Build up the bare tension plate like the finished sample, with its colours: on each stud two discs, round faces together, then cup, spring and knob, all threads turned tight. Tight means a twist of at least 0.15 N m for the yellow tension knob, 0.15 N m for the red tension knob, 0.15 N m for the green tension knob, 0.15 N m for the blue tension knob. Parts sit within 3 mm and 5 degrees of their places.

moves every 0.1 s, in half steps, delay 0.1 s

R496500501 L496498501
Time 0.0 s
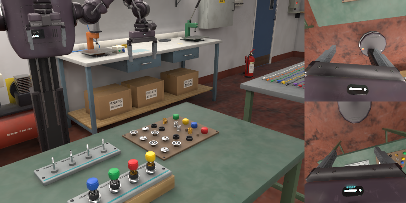C520 R397543521500600500587500550110e322447511 L488564562500600500413500450110e473468631

B501502501
B505508503
B511517506
B516525509
R511500501 B520533511
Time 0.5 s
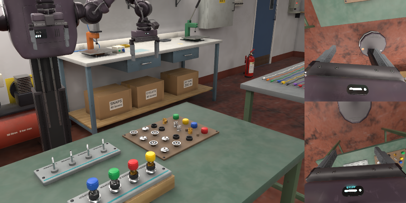C520 R405543521500600500586500551110e331447510 L494564564500600500414500449110e480468633

B524540513
B528545516
B531549518
L498498504 B532553519
B533555519
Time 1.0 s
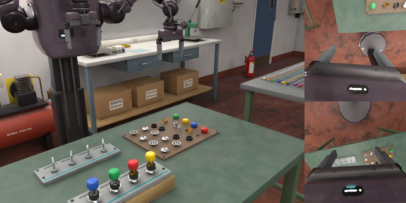C520 R436543523500600500583500556110e358447508 L523564571500600500417500444110e501468638

B534556519
B534556519
B533554519
B531551519
B529547517
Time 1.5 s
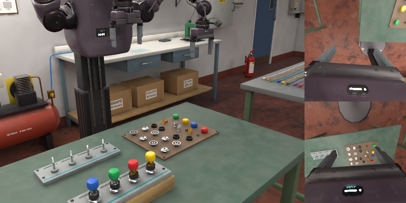C520 R482543530499600500578500562110e408447508 L564565584499600500422500438110e538469650

B526543515
L493496499 B523537513
B518529510
B514522507
B509514505
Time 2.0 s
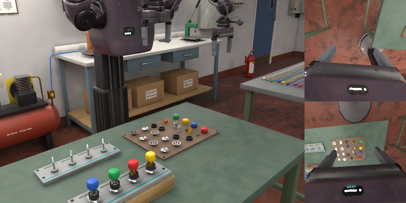C520 R505543535499600500575501566110e430447510 L586565592499600500425500434110e555468657

hold
hold
hold
hold
hold
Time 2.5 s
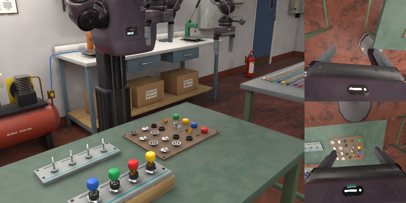C520 R506542535500600500575500566110e435447510 L587564593500600500425500434110e559468658

hold
hold
hold
hold
hold
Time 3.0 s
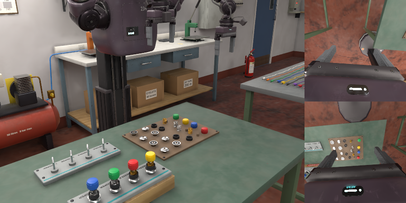C520 R508543535500600500575500566110e436447510 L588565593500600500425500434110e559468658

R496490500e505490502 L498490501e503490496
R498476501e505476502 L500474500e503476496
R500464500e504464500 L498462501e503464496
R498462501e506460499 L496462502e504462498
R496470500e506470499 L494470501e504470495
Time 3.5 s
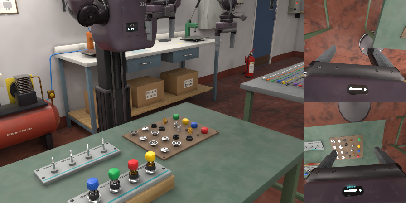C520 R508537535500600500575500566110e436443510 L588558593500600500425500434110e559464658

R494486501e504486500 L496486500e503486496
hold
hold
hold
hold
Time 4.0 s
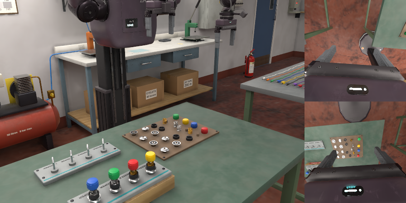C520 R508534535500600500575500566110e436439510 L588556593500600500425500434110e559460658

E498500
E482502
E454506
E420510
E393514
E378515
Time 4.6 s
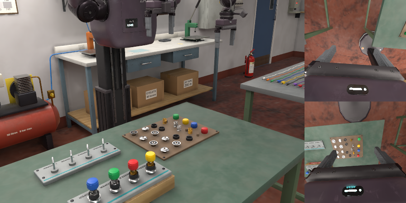C520 R508534535500600500575500566110e436439510 L588556593500600500425500434110e559460658

E380515
E399513
E431509
hold
hold
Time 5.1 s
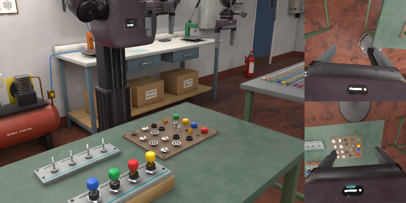C520 R508534535500600500575500566110e436439510 L588556593500600500425500434110e559460658

hold
hold
hold
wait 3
R498500499500504500500
R501500498501510498500
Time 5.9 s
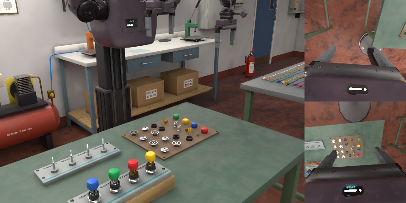C520 R508534535500600500575500566110e436439510 L588556593500600500425500434110e559460658

R501500496503514497500
R504500493503520497500
R505502491503526497500
R507504492503532497500
R508504488503538497500
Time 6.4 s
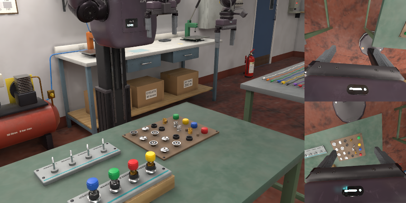C520 R510535533502600503588497547110e436441506 L588556593500600500425500434110e559460658

R510504486506544495500
R511506484507550496500
R510508480507554496500
R511510478507558496500
R511512476509562498500
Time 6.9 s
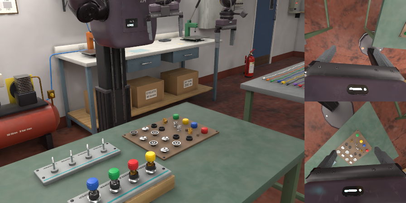C520 R513537529508600506600492505110e436445501 L588556593500600500425500434110e559460658

R512514474509568498500
R510516472511572499500e501522475
R509518469513574500500
R508520467513578500500
R505524462512582501500
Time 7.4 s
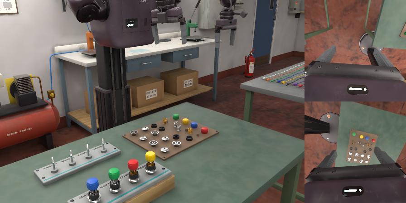C520 R517541521513599510580495440110e436451493 L588556593500600500425500434110e559460658

R503528461513584504500
R499530460513586504500
R497532460513586504500
R494534457513588506500
R490538457515588506500
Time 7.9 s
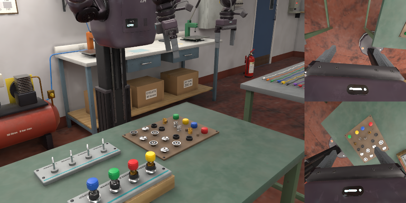C520 R518551508517598509502509400110e435463483 L588556593500600500425500434110e559460658

R486540456514588508500
R483542458512586508500
R481544459510586507500
R476544460510586509500
R472544461510584509500
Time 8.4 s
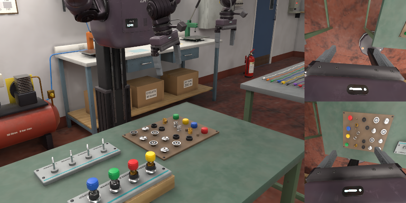C520 R515562497517598507433517428110e432472477 L588556593500600500425500434110e559460658

R469546464510580509500
R466546465507578510500
R466544467505574510500
R465542471505570510500
R464540475504566509500
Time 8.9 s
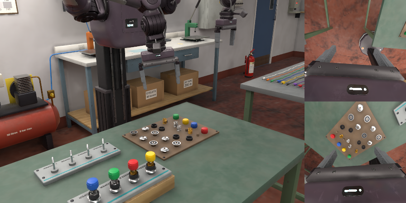C520 R505576487511599504401511502110e428484473 L588556593500600500425500434110e559460658

R465538477502562509500
R464536479502558509500
R466532482502552507500
R467528484500546506500
R470526487498540506500
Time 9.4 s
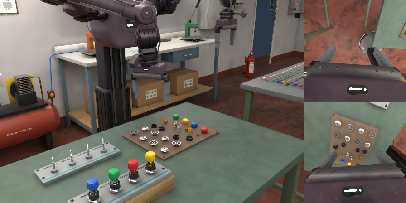C520 R497585481505600502413503549110e425489471 L588556593500600500425500434110e559460658

R474522490498534506500
R476518491499530504500
R479514492499524504500
R485510495499518504500
R490506497499510502500
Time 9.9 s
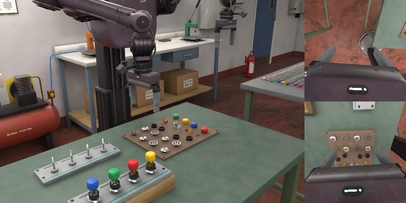C520 R491591478500600500432500573110e423494471 L588556593500600500425500434110e559460658

R496502501500504500500
R498500501500502500500
hold
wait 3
R495498503
hold
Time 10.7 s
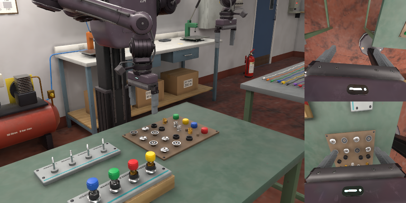C520 R490591478500600500434500575110e422494471 L588556593500600500425500434110e559460658

hold
hold
R498512501500500500460
R498528501500500500460 L498498501
R495552503500500500460e516518496
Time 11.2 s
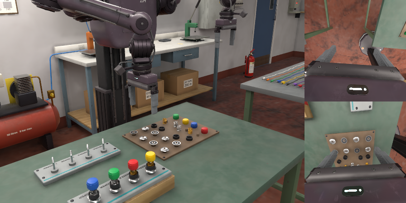C520 R490593478500600500434500575110e423495471 L588556593500600500425500434110e559460658

R493570504e522526496
R495580503501498498460e522532496
R495578503501498498460e520540497
R495558503498500499462e515530498
R498534501
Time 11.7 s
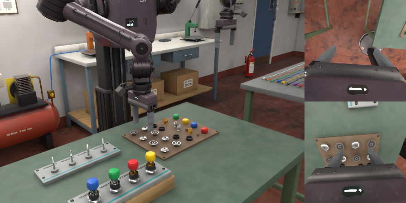C520 R489613479500600500433499574057e428504470 L588556593500600500425500434110e559460658

R500514500
hold
hold
hold
R498508501
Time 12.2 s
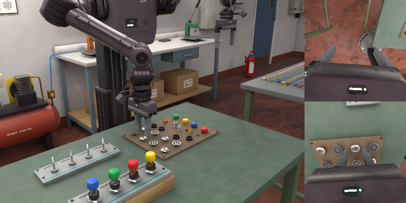C520 R489616479500600500433500574041e429504470 L588556593500600500425500434110e559460658

R498520501
R498526501
R498522499
R496512499
hold
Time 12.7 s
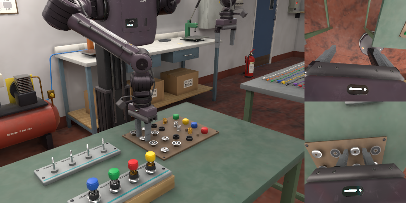C520 R489622479500600500433500574041e430507470 L588556593500600500425500434110e559460658

R498500501
R499498502500500500480
hold
hold
R498500501e494510500
Re494510500
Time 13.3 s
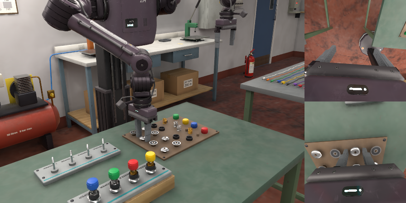C520 R489622479500600500433500574041e430507470 L588556593500600500425500434110e559460658

hold
hold
hold
R498482499
R496460499
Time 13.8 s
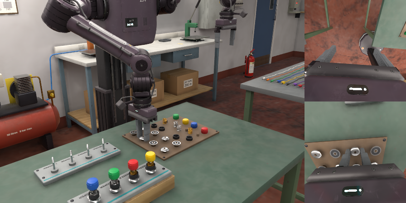C520 R489621479500600500433500574029e429509470 L588556593500600500425500434110e559459658

R489432495
R478414489e458454502
R455422474
R433442458502500501500
R418466447
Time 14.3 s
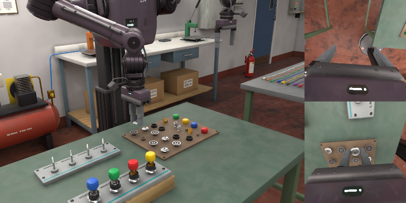C520 R482603474500600499433500574029e419500471 L588556593500600500425500434110e559460658

R412488443
R412498443
R418500447
R435500460
R457498475
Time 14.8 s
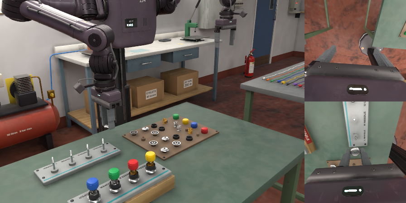C520 R458600458500600501433500574029e394501479 L587556593500600500425500434110e559460658

R481498488
hold
R499498502
hold
R499502502
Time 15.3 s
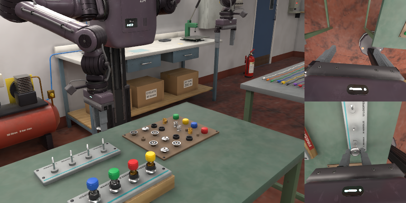C520 R456600456500600500433500574029e392501480 L588556593500600500425500434110e559460658

R501516504 L497498503
R503532505
R501540504
R501542502
R499532502
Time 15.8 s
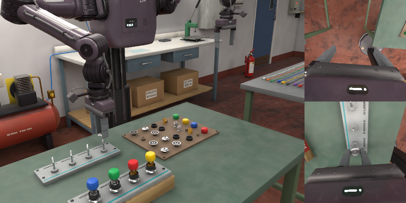C520 R456609457500600500433499575029e395503478 L588556593500600500425500434110e559460658

R499518502
R498508501
hold
hold
R499498502500502500500
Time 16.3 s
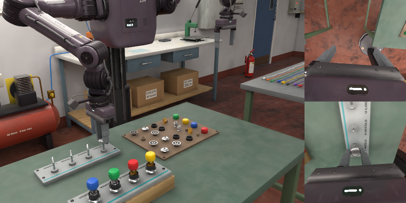C520 R456612457500600500433500574029e396504477 L588556593500600500425500434110e559460658

hold
hold
R499508502
R499520502
R498530501e509520496 Le503502497
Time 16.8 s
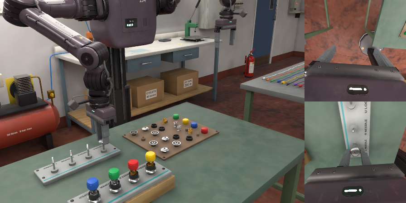C520 R456614457500600500434500575029e397505477 L588556593500600500425500434110e559460658

R499536502
R498528501
R499516502498500499512
R499508502
hold
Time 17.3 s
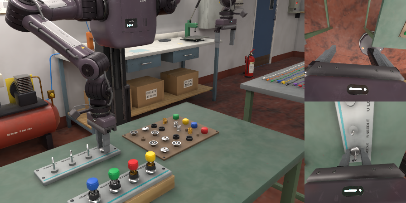C520 R456620457500600500434500575029e398508476 L588556593500600500425500434110e559460658

hold
hold
hold
R499482502
R499460504
R500436506
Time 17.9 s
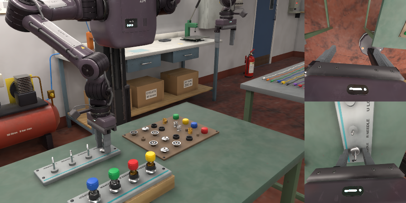C520 R456619457500600500434500575041e398508477 L588556593500600500425500434110e559460658

R506422514
R525430536
R542452562
R554474578e541488483
R559492584
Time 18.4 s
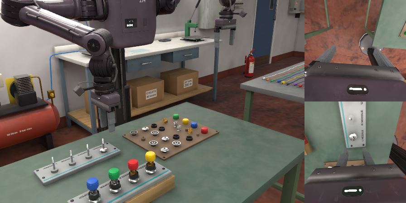C520 R463602467500600500434501575041e397503477 L587556593500600500425500434110e559460658

R559506582500498500500
R554520580
R545542567
R533562551
R516558530
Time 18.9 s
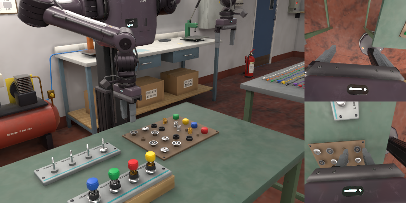C520 R478608487500600499433500574041e415508471 L588556593500600500425500434110e559460658

R505542510e524516497
R499520502e511506499
Re504498499
R498500501
hold
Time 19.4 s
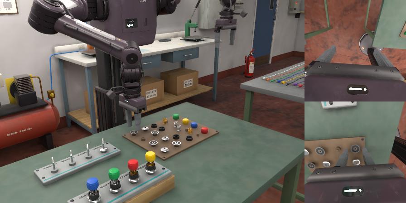C520 R480616490500600500433500574041e418510471 L588556593500600500425500434110e559460658

R498500499
R498508499
R498518501
R498522501
R498520501
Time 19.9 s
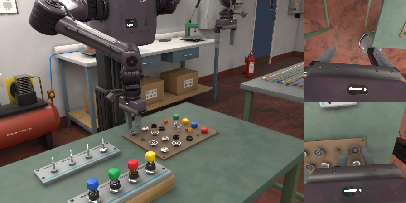C520 R480619490500600500433500574041e419511471 L588556593500600500425500434110e559460658

R498512501
hold
hold
R500498500500500500480
hold
R498500499
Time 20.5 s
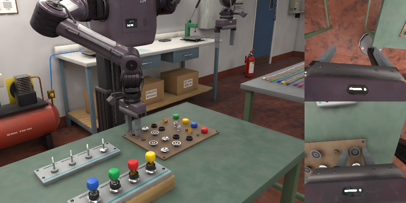C520 R480621490500600500433500574041e420512471 L588556593500600500425500434110e559460658

hold
R498500501
hold
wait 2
R498482501
R496460501
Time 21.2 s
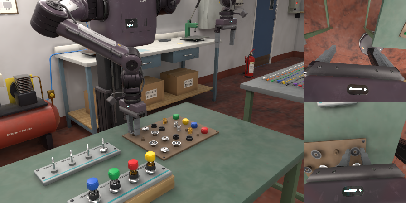C520 R480620490500600500433500574029e419512471 L588556593500600500425500434110e559460658

R492432491
R485414481
R468422459
R453442438
R443466423e433482522
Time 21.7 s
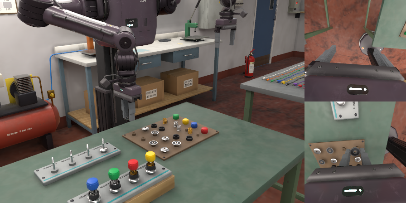C520 R473601481500600500433500574029e405504474 L588556593500600500425500434110e559460658

R437488417e441490522
R437498415500502500500
R442500420
R455498439
R469498462
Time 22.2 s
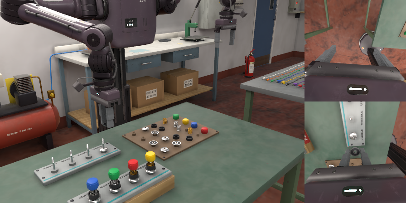C520 R459600461500600500434500575029e393503479 L587556593500600500425500434110e559460658

R486498483
hold
R499498502
hold
R499502502
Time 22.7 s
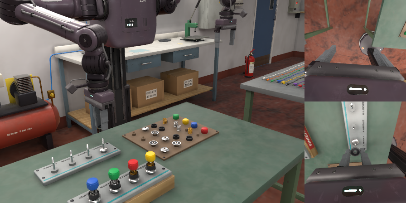C520 R456599457500600500434500575029e391503480 L588556593500600500425500434110e559460658

R498516501
R498532501
R499542502
R501542502
R499532502
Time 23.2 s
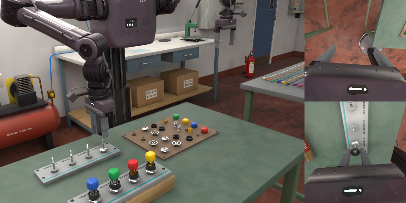C520 R456608457500600500434500575029e394505478 L588556593500600500425500434110e559460658

R498518501
R497508503
hold
R499498502
hold
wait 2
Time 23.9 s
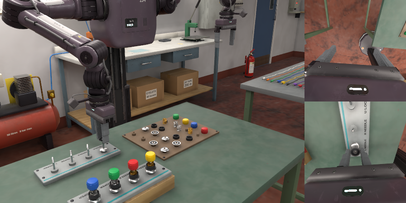C520 R456611457500600500434500575029e394506478 L588556593500600500425500434110e559460658

hold
R501498502
hold
R499498502
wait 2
R499508502
R498518501
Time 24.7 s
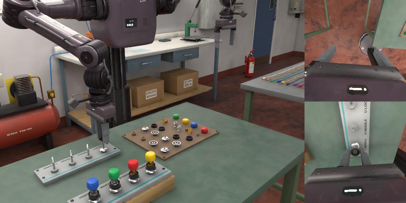C520 R456612457500600500434500575029e395506478 L588556593500600500425500434110e559460658

R498526501
R499530502e517500491
R499526502e517502492
R499514502500500500512
R499506502
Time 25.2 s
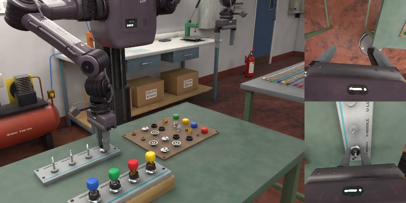C520 R456618457500600500434500575029e398507477 L588556593500600500425500434110e559460658

hold
hold
hold
R498498501
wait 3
R499482502
R499460502
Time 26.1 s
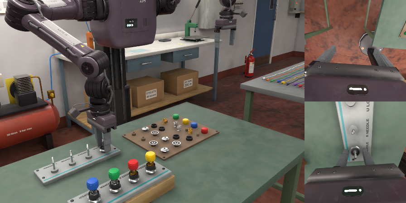C520 R456619457500600500434500575041e398508477 L588556593500600500425500434110e559460658

R505432504
R516416509
R542436521
R571466529
R590490535e580488467
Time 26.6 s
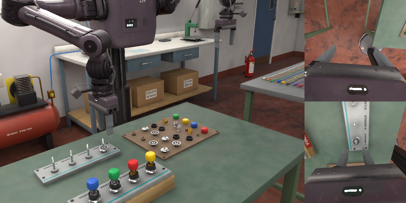C520 R461603459500600500434501575041e396504478 L587556593500600500425500434110e559460658

R595502538500500500494
R596508541
R594510542
R595508540500498500500
R595508540e604506495
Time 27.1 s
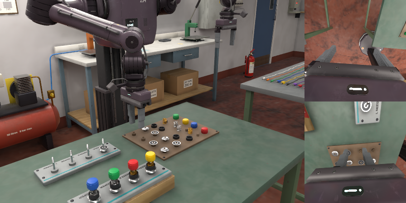C520 R487603469500600500434500575038e420504470 L588556593500600500425500434110e559460658

R596510541e606506502
R593516538
R585530535
R574542532
R546544520
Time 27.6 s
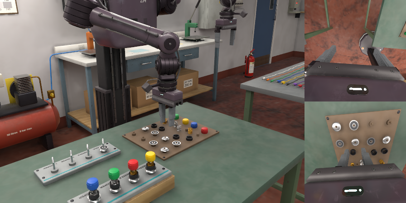C520 R516610481499600500433499574035e452510473 L588556593500600500425500434110e559460658

R519538508
R499522502
hold
hold
R498498499
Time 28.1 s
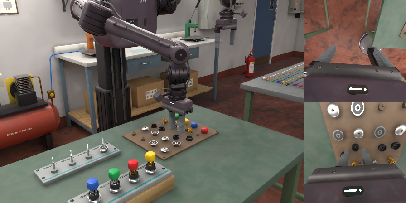C520 R520616482500600500433500574035e455513475 L588556593500600500425500434110e559460659

hold
R498500501
R496510501
R496522499
R496526499
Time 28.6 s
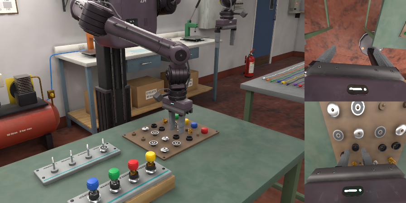C520 R520617483500600500433500574035e455513475 L588556593500600500425500434110e559460659

R496524499500500500483
R498516501
R498506501
hold
hold
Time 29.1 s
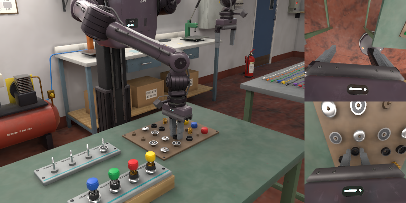C520 R520623482499600500433500574024e456516476 L588556593500600500425500434110e559460659

hold
R498500499501500498492
hold
R498500501500500500500
hold
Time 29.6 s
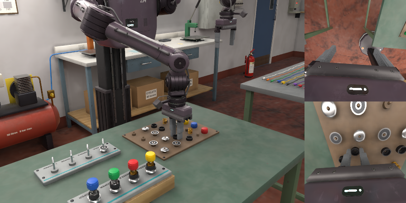C520 R520623482500600500433500574024e456516476 L588556593500600500425500434110e559460659

hold
R498482501
R496462499e499476496
R492436498e486460492
R484416497e479458487
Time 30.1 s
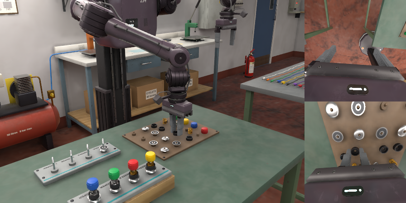C520 R520615482500600500433500574024e454511474 L588556593500600500425500434110e559460659

R462416487e457456483
R440428478e437462481
R421452471e422470483
R410478465
R404492464
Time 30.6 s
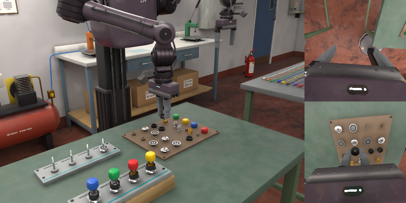C520 R503599476500600500433500574024e435502470 L588556593500600500425500434110e559460659

R404498464
R404498464
R404498464
R404500464
R406500464e425498522
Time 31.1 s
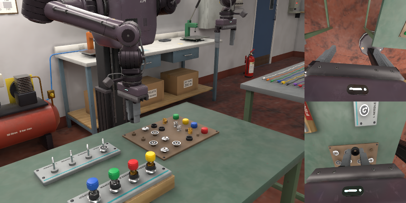C520 R480598466500600500433500574024e414502471 L588556593500600500425500434110e559460658

R408500467500502500500e426498526
R413500468
R432500476
R456498485
R479498492
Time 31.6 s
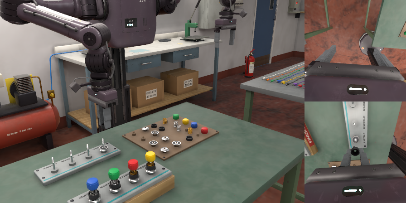C520 R458599458500600501434500575024e393503479 L587556593500600500425500434110e559460658

hold
hold
hold
R497516503
R497534503
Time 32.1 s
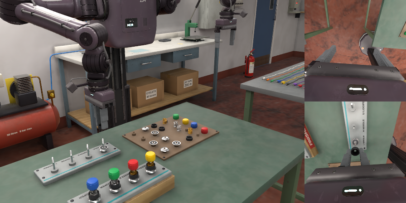C520 R456600457500600500434500575024e392503480 L588556593500600500425500434110e559460658

R499542502
R500542500
R499532502
R499518502
R499508502
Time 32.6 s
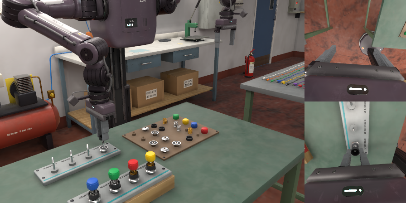C520 R456609457500600500434500575024e394506478 L588556593500600500425500434110e559460658

hold
hold
hold
R499514502
R499528502
R499530502
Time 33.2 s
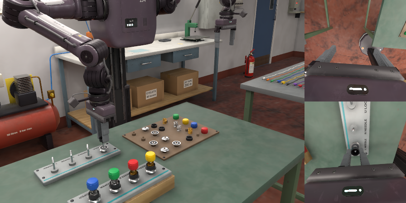C520 R456612457500600500434500575024e396507478 L588556593500600500425500434110e559460658

R498526501500500500511
R498514501
hold
hold
hold
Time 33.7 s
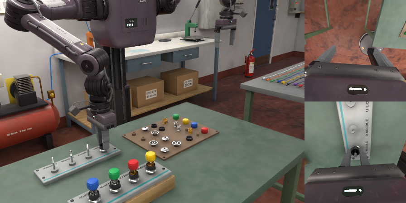C520 R456617457500600500434499575024e397508477 L588556593500600500425500434110e559460658

hold
hold
hold
R499482502
R501462504e493486502
R505438510e489480503
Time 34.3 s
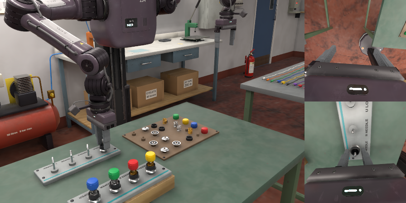C520 R456616457500600500434500575035e396508477 L588556593500600500425500434110e559460658

R513424518e490478507
R534442539
R553472559
R565494571
R568504574500500500493
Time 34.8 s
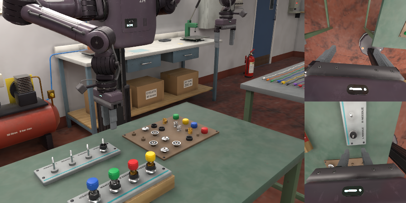C520 R464601465500600500434500575035e397503477 L587556593500600500425500434110e559460658

R569506577e572500475
R567506578e581500478
R567506578e589506480
R567508576e594510486
R569508577e598510493
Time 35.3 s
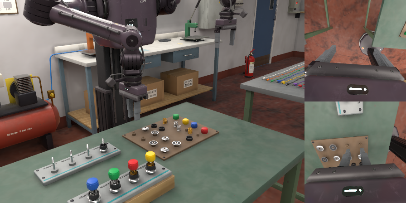C520 R485603488500600500434500575028e423505470 L588556593500600500425500434110e559460658

R567508576500498500500e600512500
R568510574
R566514574
R559528569
R552542559
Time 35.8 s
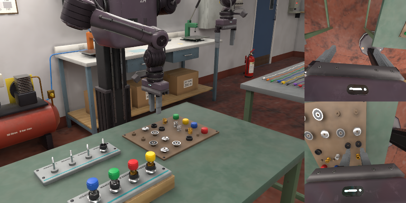C520 R503606507499600500433500574028e445508472 L588556593500600500425500434110e559460658

R531544536
R510536515
R499520504
hold
hold
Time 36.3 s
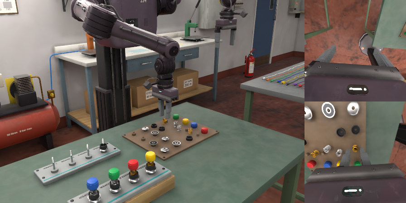C520 R511616516499600500433500574028e457516476 L588556593500600500425500434110e559460658

hold
R498504499
R498512499e504500501
R496516499
R496514499500500500484
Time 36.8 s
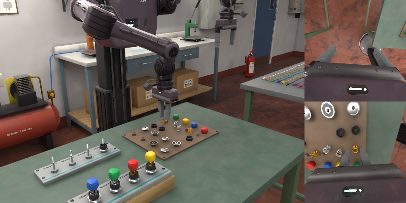C520 R511618516500600500433500574028e458516476 L588556593500600500425500434110e559460658

R498510501
R498506501
hold
hold
hold
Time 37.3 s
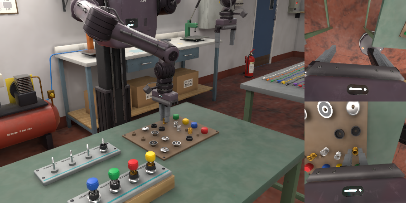C520 R510620516500600500433500574016e458517477 L588556593500600500425500434110e559460658

hold
R498498499500500500494
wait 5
R494500500
hold
hold
hold
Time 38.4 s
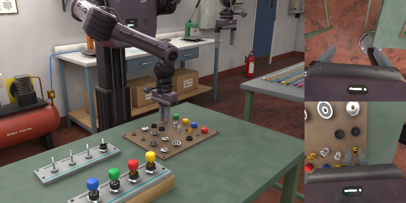C520 R510620516499600500433500574016e458517477 L588556593500600500425500434110e559460658

R498482499
R496462499
R495436496
R488418490
R472416473e465436484
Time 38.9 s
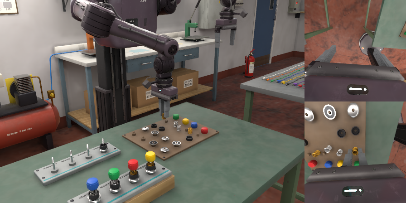C520 R510610515500600500433500574016e454511474 L588556593500600500425500434110e559460658

R457428456500500500500e445424482
R442452441e420452481
R432478432e407478483
R430492427
R430498427
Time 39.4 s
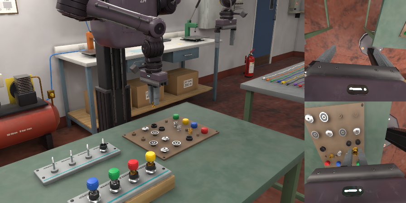C520 R496596500500600500433500574016e432499470 L588556593500600500425500434110e559460658

R430500427
R430500427
R430500427
R430500427e422500519
R430500427e431500522
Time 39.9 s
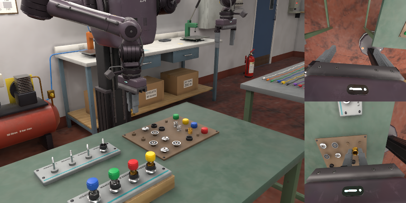C520 R479596482500600500433500574016e411500472 L588556593500600500425500434110e559460658

R432498428e441502522
R433498428e446508522
R436498433498502499500
R450500450
R470498468
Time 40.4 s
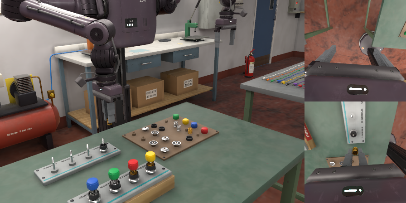C520 R459596460500600500434500575016e392502480 L588556593500600500425500434110e559460658

R486498485
hold
hold
hold
hold
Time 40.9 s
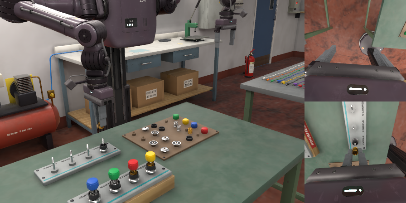C520 R456596457500600500434500575016e391502480 L588556593500600500425500434110e559460658

hold
R499498502
R501498502
hold
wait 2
R499512502
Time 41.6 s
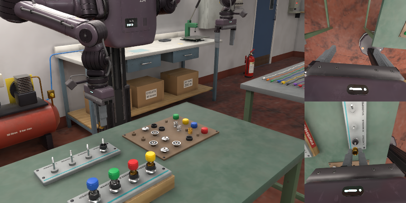C520 R456596457500600500434500575016e391502480 L588556593500600500425500434110e559460658

R499530502
R498550501
R498560501
R498554501
R498540501
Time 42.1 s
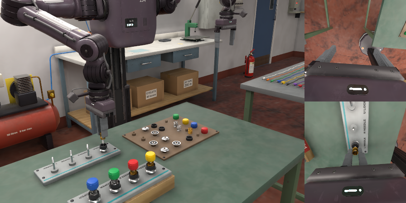C520 R456609457500600500434500575016e395505478 L588556593500600500425500434110e559460658

R499528502
R499518504500500500512
hold
R499500502
hold
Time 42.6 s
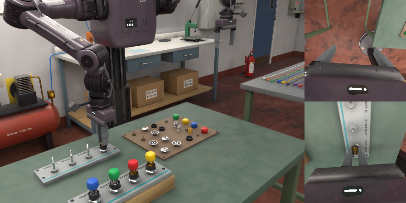C520 R456614457500600500434500575016e396506477 L588556593500600500425500434110e559460658

hold
hold
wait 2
R498482501
R501462504
R513444512500496500500
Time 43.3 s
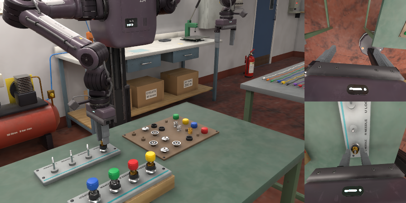C520 R456610457500600500434500575028e395505478 L588556593500600500425500434110e559460658

R528438525500490500500e509480496 Le501500496
R552458542500474500500e532480484
R573484557500456500500e560488474
R582500562500446500500e577492471
R581504563500444500508e587494473
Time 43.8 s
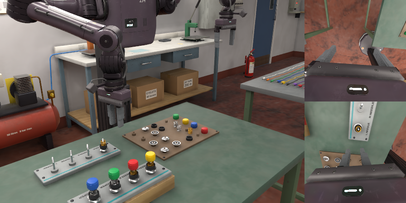C520 R470601467500600500417500556028e401502475 L587556593500600500425500434110e559460658

R581504565500442500500e594494478
R581506565500442500500
R580506563500442500500
R580506563501442498500
R580506563501442498500
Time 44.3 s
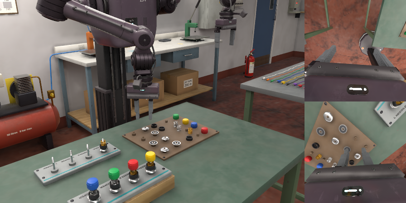C520 R493603485500600500400500503036e426501470 L588556593500600500425500434110e559459658

R580506563500442500500e606500514
R581504563500446500500e603498520
R580504563500450500500e598500527
R580508563501454498500e596502534
R576514560501454498500
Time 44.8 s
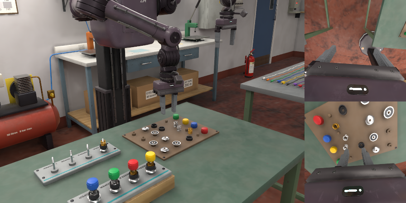C520 R518606504499600500414499449036e459501476 L588556593500600500425500434110e559460658

R571526556501454498500
R563540550500458500500
R537542532500474500500
R513534512
R499520502
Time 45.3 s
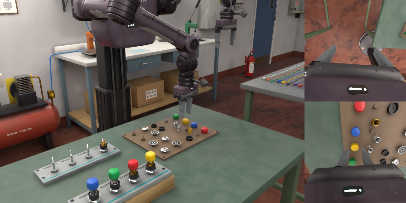C520 R532614515499600500433499426036e475506486 L588556593500600500425500434110e559460658

R496506499501500498500
hold
hold
hold
hold
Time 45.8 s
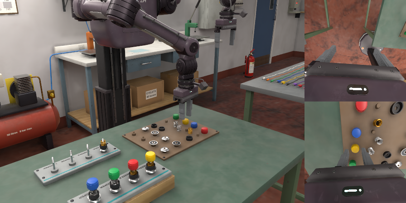C520 R532616515500600500433500426036e476508486 L588556593500600500425500434110e559460658

R496498499
hold
hold
hold
hold
R498510499
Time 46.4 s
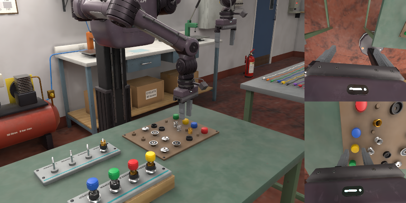C520 R532616515500600500433500426036e476508486 L588556593500600500425500434110e559460658

R498522499
R498526499
R498524499500500500480
R498514501
R498506501
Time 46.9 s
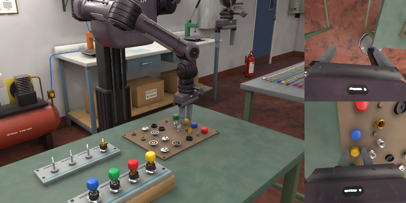C520 R532622514500600500433500426036e477511487 L588556593500600500425500434110e559460658

hold
hold
hold
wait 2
R498484501
R496462499
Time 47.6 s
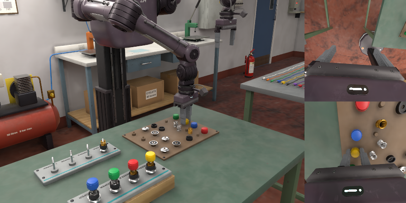C520 R532622514499600500433500426026e477511487 L588556593500600500425500434110e559460658

R493432496500494500500
R484410491500484500500e481436486
R465412477500470500500
R445428461500456500500
R428456448500450500500
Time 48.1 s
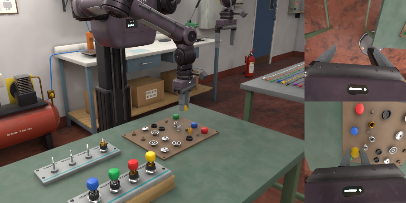C520 R527602511500600500447500415026e467495481 L588556593500600500425500434110e559460658

R417480440500450500500
R414494437500450500500
R414498437500450500500
R414500439499450502500
R416500440499450502500e411502482
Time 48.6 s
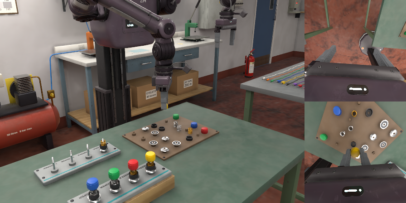C520 R505598494500600500492500400026e443488473 L588556593500600500425500434110e559460658

R416498438500450500500e396522484
R412500437500450500500e390534491
R412500437500450500500e396534501
R414500437500450500500e404526509
R414500437500448500500e414524516
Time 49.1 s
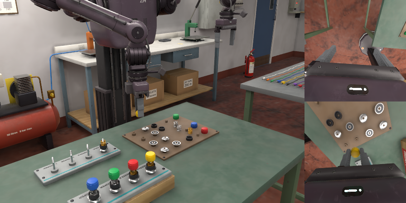C520 R482598476500600500539500408026e413495472 L588556593500600500425500434110e559460658

R416498438499448502500e421522521
R417498440498450501500
R421498443498454499500
R438500457500464500500
R460500472499474502500
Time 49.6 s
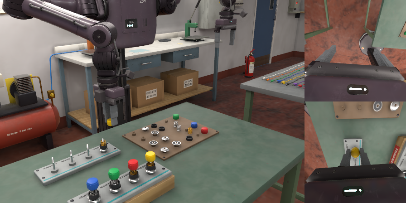C520 R460598460501600500576500435026e393500479 L588556593500600500425500434110e559460658

R481498486499486502500
hold
hold
hold
hold
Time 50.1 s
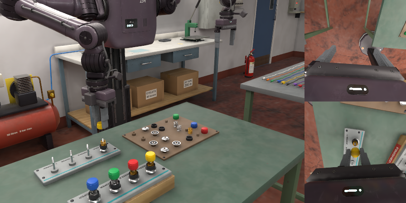C520 R456598457500600500581500442026e392500480 L588556593500600500425500434110e559460658

hold
R499500504
hold
hold
R499498502
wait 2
R499516502
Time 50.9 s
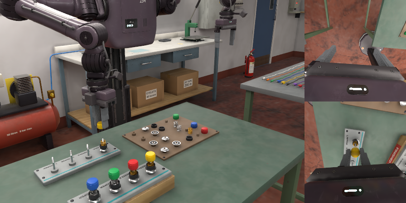C520 R456598457500600500581500441026e392500480 L588556593500600500425500434110e559460658

R499536502
R498544501
R500542500
R499530502
R498518501
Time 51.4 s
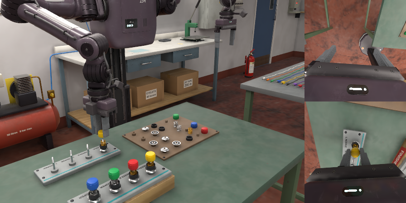C520 R456607457500600500581501442026e395502478 L588556593500600500425500434110e559460658

R498508501
R498502501
hold
hold
R498502501500546500500
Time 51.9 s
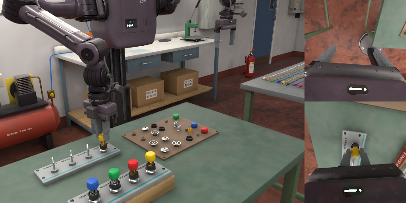C520 R456609457500600500581500442026e396503478 L588556593500600500425500434110e559460658

R498502501500590500500
R498502501500606500500
R498502501500608500500
R498502501500608500500
R497502503500608500500
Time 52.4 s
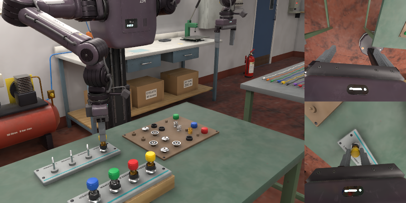C520 R456610457500600500510500401026e395505478 L588556593500600500425500434110e559460658

R497502503500606500500
R497502503500606500500e506502495
R497502503500608500500
R497502503500608500500
R497502503500608500500
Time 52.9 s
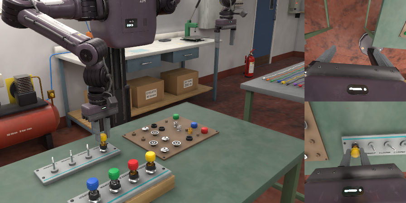C520 R456610457500600500415500447026e394506478 L588556593500600500425500434110e559460658

R499502504500608500500
R499502504500608500500
R499502504500608500500e505504497
R499502504500608500500
R499502504500608500500
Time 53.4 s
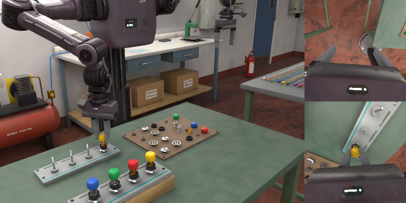C520 R456610457500600500407500535026e393508479 L587556593500600500425500434110e559460658

R499502504500608500500
R499502504500606500500e505502497
R499502504500606500500
R499502504500608500500
R499502504500608500500
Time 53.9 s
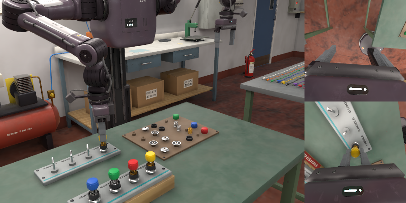C520 R456610457500600500491500600026e393509479 L587556593500600500425500434110e559460658

R499502502500608500500
R499502502500608500500e505502497
R499502502500608500500
R499502502500608500500
R499502502500608500500
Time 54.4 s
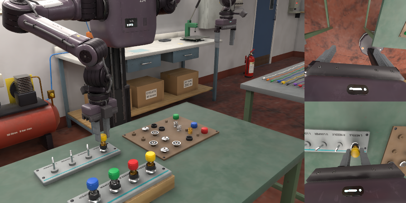C520 R456610457500600500574500567026e393510479 L588556593500600500425500434110e559460658

R499502502500606500500
R499502502500600500510e501498498
R499502502500562500507
R499502502500522500500
hold
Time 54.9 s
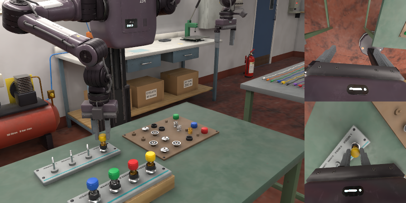C520 R456610457500600500600500496026e393510479 L588556593500600500425500434110e559460658

hold
hold
R498498501500492500500
R498498501500454500500
R499498502498412499500
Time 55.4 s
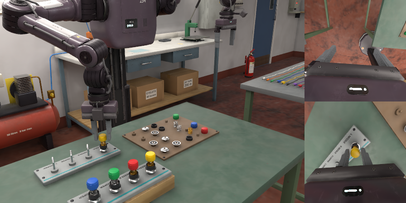C520 R456610457500600500599500511033e393510479 L588556593500600500425500434110e559460658

R499498502500394500500
R499498502500392500500
R499498502500392500500
R499498502500392500500e503490497
R499498502500390500500
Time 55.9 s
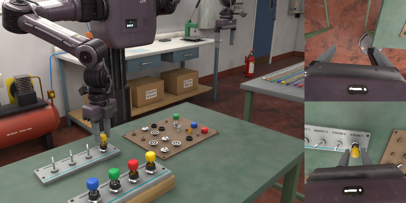C520 R456610457500600500542500591033e393509479 L588556593500600500425500434110e559460658

R499498502500390500500
R498500501500390500500
R498500501500392500500
R498498501500392500500e505494497
R499498502500392500500
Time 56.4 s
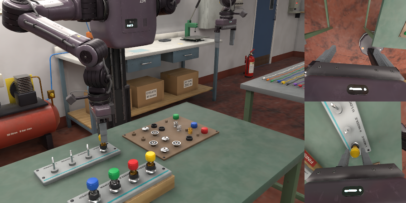C520 R456610457500600500451499587033e393509479 L588556593500600500425500434110e559460658

R500500500498390499500
R499500502498390499500
R499498502500392500500e506490495
R498498501500392500500
R499498502500390500500
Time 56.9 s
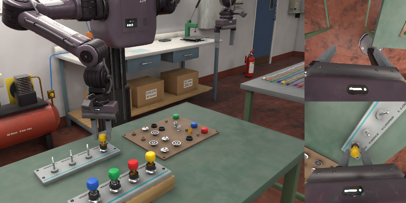C520 R456610457500600500400500502033e394507478 L587556593500600500425500434110e559460658

R499498502500390500500
R499498502500392500500
R498498501500392500500e508492494
R498500501500390500500
R499498502500390500500
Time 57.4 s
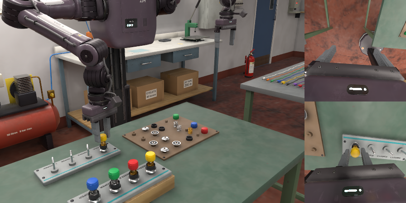C520 R456610457500600500458500409033e394506478 L588556593500600500425500434110e559460658

R499498504500390500500
R499498502500392500500
R499500502500392500500e507492496
R499500502500398500484
R498498501500430500500
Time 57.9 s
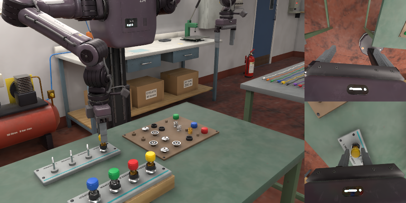C520 R456610457500600500555500417033e395504478 L588556593500600500425500434110e559459658

R498498501500466500500
R499498502500488500500
hold
hold
hold
hold
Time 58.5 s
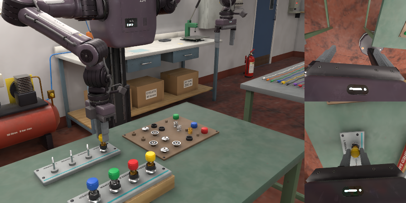C520 R456610457500600500568500426026e395504478 L587556593500600500425500434110e559460658

R499500502500546500500
R499500502500594500500
R498500501500608500500e503502497
R498500501500608500500
R499500502500610500500
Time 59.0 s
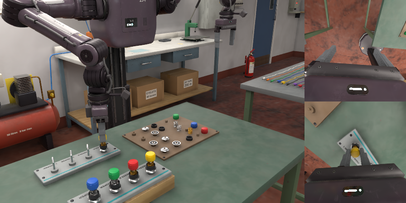C520 R456610457500600500498500400026e395505478 L588556593500600500425500434110e559459658

R499500502500610500500
R499500502500608500500
R499500502500608500500e501502498
R499500504500610500500
R499500504500610500500
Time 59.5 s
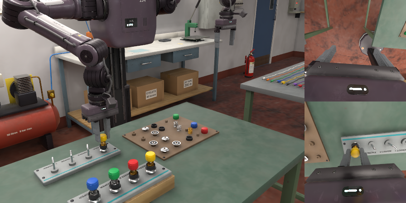C520 R456610457500600500418500443026e394506478 L587556593500600500425500434110e559460658

R499500504500610500500
R499500504500610500500e501498498
R499500504500608500500
R499500502500608500500
R499500502500610500500
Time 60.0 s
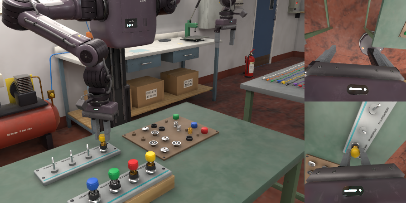C520 R456610457500600500409500542026e394507478 L588556593500600500425500434110e559460658

R499500502500610500500
R499500502500608500500
R499500502500608500500e502502499
R499500502500610500500
R499500502500610500500
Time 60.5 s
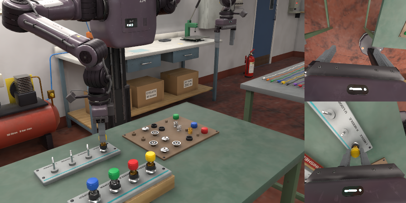C520 R456610457500600500502500600026e393509479 L588556593500600500425500434110e559460658

R499500502500610500500
R499500502500608500500
R499500502500608500500e505502497
R499500502500610500500
R499500502500610500500
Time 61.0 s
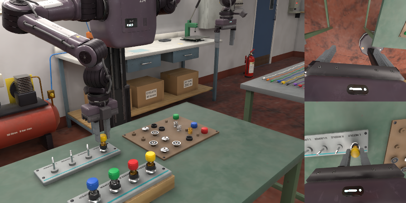C520 R456610457500600500588500548026e393510479 L588556593500600500425500434110e559460658

R499500502500600500510
R499498502500562500507
R499498502500522500500
hold
R498500501500492500500
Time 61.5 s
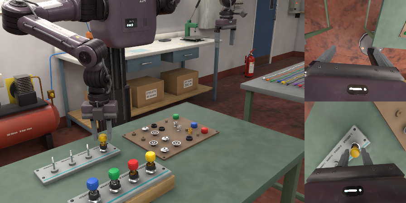C520 R456610457500600500600500501033e392511480 L588556593500600500425500434110e559460658

R498500501500454500500e506490495
R498498501500412500500
R501496502500394500500
R499500504500390500500
R499500502500390500500
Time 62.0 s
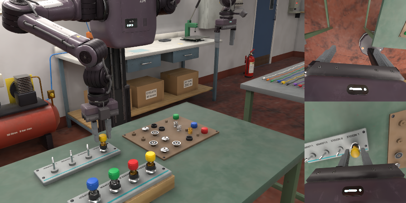C520 R456610457500600500571500571033e393510479 L588556593500600500425500434110e559460658

R498498501500392500500
R499498502500392500500
R499498502498392499500e507494496
R499498502498390499500
R499498502500390500500
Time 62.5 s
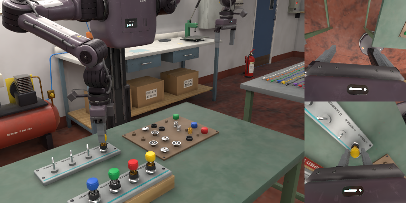C520 R456610457500600500475500597033e393509479 L588556593500600500425500434110e559460658

R498500501500390500500
R498500501500390500500e506490495
R498498501500392500500
R500496500500392500500
R499500502500390500500
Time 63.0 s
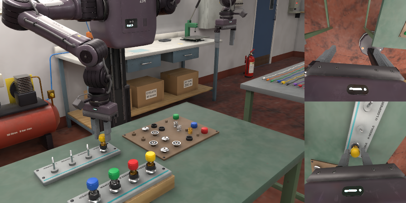C520 R456610457500600500407500536033e394507479 L588556593500600500425500434110e559460658

R499500502500392500500
R499498502500392500500
R498498501500390500500e505494497
R499498502501390498500
R499498502501392498500
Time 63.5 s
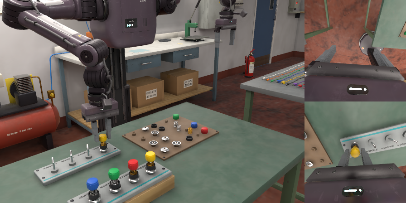C520 R456610457500600500429500430033e394506478 L588556593500600500425500434110e559460658

R498500501498392499500e506494495
R499498502498392499500
R499498502500390500500
R499500502500390500500
R499498502500390500500e509492498
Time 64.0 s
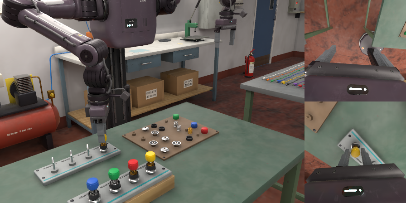C520 R456610457500600500525500403033e395505478 L588556593500600500425500434110e559460658

R498498501500398500484
R498498501500432500500
R499500502500468500500
R499500502500488500500
hold
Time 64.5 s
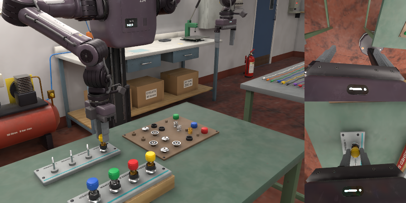C520 R456610457500600500572500430026e395504478 L587556593500600500425500434110e559460658

hold
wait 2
R499500502500546500500
R499500502500592500500e503502497
R499500502500608500500
R499500502500610500500
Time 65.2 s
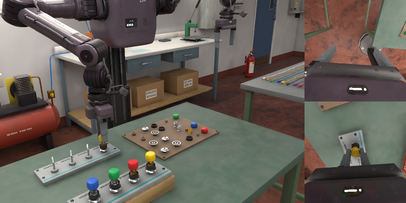C520 R456610457500600500535500406026e395505478 L588556593500600500425500434110e559459658

R499500502500610500500
R499500502500610500500
R499500502500610500500e503502497
R499500502500608500500
R499500502500608500500
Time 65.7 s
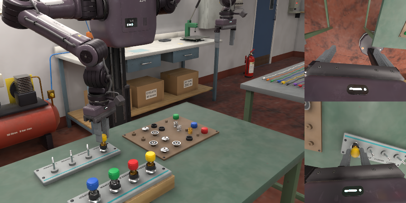C520 R456610457500600500444500417026e394506478 L587556593500600500425500434110e559460658

R499500502500610500500
R499500502500610500500
R499500502500608500500e501498498
R499500502500608500500
R499500502500608500500
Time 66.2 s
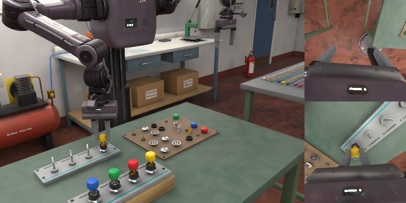C520 R456610457500600500401500516026e394507478 L588556593500600500425500434110e559460658

R499500502500610500500
R499500502500610500500
R499500502500610500500
R499500502500610500500e502502499
R499500502500608500500
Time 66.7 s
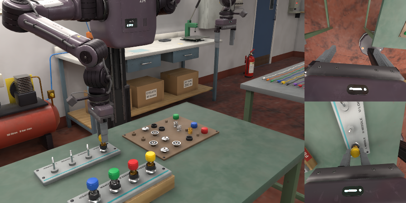C520 R456610457500600500456500590026e393509479 L587556593500600500425500434110e559460658

R499500502500608500500
R499500502500610500500
R499500502500610500500e501498498
R499500502500610500500
R499500502500608500500
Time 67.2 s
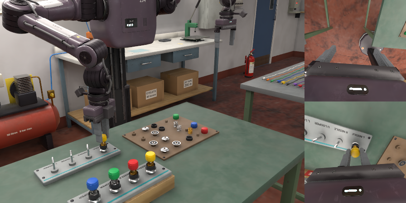C520 R456610457500600500555500583026e393510479 L587556593500600500425500434110e559460658

R499500502500608500500
R499500502500602500510
R499500502500564500507
hold
hold
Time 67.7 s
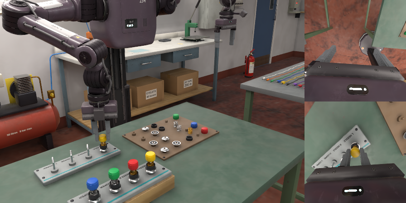C520 R456611457500600500600500508035e393511479 L588556593500600500425500434110e559460658

R498498501500492500500
R497498503500454500500
R499498504500412500500e507494496
R499498502500394500500
R500498500500392500500
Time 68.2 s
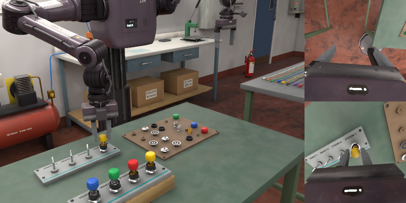C520 R456611457500600500591500542033e393510479 L587556593500600500425500434110e559460658

R499500502500390500500
R499498502498392499500
R499498502498392499500e503490497
R498498501500390500500
R498498501500390500500
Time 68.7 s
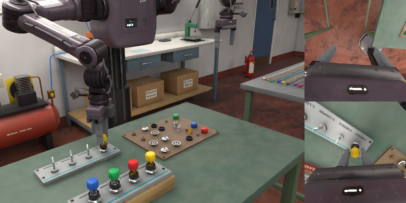C520 R456611457500600500510500599033e393509479 L588556593500600500425500434110e559460658

R498500501500392500500
R499500502500392500500
R499498502500392500500
R498498501500390500500e506488495
R498498501500390500500
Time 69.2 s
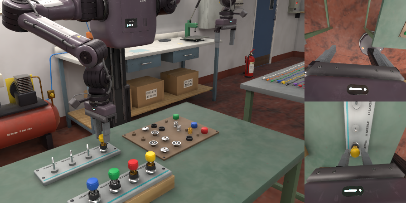C520 R456610457500600500419500559033e393509479 L588556593500600500425500434110e559460658

R500498500498390499500
R499500502500392500500
R499498502500392500500
R499498502500390500500
R499498502500392500500e503490497
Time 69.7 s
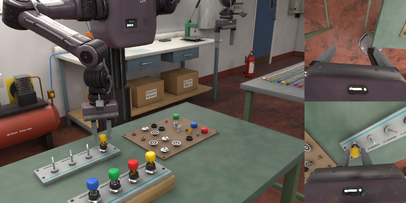C520 R456610457500600500409500459033e394507478 L588556593500600500425500434110e559460658

R499498502500392500500
R499498502500390500500
R499500502500390500500
R499500502501392498500
R498498501501392498500e503492497
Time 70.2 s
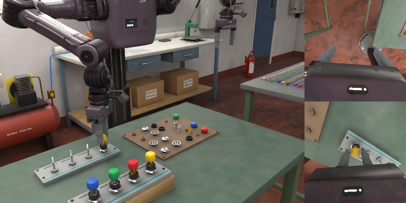C520 R456611457500600500500500400033e395506478 L588556593500600500425500434110e559460658

R498498501500390500500
R499498502500396500484
R499500502500432500500
R499498502500468500500
R498498501500488500500
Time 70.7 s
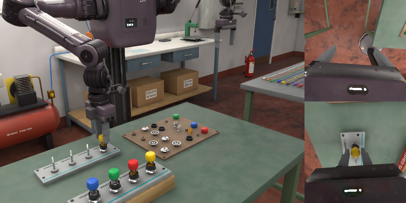C520 R456611457500600500574500433032e395504478 L588556593500600500425500434110e559460658

hold
hold
hold
hold
R498498501500546500500e505496497 Le502500494
R498498501498594499500
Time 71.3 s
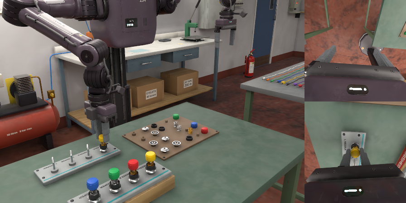C520 R456610457500600500566500425026e395504478 L588556593500600500425500434110e559460658

R498498501500608500500
R498500501500608500500
R498500501500610500500
R498500501500610500500
R497500503500608500500e503502497
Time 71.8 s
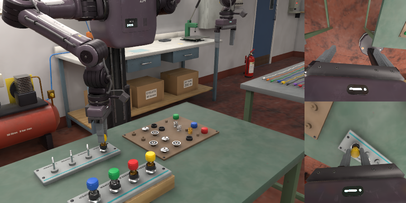C520 R456610457500600500478500402026e394506478 L588556593500600500425500434110e559460658

R497498503500608500500
R497498503500610500500
R497500503500610500500
R497500503500608500500
R499500504500608500500e507502496
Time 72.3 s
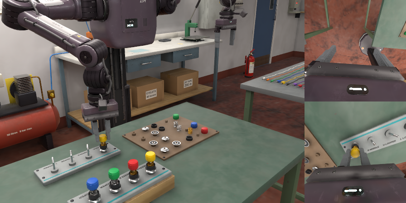C520 R456611457500600500405500469026e394507479 L588556593500600500425500434110e559460658

R499500504500610500500
R499498504500610500500
R499498504500610500500
R499500504500610500500
R499500504500608500500e503498497
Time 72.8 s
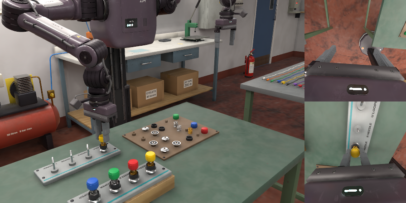C520 R456611457500600500426500567026e393508479 L588556593500600500425500434110e559460658

R499500504500608500500
R499498504500610500500
R499498502500610500500
R499498502500608500500
R499500502500608500500
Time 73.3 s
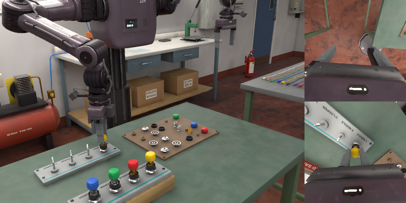C520 R456611457500600500531500595026e393510479 L588556593500600500425500434110e559460658

R499500502500610500500
R499500502500610500500e502502499
R499500502500608500500
R499498502500602500510
R499498502500564500507
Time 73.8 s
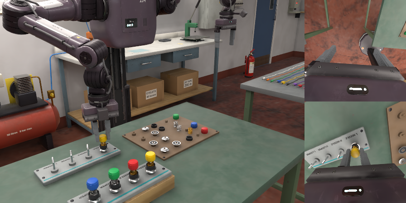C520 R456611457500600500597500523026e393511479 L588556593500600500425500434110e559460658

hold
hold
R499500502500492500500
R499500502500454500500
R498498501500412500500e503490497
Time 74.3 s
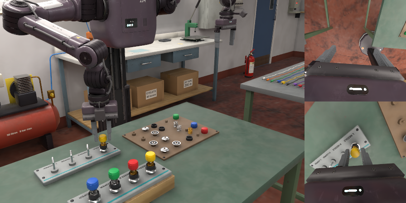C520 R456611457500600500596500529033e393511479 L588556593500600500425500434110e559460658

R498498501500394500500
R499498502501392498500
R499500502500390500500
R499498502498390499500
R499498502500390500500
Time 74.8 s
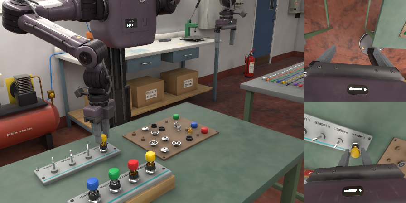C520 R456611457500600500534500594033e393510479 L588556593500600500425500434110e559460658

R498498501500392500500e507494496
R499498502500392500500
R499498502500392500500
R499500502500390500500
R499498502500390500500e506490495
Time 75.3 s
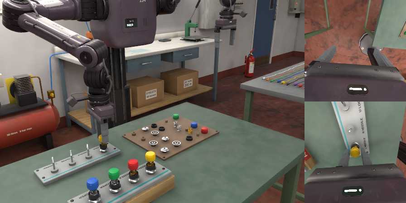C520 R456611457500600500428500570033e394509479 L588556593500600500425500434110e559459658

R498498501500390500500
R498498499498392499500
R499500502500392500500
R499500502500392500500
R499498502501390498500e503490497
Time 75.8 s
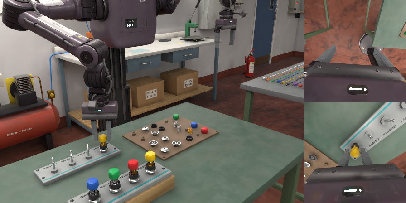C520 R456611457499600500401499483033e394508478 L588556593500600500425500434110e559460658

R498498501500396500484
R499498502500420500500
R499500504500446500500
R499498502500472500500
R499498502
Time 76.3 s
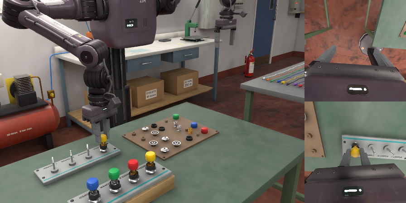C520 R456611457500600500440500420025e395506478 L588556593500600500425500434110e559460658

hold
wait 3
R499498502500546500500
R499498502500592500500
R499498502500606500500
R499498502500606500500e501498498
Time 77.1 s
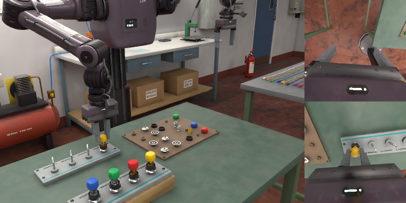C520 R456611457500600500416500445025e394507478 L587556593500600500425500434110e559460658

R499498502500608500500
R499498502498608499500
R498498501498608499500
R498498501500608500500
R498498501500608500500
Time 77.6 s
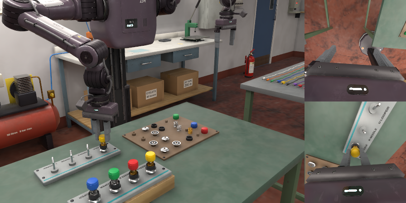C520 R456611457500600500415500552025e394509479 L588556593500600500425500434110e559460658

R498498501500608500500e502502499
R498498501500608500500
R498498501500608500500
R498498501500606500500
R498498501500606500500
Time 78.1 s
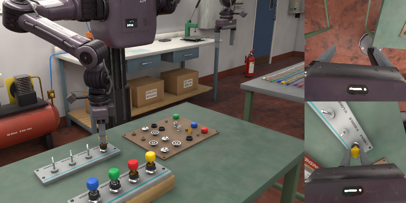C520 R456611457500600500501500600025e393510479 L588556593500600500425500434110e559460658

R497498503500608500500e502502499
R497498503500600500500
R499498504500562500500
R499498502500522500500
R500498500500506500490
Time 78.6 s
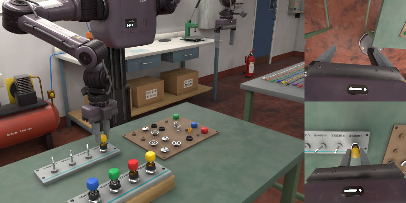C520 R456611457500600500570500571024e393510479 L587556593500600500425500434110e559460658

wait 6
R500498500500500500512
hold
hold
hold
hold
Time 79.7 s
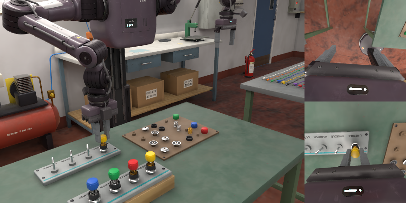C520 R456611457500600500572500570028e393510479 L588556593500600500425500434110e559460658

hold
R499488504
R501470504
R518458503500488500500
R548456501500470500500
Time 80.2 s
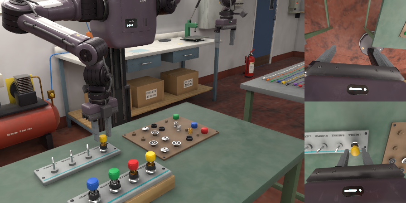C520 R456608457500600500571500570036e392510479 L588556593500600500425500434110e559460658

R575468501500448500500e558490471
R589490501500424500500e583494466
R594504500500410500505e593498469
R593510502500408500500e597500474
R594512505498408499500
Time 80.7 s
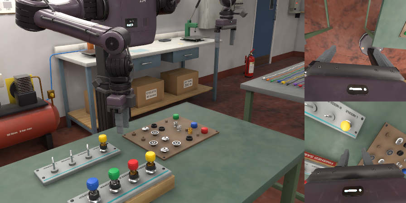C520 R479603457500600501513499599036e415508471 L588556593500600500425500434110e559460658

R595514503498410499500
R593524502500418500500
R589540501501424498500
R568548501501444498500
R535546500498472499500
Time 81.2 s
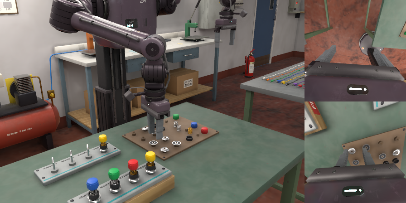C520 R505610457500600501439499580041e441512471 L588556593500600500425500434110e559460658

R510532501498490499500
hold
R496500501
hold
hold
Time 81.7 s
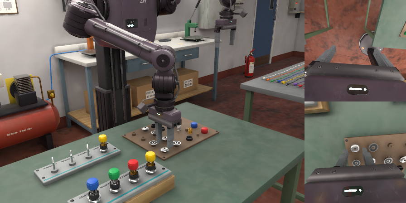C520 R508616457500600500433500574041e444514472 L588556593500600500425500434110e559460659

hold
R498510501e510500503
R498520501
R496524501
R498524501
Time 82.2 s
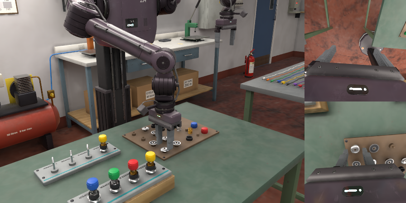C520 R508619457500600500433500575041e445515472 L588556593500600500425500434110e559460658

R498514501
hold
hold
R498498501500500500480
hold
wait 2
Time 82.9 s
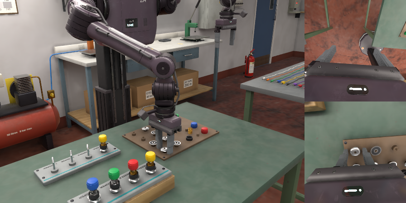C520 R508622457499600500433500574041e446516472 L588556593500600500425500434110e559460658

hold
hold
hold
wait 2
R498500499501500498490
R496500499
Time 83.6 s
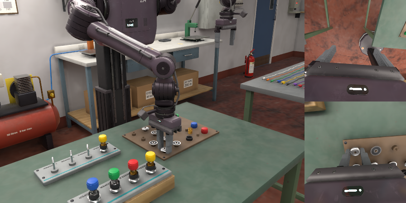C520 R508622457500600500433500574029e445516472 L588556593500600500425500434110e559460658

hold
hold
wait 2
R498482501
R496460501
R488430499
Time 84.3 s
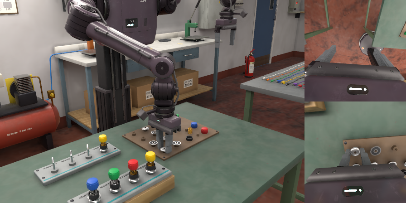C520 R508619457500600500433500574029e444514472 L588556593500600500425500434110e559460658

R471414498
R445420494
R422442490
R404468486e417476499 Le505500491
R396488486
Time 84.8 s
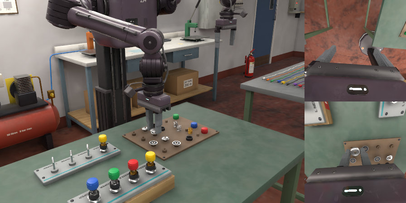C520 R495601455501600500433500574029e424504470 L588556593500600500425500434110e559460658

R394496486
R394498486
R394500486
R396500486
R398498487
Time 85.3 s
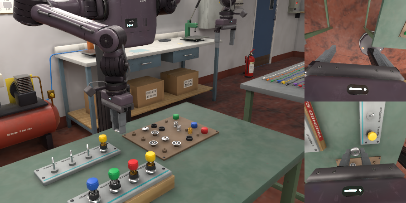C520 R465600451500600500433500574029e398504476 L588556593500600500425500434110e559460658

R402498486
R424500490499502502500
R452500494
R478498498
R494498500
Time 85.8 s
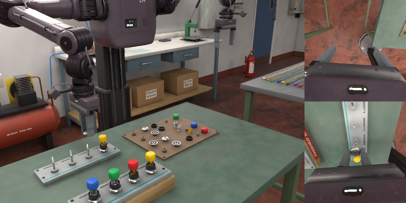C520 R446600448500600500434500575029e387505483 L587556593500600500425500434110e559460658

hold
hold
hold
hold
hold
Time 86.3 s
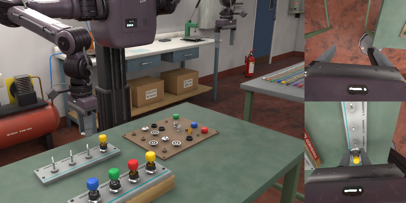C520 R445600447500600500434500575029e386505483 L588556593500600500425500434110e559460658

R501498502
hold
hold
hold
R499516504
R499534504
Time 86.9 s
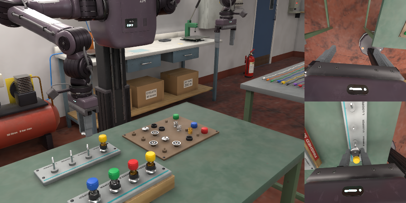C520 R445601447500600500434500575029e387506483 L588556593500600500425500434110e559460658

R498542501
R498540499
R499532502
R499518502
R499506502e506496495
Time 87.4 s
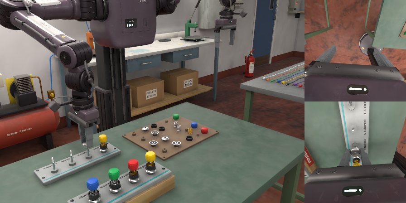C520 R445611447500600500434499575029e389507481 L588556593500600500425500434110e559460658

Re505494497
R499498502
hold
R499500502
R499508502
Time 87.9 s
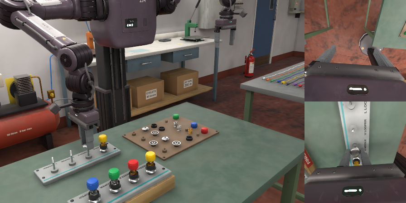C520 R445612448500600500434500575029e390507481 L587556593500600500425500434110e559460658

R499520502
R499530502
R499534502
R499528502
R499518502498500499512
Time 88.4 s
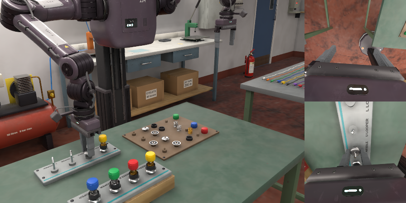C520 R445619447500600500434499575029e392509479 L588556593500600500425500434110e559460658

R499508504
hold
hold
hold
hold
R499480502
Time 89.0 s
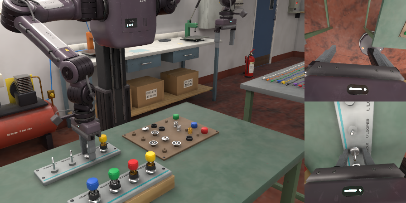C520 R445621448500600500434500575041e393509479 L587556593500600500425500434110e559460658

R499458502
R505432504
R514416508
R542428519
R575454530e543486473
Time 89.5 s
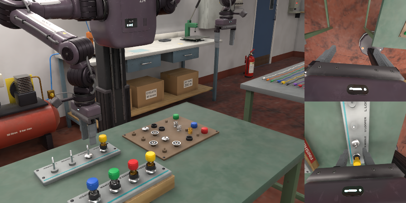C520 R448605449500600499434501575041e388506482 L587556593500600500425500434110e559460658

R594480536e566488465
R599496539e575496464
R598504541e584500468
R596506541500498500500e591502473
R596512541e595506476
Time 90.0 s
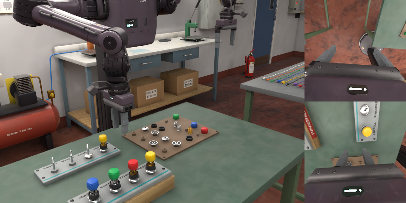C520 R474602458499600500434500575041e405504474 L588556593500600500425500434110e559460658

R595522538
R586538534501500498500
R573550530
R544550519
R516540509
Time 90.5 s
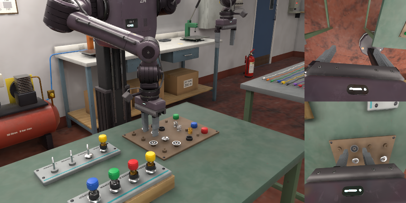C520 R498612468500600500433500574041e430509470 L588556593500600500425500434110e559460658

R499522502
hold
hold
hold
hold
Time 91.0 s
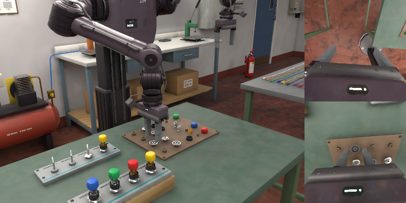C520 R499616468500600500433500574041e433512470 L588556593500600500425500434110e559460658

hold
hold
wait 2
R498510499
R498520499
R498522501
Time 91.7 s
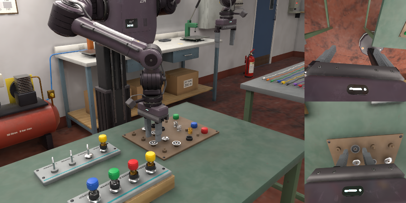C520 R499617468500600500433500574041e433513470 L588556593500600500425500434110e559460658

R498520499
R498512501
hold
hold
R498498499500500500480
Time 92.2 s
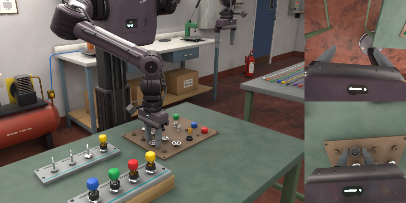C520 R499621468500600500433500574041e434515471 L588556593500600500425500434110e559460658

hold
hold
R498500501
hold
hold
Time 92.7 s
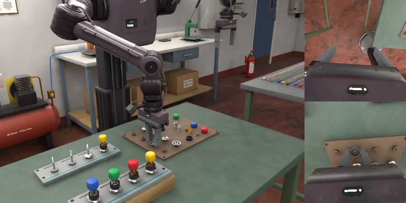C520 R499621468500600500433500574029e434515471 L588556593500600500425500434110e559460658

hold
hold
R498484501
R496464501
R490438497e487466496
R483420495e474454497
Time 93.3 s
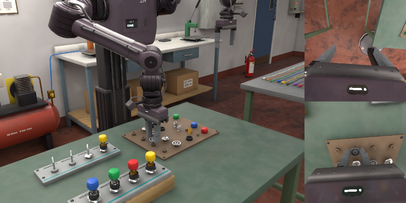C520 R498616468500600500433500574029e433513470 L588556593500600500425500434110e559460658

R460422486
R436438477
R419462470
R410482467
R406494466
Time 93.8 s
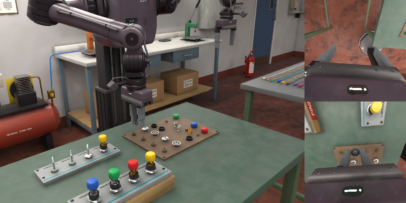C520 R481600461500600500433500574029e413504472 L588556593500600500425500434110e559459658

R408498467
R408500467
R408498467
R410498467
R415500469
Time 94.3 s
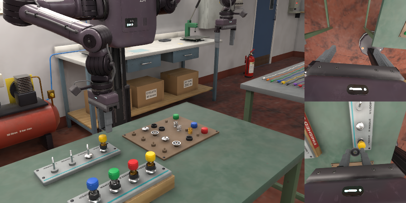C520 R455600451500600500433500574029e392504479 L588556593500600500425500434110e559459658

R434500476500502500500
R458498486
R481498494
hold
hold
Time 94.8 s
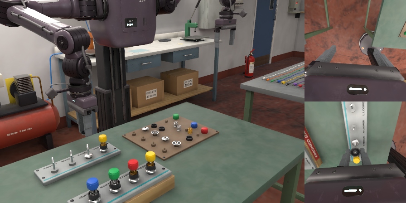C520 R445600447500600500434500575029e386505483 L587556593500600500425500434110e559459658

hold
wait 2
R499498504
hold
hold
R499516502
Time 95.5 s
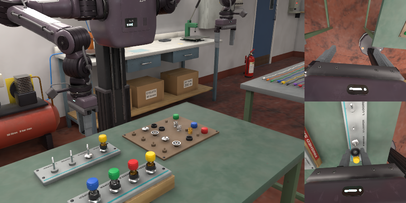C520 R445600447500600500434500575029e386505483 L587556593500600500425500434110e559459658

R499534502
R499542502
R499540502
R499530502
R499518502
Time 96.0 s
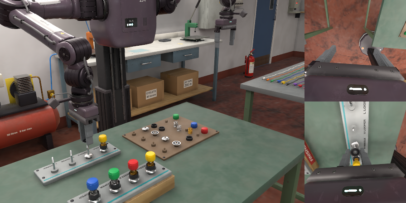C520 R445608447500600500434500575029e388507482 L588556593500600500425500434110e559459658

R499508504
hold
R499498502
hold
R499500502
R499508502
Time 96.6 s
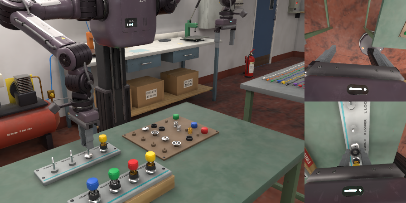C520 R445611447500600500434500575029e389507481 L587556593500600500425500434110e559459658

R499516502
R499526502e516498488
R499530502e517502491
R499524502e512506493
R499516502500500500512
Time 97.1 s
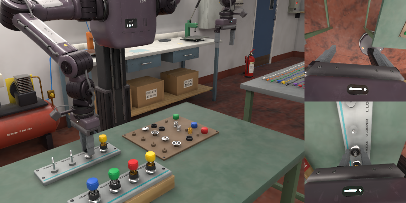C520 R445618447500600500434500575029e391508480 L588556593500600500425500434110e559460658

R499506502
hold
R499498502
hold
hold
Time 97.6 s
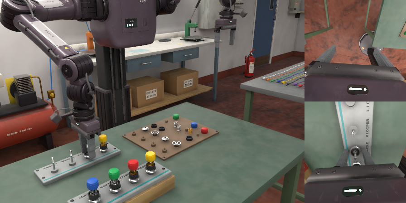C520 R445619447500600500434500575041e392508479 L587556593500600500425500434110e559460658

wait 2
R499482502
R499460502
R505436504
R518422509
R548434520
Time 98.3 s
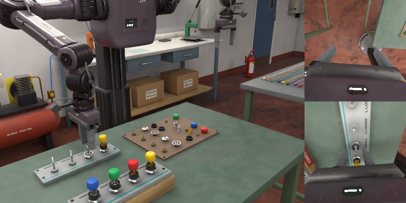C520 R446609448500600500434500575041e389507481 L587556593500600500425500434110e559460658

R576460531
R594482536e566490467
R598496537e579492465
R598500537e584500468
R595502538500498500494e587502473
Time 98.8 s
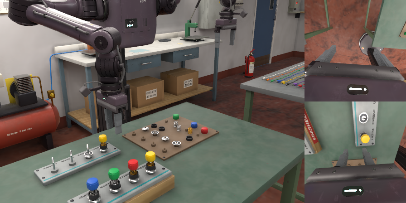C520 R472602457500600500434500575041e406504473 L588556593500600500425500434110e559460658

R595504538e590502476
R593508538e593506481
R596508536
R598508537
R596508536
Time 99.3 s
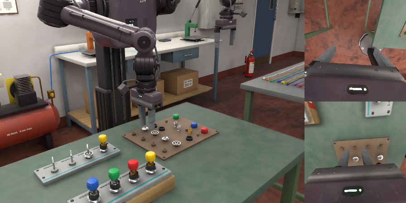C520 R497603466500600500433500574035e426505470 L588556593500600500425500434110e559460658

R594508536
R594508536
R592512535e597512526
R586528534e592520533
R573542528e585528537
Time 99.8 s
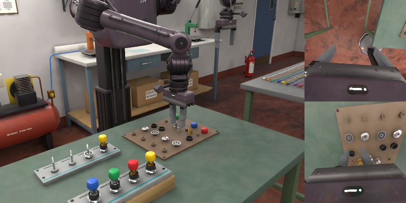C520 R523607476500600500433500574035e453509474 L588556593500600500425500434110e559460658

R545544517
R517536507
R500520500
hold
R496498501
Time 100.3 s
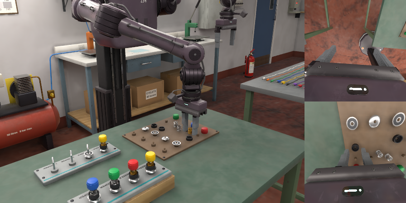C520 R532616479500600500433500574035e465515480 L588556593500600500425500434110e559460658

R498498501
R498500501
R498510501
R496520501
R496526501
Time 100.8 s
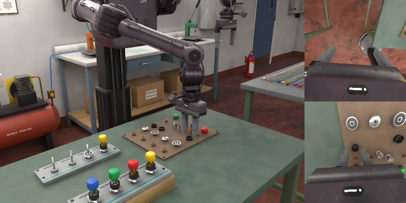C520 R532619479500600500433500574035e466517480 L588556593500600500425500434110e559460658

R496524499500500500483
R496516499
R498506501
R498500501
hold
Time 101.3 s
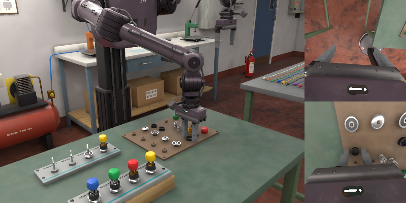C520 R532623479500600500433500574025e466519481 L588556593500600500425500434110e559460658

hold
hold
R498498501500500500492
hold
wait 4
R494500498
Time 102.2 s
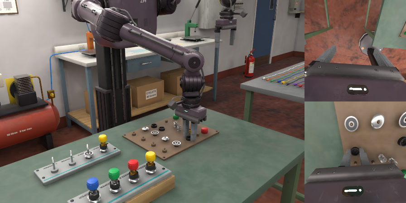C520 R532623479499600500433500574024e467519481 L588556593500600500425500434110e559460658

hold
hold
hold
R496482501
R496462501
R492434498
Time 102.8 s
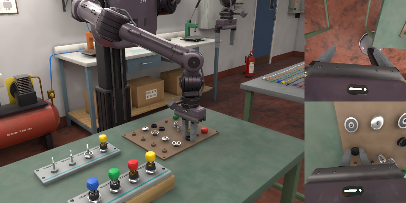C520 R532620479500600500433500574024e465517480 L588556593500600500425500434110e559460658

R483414495
R462414489e461446476
R439430480e445438475
R421454473e431452473
R407478469
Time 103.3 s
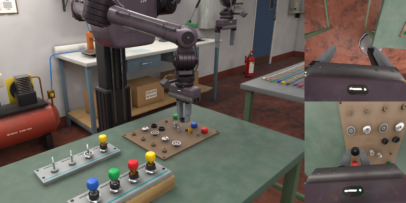C520 R524601476500600500433500574024e455505475 L588556593500600500425500434110e559460658

R402492465
R401500467500500500500
R403500467
R402500465
R401498467e419492505
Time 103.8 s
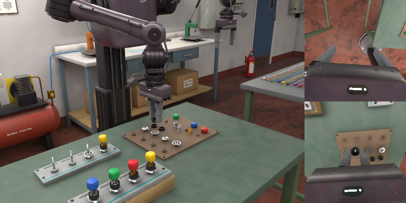C520 R498599467500600500433500574024e430502470 L588556593500600500425500434110e559460658

R403498467
R404500466
R403500467
R403498467
R405498468
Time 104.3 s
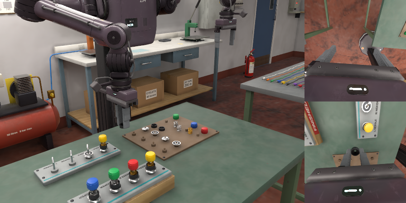C520 R472599457500600500433500574024e405501474 L588556593500600500425500434110e559460658

R405500468
R411500470
R432498476500502500500
R456498485
R479498494
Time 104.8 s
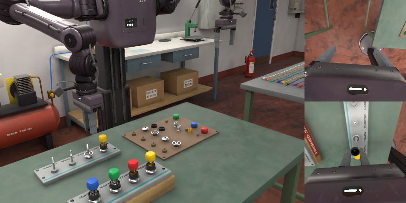C520 R447599448500600500434500575024e386504483 L587556593500600500425500434110e559459658

hold
hold
hold
hold
hold
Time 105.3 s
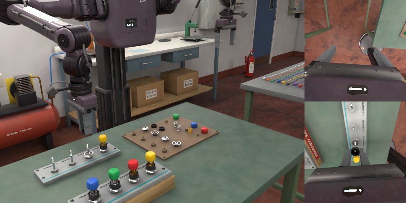C520 R445599447500600500434500575024e386504483 L587556593500600500425500434110e559459658

R501498502
hold
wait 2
R499516504
R499534504
R499542502
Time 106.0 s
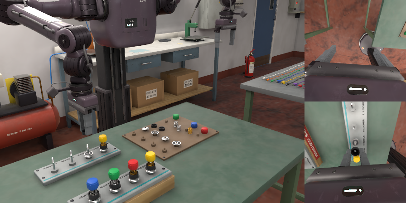C520 R445601448500600500434500575024e387504482 L587556593500600500425500434110e559459658

R499542502
R499532502
R499520502
hold
hold
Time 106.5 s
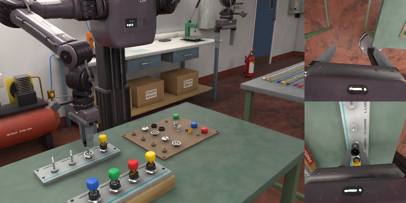C520 R446610448500600500434500575024e389506481 L588556593500600500425500434110e559459658

R499498502
hold
R499502502
R499514502
R499526502
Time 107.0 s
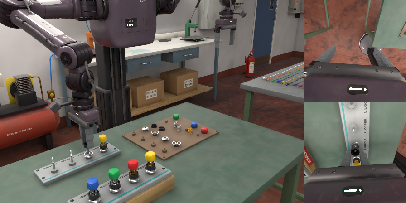C520 R446612448500600500434500575024e390506481 L587556593500600500425500434110e559459658

R499530502
R499526502500500500511
R499514502
hold
hold
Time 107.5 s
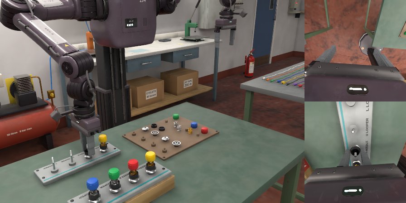C520 R446617448500600500434500575035e392507480 L588556593500600500425500434110e559459658

hold
hold
R498480501
R501458502
R514436510
R530426519
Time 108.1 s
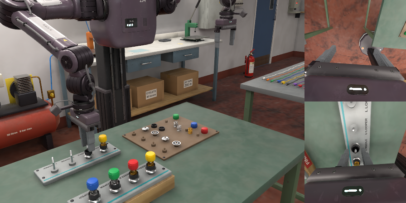C520 R447609448500600500434500575035e390506481 L587556593500600500425500434110e559459658

R557444531e527482485 Le503502497
R583472543e555484470
R597490547e571490464
R598498550e579498467
R597502551500498500500e582500470
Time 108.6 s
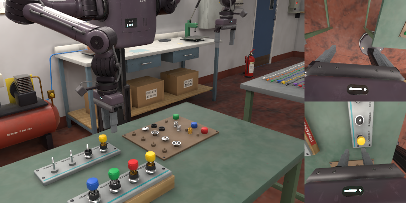C520 R469601459500600500434500575035e403503474 L588556593500600500425500434110e559460658

R594504550500498500493e591500475
R594504550e595502480
R596506551e594506484
R596508549e600510494
R594508548e600510500
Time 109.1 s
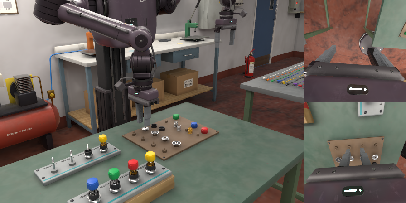C520 R493603471499600500433499575028e423503470 L588556593500600500425500434110e559460658

R594506548e600512508
R594506548e599512517
R592510548
R592512548
R587526544
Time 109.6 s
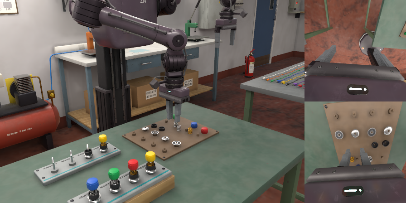C520 R520606485499600500433499575028e451507473 L588556593500600500425500434110e559460659

R574540538
R547544524
R518538509
R501520502
R496506501
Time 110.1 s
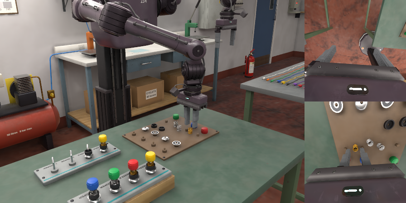C520 R535616492499600500433499575028e469514482 L588556593500600500425500434110e559460659

hold
hold
hold
hold
R496498499
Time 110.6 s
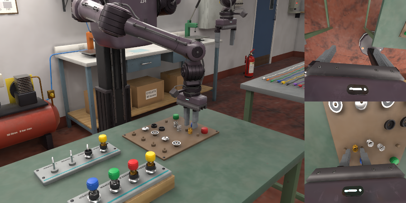C520 R535616492500600500433500575028e469515482 L588556593500600500425500434110e559460659

R494498498
hold
R496498499
hold
hold
R498506501
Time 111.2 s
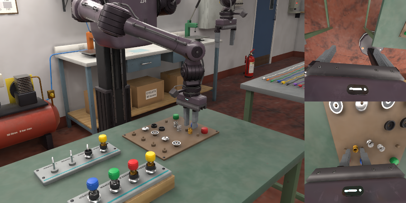C520 R534616491500600500433500575028e468515482 L588556593500600500425500434110e559460659

R498512501
R496516501
R496514501500500500484
R498510501
R498504501
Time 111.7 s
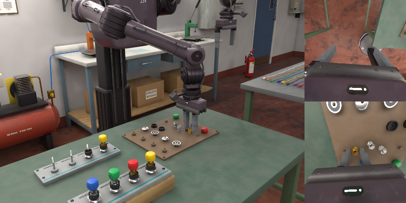C520 R534620492499600500433499574028e469517482 L588556593500600500425500434110e559460659

hold
R496500499
hold
R498500499501500498495
hold
hold
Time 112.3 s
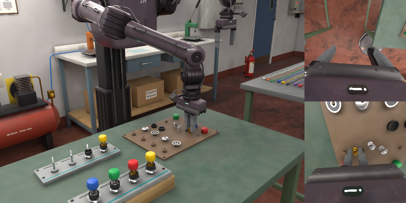C520 R534620492500600500433500574016e469517482 L588556593500600500425500434110e559460658

hold
R498482501e502484501
R496458501
R490428497
R479410492
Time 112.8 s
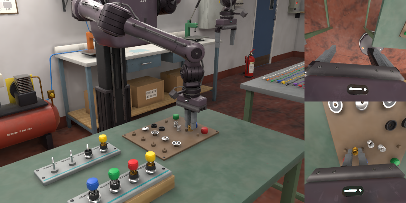C520 R534616491500600500433500574016e468514482 L588556593500600500425500434110e559459658

R456412479e461434476 Le502500494
R432430470e441436472
R414460460
R405484453
R401496452
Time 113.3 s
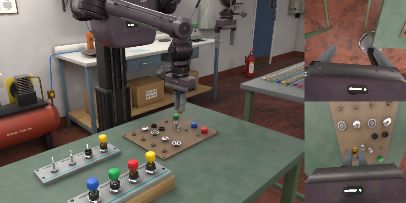C520 R521597485500600500433500574016e452500474 L588556593500600500425500434110e559460658

R401498452
R401500452e410492493
R401500454e411494499
R401498454e409498505
R401498454e416500511
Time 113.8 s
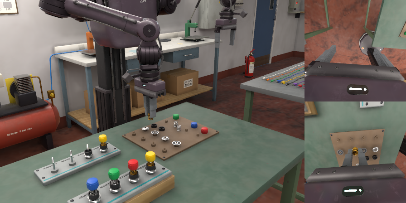C520 R491596470500600500433500574016e420498471 L588556593500600500425500434110e559460658

R403500455
R403500453
R401500452
R403498453
R403498455
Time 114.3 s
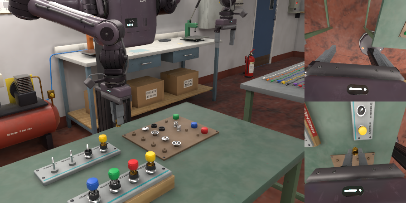C520 R464596457500600501433500574016e396501477 L588556593500600500425500434110e559460658

R409500457498502501500
R429500467
R454498478
R479498492
R494498498500500500500
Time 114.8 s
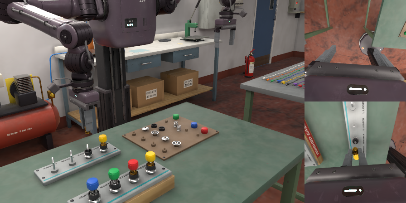C520 R446596448500600500434500575016e386503483 L587556593500600500425500434110e559459658

R499498502
hold
hold
hold
hold
R501498502
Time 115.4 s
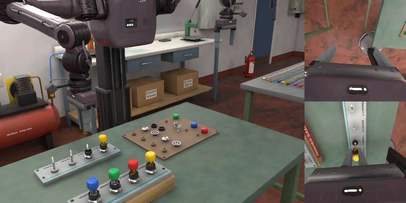C520 R445596447500600500434500575016e386503484 L587556593500600500425500434110e559459658

hold
hold
hold
R499514504
R499530504
R499548502
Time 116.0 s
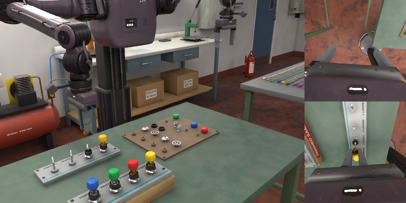C520 R445599448500600500434500575016e386503483 L587556593500600500425500434110e559459658

R500560500
R499554502
R499540502
R498528501
R499518504500500500512
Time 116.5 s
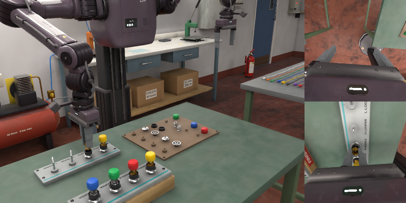C520 R445611447500600500434500575016e390505481 L588556593500600500425500434110e559459658

hold
R499500502
hold
hold
hold
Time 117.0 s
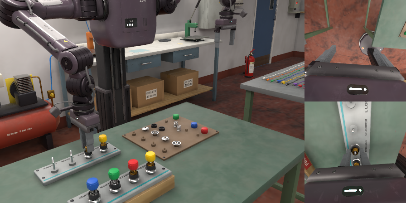C520 R445614448500600500434500575028e391506480 L588556593500600500425500434110e559459658

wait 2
R499480502
R503460503
R523446513500494500500
R547442524500488500500
R573458534500478500500
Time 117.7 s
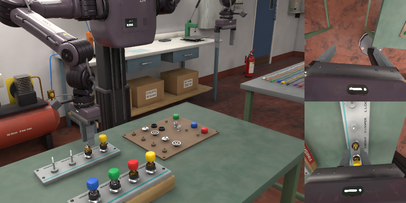C520 R449605449500600500432500573028e390504480 L587556593500600500425500434110e559459658

R592480542500468500500
R597496545500458500500e581484465
R597500545500452500500e587484467
R594500542500448500500
R593504544500448500508
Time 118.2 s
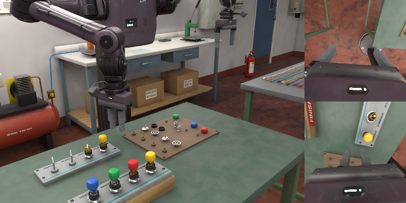C520 R475601460500600500410500543028e411501472 L588556593500600500425500434110e559459658

R595504545500448500500
R595506545500448500500
R596506543501448498500e599496498
R595506545501450498500 Le503502497
R593506544500450500500
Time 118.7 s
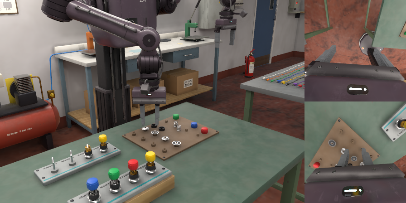C520 R499603471500600500400500499036e433501470 L588556593500600500425500434110e559459658

R593506544500450500500
R596502543499454498500e600498529
R594506542501460498500e596500534
R592506542501464498500e597508547
R590512541500466500500
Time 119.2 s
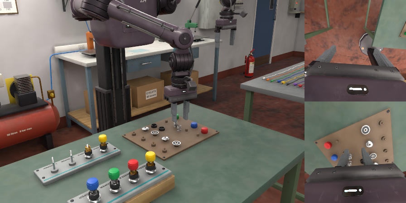C520 R526605483500600500411500455036e460502477 L588556593500600500425500434110e559460658

R584526539498466499500
R575540535499468498500
R548542522501478498500
R519536508
R500520500
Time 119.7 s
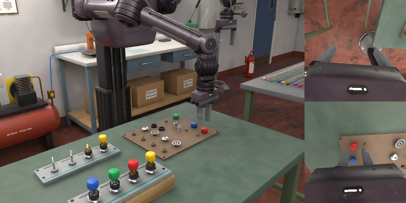C520 R548613493499600500428500431036e482508492 L588556593500600500425500434110e559460658

hold
R496498499
hold
R498500501
R498510501
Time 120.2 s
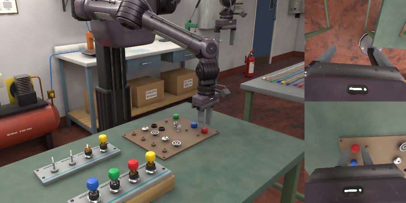C520 R548616492500600500428500431036e483510493 L588556593500600500425500434110e559460658

R498520499
R496524499
R496524501500500500480
R498516499
hold
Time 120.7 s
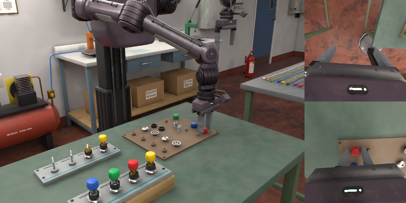C520 R549622492500600500428500431036e484514494 L588556593500600500425500434110e559460658

R496500501
hold
hold
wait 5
R494500498
hold
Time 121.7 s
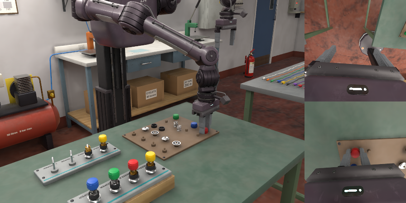C520 R549623492500600500428500431025e484515495 L588556593500600500425500434110e559460658

hold
hold
R496480501
R494458500500498500500
R488428497500492500500
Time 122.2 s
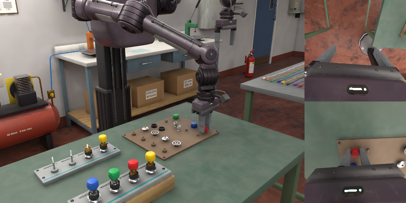C520 R548620492500600500428500431025e483514494 L588556593500600500425500434110e559460658

R479408494500486500500
R455412483500474500500
R429430473500462500500e441436458
R411460463502458501500e427448456
R402484459502456501500e426462462
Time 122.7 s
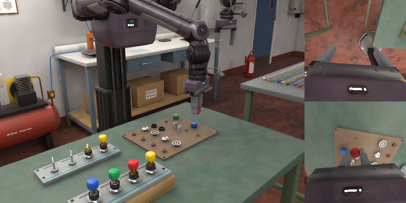C520 R534599486500600500450500413025e467494481 L588556593500600500425500434110e559460658

R398496456500456500500
R398498458500458500500
R397500459500458500500e413498470
R400500458500458500500e406514472
R398500458500458500500e406518481
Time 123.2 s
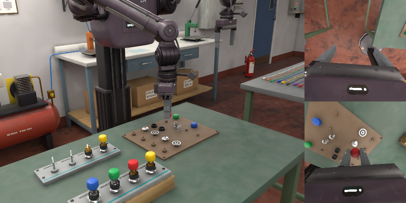C520 R507598474501600500489500401025e442491472 L588556593500600500425500434110e559460658

R398500458499458502500e401518488
R398498458499456502500e399520495
R398498458500456500500e401520504
R400498458500458500500e409514511
R400500458500458500500e416520517
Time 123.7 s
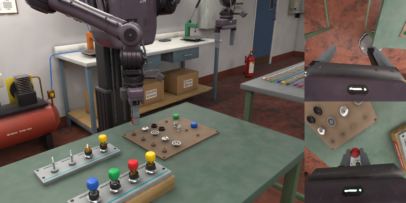C520 R481598463501600500526500403025e418495471 L588556593500600500425500434110e559460658

R400500458499456502500e419518522
R400500458499456502500e426512526
R402498459500458500500
R405498460500460500500
R427500472499468502500
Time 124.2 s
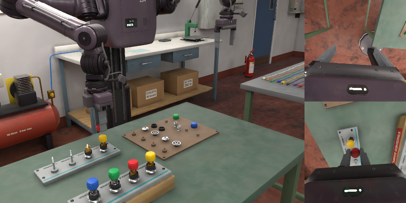C520 R454599451501600500562500422025e394499479 L588556593500600500425500434110e559460658

R451498482499478502500e473514515
R478498491500488500500
hold
R501498502
hold
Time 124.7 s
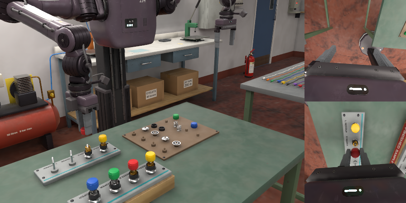C520 R445599447500600500573500431025e386502483 L588556593500600500425500434110e559460658

hold
hold
hold
R501498502
hold
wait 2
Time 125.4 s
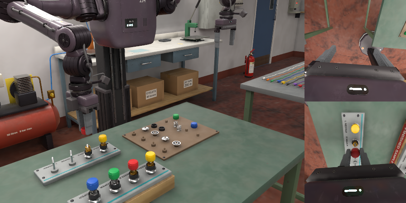C520 R445599447500600500572500431025e387502483 L587556593500600500425500434110e559460658

R499516504
R499536504
R499544502
R500540500
R499530502e510512493
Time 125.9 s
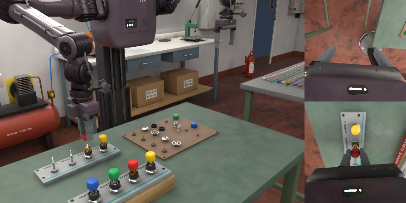C520 R445606448500600501572500431025e389503481 L587556593500600500425500434110e559460658

R499518502
R499508502
hold
hold
hold
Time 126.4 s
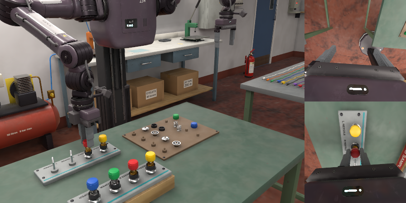C520 R445610448500600500572500431025e390504481 L587556593500600500425500434110e559460658

R499502502500546500500
R499502502500592500500
R499502502500606500500
R499502502500608500500
R499502504500608500500
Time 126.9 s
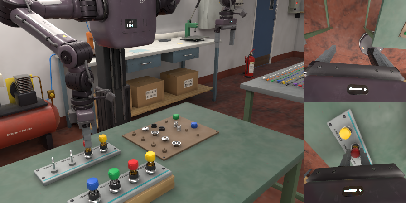C520 R446610448500600500527500404025e390505481 L587556593500600500425500434110e559460658

R499502504500608500500
R499502504500608500500e504498495
R499502504500610500500
R498502506500608500500
R498502506500608500500
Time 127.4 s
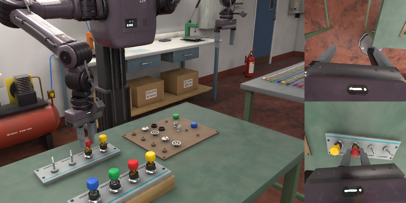C520 R445610447500600500424500435025e389506481 L587556593500600500425500434110e559460658

R498502506502608501500
R500502506502608501500
R500502506500608500500
R500502506500610500500e506500495
R500502506502610501500
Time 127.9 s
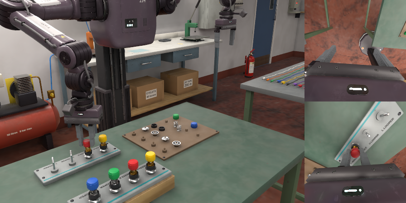C520 R445610447500600499402500521025e388507482 L587556593500600500425500434110e559460658

R502502507500608500500
R503502505500608500500
R503502505501608498500
R503502505501608498500
R503502505501608498500
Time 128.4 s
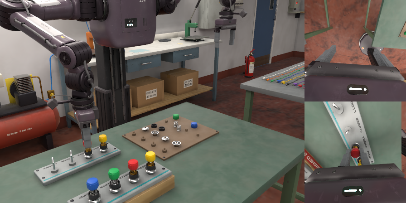C520 R445610447500600500478500598025e388508482 L587556593500600500425500434110e559460658

R503502505501608498500e503500497
R503502503501608498500
R503502503501608498500
R503502503501608498500
R501502502501608498500
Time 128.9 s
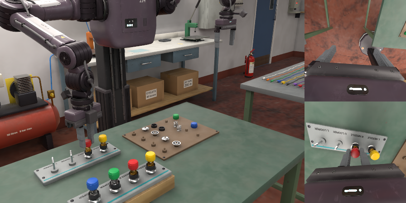C520 R445610448499600500572500569025e388509482 L587556593500600500425500434110e559460658

R501502502501608498500
R501502502501608498500e506500495
R502502501500600500510
R502502501498564499508
hold
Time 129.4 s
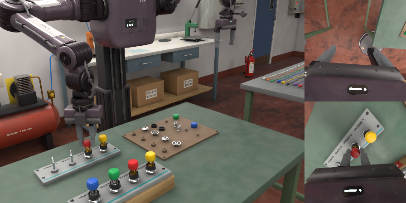C520 R445610448499600500598501482025e388509482 L588556593500600500425500434110e559460658

hold
hold
hold
R497498503500492500500
R499498504500454500500
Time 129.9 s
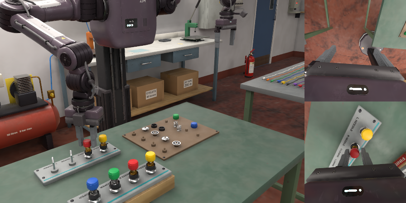C520 R446611447500600500597500477033e388510482 L588556593500600500425500434110e559460658

R499498502500414500500
R499498502500394500500
R499498502500390500500
R499498502500392500500e503492497
R499498502500392500500
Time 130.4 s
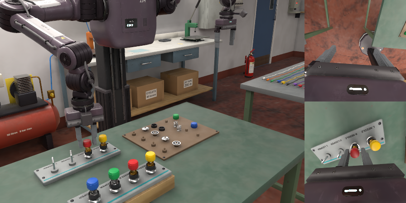C520 R445611448500600500580500560033e388509482 L588556593500600500425500434110e559460658

R499498502500390500500
R499500502500390500500
R499498502500392500500
R499498502500392500500
R499498502500390500500e506492495
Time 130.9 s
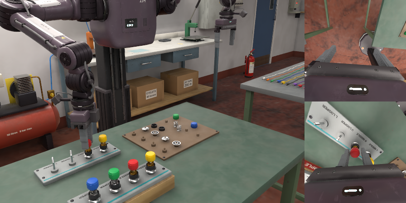C520 R445610448500600500489500599033e388509482 L587556593500600500425500434110e559460658

R499498502500390500500
R499498502500392500500
R498500501500392500500
R498500501500392500500
R499498502500390500500
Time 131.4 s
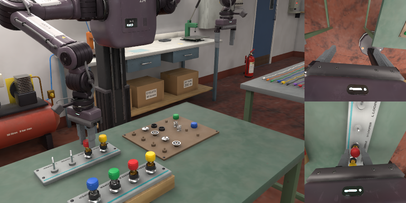C520 R445611448500600500408499540033e389508481 L588556593500600500425500434110e559460658

R499498502498390499500e504492495
R499498502501390498500
R499498502500392500500
R498498501500392500500
R499498502500392500500
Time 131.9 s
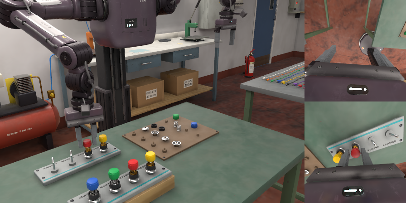C520 R445610448500600500419500441033e389506481 L588556593500600500425500434110e559460658

R499500502500390500500
R499500504500390500500
R498498501500392500500e503492497
R498498501500392500500
R499498502501398498483
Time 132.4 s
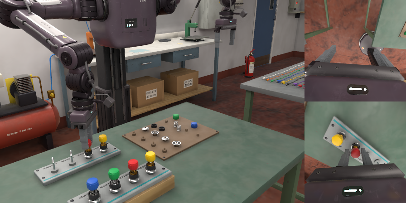C520 R445610447500600500511500401033e390505481 L588556593500600500425500434110e559460658

R499498502500430500500
R499498502500466500500
R499500502500488500500
hold
hold
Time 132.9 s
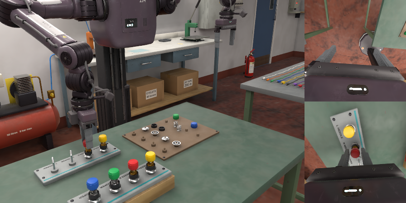C520 R445611447500600500553500415033e390505481 L587556593500600500425500434110e559460658

hold
hold
R499498502
hold
hold
R499498502500546500500
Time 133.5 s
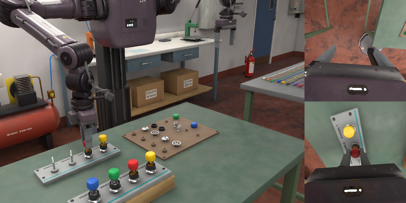C520 R445611447500600500553500415025e390505481 L587556593500600500425500434110e559460658

R499498502500594500500e503500497
R499498502500608500500
R499498502500608500500
R499498502500608500500
R499498502500610500500
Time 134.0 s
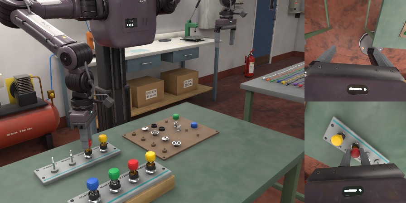C520 R445611447500600500479500402025e389506481 L588556593500600500425500434110e559460658

R499498504500610500500e503500497
R499498504500608500500
R499498504500608500500
R499498504500610500500
R499498504500610500500
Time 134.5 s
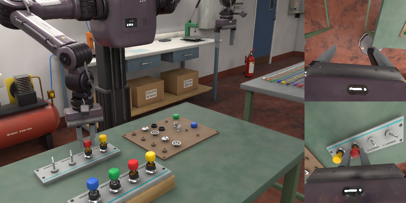C520 R445611447500600500405500469025e389507481 L587556593500600500425500434110e559460658

R499498504500608500500
R499498504500610500500e506500495
R499498502500610500500
R499498502500608500500
R499498502500608500500
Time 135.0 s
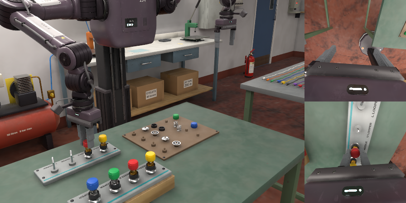C520 R445611447500600500433500574025e389508482 L587556593500600500425500434110e559459658

R499498502500610500500
R499498502500610500500
R499498502500610500500e506496493
R499498502500610500500
R499498502500608500500
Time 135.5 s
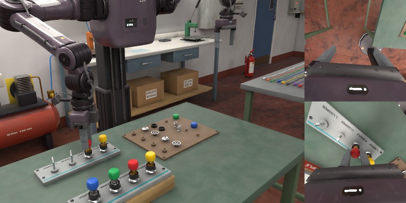C520 R445611447500600500521500598025e388508482 L587556593500600500425500434110e559460658

R499498502500608500500
R499498502500610500500
R499498502500610500500
R499498502500610500500
R499498502500602500510
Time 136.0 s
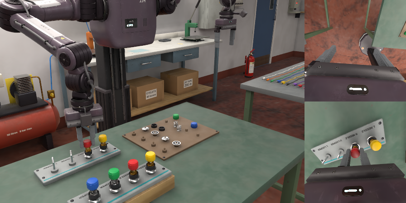C520 R445611447500600500598500521025e388510482 L587556593500600500425500434110e559460658

R499498502500562500508
R499498502500520500500
hold
R499498502500492500500
R499498502500454500500
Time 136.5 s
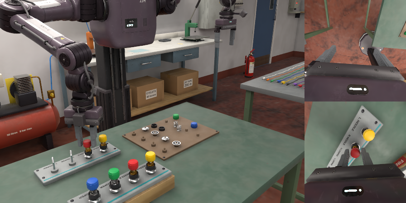C520 R445611447500600500599500483033e388510482 L588556593500600500425500434110e559460658

R499498502500412500500e506492495
R499498502500394500500
R499498502500392500500
R499500504500392500500
R499498502500390500500
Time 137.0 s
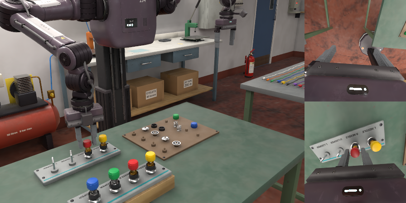C520 R445611447500600500583500556033e388509482 L588556593500600500425500434110e559460658

R499498502500390500500
R499498502500390500500
R499498502500392500500e503492497
R499498502500392500500
R499498502498390499500
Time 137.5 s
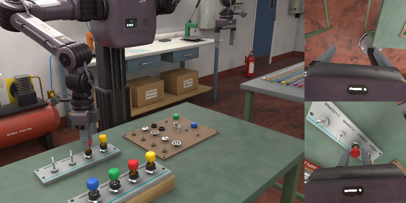C520 R445611447500600500493500600033e389508482 L587556593500600500425500434110e559460658

R499500504500390500500
R499500504500392500500
R499498502500392500500e506492495
R498498501500390500500
R500498500500390500500
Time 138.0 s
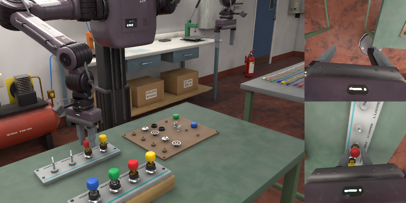C520 R445611448500600500406500534033e389507481 L587556593500600500425500434110e559460658

R499500502500392500500
R499498502500392500500
R498498501500392500500
R498498501501390498500e503492497
R499498502501390498500
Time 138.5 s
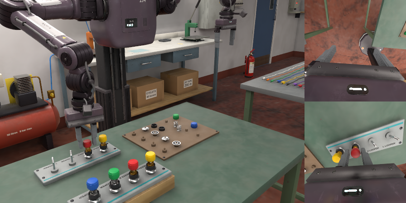C520 R445611447499600500417500445033e389507481 L588556593500600500425500434110e559460658

R499498502498390499500
R499500504498392499500
R499498502500392500500
R499498502500390500500e508492494 Le501500496
R499498502500398500483
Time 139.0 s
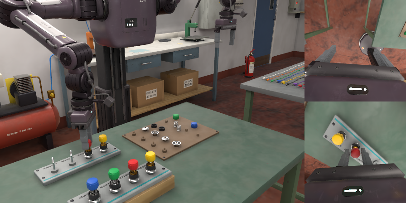C520 R445611448500600500506500400033e389506481 L587556593500600500425500434110e559460658

R499498502500430500500
R499498504500466500500
R499498502500488500500
hold
hold
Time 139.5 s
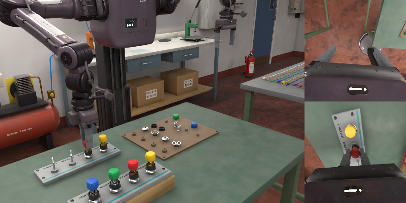C520 R445611448500600500558500419026e390505481 L588556593500600500425500434110e559460658

hold
hold
R498498501500548500500
R498498501500594500500
R498498501500608500500
R498498501500608500500
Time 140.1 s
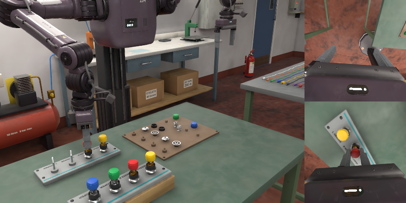C520 R445611447500600500506500400025e389506481 L588556593500600500425500434110e559460658

R497498503500608500500e504500495
R497498503500608500500
R499498504500610500500
R499498504500610500500
R499498504500610500500
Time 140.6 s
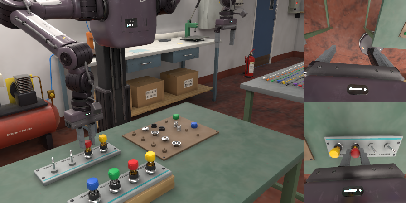C520 R445611447500600500417500445025e389507481 L587556593500600500425500434110e559460658

R499498504500608500500
R499498504500608500500e503500497
R499498504500610500500
R499498504500610500500
R501498504500608500500
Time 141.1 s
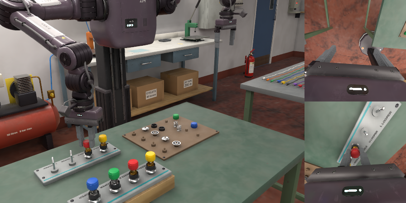C520 R445611447500600500406500535025e389507481 L587556593500600500425500434110e559460658

R501498504500608500500
R501498504500610500500e506500495
R501498504500610500500
R501498504500608500500
R501498502500608500500
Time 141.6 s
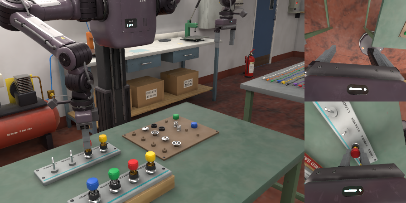C520 R445611447500600500483500599025e389508482 L587556593500600500425500434110e559460658

R501498502500610500500
R501498502500610500500
R501498502500608500500e506498495
R501498502500608500500
R501498502500610500500
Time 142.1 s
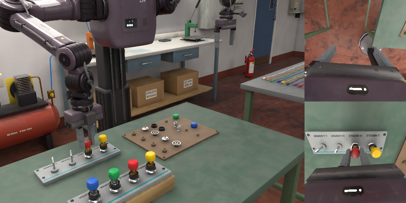C520 R445611448500600500577500564025e388509482 L587556593500600500425500434110e559460658

R500498500500610500500
R500498500500602500510
R500498500500562500508
R500498500500522500500
hold
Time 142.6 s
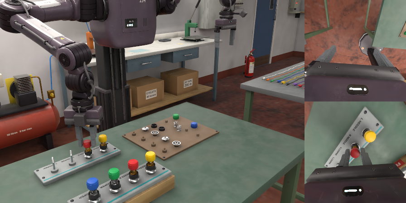C520 R445611447500600500599500490035e388510482 L588556593500600500425500434110e559460658

R497500503500492500500
R497498503500452500500
R499498504500412500500
R499498502500394500500e506494495
R499500502500390500500
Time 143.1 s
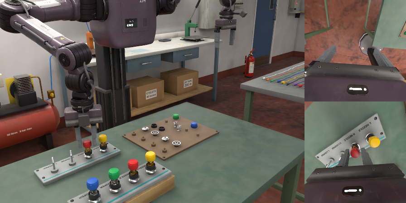C520 R445611448500600500590500543033e388509482 L587556593500600500425500434110e559460658

R499498502498392499500
R499498502500392500500
R499498502500390500500
R499498502500390500500e506492495
R499498502500392500500
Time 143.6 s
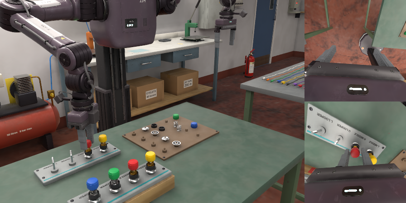C520 R445611448500600500518500598033e388509482 L587556593500600500425500434110e559460658

R501498502498392499500
R499500502498390499500
R498498501500390500500
R498498501500392500500
R499498502500392500500e506494495
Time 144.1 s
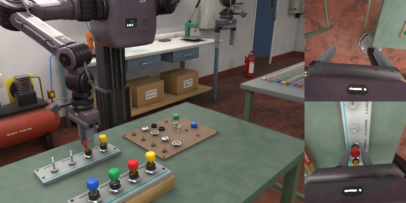C520 R445611447500600500418500557033e389508482 L587556593500600500425500434110e559460658

R499498502500390500500
R499498502500390500500
R499500504500392500500
R499500502500392500500
R499498502498390499500e506492495
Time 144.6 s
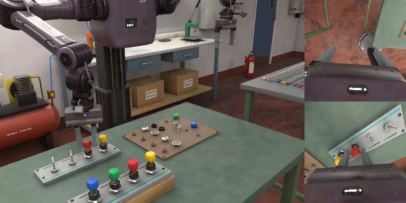C520 R445611448500600500406500467033e389507481 L588556593500600500425500434110e559460658

R498498501498390499500
R499498502500392500500
R499498502500392500500
R499498502500390500500
R499498502500390500500
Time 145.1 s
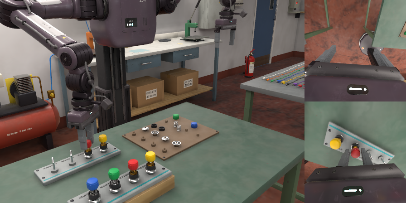C520 R445611448500600500481500402033e389506481 L587556593500600500425500434110e559459658

R499498502500392500500e506492493
R499498502500398500483
R499498502500430500500
R498500501500468500500
R498498501500488500500
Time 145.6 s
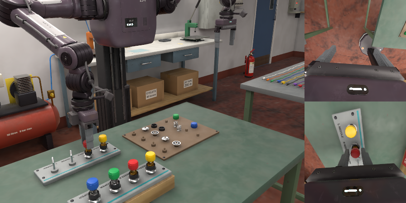C520 R445611448500600500561500420027e390505481 L588556593500600500425500434110e559459658

hold
hold
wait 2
R499498502500548500500
R499498502500594500500
R499498502500608500500
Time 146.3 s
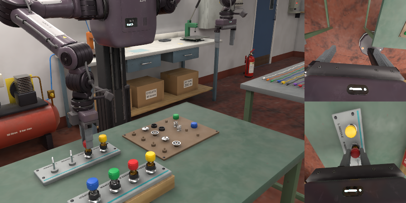C520 R445611448500600500551500414026e390505481 L588556593500600500425500434110e559459658

R498498501500608500500e503500497
R497498503500608500500
R497498503500610500500
R499498504500610500500
R499498504500608500500
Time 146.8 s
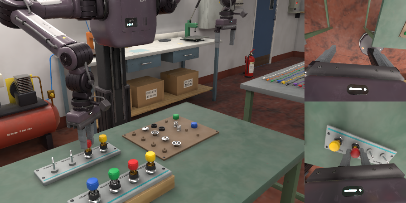C520 R445611447500600500452500412026e389506481 L588556593500600500425500434110e559459658

R499498504500608500500
R499498504500610500500e503500497
R499498504500610500500
R499498504500608500500
R499498504500608500500
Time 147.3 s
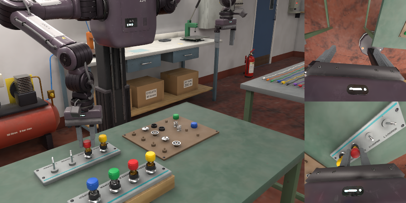C520 R445611447500600500400500498026e389507481 L587556593500600500425500434110e559459658

R499498504500610500500
R501498504500610500500
R501498504500608500500e503500497
R501498504500608500500
R501498504500610500500
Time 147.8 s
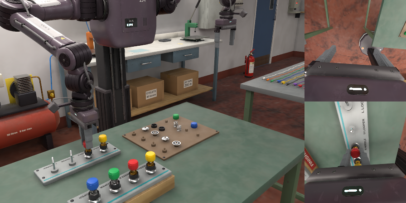C520 R445611447500600500448500585026e389508482 L587556593500600500425500434110e559460658

R501498502500610500500
R501498502500608500500
R501498502500608500500e506498495
R501498502500608500500
R501498502500610500500
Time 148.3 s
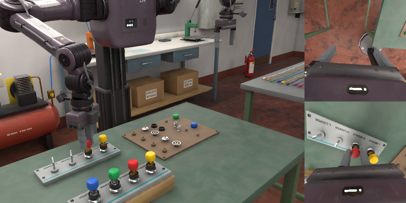C520 R445611448500600500556500583026e388509482 L587556593500600500425500434110e559460658

R501498502500610500500
R499498502500610500500
R499498502500602500510
R499498502500562500507
R499498502500522500500
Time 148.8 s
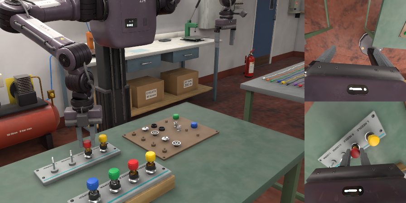C520 R445611448500600500600500505026e388510482 L587556593500600500425500434110e559460658

hold
hold
hold
R499500502500492500500
R499500502500452500500
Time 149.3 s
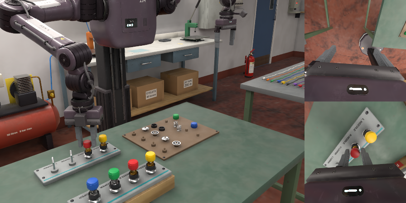C520 R445611448500600500600500496033e388510482 L588556593500600500425500434110e559460658

R499498502500412500500e506494495
R499498502500394500500
R499498502500392500500
R497500503500392500500
R498498501500390500500
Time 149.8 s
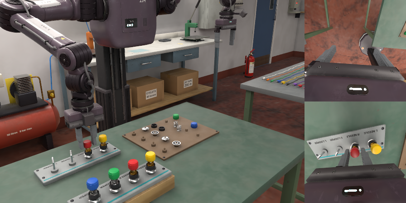C520 R445611448500600500575500566033e388509482 L588556593500600500425500434110e559460658

R499498502500390500500e506494495
R499498502498390499500
R499498502498392499500
R499498502500392500500
R499498502500390500500
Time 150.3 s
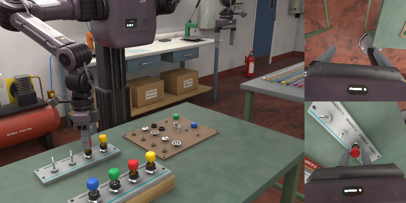C520 R445611448500600500471500596033e389508482 L588556593500600500425500434110e559460658

R499498502500390500500e506494495
R499500502500392500500
R501498502498392499500
R499498502500392500500
R498498501500390500500
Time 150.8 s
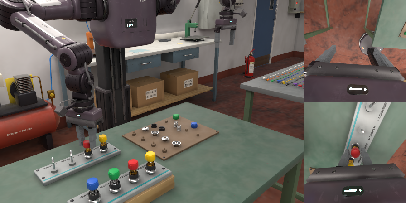C520 R445611448500600500403500523033e389508481 L588556593500600500425500434110e559460658

R498498501500390500500e506492495
R499498502500396500484
R501498502498420499500
R499500502500448500500
R498498501500474500500
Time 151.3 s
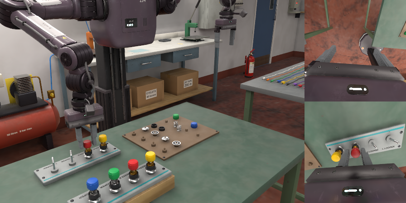C520 R445611447500600500421500438026e389507481 L588556593500600500425500434110e559460658

hold
hold
hold
hold
R499498502500544500500
R499498502500590500500
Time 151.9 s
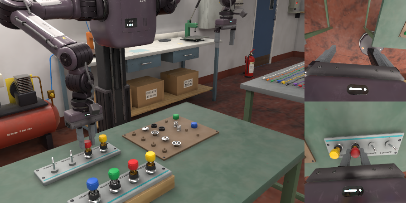C520 R445611447500600500423500436026e389507481 L587556593500600500425500434110e559460658

R499498502500606500500
R499498502500606500500e503500497
R499498502500606500500
R499498502500606500500
R499498502500606500500
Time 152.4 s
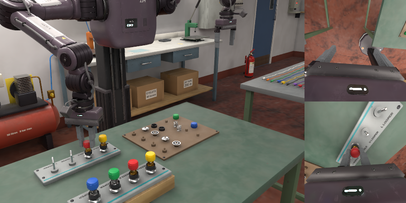C520 R445611447500600500405500530026e389507481 L587556593500600500425500434110e559460658

R499498502500606500500
R499498502500606500500e503498497
R499498502500604500500
R499498502500604500500
R499498502500606500500
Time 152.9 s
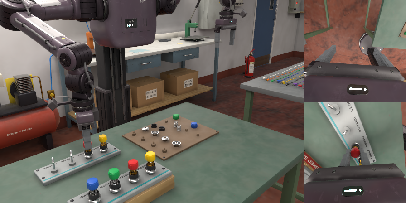C520 R445611447500600500485500599026e389508482 L587556593500600500425500434110e559460658

R499498502500606500500
R499498502500606500500
R499498502500606500500
R499498504500600500500e503496497
R499498504500562500500
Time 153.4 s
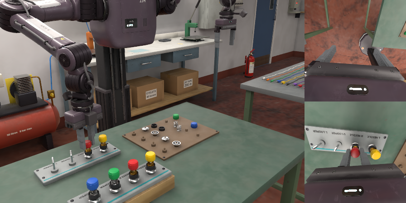C520 R445611447500600500568500573026e388509482 L587556593500600500425500434110e559460658

hold
hold
R499498502500502500500
hold
R499498502500502500510
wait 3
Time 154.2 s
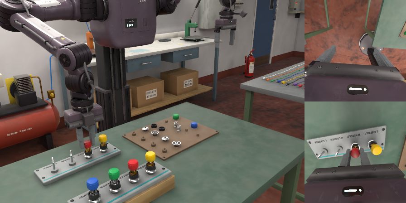C520 R445611448500600500580500560025e388509482 L587556593500600500425500434110e559460658

hold
hold
R499496502
R501482504
R507464510500496500500
R526454533500482500500
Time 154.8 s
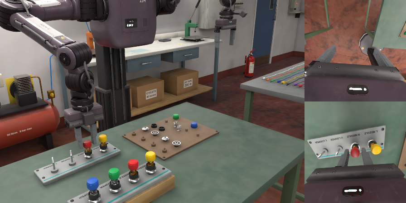C520 R446609448500600500580500560036e388508482 L587556593500600500425500434110e559460658

R546456557500466500500
R562472572500444500500
R568490580499424502500
R569502583500414500500
R569506583500410500505
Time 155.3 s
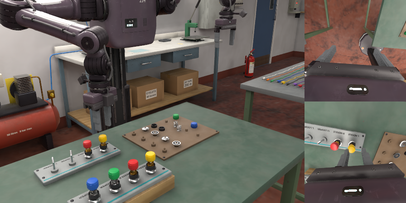C520 R461601465500600500541501591036e394508478 L588556593500600500425500434110e559460658

R568508582500410500500e567502470
R568512582500412500500e577504471
R568514582500416500500e585506473
R568520582502424501500e594510478
R562532572500438500500
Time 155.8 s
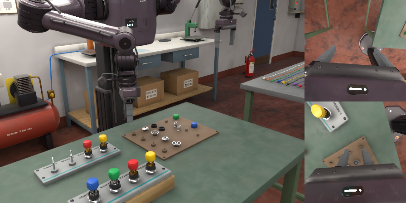C520 R480605488500600500459500591041e417510471 L588556593500600500425500434110e559460658

R554546564500452500500
R533546543501472498500
R511538518501488498500
R501522504
hold
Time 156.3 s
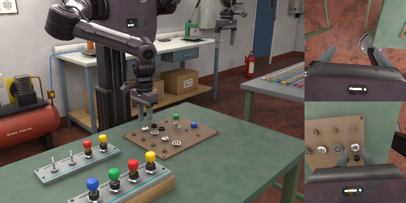C520 R491616500500600500433500574041e430516471 L588556593500600500425500434110e559460658

hold
hold
hold
hold
hold
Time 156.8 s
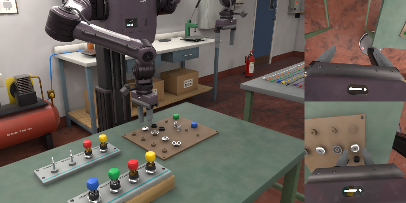C520 R491616500500600500433500574041e430516471 L588556593500600500425500434110e559460658

R496500499
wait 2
R498498499
hold
R498504499
R498516501
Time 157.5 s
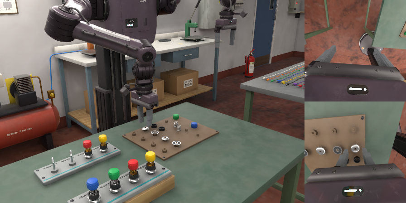C520 R491616499500600500433500574041e430516471 L588556593500600500425500434110e559460658

R498524501
R498524501
R498518501
hold
hold
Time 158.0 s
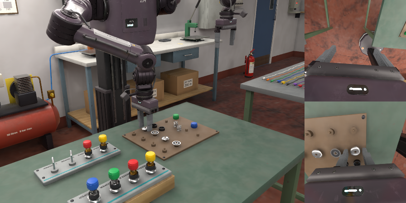C520 R491622499500600500433500574041e431519471 L588556593500600500425500434110e559460658

R498500501500500500480
hold
hold
hold
hold
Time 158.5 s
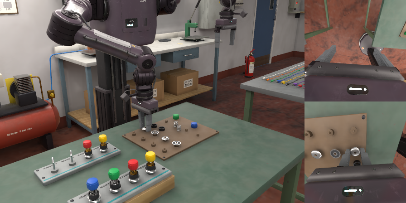C520 R491622499500600500433500574029e431519471 L588556593500600500425500434110e559460658

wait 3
R498482501
R498462499
R492436493e485462494
R484418485
R466422465
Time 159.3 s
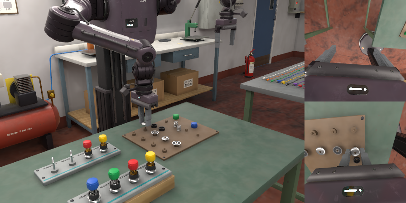C520 R490614499500600500433500574029e429515470 L588556593500600500425500434110e559460658

R449438447
R438464436
R432486428
R428496425
R430498425
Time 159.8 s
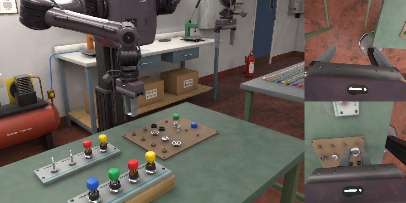C520 R476600484500600500433500574029e408507473 L588556593500600500425500434110e559460658

R430500425
R430500425
R430500427
R430498427
R430498425500502500500
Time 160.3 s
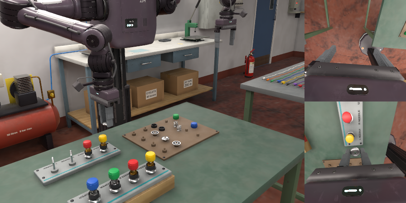C520 R455600461500600500433500574029e388507482 L588556593500600500425500434110e559460658

R432500426
R433500428
R436498433
R450498450e498494499
R468498468
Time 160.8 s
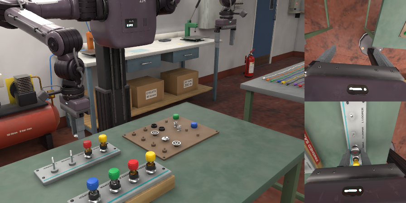C520 R437600441500600501434499575029e384506485 L587556593500600500425500434110e559459658

R486498485
hold
hold
hold
hold
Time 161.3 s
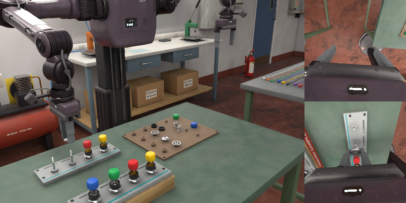C520 R434600438500600500434500575029e384506485 L587556593500600500425500434110e559459658

hold
R501498504
hold
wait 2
R499514502
R499532502
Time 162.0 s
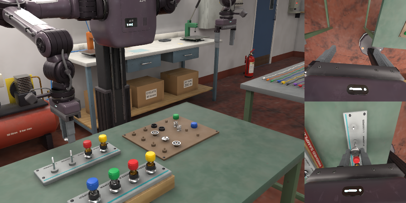C520 R434602438500600500434500575029e384506485 L587556593500600500425500434110e559459658

R499542502
R499542502
R499532504
R499518504498500499500
R501506502
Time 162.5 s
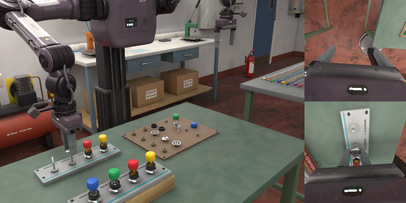C520 R434611438500600501434500575029e386508483 L588556593500600500425500434110e559459658

R499500502
hold
hold
R499510502
R499520504
R499530504
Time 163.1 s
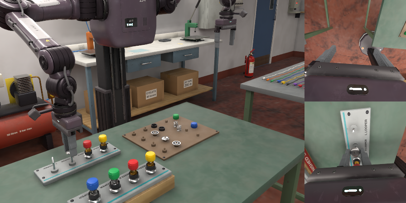C520 R434613438500600500434500575029e387509483 L587556593500600500425500434110e559459658

R499534502
R499530502e518502487
R501518502500500500512e512500493
Re507502496
hold
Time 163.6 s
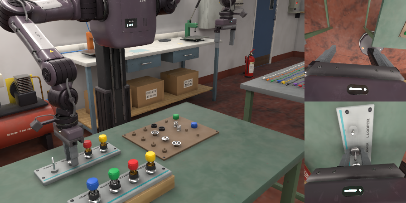C520 R434621438500600500434500575029e390510481 L587556593500600500425500434110e559460658

R499498502
hold
hold
R499480502
R499458502
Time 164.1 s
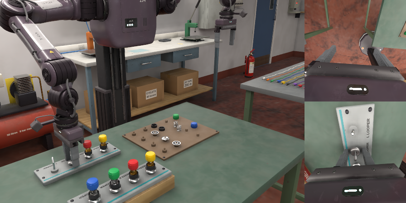C520 R434620438500600500434500575041e390510481 L587556593500600500425500434110e559459658

R505432506
R514416515
R538430534
R566454553
R581478563
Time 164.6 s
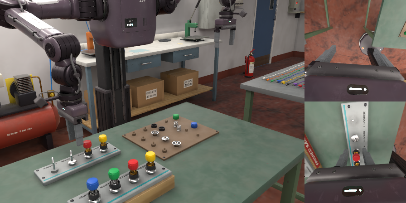C520 R441603443500600500434500575041e385506484 L587556593500600500425500434110e559459658

R585492567
R584498568e548496470
R584500568e555492468
R585502567
R582504568
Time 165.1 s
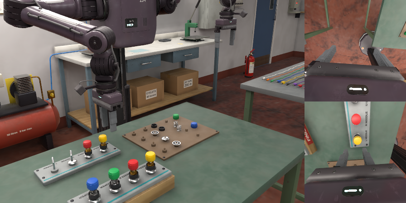C520 R464601461500600500434500575041e396505477 L588556593500600500425500434110e559459658

R582508568
R583512566
R583516566500498500500
R581518565
R574532561e593516494
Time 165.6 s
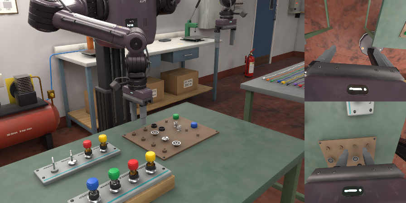C520 R488605479499600500433500574041e418509471 L588556593500600500425500434110e559460658

R564546552
R540546533
R516538515
R501522502
hold
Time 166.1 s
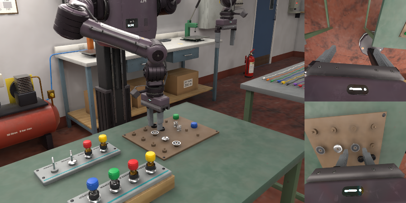C520 R500616489499600500433500574041e436515471 L588556593500600500425500434110e559460658

hold
hold
hold
hold
hold
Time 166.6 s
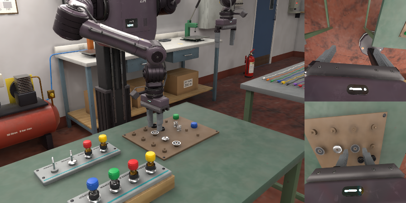C520 R500616489500600500433500574041e436515471 L588556593500600500425500434110e559460658

R496500499
hold
hold
hold
R498508501
R498518501
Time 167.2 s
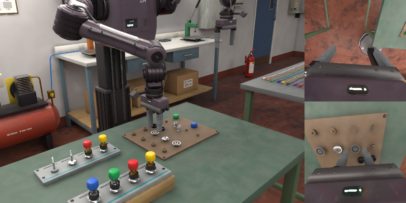C520 R500616488500600500433500574041e436515471 L588556593500600500425500434110e559460658

R498524501
R498522499
R498512499
hold
hold
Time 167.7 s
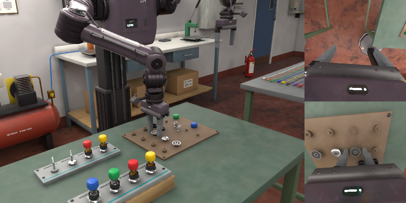C520 R500621488500600500433500574041e437518471 L588556593500600500425500434110e559460658

R498498501500500500480
hold
hold
hold
hold
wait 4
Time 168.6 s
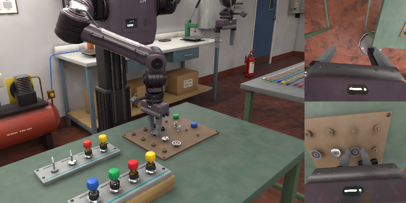C520 R500621488499600500433500574029e437518471 L588556593500600500425500434110e559460658

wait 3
R498482499
R496462499
R491436495
R481418488
R460422472
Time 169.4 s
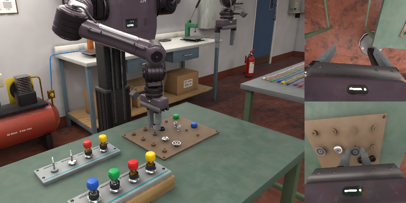C520 R500613488500600500433500574029e434514471 L588556593500600500425500434110e559460658

R440440457e434450497
R426464447e426454503
R421484441e419476507
R418496438e421494514
R418500438e428498518
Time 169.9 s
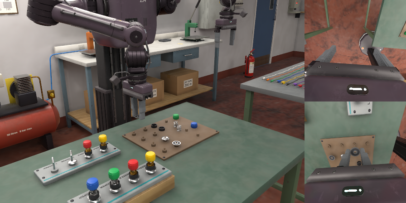C520 R481600474500600500433500574029e411504472 L588556593500600500425500434110e559460658

R418500438e431500522
R418498438e433498524
R419498441
R419498441500502500500
R418500438
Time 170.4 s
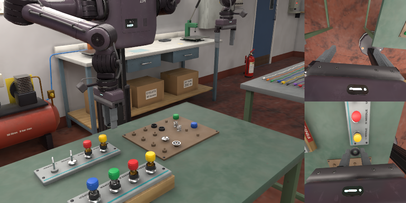C520 R461600458500600500433500574029e395504478 L588556593500600500425500434110e559460658

R418500438
R419498441
R425498445
R443498458
R466498475
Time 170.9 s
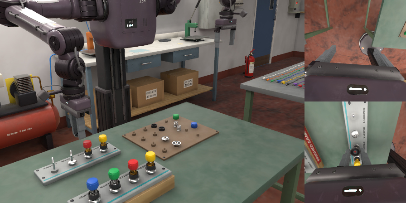C520 R439600441500600501434499575029e385505484 L587556593500600500425500434110e559460658

R484498489
R494498498
hold
hold
hold
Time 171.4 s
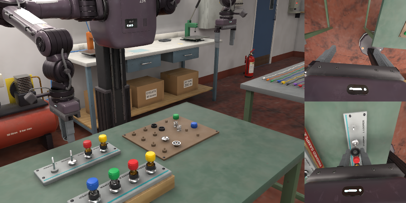C520 R434600438500600501434500575029e384505485 L588556593500600500425500434110e559460658

hold
R501498502
R503498505
hold
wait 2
R499516502
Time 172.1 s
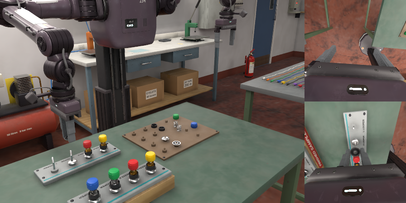C520 R435600438500600500434500575029e384505485 L587556593500600500425500434110e559460658

R499534502
R499542502
R499540502498500499500
R497530503
R497518503e509498492
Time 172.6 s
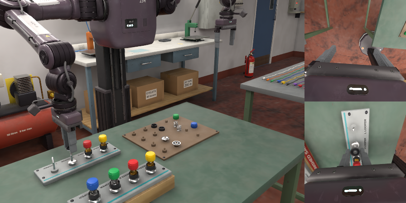C520 R434610438500600500434500575029e386507483 L588556593500600500425500434110e559460658

R499508502
hold
hold
hold
R499506502
R499516502
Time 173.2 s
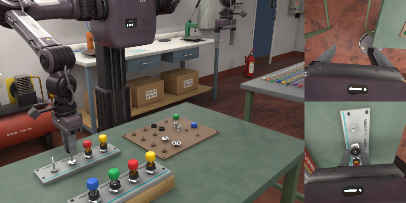C520 R434611438500600500434500575029e387507483 L587556593500600500425500434110e559460658

R499526502
R499530502
R499524502
R499514502500500500512
R499506502
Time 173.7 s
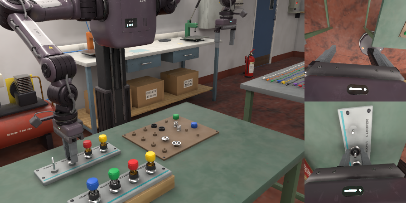C520 R434618438500600500434500575029e389508481 L587556593500600500425500434110e559460658

hold
hold
hold
hold
R499480502
R501458504
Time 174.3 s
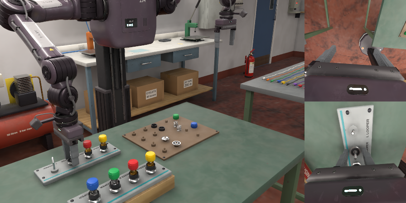C520 R434619438500600500434500575041e390508481 L587556593500600500425500434110e559460658

R507436510
R515424521500504500500
R537436544500508500500
R559460567500510500500
R572480575500514500500
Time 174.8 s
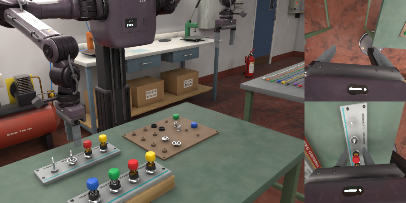C520 R439604443500600500436500577041e384506484 L587556593500600500425500434110e559460658

R573494580502518501500e530494477
R573500580502520501500e539492474
R571500579500522500500e546496472
R570502581500524500500e553502470
R570504581500526500494e563504469
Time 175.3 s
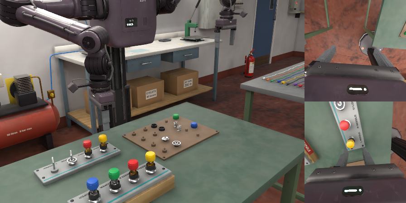C520 R459601464500600500450500587041e392505479 L588556593500600500425500434110e560459658

R571506579501524498500e572502469
R571508579501524498500
R571508579500524500500
R571510579500524500500
R569512578500520500500
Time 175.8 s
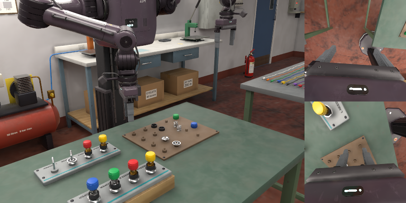C520 R479603486500600500471500596035e413506472 L588556593500600500425500434110e559460658

R567516576501516498500e599520496
R565530571501514498500e599526504
R555542562501512498500e587530509
R534546541502508501500
R512538516
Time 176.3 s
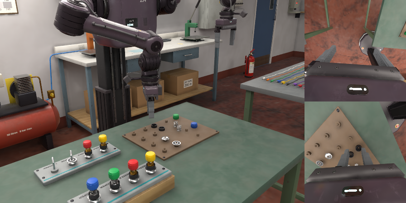C520 R497611506500600500486500599035e439513471 L588556593500600500425500434110e559460658

R501520502
R496506501501500498500
hold
hold
hold
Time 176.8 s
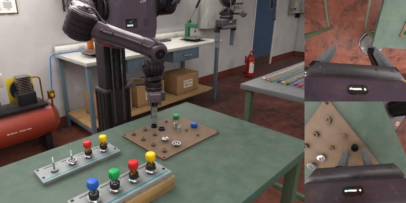C520 R499616508500600500488500599035e443516472 L588556593500600500425500434110e559460658

hold
R497500497
hold
hold
hold
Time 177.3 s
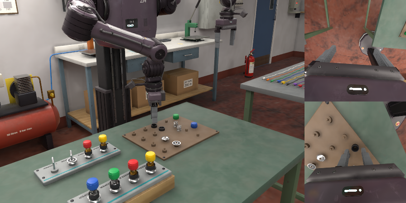C520 R499616508500600500488500599035e443516472 L588556593500600500425500434110e559460658

hold
R498510499
R498522499
R496526501
R496524501498500499483
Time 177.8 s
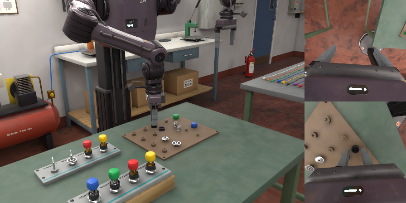C520 R499620508500600500488500599035e443518472 L588556593500600500425500434110e559460658

R498516501
R498508501
hold
hold
hold
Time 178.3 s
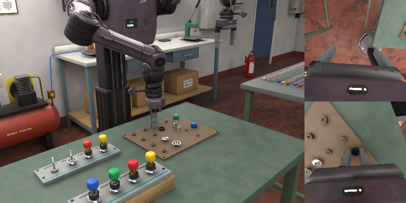C520 R499623508500600500488500599024e444520473 L588556593500600500425500434110e559460658

hold
R498498499500500500492
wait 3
R496482501
R496460499
R493432496500498500500
R486414490502494501500e474448488
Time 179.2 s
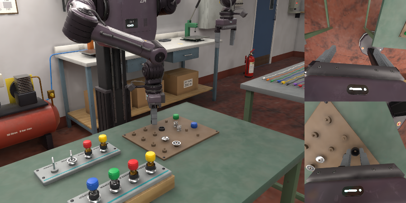C520 R499614507500600499487500599024e442516472 L588556593500600500425500434110e559460658

R469416470502488501500e459436490
R452430450500484500500e436434490
R437456438500484500500e418454497
R429482429500482500500 Le503502497
R428496425500482500500
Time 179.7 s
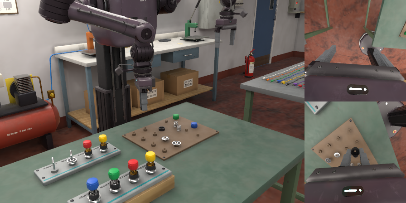C520 R488599495500600500475500597024e427503470 L588556593500600500425500434110e560459658

R426498424500482500500
R429498423500482500500e415492521
R428500425500482500500
R428498425498482499500
R428500427498482501500
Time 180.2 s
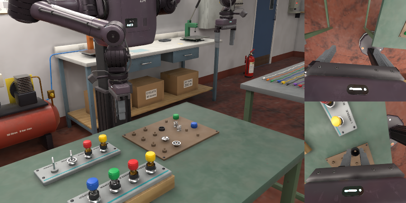C520 R466599472501600500457500590024e397502477 L588556593500600500425500434110e559460658

R428500425499482502500
R428498425500482500500
R428498425498482499500
R428498425498482501500
R430498427499482502500
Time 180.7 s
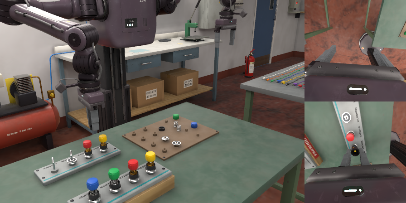C520 R446599450500600500442500582024e386504484 L587556593500600500425500434110e559460658

R434500433500482500500
R449500447498486499500
R466498467498490499500
R484498485
hold
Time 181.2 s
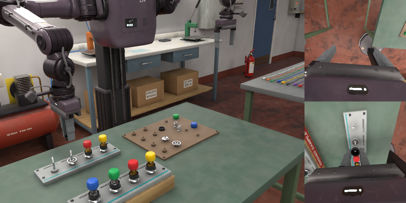C520 R434599438500600500434500575024e383505485 L587556593500600500425500434110e559460658

hold
hold
hold
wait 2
R501496504
hold
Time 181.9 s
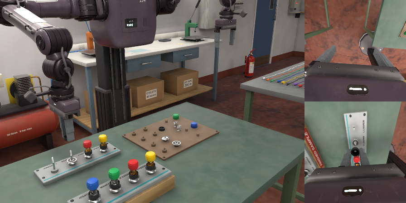C520 R434599438500600500434500575024e383505485 L587556593500600500425500434110e559460658

hold
hold
R499516502
R499534502
R499542502
R499542502
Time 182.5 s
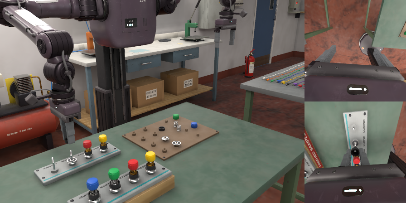C520 R434602438500600500434500575024e384505484 L587556593500600500425500434110e559460658

R499532504
R499518504
R499508502
hold
hold
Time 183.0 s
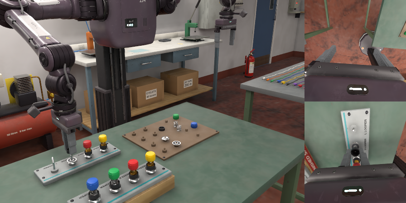C520 R434610438500600500434500575024e386506483 L587556593500600500425500434110e559460658

hold
R499514502
R499528502
R499530502e516500488
R499524502500500500511
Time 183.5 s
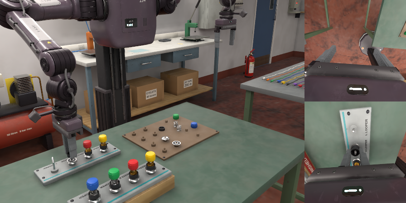C520 R434615438500600500434500575024e388507482 L587556593500600500425500434110e559460658

R499512502
hold
hold
hold
hold
R499480502
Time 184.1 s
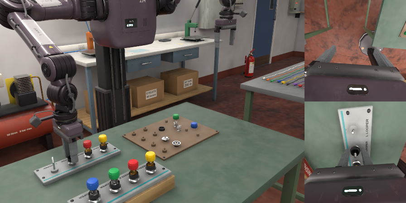C520 R434617438500600500434500575035e389507481 L587556593500600500425500434110e559460658

R503460503
R514440510
R527428522
R551444538500498500500
R574468553
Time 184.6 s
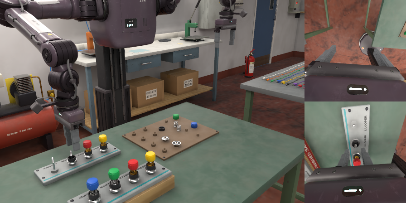C520 R437605440501600500434500575035e386505483 L587556593500600500425500434110e559460658

R585486558499496502500
R589496559499494502500e555490470
R588500561502494501500e560488467
R586498561501494498500e565492471
R584500562501494498500
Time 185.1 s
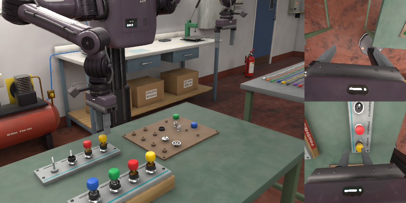C520 R461601455499600500430500572035e396503477 L588556593500600500425500434110e559460658

R584502560500494500493
R586506561500494500500
R587508559500494500500
R586508561501494498500e589502487
R584506560501494498500
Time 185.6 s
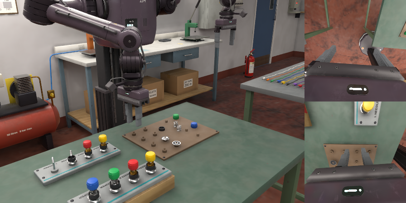C520 R485603472499600500426500568034e418504471 L588556593500600500425500434110e559460658

R583506560500494500500
R583508560500494500500
R585510558501494498500
R583514558501496498500e598514520
R576528554500496500500
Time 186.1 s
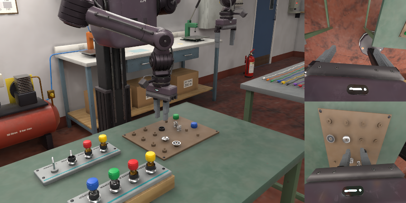C520 R509605488500600500423500563028e444506471 L588556593500600500425500434110e559460658

R566540546
R542542529501498498500
R516536511
R499522502
hold
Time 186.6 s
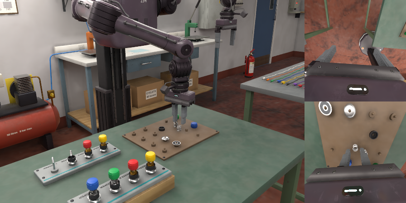C520 R524615498500600500421500562028e461513477 L588556593500600500425500434110e559460658

hold
hold
hold
hold
hold
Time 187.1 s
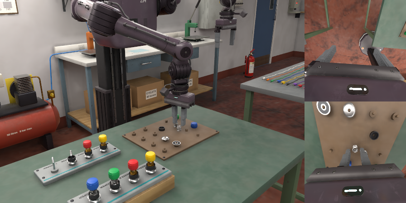C520 R524616498500600500421500562028e461514478 L588556593500600500425500434110e559460658

R494498498
hold
hold
hold
R499506502
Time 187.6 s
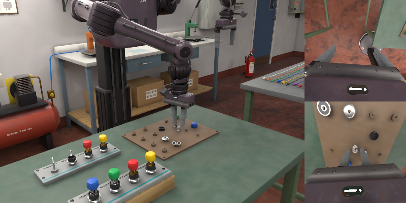C520 R524616498500600500421500562028e461514477 L588556593500600500425500434110e559460658

R500514500
R498516499
R496514499500500500484
R496510501
R496506501
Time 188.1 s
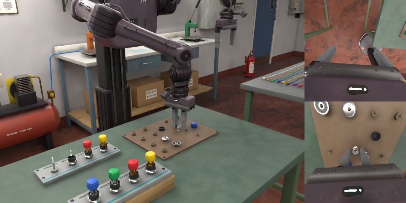C520 R524619498500600500421500561028e462515478 L588556593500600500425500434110e559460658

hold
R498500499
hold
R498500499500500500494
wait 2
R498482501
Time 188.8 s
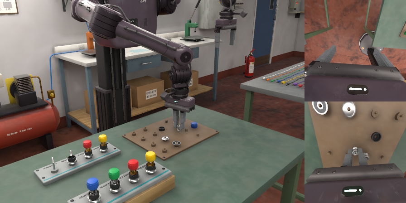C520 R524620498500600500421500562016e462516478 L588556593500600500425500434110e559460658

R496460501
R491432495e488462490
R484412491500502500500e479450486
R463412479500504500500e456448481
R440430464500504500500e438440478
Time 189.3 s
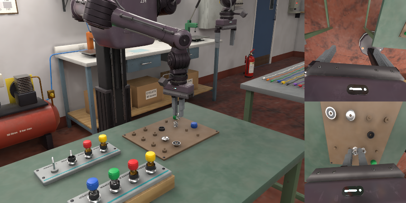C520 R520602495500600500422500563016e455505474 L588556593500600500425500434110e559460659

R425456451500504500500e428448481
R414482446502504501500
R411494443502506501500
R411498443500506500500
R411500443499504502500
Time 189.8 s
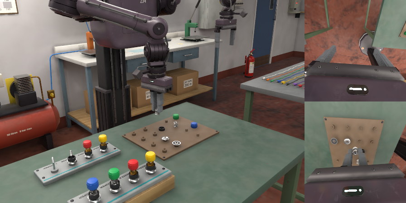C520 R498596480500600501425500566016e430499470 L588556593500600500425500434110e559460658

R411498443499504502500e415496504
R411498443498504499500e418496511
R411500443498504499500
R411500443500506500500
R412498443500506500500
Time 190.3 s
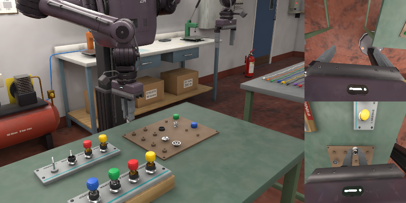C520 R476596466500600500428500569016e410499473 L588556593500600500425500434110e559460658

R411500443499506502500
R412500443
R412498443500504500500
R412498443500506500500
R414498444500506500500
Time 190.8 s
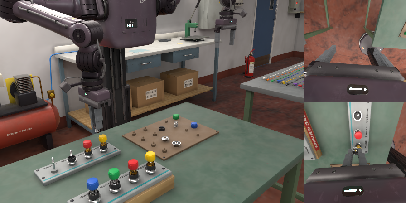C520 R451596449500600501431500573016e391502480 L588556593500600500425500434110e559460658

R418500447498504501500
R437500461498504501500
R459498476
R480496490
R494498498
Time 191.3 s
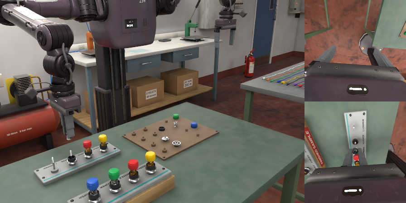C520 R434596438500600500434500575016e383504485 L587556593500600500425500434110e559460658

hold
hold
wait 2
R501498504
hold
hold
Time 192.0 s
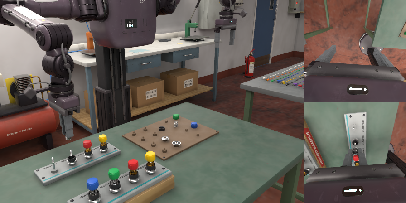C520 R434596438500600500434500575016e383504485 L587556593500600500425500434110e559460658

R501498502
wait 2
R499512502
R499530502
R499548502
R499560502e520502487
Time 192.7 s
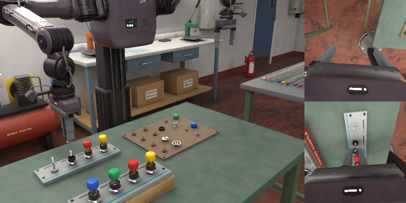C520 R435600438500600500434500575016e384504485 L587556593500600500425500434110e559460658

R499554504e519502485
R499540502e516500488
R499528504e513504491
R499516502500500500512e510508493
R499506502
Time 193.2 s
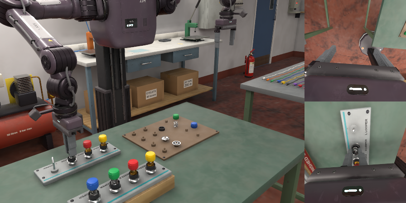C520 R435613438500600500434500575016e388506482 L587556593500600500425500434110e559460658

R499500502
hold
hold
hold
hold
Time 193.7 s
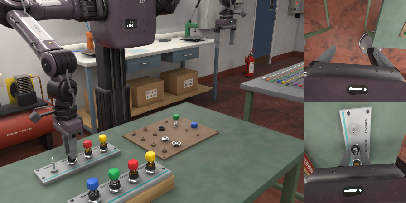C520 R435614438500600500434500575028e388506482 L587556593500600500425500434110e559460658

hold
R499480502
R503460505
R520446523500494500500
R541442545500488500500
R559458563500484500500
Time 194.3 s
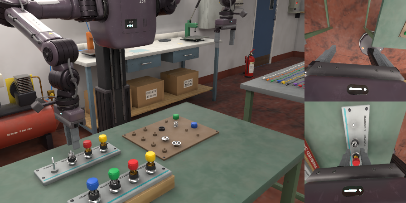C520 R439604442500600500430500572028e385505484 L587556593500600500425500434110e559460658

R570480575500478500500
R573494578500468500500
R575498578500458500500e541490474
R575500578500454500500e550488471
R573502580502454501500e559490469
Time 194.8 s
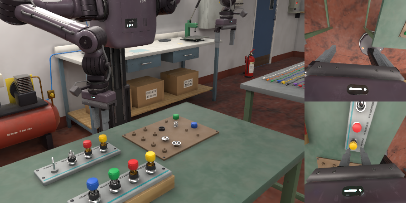C520 R460601463500600499411500545028e394503479 L588556593500600500425500434110e559460658

R573502580502454501500e565496469
R575502578501454498508e573496471
R575506578501454498500e585496473
R573506578500454500500e597498476
R573506578500454500500e599502483
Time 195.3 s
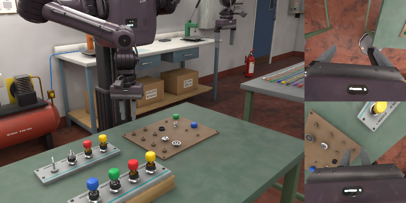C520 R481603485499600500400499502036e416502471 L588556593500600500425500434110e559459658

R574506576501454498500e605500491
R571506577500454500500
R573504578500456500500
R571508577501462498500
R572506575501466498500
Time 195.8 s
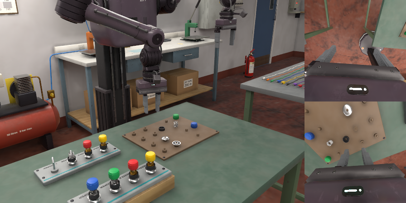C520 R502605506500600500408500460036e445503472 L588556593500600500425500434110e560459658

R572506575500470500500
R571510577500472500500e599510539
R567524572501472498500e594516548
R559538561501474498500e580522548
R536544540501484498500e552526536
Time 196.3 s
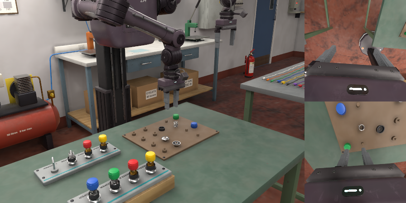C520 R521611526500600500423499437036e472508483 L588556593500600500425500434110e559460658

R512538516501494498500e523528519
R499520502
R496506499
R498500499500500500500
hold
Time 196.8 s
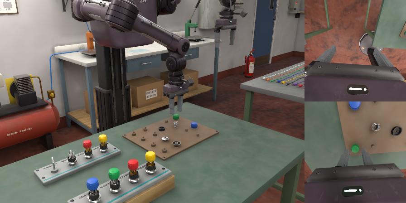C520 R523616528500600500424500435036e474511485 L588556593500600500425500434110e559460658

hold
hold
hold
R494498498
R492500498
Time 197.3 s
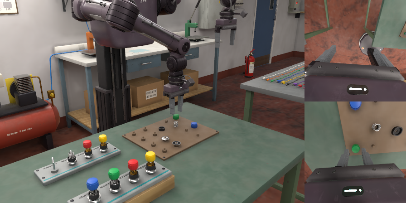C520 R523616528500600500424500435036e474511485 L588556593500600500425500434110e559460658

hold
hold
hold
R498510499
R498520499
R498524499
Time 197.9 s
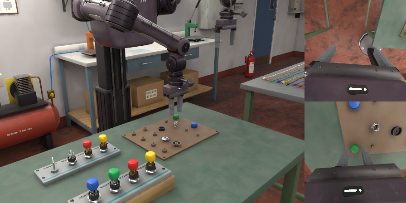C520 R523617528500600500424500435036e474512485 L588556593500600500425500434110e559460658

R500522500500500500480
R500516500
R498508501
hold
hold
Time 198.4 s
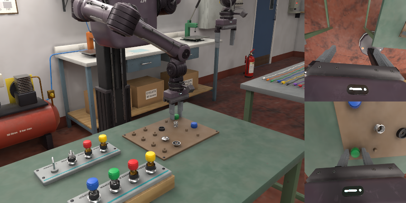C520 R523623528499600500424500435034e475515487 L588556593500600500425500434110e559460658

hold
hold
hold
hold
R498478499
R496456499
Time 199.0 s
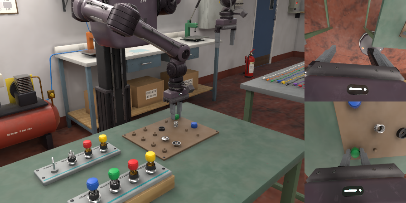C520 R523621528500600500424500435026e475514486 L588556593500600500425500434110e559460658

R491428495500494500500
R483408487500486500500
R462414466500476500500
R443434446500466500500e432442461
R428462431502462501500e418454461
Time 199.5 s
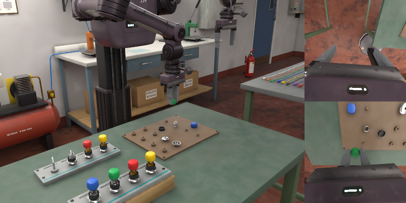C520 R518602522500600500434500425026e468503481 L588556593500600500425500434110e559460658

R422486425502464501500
R421496423500464500500
R421498423500462500500
R421500423499462502500
R421500423498462501500e404486493
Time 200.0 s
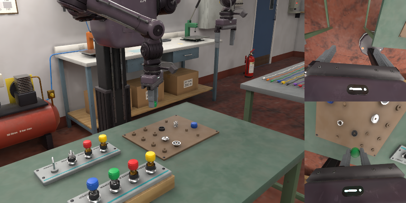C520 R497598501500600501465501406026e441495471 L588556593500600500425500434110e559460658

R423500423498462499500e398498499
R421500423500464500500e392514506
R419500422500464500500e398516514
R421498423500462500500e405520520
R421498421499462502500e416520523
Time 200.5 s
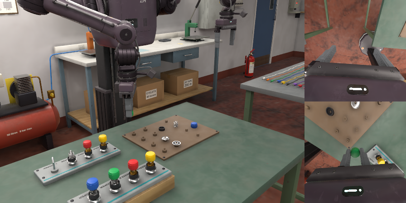C520 R473598477501600500503500400026e406497474 L588556593500600500425500434110e559460658

R421500423499462502500e430514525
R423498423498462499500e438508528
R423500423498462499500e444514527
R422500425500462500500e455520524
R422498425499462502500
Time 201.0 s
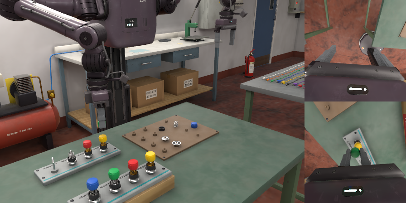C520 R452599455501600501538500408026e388502482 L587556593500600500425500434110e559460658

R424498424498462501500
R428498427498464499500
R443498446500472500500
R462498466499480502500
R482498484
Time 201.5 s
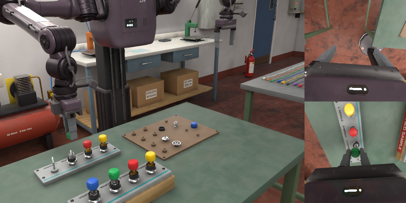C520 R434599438500600500563500422026e384503485 L587556593500600500425500434110e559460658

hold
hold
hold
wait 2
R501498502
R503498505
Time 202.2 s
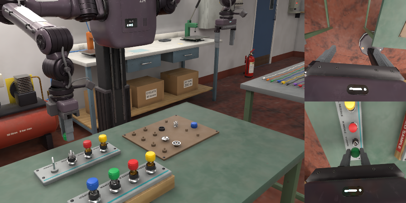C520 R434599438500600500564500423026e384503485 L587556593500600500425500434110e559460658

hold
hold
R499498502
hold
R499508502
R499526502
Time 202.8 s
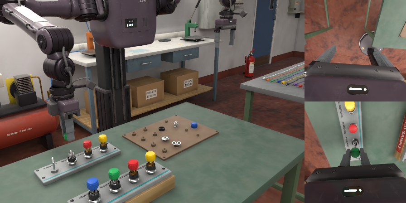C520 R434599438500600500564500423026e384503485 L587556593500600500425500434110e559460658

R499538502
R499542502
R499536502
R499526504
R499514504
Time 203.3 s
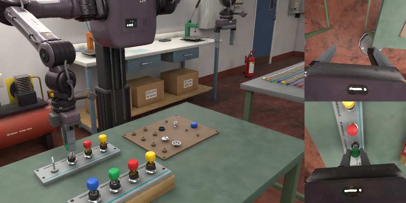C520 R434609438499600500564501423026e387504482 L588556593500600500425500434110e559460658

hold
hold
hold
R499500502500546500500
R499500502500592500500
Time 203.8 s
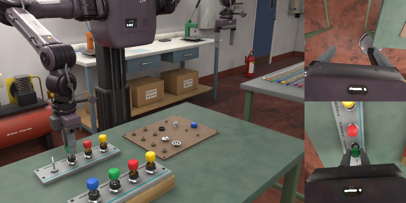C520 R434610438500600500560500420026e387505482 L587556593500600500425500434110e559460658

R499500502498606499500
R499500502498608499500
R499500502500610500500
R499500502500610500500
R499500502498610499500
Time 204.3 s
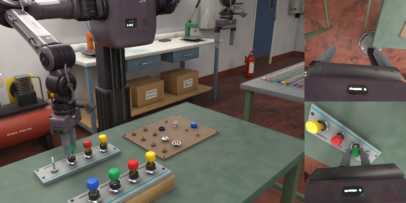C520 R434610438500600500474500404026e387506483 L587556593500600500425500434110e559460658

R499500502500610500500
R499500502500608500500e504498495
R499500502500608500500
R499500502500608500500
R499500502500608500500
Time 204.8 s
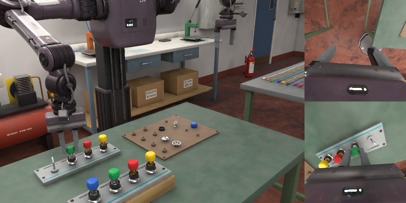C520 R434610438500600500401500484026e386507483 L587556593500600500425500434110e559460658

R499500502500610500500
R499500502500608500500
R499500502500608500500
R499500502500608500500
R499500502500608500500e504498495
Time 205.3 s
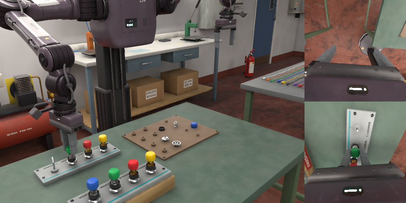C520 R434610438500600500436500577026e386508483 L587556593500600500425500434110e559460658

R499500502500608500500
R499500502500608500500
R499500502500610500500
R499500502500610500500
R499500502500608500500
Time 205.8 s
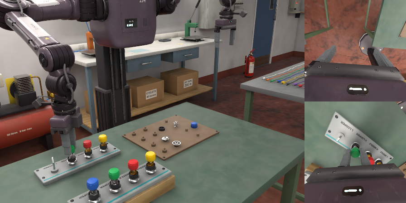C520 R434610438500600500524500597026e386508483 L587556593500600500425500434110e559460658

R499500502500608500500
R499500502500608500500
R499500502500608500500e506498493
R499500502500608500500
R499500502500608500500
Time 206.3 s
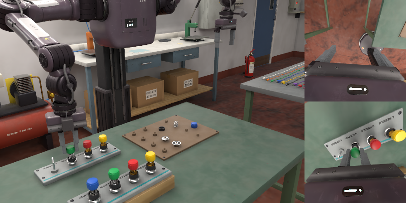C520 R434610438500600500598500519026e386509483 L587556593500600500425500434110e559460658

R499500502500602500510
R499500502500564500507
hold
hold
R499500502500492500500
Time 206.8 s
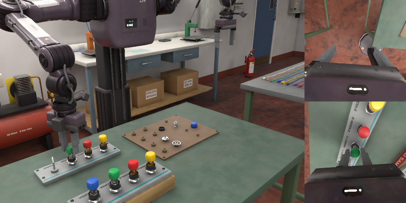C520 R434610438500600500592500461036e386509483 L587556593500600500425500434110e559460658

R499498502500454500500
R499498504500412500500
R499498502501394498500
R499498502500390500500
R499498502500390500500e506492493
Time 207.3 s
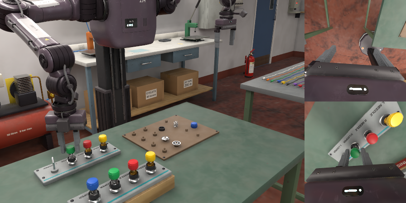C520 R434611438500600500597500525033e386509484 L587556593500600500425500434110e559460658

R499498502500390500500
R500498500498392499500
R499500504500392500500
R499498504500392500500
R499498502500390500500
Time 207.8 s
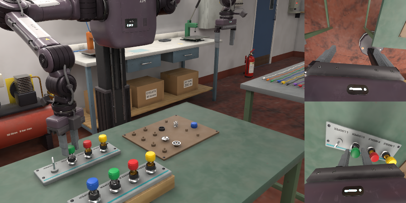C520 R434611438500600500526500596033e386508483 L587556593500600500425500434110e559460658

R499498502500390500500
R499498502500392500500
R499498502498392499500e504492495
R499498502498390499500
R501498502500390500500
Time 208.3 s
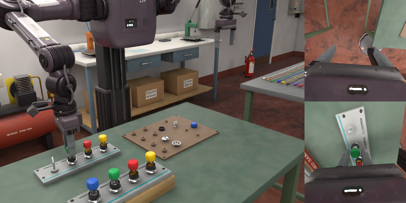C520 R434611438500600500430500571033e386507483 L587556593500600500425500434110e559460658

R499498504500392500500
R499498502500392500500
R499498502500390500500
R499498502500390500500
R499498502500392500500
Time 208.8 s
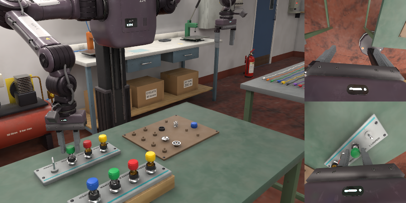C520 R434611438500600500403500474033e386507483 L587556593500600500425500434110e559460658

R499498502500392500500e506494495
R499498502500390500500
R499498502500390500500
R499500504500392500500
R499498502500392500500
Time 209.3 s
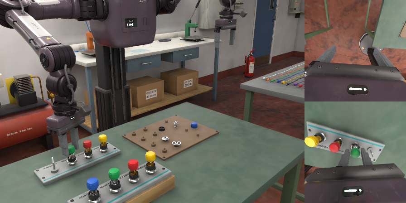C520 R434610438500600500464500407033e387506483 L587556593500600500425500434110e559459658

R499498502500398500484e504492495
R499498502501430498500
R499498502501466498500
R497500503500488500500
R499498502
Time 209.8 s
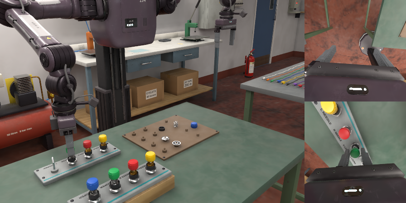C520 R434610438500600500538500407026e387505483 L587556593500600500425500434110e559460658

hold
hold
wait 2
R499498502500548500500
R499498502500594500500
R499498502499608502500
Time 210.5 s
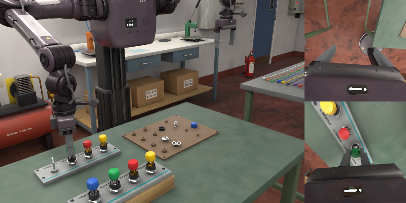C520 R434610438500600501524501403026e387506483 L587556593500600500425500434110e559460658

R499498502499608502500
R499498502500608500500
R499498502500610500500e503500497
R499498502500610500500
R499498502500608500500
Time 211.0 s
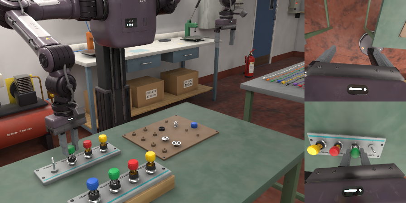C520 R434611438500600500428500430026e387507483 L587556593500600500425500434110e559460658

R499498504500608500500
R499498504500610500500
R499498504500610500500
R499498504500608500500e507498496 Le501500496
R501498502500608500500
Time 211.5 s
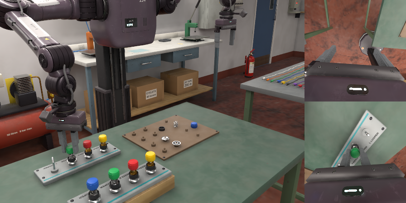C520 R434611438500600500407500537026e386507483 L587556593500600500425500434110e559460658

R501498502500610500500
R501498502500610500500
R501498502500610500500
R501498502500608500500
R501498502500608500500
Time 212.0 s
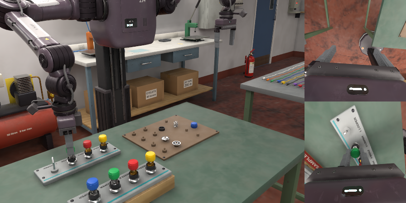C520 R434611438500600500485500599026e386508483 L587556593500600500425500434110e559460658

R501498502500610500500
R501498502500610500500e506498493
R501498502500608500500
R501498502501608498500
R499498502501610498500
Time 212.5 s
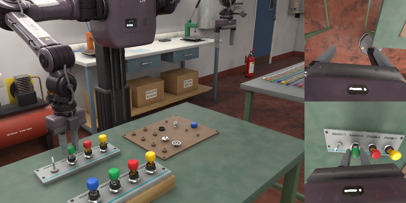C520 R434611438500600500571500570026e386508483 L587556593500600500425500434110e559460658

R499498502500610500500
R499498502500610500500
R500498500501602498510
R500498500500562500507
R499498502500522500500
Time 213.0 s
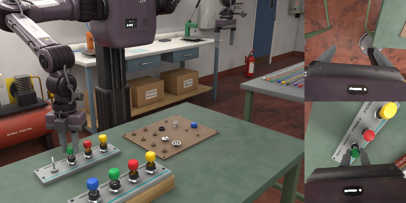C520 R434611438500600500596500471026e386510483 L588556593500600500425500434110e559460658

hold
hold
hold
R499498502500492500500
R499498502498454499500
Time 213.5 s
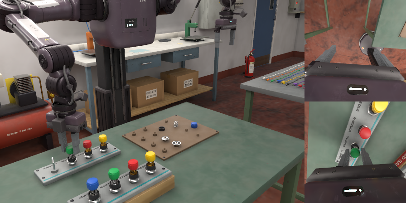C520 R434611438500600501595500469033e386510484 L587556593500600500425500434110e559460658

R499498502498412499500e504492495
R499500504500394500500
R499498502500390500500
R499498502500390500500
R499498502500392500500
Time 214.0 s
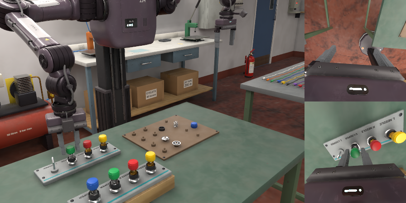C520 R434611438500600500586500551033e386509483 L587556593500600500425500434110e559460658

R499498502500392500500
R499498502500390500500
R499498502498390499500
R499498502498392499500e504496495
R499498502500392500500
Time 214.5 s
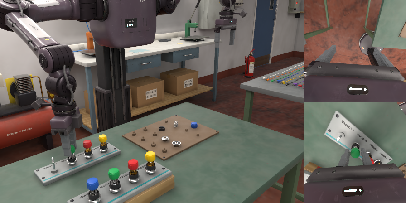C520 R434611438500600500489500599033e386508483 L587556593500600500425500434110e559460658

R501498502500390500500
R499498502500390500500
R499498502500392500500
R499498502498392499500e504492493
R499498502498390499500
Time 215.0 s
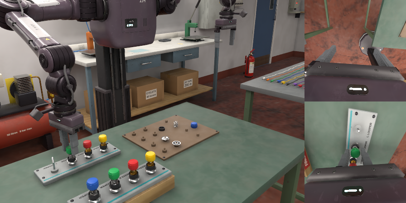C520 R434611438500600500409500541033e386507483 L587556593500600500425500434110e559460658

R499498502500390500500
R499500504500392500500
R499498504500392500500
R499498502500392500500
R499498502500390500500
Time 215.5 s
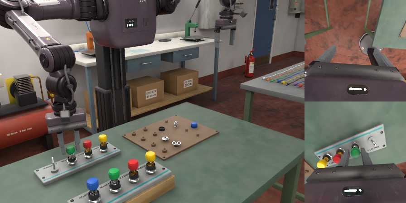C520 R434611438500600500413500450033e387507483 L587556593500600500425500434110e559460658

R499498502500390500500
R499498502498392499500e504492495
R499498502498392499500
R499498502500392500500
R499500504500396500484
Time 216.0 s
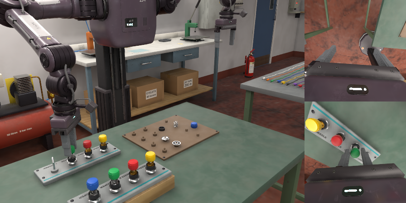C520 R435611438500600500500500400033e387506483 L587556593500600500425500434110e559459658

R499498502500430500500
R498498501500468500500
R499498502500488500500
hold
hold
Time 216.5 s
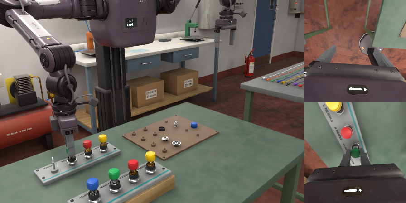C520 R434611438500600500544500410026e387506483 L587556593500600500425500434110e559459658

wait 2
R499498502500548500500
R499498502500594500500
R499498502500606500500
R499498502500608500500
R499498502500610500500e504498495
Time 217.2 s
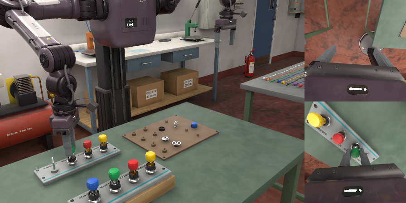C520 R434611438500600500479500402026e387507483 L587556593500600500425500434110e559459658

R499498502500610500500
R499498502500608500500
R499498502500610500500
R499498502500610500500
R499498502500608500500
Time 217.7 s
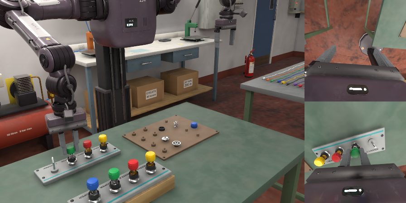C520 R434611438500600500408500460026e387507483 L587556593500600500425500434110e559459658

R499498502500610500500
R499498502500610500500e504498495
R499498502500610500500
R501498502500608500500
R501498502500608500500
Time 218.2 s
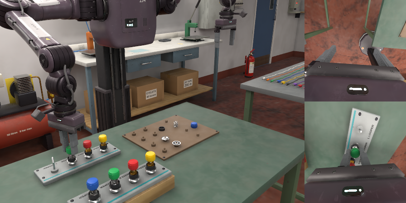C520 R434611438500600500419500559026e386507483 L587556593500600500425500434110e559460658

R501498502500610500500
R501498502500610500500
R501498502500610500500
R501498502500608500500
R501498502500608500500e503498497
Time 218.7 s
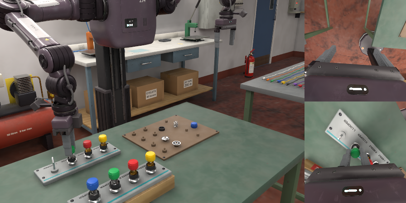C520 R434611438500600500521500598026e386509483 L587556593500600500425500434110e559460658

R499498502500610500500
R499498502500610500500
R499498502500608500500
R499498502500608500500
R499498502500610500500
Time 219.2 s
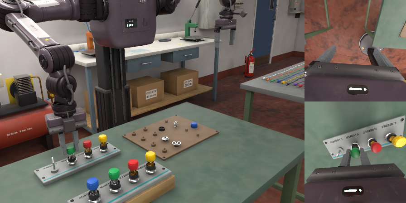C520 R434611438500600500591500541026e386509483 L587556593500600500425500434110e559460658

R499498502500602500510
R499498502500562500507e506496493
R499498502500522500500
hold
hold
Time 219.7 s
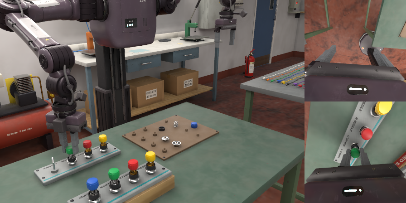C520 R434611438500600500596500472032e386509483 L588556593500600500425500434110e559460658

hold
R499498502500492500500
R499498502500452500500
R499498502500412500500
R499500504500394500500
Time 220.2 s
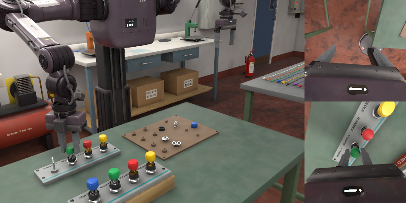C520 R434611438500600500599500488033e386509483 L587556593500600500425500434110e559460658

R499500504500392500500
R499498502500392500500
R499498502500390500500
R499498502498390499500
R499498502498390499500e504492493
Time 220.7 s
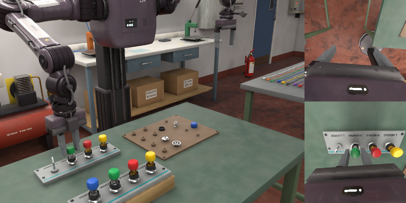C520 R434611438500600500562500579033e386509483 L587556593500600500425500434110e559460658

R499498502500392500500
R502496501500392500500
R499498504500392500500
R499498502500392500500
R499498502500390500500
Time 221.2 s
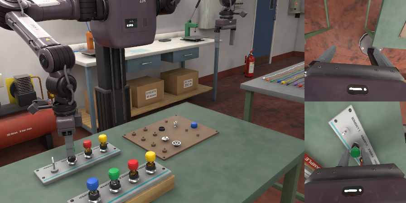C520 R434611438500600500454500589033e386508483 L588556593500600500425500434110e559460658

R499498502500390500500
R499498502498390499500
R499498502498392499500e504492495
R499498504500392500500
R499498502500390500500
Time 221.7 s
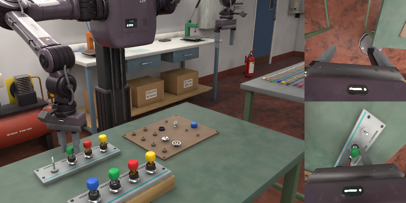C520 R434611438500600500400500504033e387507483 L587556593500600500425500434110e559459658

R499500502500390500500
R499500502500392500500
R499498502500392500500
R499498502500390500500
R499498502500390500500
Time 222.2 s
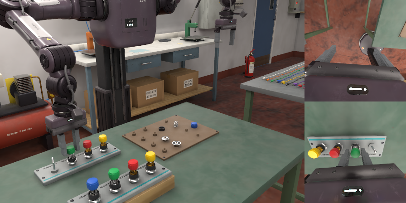C520 R434611438500600500447500416033e387507483 L587556593500600500425500434110e559460658

R499498502500392500500e503492497
R499498502500392500500
R499498502500398500484
R499498504500430500500
R499498504501466498500
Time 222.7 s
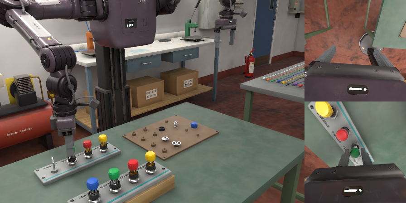C520 R434611438499600500541500409033e387506482 L588556593500600500425500434110e559460658

hold
R498498501500498500500
hold
hold
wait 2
R499498502500546500500
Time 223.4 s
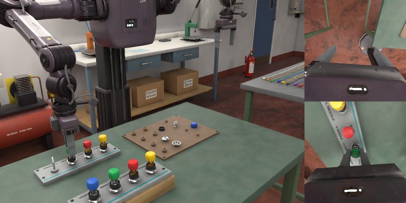C520 R435611438500600500549500413026e387506483 L588556593500600500425500434110e559460658

R499498502500594500500
R498498501500608500500e503500497
R498498501500608500500
R498498501500610500500
R499498502500610500500
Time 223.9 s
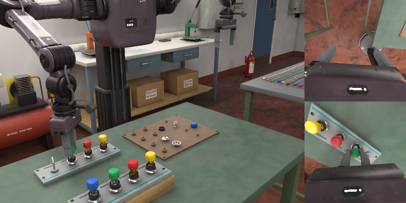C520 R435611438500600500465500406026e387506483 L588556593500600500425500434110e559459658

R499498504500608500500
R499498504500608500500
R499498504500610500500e506498495 Le502500494
R499498504500610500500
R499498504500608500500
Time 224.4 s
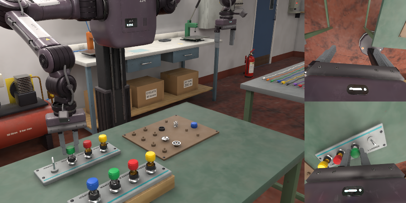C520 R434611438500600500401500484026e386507483 L587556593500600500425500434110e559460658

R499498504500608500500
R501498504500610500500
R501498504500610500500
R501498504500608500500
R501498504500608500500
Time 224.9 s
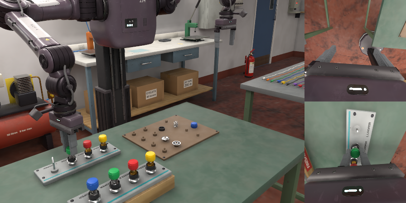C520 R434611438500600500437500577026e386508483 L587556593500600500425500434110e559460658

R501498502500610500500e506498495
R501498502500610500500
R501498502500608500500
R501498502500608500500
R501498502500610500500
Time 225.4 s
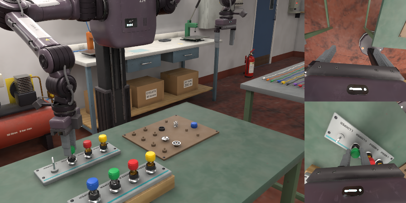C520 R434611438500600500525500597026e386508483 L587556593500600500425500434110e559459658

R501498502500610500500
R502498501500608500500
R502498501500608500500e503496497
R500498500500610500500
R500498500500602500510
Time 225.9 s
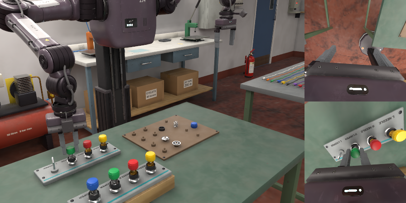C520 R434611438500600500596500527026e386509483 L587556593500600500425500434110e559460658

R500498500498562499507
R500498500498522499500
hold
R499500504500492500500
R499498504500454500500
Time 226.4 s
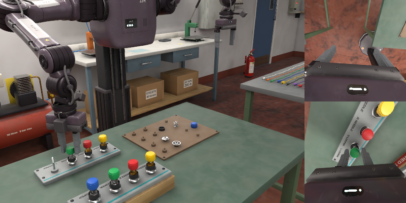C520 R435611438500600500598500478033e386509483 L588556593500600500425500434110e559460658

R498498501500412500500
R499498502500394500500
R499498502500392500500
R499498502500390500500
R499498502500390500500e506490493
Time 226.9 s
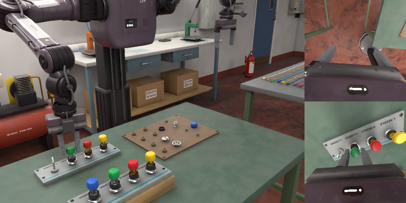C520 R434611438500600500579500561033e386509483 L587556593500600500425500434110e559460658

R499498504500392500500
R501498502500390500500
R499500504500390500500
R499498502498392499500
R499498502498392499500
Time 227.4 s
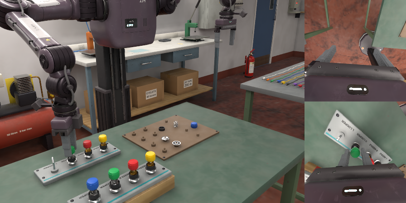C520 R435611438500600501497499600033e387508483 L587556593500600500425500434110e559460658

R499498502500390500500
R499498502500390500500
R499498502500392500500
R499498504500392500500e503492497
R499498504500390500500
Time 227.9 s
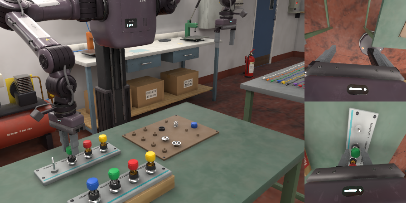C520 R434611438500600501408500539033e387507483 L587556593500600500425500434110e559460658

R499498502498390499500
R499500502498396499484
R499498502500420500500
R499498502500448500500
R499498502500474500500
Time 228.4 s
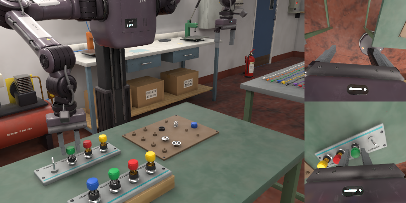C520 R434611438500600500412500452033e387507483 L587556593500600500425500434110e559460658

R499498502500492500500
hold
hold
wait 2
R499498502500544500500
R499498502500588500500
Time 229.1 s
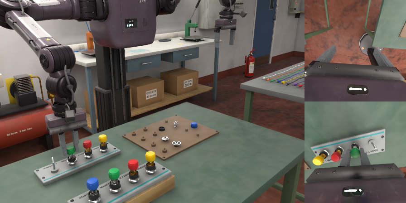C520 R434611438500600500416500446026e387507483 L587556593500600500425500434110e559460658

R499498502500602500500
R499498502500604500500e503498497
R499498502500604500500
R499498502500604500500
R499498502500604500500
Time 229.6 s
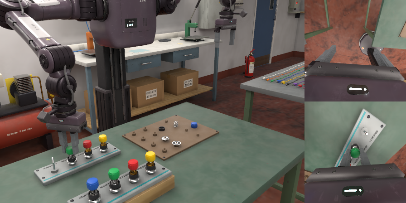C520 R434611438500600500406500535026e387507483 L587556593500600500425500434110e559460658

R499498502500604500500
R499498502500604500500
R501498502500604500500
R501498502500606500500e506498493
R499498502500604500500
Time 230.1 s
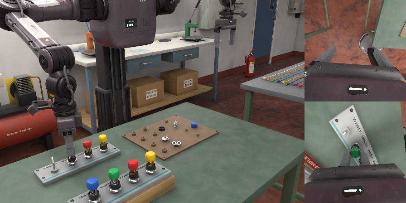C520 R434611438500600500489500599026e386508483 L587556593500600500425500434110e559460658

R499498502500604500500
R499498502500604500500
R499498502500604500500
R499498502500598500500
R499498502500560500500
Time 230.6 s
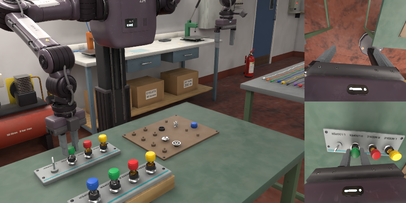C520 R434611438500600500577500564026e386509483 L587556593500600500425500434110e559460658

R499498502500520500500
R499498502500504500490
hold
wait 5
R499498502500502500512
hold
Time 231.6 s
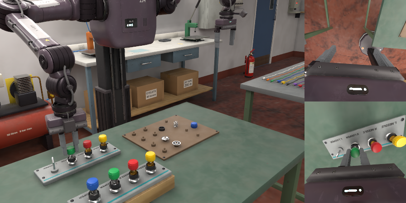C520 R434611438500600500587500550024e386509483 L587556593500600500425500434110e559460658

hold
hold
R501490504
R503476505
R517462513500492500500
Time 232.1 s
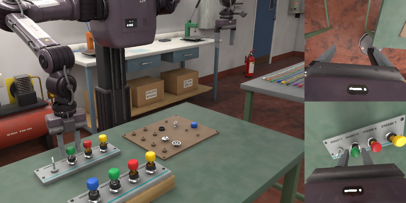C520 R435610438500600500587500549036e386509483 L587556593500600500425500434110e559460658

R545454526500478500500
R570460539500466500500e522490483
R583478545500458500500e536492475
R588490549500448500500
R588496549500436500500
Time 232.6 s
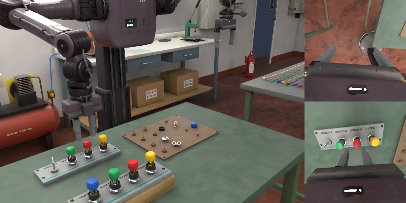C520 R451601447500600500569500572036e392507480 L587556593500600500425500434110e559460658

R586500548500428500500
R586502548500426500500
R588504549500426500500
R588506549501426498500e576498476
R588508549501426498505
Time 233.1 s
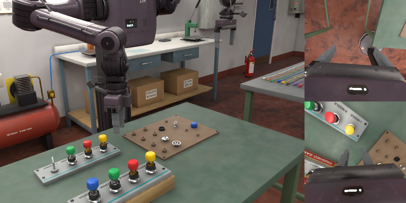C520 R473602458499600500514500599036e406508473 L588556593500600500425500434110e559460658

R586508548500426500500
R584512548500434500500
R585516546500444500500
R581526545500452500500e593512502
R571540542501460498500e583518508
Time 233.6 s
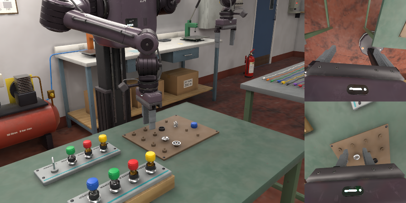C520 R500606472499600500446499584041e435510470 L588556593500600500425500434110e559459658

R552546530501474498500e564522510
R525540516e537522509
R505528506499498498500e515516505
Re508506502
R496500499500500500500
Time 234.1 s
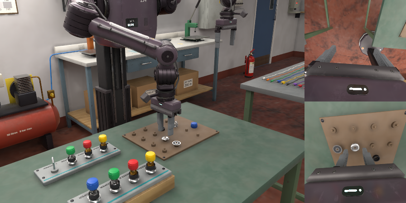C520 R510616478500600500433500574041e444514472 L588556593500600500425500434110e559459658

hold
hold
R498510501
R498520501
R498526501
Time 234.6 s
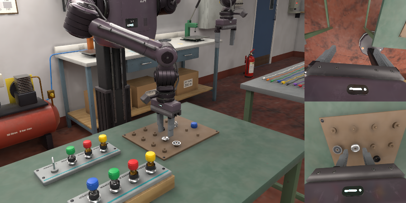C520 R510617478500600500433500574041e444514472 L588556593500600500425500434110e559460658

R498522499
R496512501
R496504501
hold
R498498499500500500480
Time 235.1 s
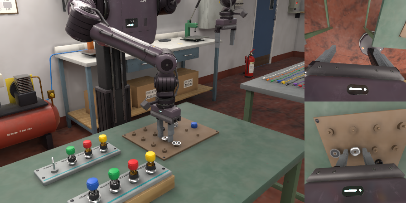C520 R510622478500600500433500574041e445517473 L588556593500600500425500434110e559460658

hold
hold
R498500501
hold
hold
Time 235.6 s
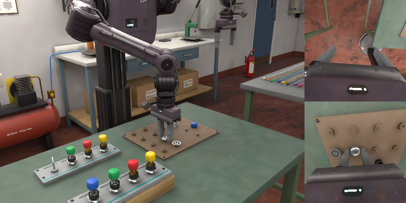C520 R510622478500600500433500574029e445517473 L588556593500600500425500434110e559460658

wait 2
R498500501500500500490
R498498501
R498482501
R496460499
R487432494
R476414489
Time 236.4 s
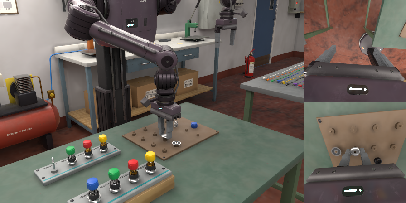C520 R510618478499600500433500574029e444515472 L588556593500600500425500434110e559460658

R453420476e445456490
R430440463e427462493
R416468452e421476498
R409488448
R405496447500500500500
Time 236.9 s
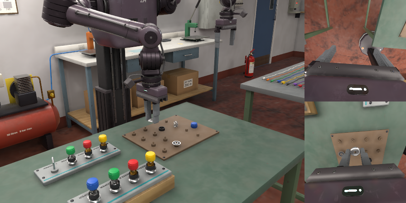C520 R496600470500600500433500574029e427505470 L588556593500600500425500434110e559460658

R404500449
R408500450
R408498450
R407498448
R407500448
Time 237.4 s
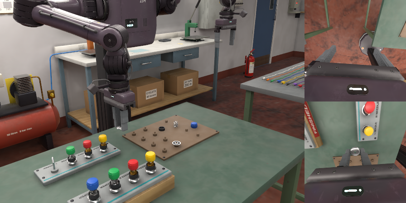C520 R467600453500600500433500574029e400505476 L588556593500600500425500434110e559460658

R408500450e450498523
R408498450e457492525
R408498450
R408498450
R408498450
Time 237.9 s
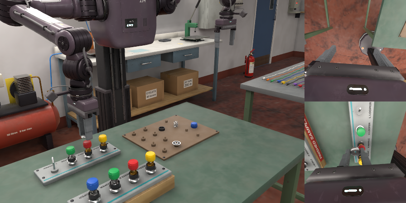C520 R444600440500600500433500574029e389504481 L587556593500600500425500434110e559460658

R414498452
R435498464
R458498479
R479498492
hold
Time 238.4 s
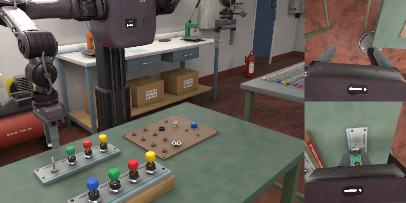C520 R424600429500600500433500574029e384505485 L587556593500600500425500434110e559460658

R499498502500502500500
hold
hold
R501514502
R501532502
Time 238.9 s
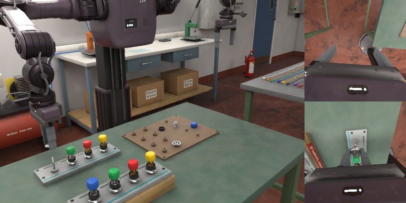C520 R423600428500600500434500575029e384505485 L587556593500600500425500434110e559460658

R501542502
R499542502
R499532504
R499518504
R499506502
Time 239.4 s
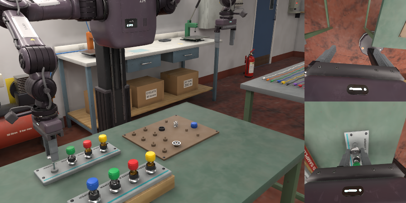C520 R424610428500600501434500575029e386507483 L587556593500600500425500434110e559460658

hold
hold
hold
R499508502
R499520504
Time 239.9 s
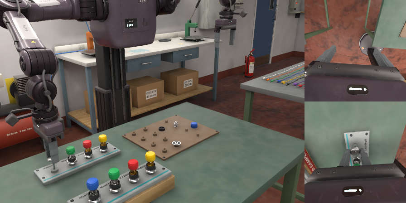C520 R424612428500600500434500575029e387507483 L587556593500600500425500434110e559460658

R499530504
R501534502
R499530502
R499518502498500499512
hold
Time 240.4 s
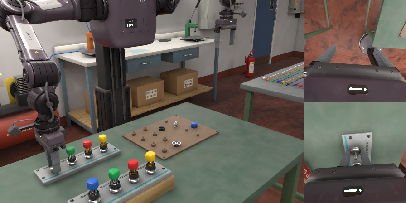C520 R424620428500600500434500575029e390510481 L587556593500600500425500434110e559460658

hold
hold
hold
hold
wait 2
R499482504
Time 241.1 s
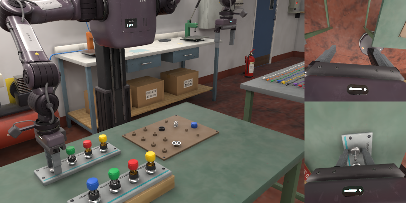C520 R424621428500600500434500575041e390510481 L587556593500600500425500434110e559460658

R499460504
R505434504
R514420508
R542430521e500482500 Le503500497
R572452532
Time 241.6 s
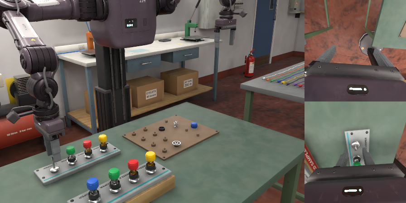C520 R425608429500600500434501575041e385507484 L587556593500600500425500434110e559460658

R591474537
R596490541
R596498541
R596498541
R596498541
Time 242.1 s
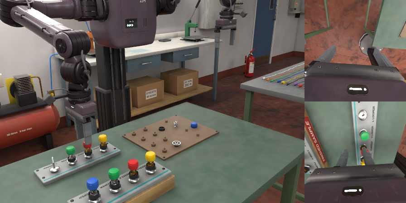C520 R449601438500600500434500575041e393505479 L588556593500600500425500434110e559460658

R596498541e569494470 Le503500497
R595500540
R595502540500498500500
R594506542
R596506541
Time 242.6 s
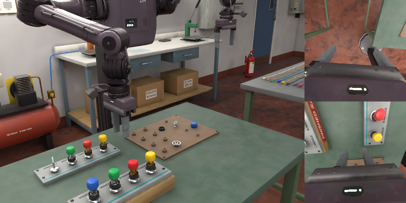C520 R479602450500600500433500574041e416505471 L588556593500600500425500434110e559460658

R595508540
R593510538e590506497
R593514540
R593516540
R585532535
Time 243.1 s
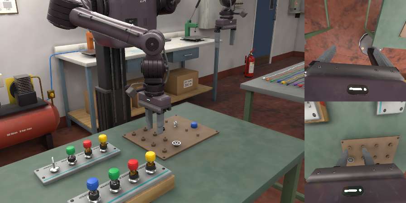C520 R503605460500600500433500574041e435507470 L588556593500600500425500434110e559460658

R573544530
R544544519
R516536509
R499522502
hold
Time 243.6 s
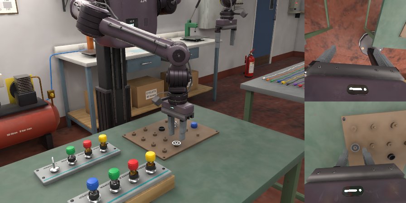C520 R520615467499600500433500574041e453515474 L588556593500600500425500434110e559460658

hold
hold
hold
hold
hold
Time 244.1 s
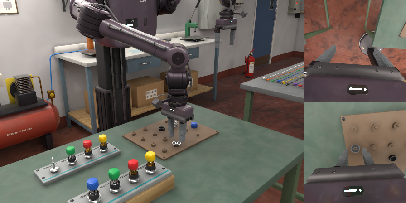C520 R519616467500600500433500574041e453515474 L588556593500600500425500434110e559460658

R494498498
hold
hold
hold
R498508501
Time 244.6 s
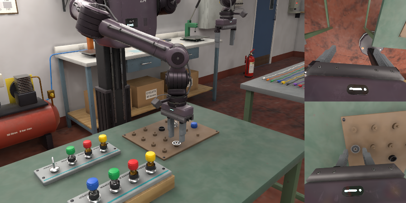C520 R519616466500600500433500574041e453515474 L588556593500600500425500434110e559460658

R498518501
R498524501
R498522501
hold
R496502501
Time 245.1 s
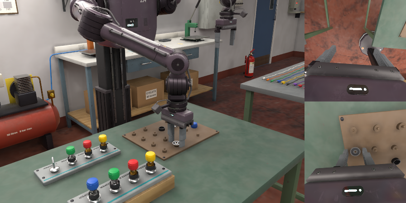C520 R519621467500600500433500574041e454518475 L588556593500600500425500434110e559460658

R498498501500500500480
hold
hold
R496500499
hold
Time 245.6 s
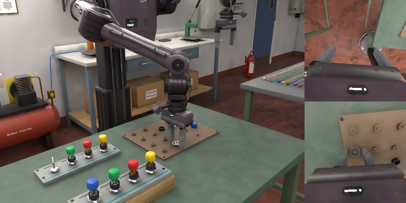C520 R519621467500600500433500574038e454518475 L588556593500600500425500434110e559460658

hold
hold
hold
R498480501
R496456501
R487428496e481458488
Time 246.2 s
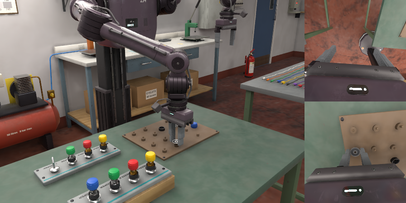C520 R519619467500600500433500574029e453517475 L588556593500600500425500434110e559460658

R470412489e467446484
R444420479e445454482
R419444470e427456485
R404472464e422464490
R399490460
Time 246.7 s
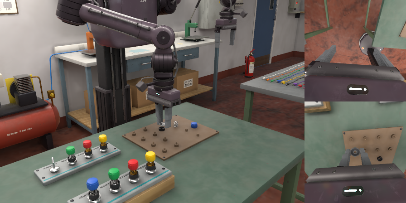C520 R505600461500600500433500574029e439504471 L588556593500600500425500434110e559460658

R397498461
R397498459
R399498460
R399500462
R397500461
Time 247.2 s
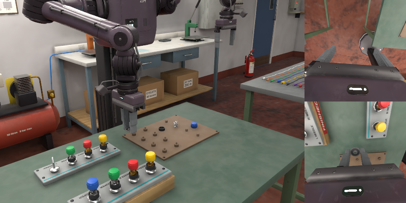C520 R474600449500600500433500574029e410502472 L588556593500600500425500434110e559460658

R397498461
R399498462e439498524
R399500462e447498524
R399500460500502500500e449506525
R399498460
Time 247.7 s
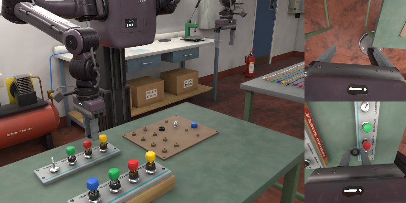C520 R446600437500600500434500575029e392503480 L587556593500600500425500434110e559460658

R401498463
R406498464
R427498472
R451498483
R477498493
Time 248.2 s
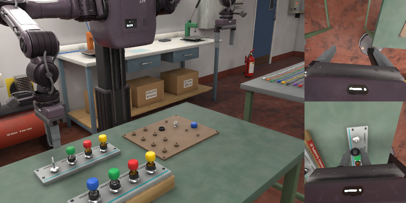C520 R424600428500600500434500575029e384505485 L587556593500600500425500434110e559460658

R494498500
hold
hold
hold
hold
hold
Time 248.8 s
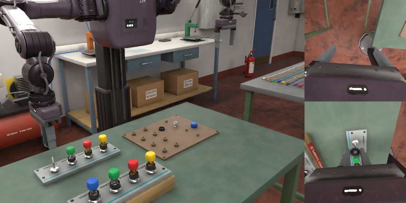C520 R423600428500600500434500575029e384505485 L587556593500600500425500434110e559460658

R501498504
hold
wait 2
R501514502
R501532502
R499542502
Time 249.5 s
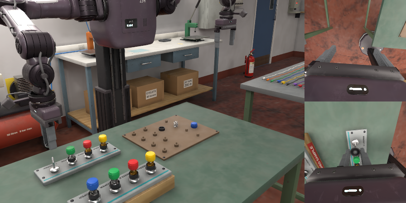C520 R424602428500600500434500575029e385505484 L587556593500600500425500434110e559460658

R499542502
R499530502
R501518502
hold
hold
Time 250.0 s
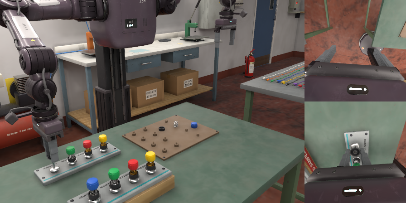C520 R423611428500600500434500575029e387507483 L587556593500600500425500434110e559460658

R499498504
hold
hold
R499506502
R499516502
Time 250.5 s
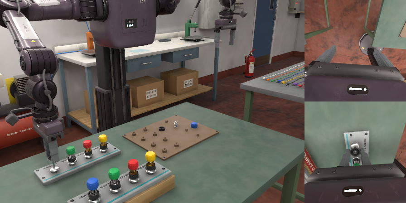C520 R424611428500600500434500575029e387507483 L587556593500600500425500434110e559460658

R499526502
R499530502
R499524502
R499514502500500500512
R499506504
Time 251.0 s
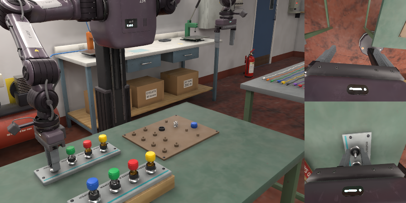C520 R423619428500600500434500575029e389508481 L587556593500600500425500434110e559460658

hold
hold
hold
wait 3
R499478502
R501456502
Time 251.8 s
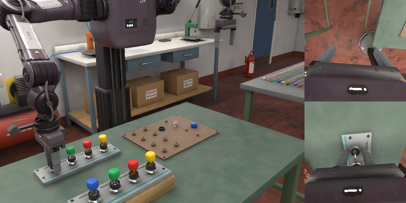C520 R423619429500600501434499575041e390509481 L587556593500600500425500434110e559460658

R508434509
R519422520
R544436542e485486508
R567462561e498490499
R582482570e510492493
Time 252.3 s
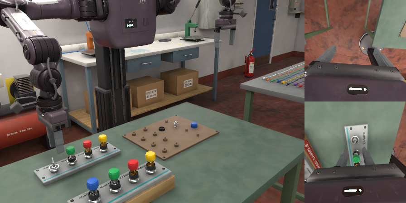C520 R429603433500600500434500575041e384505485 L587555593500600500425500434110e559460658

R583494572500500500500e520494487
R582498574
R581500574
R581500574
R581500574
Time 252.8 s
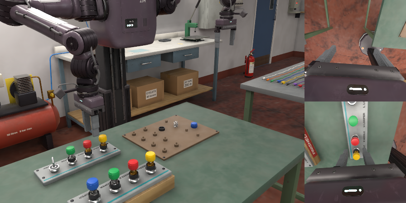C520 R454601454500600500434500575041e392504480 L588556593500600500425500434110e559460658

R582502574
R583502572500498500494e572496469
R581506572e584496470
R579508571e585500475
R579508571e587506480
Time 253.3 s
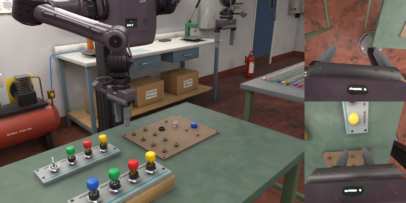C520 R474602472499600500433500574041e407504473 L588556593500600500425500434110e559460658

R581508572e596508484
R579512571
R580516569
R574530568
R562542558
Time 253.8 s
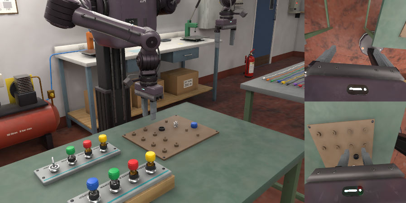C520 R497606492499600500433500574035e434507470 L588556593500600500425500434110e559460658

R539544537
R516540515
R501524504
hold
hold
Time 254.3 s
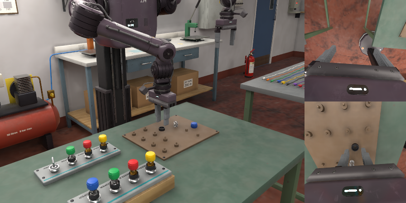C520 R507616501499600500433500574035e448514473 L588556593500600500425500434110e559460658

hold
hold
hold
R496498499e504496501
R495498496e501490498
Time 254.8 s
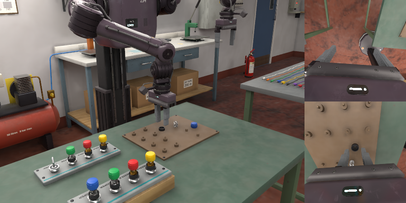C520 R507616501500600500433500574035e447514473 L588556593500600500425500434110e559460658

Re502498501
hold
hold
hold
R498512501
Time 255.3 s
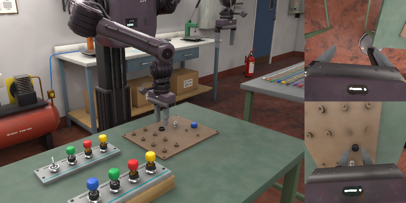C520 R507616500500600500433500574035e447513473 L588556593500600500425500434110e559459658

R498522501
R496526499
R496526499500500500483
R498516501
R498506501
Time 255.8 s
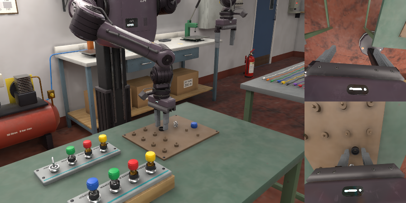C520 R507622500499600500433500574035e448517473 L588556593500600500425500434110e559460658

hold
R498500499
hold
hold
R498500501501500498491
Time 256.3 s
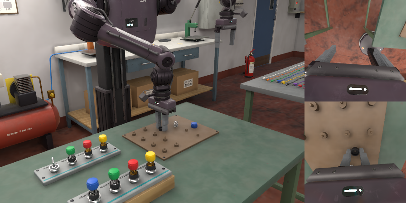C520 R507623500499600500433500574024e449517473 L588556593500600500425500434110e559459658

hold
hold
R496482501
R496460499
R493430494e490462493
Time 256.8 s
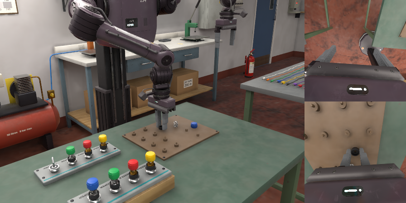C520 R507620500500600500433500574024e448517473 L588556593500600500425500434110e559460658

R484410489e474446488
R464412473
R445430455
R428458441
R419484435
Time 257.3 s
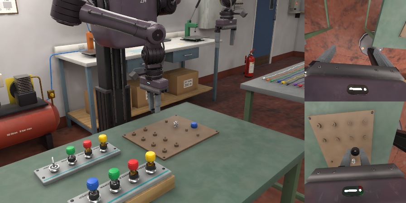C520 R496599491501600500433500574024e430504470 L588556593500600500425500434110e559460658

R416496430
R416500430e415490513
R418500432e422490517
R418498432e420500523
R416500432
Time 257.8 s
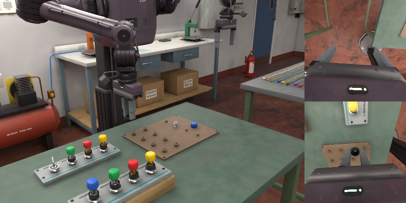C520 R473598471500600500433500574024e404502474 L588556593500600500425500434110e559460658

R418500432
R418498430
R418498430
R420498431
R420498433499502502500
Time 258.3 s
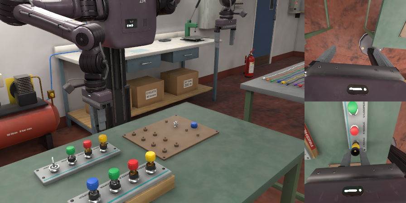C520 R453598453501600500433500574024e390504480 L587556593500600500425500434110e559460658

R417500434
R418500432
R420498433
R424498438e497496503
R441498452e502494499
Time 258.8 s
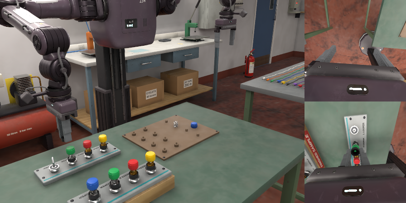C520 R430599434500600501434499575024e384505485 L587556593500600500425500434110e559460658

R463498468e507496496
R483498487
hold
hold
hold
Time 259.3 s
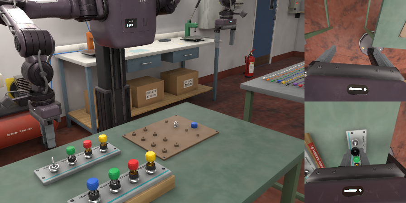C520 R423599428500600500434499575024e384505485 L587556593500600500425500434110e559460658

hold
R499498502
R501498502
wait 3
R499514504
R499532504
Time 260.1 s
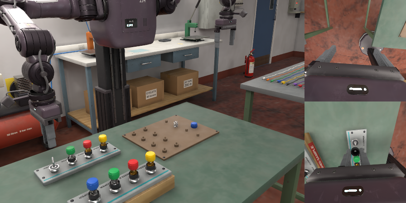C520 R424599428500600500434500575024e384505485 L587556593500600500425500434110e559460658

R499542504
R501542502
R499532502
R499518504
R501506504
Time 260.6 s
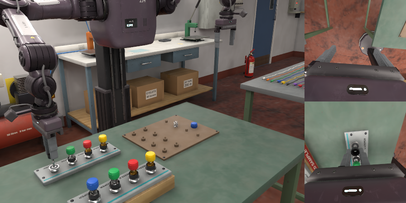C520 R423610428500600501434499575024e387506483 L587556593500600500425500434110e559460658

hold
hold
R499498502
R499500502
R499514502
R499528502
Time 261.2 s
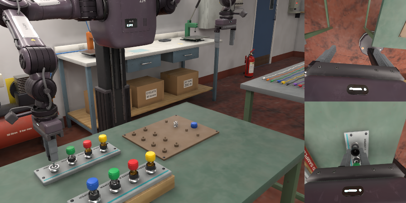C520 R423611428500600500434500575024e387507482 L587556593500600500425500434110e559460658

R499530502
R499524502498500499511
R499512504
R499502504
hold
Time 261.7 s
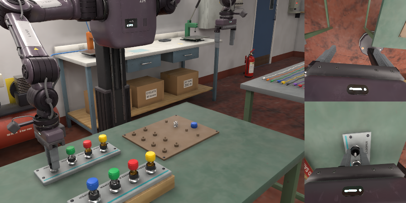C520 R423617428500600500434500575030e389508482 L587556593500600500425500434110e559460658

R499498502
hold
hold
hold
R499478502
R501456504
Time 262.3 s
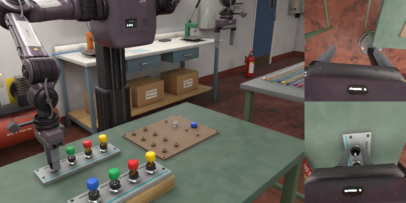C520 R423617428500600500434500575035e389508481 L587556593500600500425500434110e559460658

R514438515
R531430528
R555444547
R575470564
R584488568e518492487
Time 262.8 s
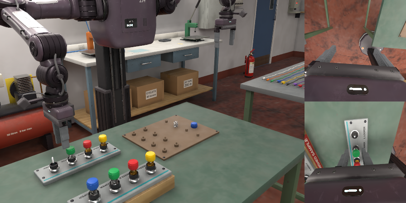C520 R433602436500600499434501575035e384506485 L587556593500600500425500434110e559460658

R586496571e529490479 Le504496495
R586498571e536494477
R583500572e543498475
R584498570e552496472
R584500570e561496470
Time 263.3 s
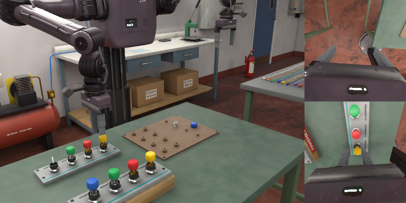C520 R459601457500600499434500575035e394504478 L587556593500600500425500434110e559459658

R584502570e567498470
R584504570500500500493e573500471
R584504570e581502474
R584506570e588506478
R584506570502498499500e594508484
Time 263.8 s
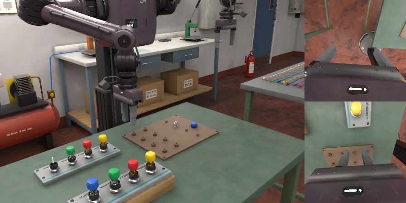C520 R483602476499600499434500575028e415504471 L588556593500600500425500434110e559460658

R584508570e599510489
R584508568e599514498
R582510570e603512505
R582508568
R580512567
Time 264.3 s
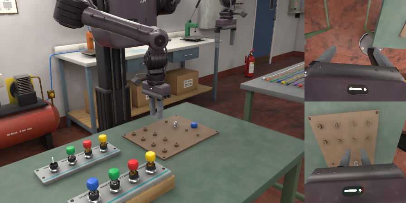C520 R506605495500600500433500574028e443507471 L588556593500600500425500434110e559460658

R575526564
R567540557
R541544537
R516538515
R501522502
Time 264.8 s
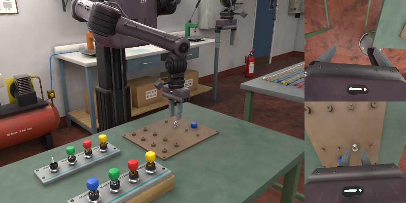C520 R521614508499600500433499574028e461514477 L588556593500600500425500434110e559460658

R496506499
hold
hold
hold
hold
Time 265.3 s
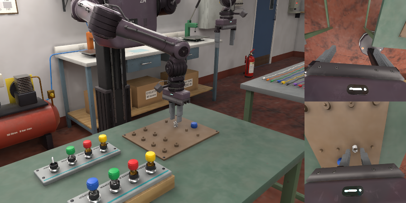C520 R522616508500600500433500574028e461516478 L588556593500600500425500434110e559460658

hold
R496498499
hold
R496500499
hold
hold
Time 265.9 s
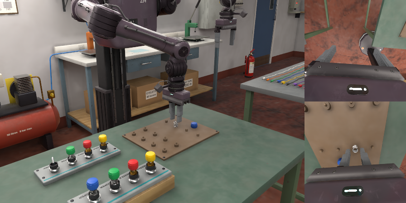C520 R521616507500600500433500574028e461516478 L588556593500600500425500434110e559460658

R498506501
R498512501
R496514499
R496514499498500499484
R498510499
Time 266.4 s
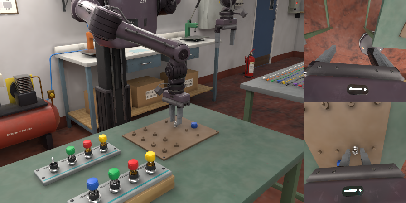C520 R521619507500600500433500574028e461517478 L588556593500600500425500434110e559460658

R498504501
hold
R498500501
hold
hold
R498500499500500500494
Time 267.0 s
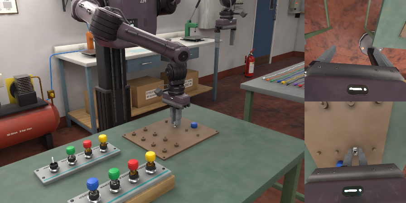C520 R521620507500600500433500574016e462518479 L588556593500600500425500434110e559460658

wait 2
R496480501
R496458499e497474495
R491428495e487454488
R482408489e478444483
R460412472e456434479 Le506502495
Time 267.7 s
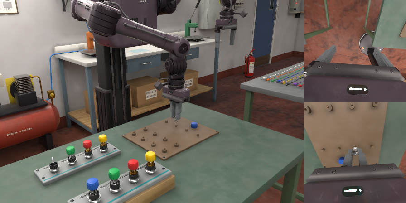C520 R521611507500600500433500574016e460512477 L588556593500600500425500434110e559459658

R437430452e432442476
R424460440e412462474
R413488435e408488481
R412496430e404490486
R414498431
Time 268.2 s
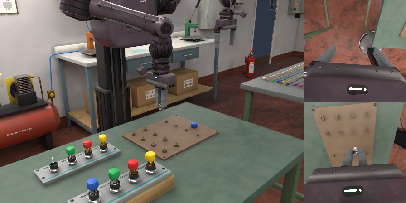C520 R502596492500600500433500574016e434500470 L588556593500600500425500434110e559459658

R413500433
R411500434
R414498431500502500500
R414500431
R413500433
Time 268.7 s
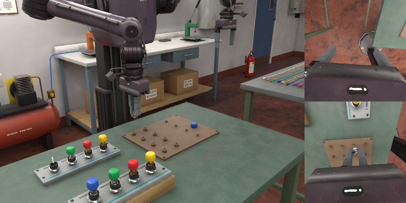C520 R478596473500600500434500575016e407500473 L588556593500600500425500434110e560459658

R413498433
R413498433
R413500433
R413500433
R415498433
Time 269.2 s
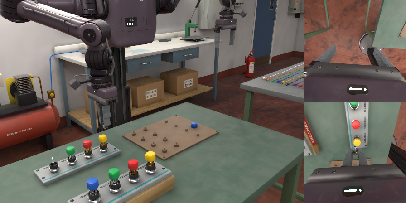C520 R454596453500600500434500575016e389502481 L587556593500600500425500434110e560459658

R415498433
R415498433
R415498433
R420498439
R437498452
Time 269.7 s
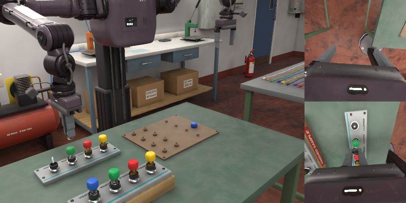C520 R433596436500600501434500575016e384504485 L587556593500600500425500434110e560459658

R459498469
R481498486
hold
hold
hold
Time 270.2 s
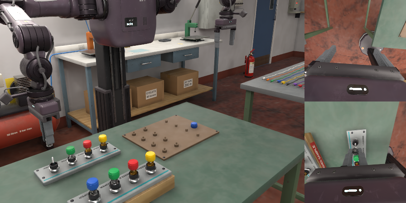C520 R423596428500600500434500575016e383504485 L587556593500600500425500434110e560459658

hold
hold
hold
R501498504
hold
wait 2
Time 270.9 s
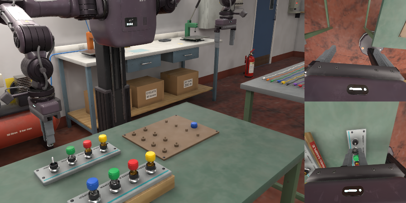C520 R423596428500600500434500575016e383504485 L587556593500600500425500434110e560459658

R501514502
R501530502
R501548502
R499558504
R499554504
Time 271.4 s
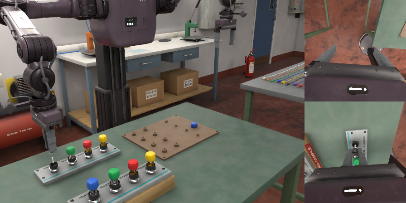C520 R424606428500600501434500575016e386505483 L587556593500600500425500434110e560459658

R499540502
R499526502
R499516502500500500512
R499508504
hold
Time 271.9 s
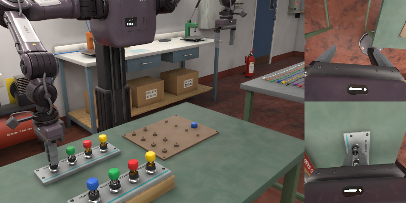C520 R424614428500600501434500575016e388507482 L587556593500600500425500434110e560459658

hold
R499498502
hold
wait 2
R501478502
R505458506
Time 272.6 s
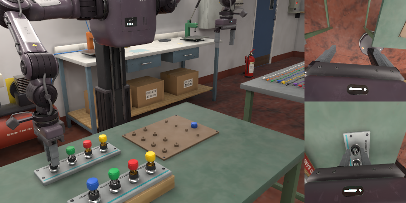C520 R423614428500600501434499575028e388507482 L587556593500600500425500434110e560459658

R523446519498494499500
R548442535500488500500
R571458550500486500500
R585480558500482500500
R590494562500474500500e531492478 Le502500499
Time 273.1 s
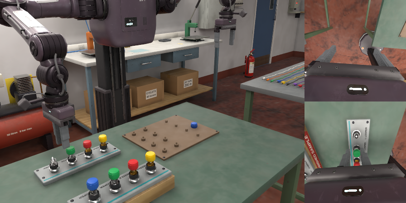C520 R436601437500600500427500568028e386505483 L587556593500600500425500434110e560459658

R590498562500468500500
R591498560500464500500
R588500561502460501500
R588498561500458500500
R588500563501458498500
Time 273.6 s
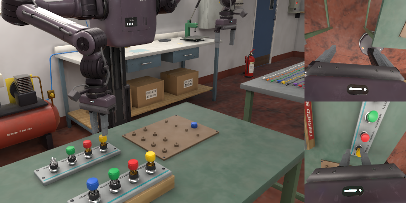C520 R459601451500600500410500544028e396504477 L588556593500600500425500434110e560459658

R588502561501460498500e572498473
R588502561500460500508e583498474
R588504561500458500500e589498480
R588506561500458500500e592500483
R589506559501460498500
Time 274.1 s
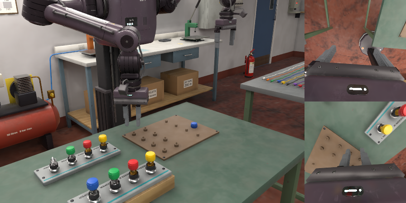C520 R484602468500600500400500505028e416503471 L588556593500600500425500434110e560459658

R588506561501460498500
R586506561500460500500
R586506561500460500500
R589504559501464498500
R589506559501470498500e602502528
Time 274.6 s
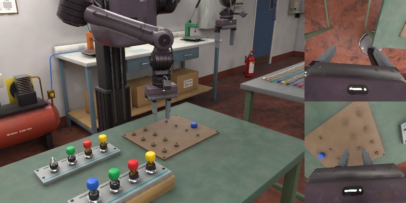C520 R511604487500600500407500463036e448506472 L588556593500600500425500434110e560459658

R587508559500474500500
R585510558500476500500
R579524557501478498500
R569538547499480498500
R542544529501486498500
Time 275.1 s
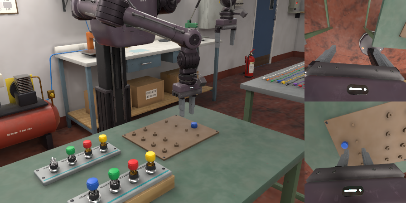C520 R536609503499600500419500442036e473510485 L588556593500600500425500434110e560459658

R517538513
R501522502
hold
R496498501498500499500
hold
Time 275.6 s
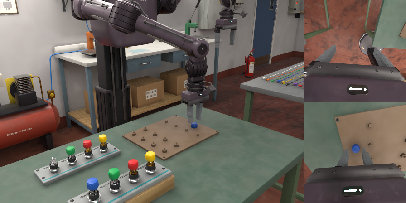C520 R540616505500600501421500439036e476513487 L588556593500600500425500434110e560459658

R498500501
R498510499
R496520499
R497524497
R497524497500500500480
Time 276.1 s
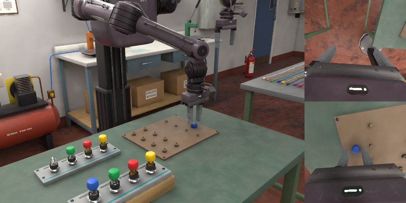C520 R540619505500600500421500438036e477515488 L588556593500600500425500434110e560459658

R496516501
R498506501
hold
hold
hold
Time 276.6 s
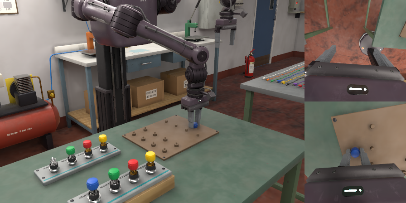C520 R540622505500600500421500438026e478517489 L588556593500600500425500434110e560459658

hold
hold
hold
R496500499
R494500498
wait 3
R496482499
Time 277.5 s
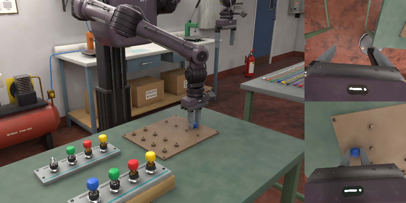C520 R540622505500600500421500438026e477517489 L588556593500600500425500434110e560459658

R494462498
R493432496500496500500
R485414494500492500500
R466414480500482500500e465440469 Le506500495
R443428467502474501500
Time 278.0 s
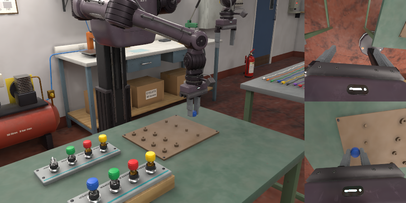C520 R538607504500600499424500435026e474509485 L588556593500600500425500434110e560459658

R426454453502470501500
R416480446500468500500
R412494445500470500500
R412498445500470500500
R412498445500470500500
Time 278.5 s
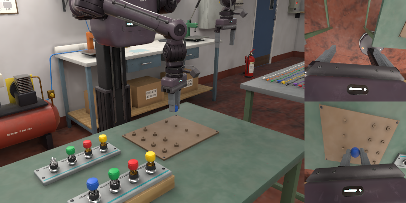C520 R517598490500600500446500416026e453499474 L588556593500600500425500434110e560459658

R412498443500470500500e420480487
R410500444499468502500e421482492
R412500445500468500500e422492496
R412500443500470500500
R412500443500470500500
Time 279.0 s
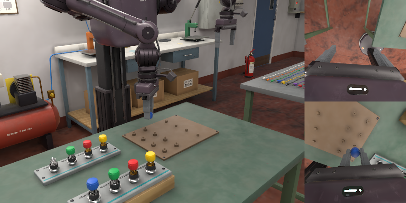C520 R490598472500600500476500403026e424494471 L588556593500600500425500434110e560459658

R412498445500470500500
R412498445499470502500e423514513
R412500445499468502500
R412500445500468500500
R414498444500468500500e435518523
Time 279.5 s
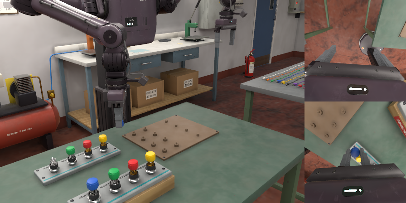C520 R469599458500600500503500400026e406496474 L588556593500600500425500434110e560459658

R412498443500470500500
R412500445499470502500
R414498446498468501500
R414498446498468499500
R414498446500468500500
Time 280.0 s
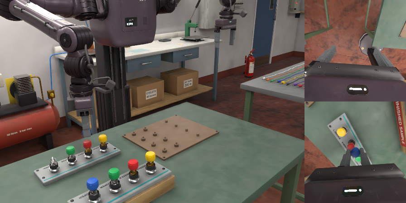C520 R442598441500600500535500406026e388501482 L588556593500600500425500434110e560459658

R416498446500470500500
R421498450499472502500
R438498463499478502500
R461498476498484499500
R482498491498492499500
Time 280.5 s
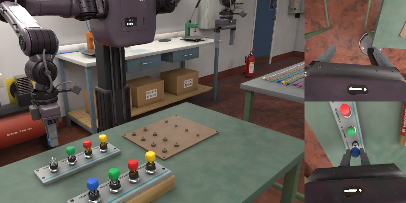C520 R424599428500600500555500417026e384502485 L587556593500600500425500434110e560459658

hold
hold
hold
R499498502
hold
R499508502
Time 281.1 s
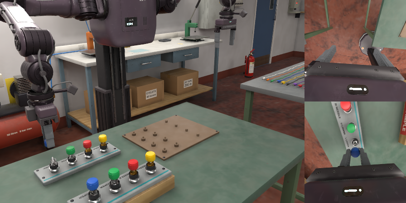C520 R423598428500600500556500417026e384502485 L587556593500600500425500434110e560459658

R501524502
R501534502
R499536502
R499528502
R499512504
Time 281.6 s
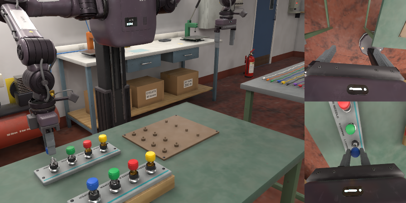C520 R423606428500600500556500417026e386503483 L587556593500600500425500434110e560459658

hold
hold
hold
hold
hold
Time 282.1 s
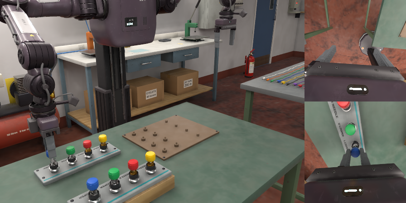C520 R423607428500600500556500417026e386503483 L587556593500600500425500434110e560459658

R503498503
hold
hold
hold
R499502502
R499508502
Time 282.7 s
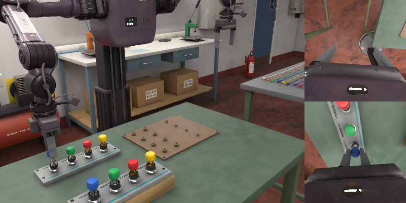C520 R423607428500600500556500417026e387503483 L587556593500600500425500434110e560459658

R499510504
R499510504
R499506502
R499500502
hold
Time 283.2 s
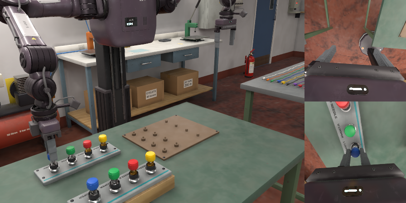C520 R423610428500600500556500417026e387504482 L587556593500600500425500434110e560459658

hold
R499500502500546500500
R499500502500592500500
R499500502500608500500
R499500502500610500500
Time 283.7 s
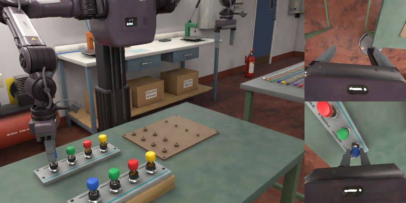C520 R423610428500600500504500400026e387504483 L587556593500600500425500434110e560459658

R499500502500610500500
R499500502500608500500
R499500502500608500500
R499500502500610500500e504498495
R499500502500610500500
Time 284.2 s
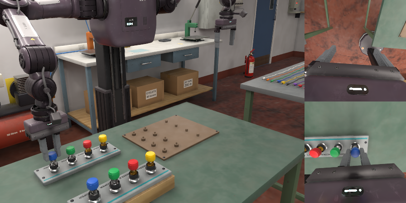C520 R423610428500600500422500438026e387506483 L587556593500600500425500434110e560459658

R499500502500610500500
R499500502500608500500
R499500502500608500500
R499500502500610500500
R499500502500610500500
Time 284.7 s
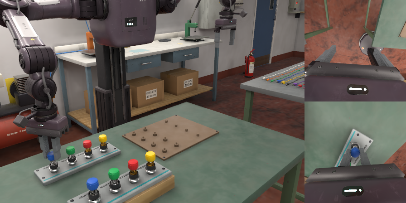C520 R423610428500600500407500536026e386506483 L587556593500600500425500434110e560459658

R499500502500610500500
R499500502500608500500e502498499
R499500502500608500500
R499500502500610500500
R499500502500610500500
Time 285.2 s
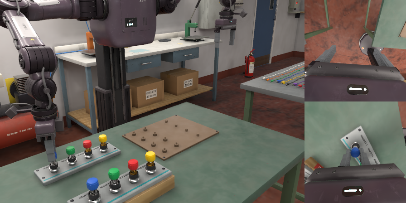C520 R423610428500600500485500599026e386507483 L587556593500600500425500434110e560460658

R499500502500610500500
R499500502500608500500
R499500502500608500500
R499500502500610500500e506498495
R499500502500610500500
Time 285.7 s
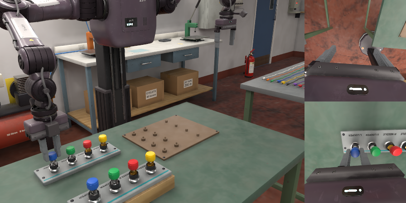C520 R423610428500600500584500554026e386508483 L588556593500600500425500434110e560459658

R499500502500608500500
R499500502500608500500
R499500502500610500500
R499500502500602500510
R499500502500562500507
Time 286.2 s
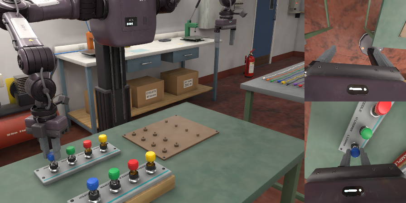C520 R423610428500600500593500464026e386509484 L587556593500600500425500434110e560459658

R499500502500522500500
hold
R499498502500492500500
R499498502500452500500
R499498504500412500500
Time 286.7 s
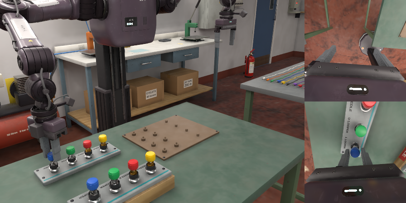C520 R423610428500600500592500462033e386509484 L587556593500600500425500434110e560459658

R501498504500394500500
R499498502498390499500e504492493
R499498502498392499500
R502496501500392500500
R499498504500390500500
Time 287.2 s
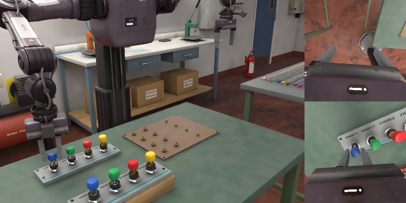C520 R423610428500600500581500559033e386508483 L587556593500600500425500434110e560459658

R499498502500390500500
R499498504500392500500
R501498502500392500500
R501498502498390499500
R499498502498390499500e504492493
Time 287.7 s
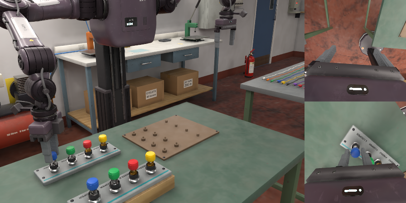C520 R424610428500600500500500600033e386508483 L587556593500600500425500434110e560459658

R499498504500390500500
R499496502500392500500
R499500502500392500500
R499498502498390499500
R499498502498392499500
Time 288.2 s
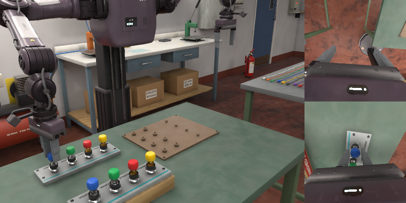C520 R423610428500600500408500540033e387506483 L587556593500600500425500434110e560459658

R499498502500392500500
R501498502500390500500
R501498502500390500500
R499498502498392499500e506490495 Le503502497
R499498504498392499500
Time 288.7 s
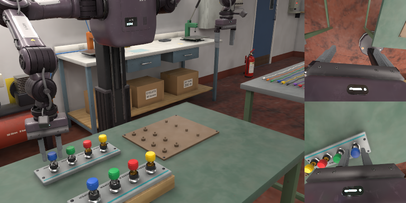C520 R424610428500600500414500450033e387506483 L587556593500600500425500434110e560459658

R499496504500390500500
R499498504500390500500
R500498500500392500500
R499498502500398500484
R499498502500430500500
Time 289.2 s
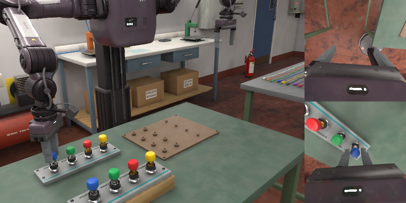C520 R424610428500600500499500400033e387505482 L587556593500600500425500434110e560460658

R499498504500468500500
R499498504500488500500
hold
R499498502
hold
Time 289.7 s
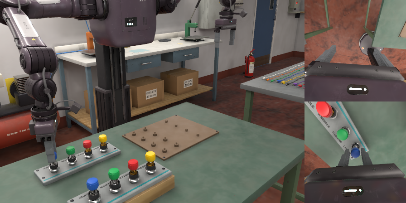C520 R423610428500600500524500403033e387504482 L587556593500600500425500434110e560460658

hold
hold
hold
R499498502500548500500
R499498502500594500500
R499498502500606500500e503498497
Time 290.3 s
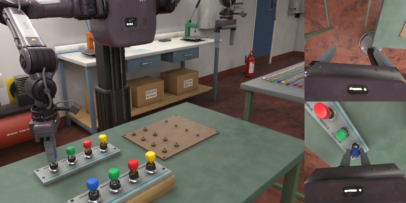C520 R423610428500600500509500400026e387505482 L587556593500600500425500434110e560460658

R499498502500608500500
R499498502500610500500
R499498502500610500500
R499498502500610500500
R499498502500608500500
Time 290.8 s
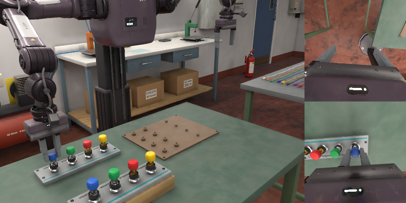C520 R423610428500600500413500450026e387506483 L587556593500600500425500434110e560459658

R499498502500608500500
R499498502500610500500
R499498502500610500500
R499498502500608500500e503498497
R499498502500610500500
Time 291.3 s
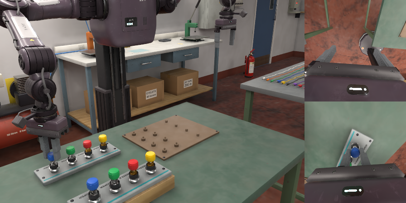C520 R423610428500600500409500541026e386507483 L587556593500600500425500434110e560459658

R501498502500610500500
R501498502500608500500
R499498502500608500500
R499498502500610500500
R499498502500610500500
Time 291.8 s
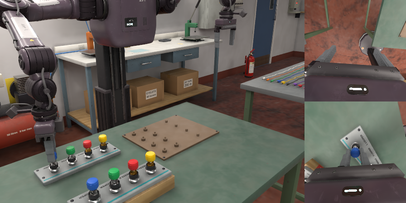C520 R423610428500600500499500600026e386508483 L587556593500600500425500434110e560460658

R499498502500610500500e506498493
R499498502500608500500
R499498502500608500500
R499498502500610500500
R499498502500610500500
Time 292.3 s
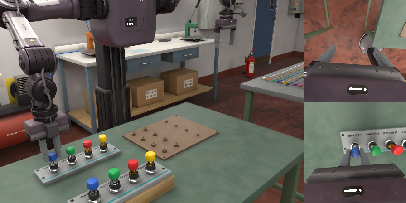C520 R423610428500600500581500559026e386508483 L587556593500600500425500434110e560459658

R499498502500608500500
R499498502500608500500
R499498502500602500510
R499498502500564500507
hold
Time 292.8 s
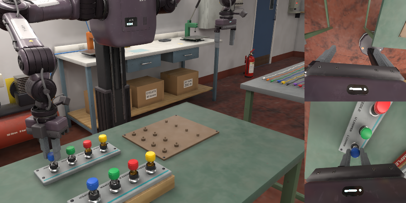C520 R423610428500600500593500462026e386509484 L587556593500600500425500434110e560459658

hold
R501498504500492500500
R501498504500454500500
R499498502500412500500e506492495
R499498502500394500500
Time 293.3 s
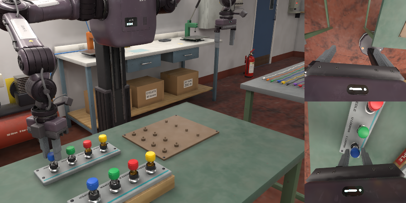C520 R423610428500600500597500476033e386508483 L587556593500600500425500434110e560460658

R501498502498390499500
R501500504500390500500
R499498502500392500500
R499498502500392500500
R499498502500390500500
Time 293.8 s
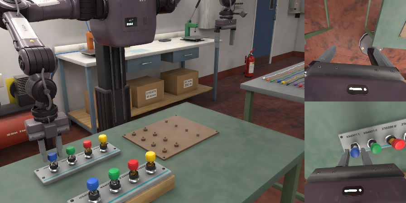C520 R424611428500600500570500572033e386508483 L587556593500600500425500434110e560460658

R499498502500390500500
R499498502500392500500e506492495
R499498502500390500500
R501496502498390499500
R499498504500392500500
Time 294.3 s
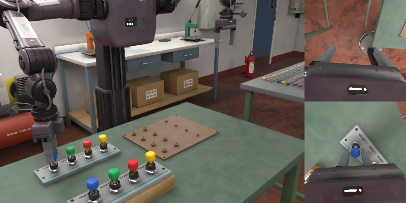C520 R424611428500600500472500596033e386507483 L587556593500600500425500434110e560460658

R499498502500392500500
R499498502500392500500
R499498502498390499500
R499498502498390499500e504492495
R499498502500392500500
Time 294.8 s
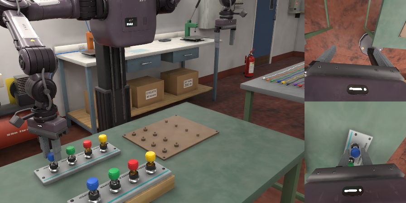C520 R423611428500600500403500524033e387506483 L587556593500600500425500434110e560459658

R501498502500392500500
R499498504500390500500
R499496504500390500500
R499498504500392500500
R499498502500392500500
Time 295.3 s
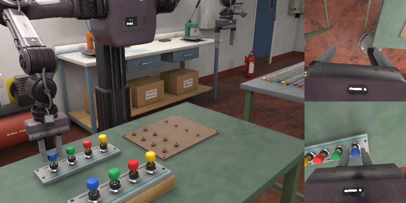C520 R424610428500600500430500428033e387505483 L587556593500600500425500434110e560459658

R499498502500390500500e506490495
R499498502500390500500
R500498500500398500484
R499498504500432500500
R499498504500466500500
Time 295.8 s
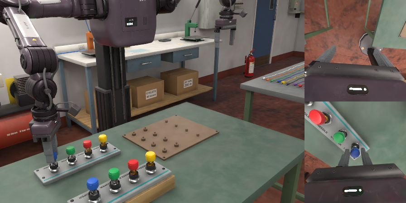C520 R424611428500600500521500402033e388504482 L587556593500600500425500434110e560459658

R499498502500488500500
R499498502
hold
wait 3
R499498502500546500500
R499498502500592500500
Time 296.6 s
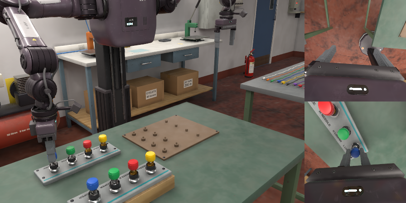C520 R423610428500600500525500403026e388504482 L587556593500600500425500434110e560459658

R499498502500608500500
R499498502500610500500
R499498502500610500500
R499498502500608500500e503498497
R499498502500608500500
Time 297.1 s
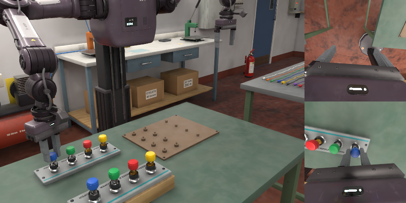C520 R423610428500600500438500422026e387506483 L587556593500600500425500434110e560459658

R499498502500610500500
R499498502500610500500
R499498502500608500500
R499498502500608500500
R501498502500610500500
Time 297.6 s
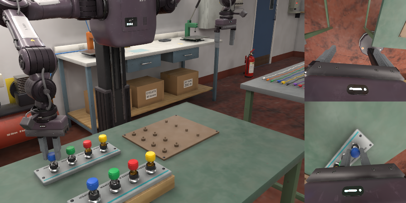C520 R423611428500600500403500524026e387507483 L587556593500600500425500434110e560460658

R501498502500610500500
R501498502500610500500e506498493
R501498502500608500500
R501498502500608500500
R499498502500610500500
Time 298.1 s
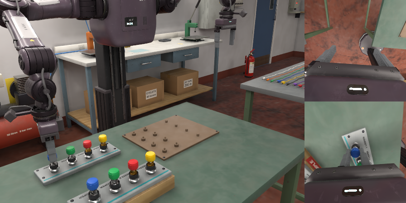C520 R423611428500600500473500596026e386507483 L587556593500600500425500434110e560459658

R499498502500610500500
R501498502500608500500
R501498502500608500500
R501498502500610500500
R499498502500610500500
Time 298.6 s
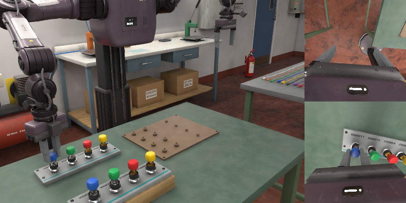C520 R423611428500600500570500572026e386508483 L587556593500600500425500434110e560459658

R499498502500608500500e503498497
R499498502500610500500
R501498502500610500500
R499498502500602500510
R499498502500562500507
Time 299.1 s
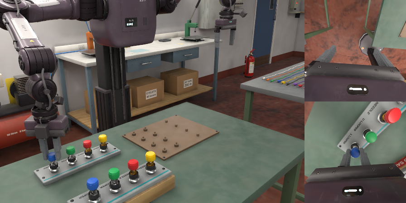C520 R423611428500600500597500476026e386509483 L587556593500600500425500434110e560460658

R499498502500522500500
hold
R499498502500492500500
R499498502500452500500
R501498504500412500500
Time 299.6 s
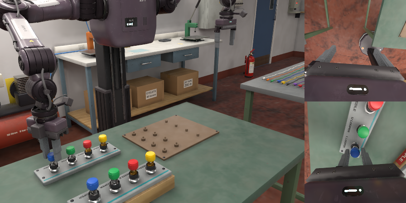C520 R423611428500600500594500465033e386509483 L587556593500600500425500434110e560460658

R501498504500394500500
R499498502500392500500e506494495
R499498502500390500500
R499498502500390500500
R499498504500392500500
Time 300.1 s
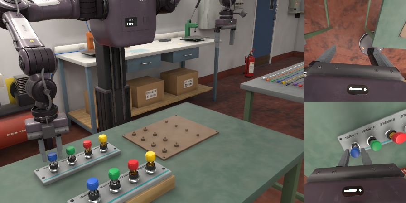C520 R424611428500600500585500553033e386508483 L587556593500600500425500434110e560459658

R499498502500392500500
R499498502500390500500
R499498502500390500500
R499498504500392500500e503492497
R501498504500392500500
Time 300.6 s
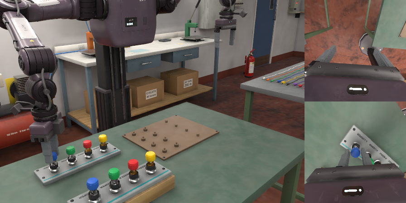C520 R423611428500600500497500600033e386508483 L587556593500600500425500434110e560459658

R501498502500392500500
R499500502500392500500
R499498502500390500500
R499498502498390499500
R499498502498392499500
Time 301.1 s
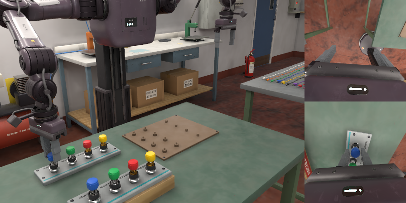C520 R424611428500600500408500538033e387507483 L587556593500600500425500434110e560460658

R499498502500392500500e506492495
R499496502500390500500
R499496502500390500500
R499500504500392500500
R499498502500392500500
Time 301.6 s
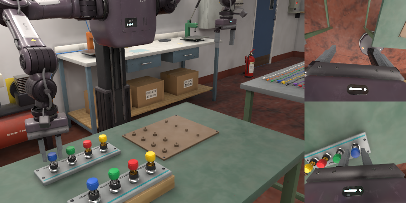C520 R423611428500600500415500448033e387506483 L587556593500600500425500434110e560460658

R499498502500392500500
R499498502500390500500e507490496
R499498502500390500500
R501498502500398500484
R499498504500432500500
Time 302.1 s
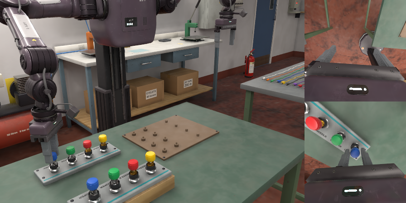C520 R424611428500600500503500400033e388504482 L587556593500600500425500434110e560459658

R499496502500468500500
R499498504500488500500
R499498502
hold
hold
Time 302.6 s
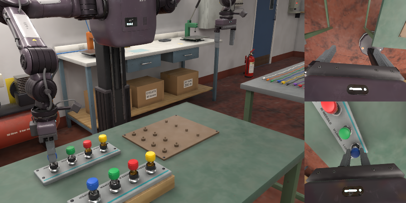C520 R424611428500600500536500407025e388504482 L587556593500600500425500434110e560460658

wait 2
R499498502500546500500
R499498502500594500500
R499498502500608500500
R499498502500608500500
R499498502500610500500e503498497
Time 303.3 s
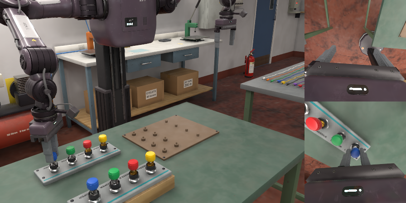C520 R424611428500600500481500402025e387505482 L587556593500600500425500434110e560460658

R499498502500610500500
R499498502500608500500
R499498502500608500500
R499498502500610500500
R499498504500610500500
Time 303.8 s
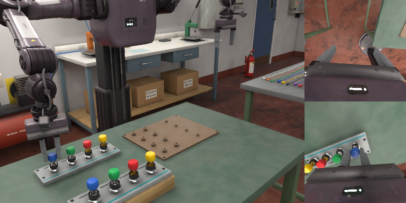C520 R423611428500600500403500477025e387506483 L587556593500600500425500434110e560460658

R499498502500608500500
R501498502500608500500
R501498502500610500500e506498495
R501498502500610500500
R501498502500608500500
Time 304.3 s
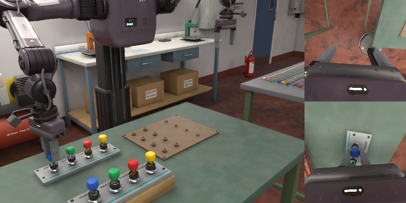C520 R423611428500600500432500573025e387507483 L587555593500600500425500434110e560459658

R501498502500608500500
R501498502500610500500
R501498502500610500500
R501498502500608500500
R501498502500608500500
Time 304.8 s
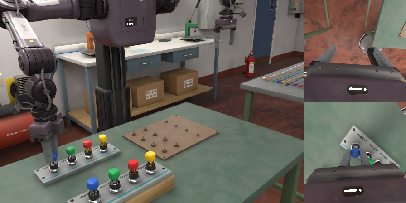C520 R423611428500600500519500598025e386508483 L587556593500600500425500434110e560459658

R501498502500610500500
R501498502500610500500e506498493
R501498502500608500500
R501498502501608498500
R499498502501610498500
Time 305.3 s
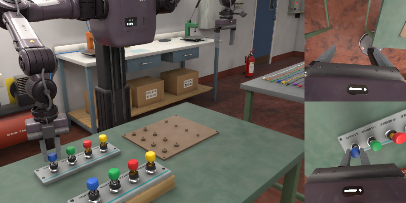C520 R423611428500600500597500523025e386508483 L587556593500600500425500434110e560459658

R499498502500602500510
R499498502500564500508
hold
R499498502
R499498502500492500500
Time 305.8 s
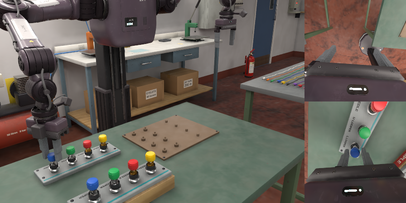C520 R424611428500600500593500464033e386509483 L587556593500600500425500434110e560459658

R499498504500454500500
R499498504500412500500
R499498502500394500500
R499498502500392500500e506492495
R501498502500390500500
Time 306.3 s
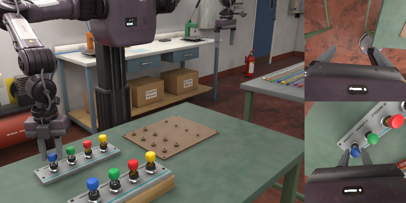C520 R423611428500600500596500529033e386508483 L587556593500600500425500434110e560459658

R501498502500390500500
R499500504500392500500
R499498502500392500500
R499496502500390500500
R499498504500390500500
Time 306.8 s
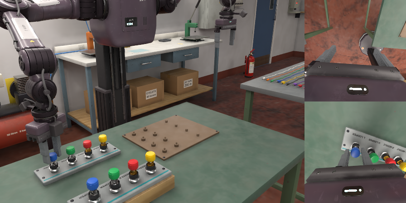C520 R423611428500600500533500594033e387508483 L587556593500600500425500434110e560459658

R499498504500392500500
R499498502500392500500e506492495
R499498502500390500500
R502498501498390499500
R499498504500392500500
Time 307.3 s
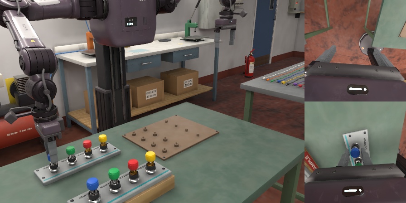C520 R424611428500600500427500568033e387507483 L587556593500600500425500434110e560459658

R499498504500392500500
R499498502500392500500
R499498502500396500483
R499498502500418500500
R499498502500446500500e506492495
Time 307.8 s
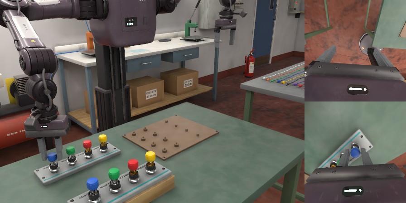C520 R423611428500600500403500475033e387506483 L587556593500600500425500434110e560459658

R499498502500474500500
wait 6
R499498504
hold
hold
R499498504500542500500
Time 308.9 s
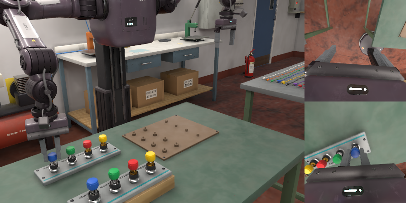C520 R423611428500600500409500459025e387505482 L587556593500600500425500434110e560459658

R499498504500586500500
R499498504500602500500
R499498504500602500500
R499498504498602499500
R499498504498604499500
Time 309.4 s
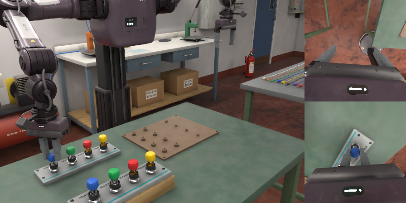C520 R423611428500600500404500529025e387507483 L587556593500600500425500434110e560459658

R499498504500602500500
R499498504500602500500
R499498504500602500500e506498493
R499498504500602500500
R499498504500602500500
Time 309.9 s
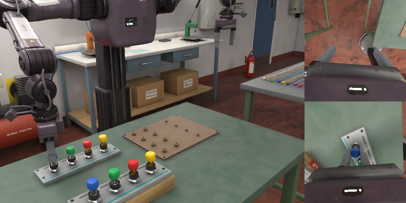C520 R423611428500600500471500596025e386507483 L587556593500600500425500434110e560459658

R499498504500604500500
R499498504500604500500
R499498504500602500500
R499498504500602500500
R499498504500596500500
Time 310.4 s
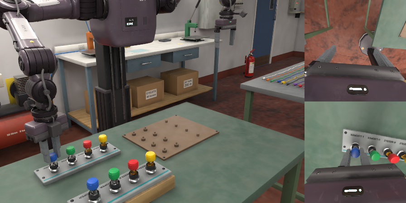C520 R423611428500600500563500577025e386508483 L587556593500600500425500434110e560459658

R501498502500560500500
hold
R500498500498504499490
hold
hold
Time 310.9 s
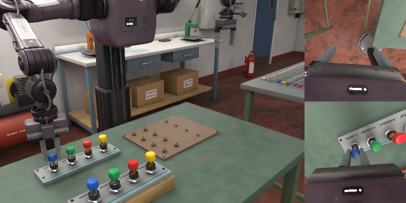C520 R423611429500600500591500542024e386509484 L587556593500600500425500434110e560459658

hold
hold
hold
R500498500500502500512
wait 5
R499488504
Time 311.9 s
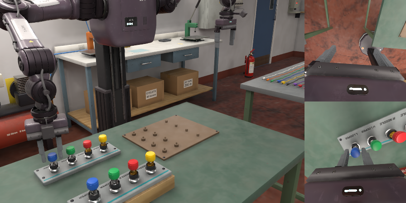C520 R423611428500600500591500541036e386509483 L587556593500600500425500434110e560459658

R499472504
R498448506
R496420507
R483416524
R461434547
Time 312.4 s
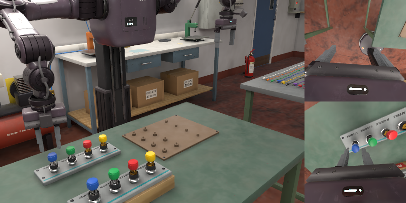C520 R423600429500600500591500541036e383506486 L587556593500600500425500434110e560459658

R453460555
R462484545
R478498527e482502520
R493500510e494506507
Re501504498
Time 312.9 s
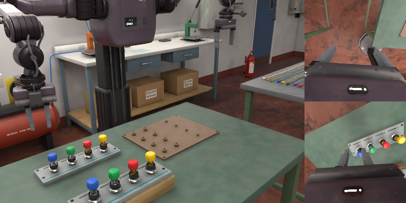C520 R413591440500600500591500541036e371504497 L587556593500600500425500434110e560460658

hold
hold
hold
hold
hold
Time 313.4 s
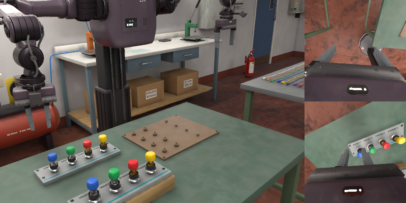C520 R413591440500600500591500541036e371504497 L587556593500600500425500434110e560460658

hold
hold
hold
R499498504
hold
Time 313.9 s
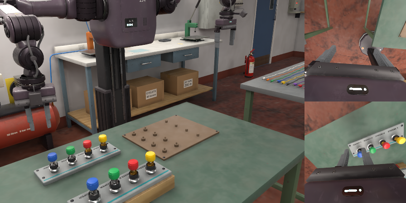C520 R414591440500600500591500541036e371504497 L587556593500600500425500434110e560460658

hold
hold
hold
hold
hold
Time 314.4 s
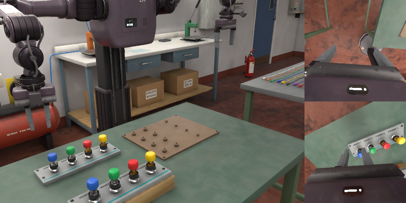C520 R413591440500600500591500541036e371504497 L587556593500600500425500434110e560460658

done
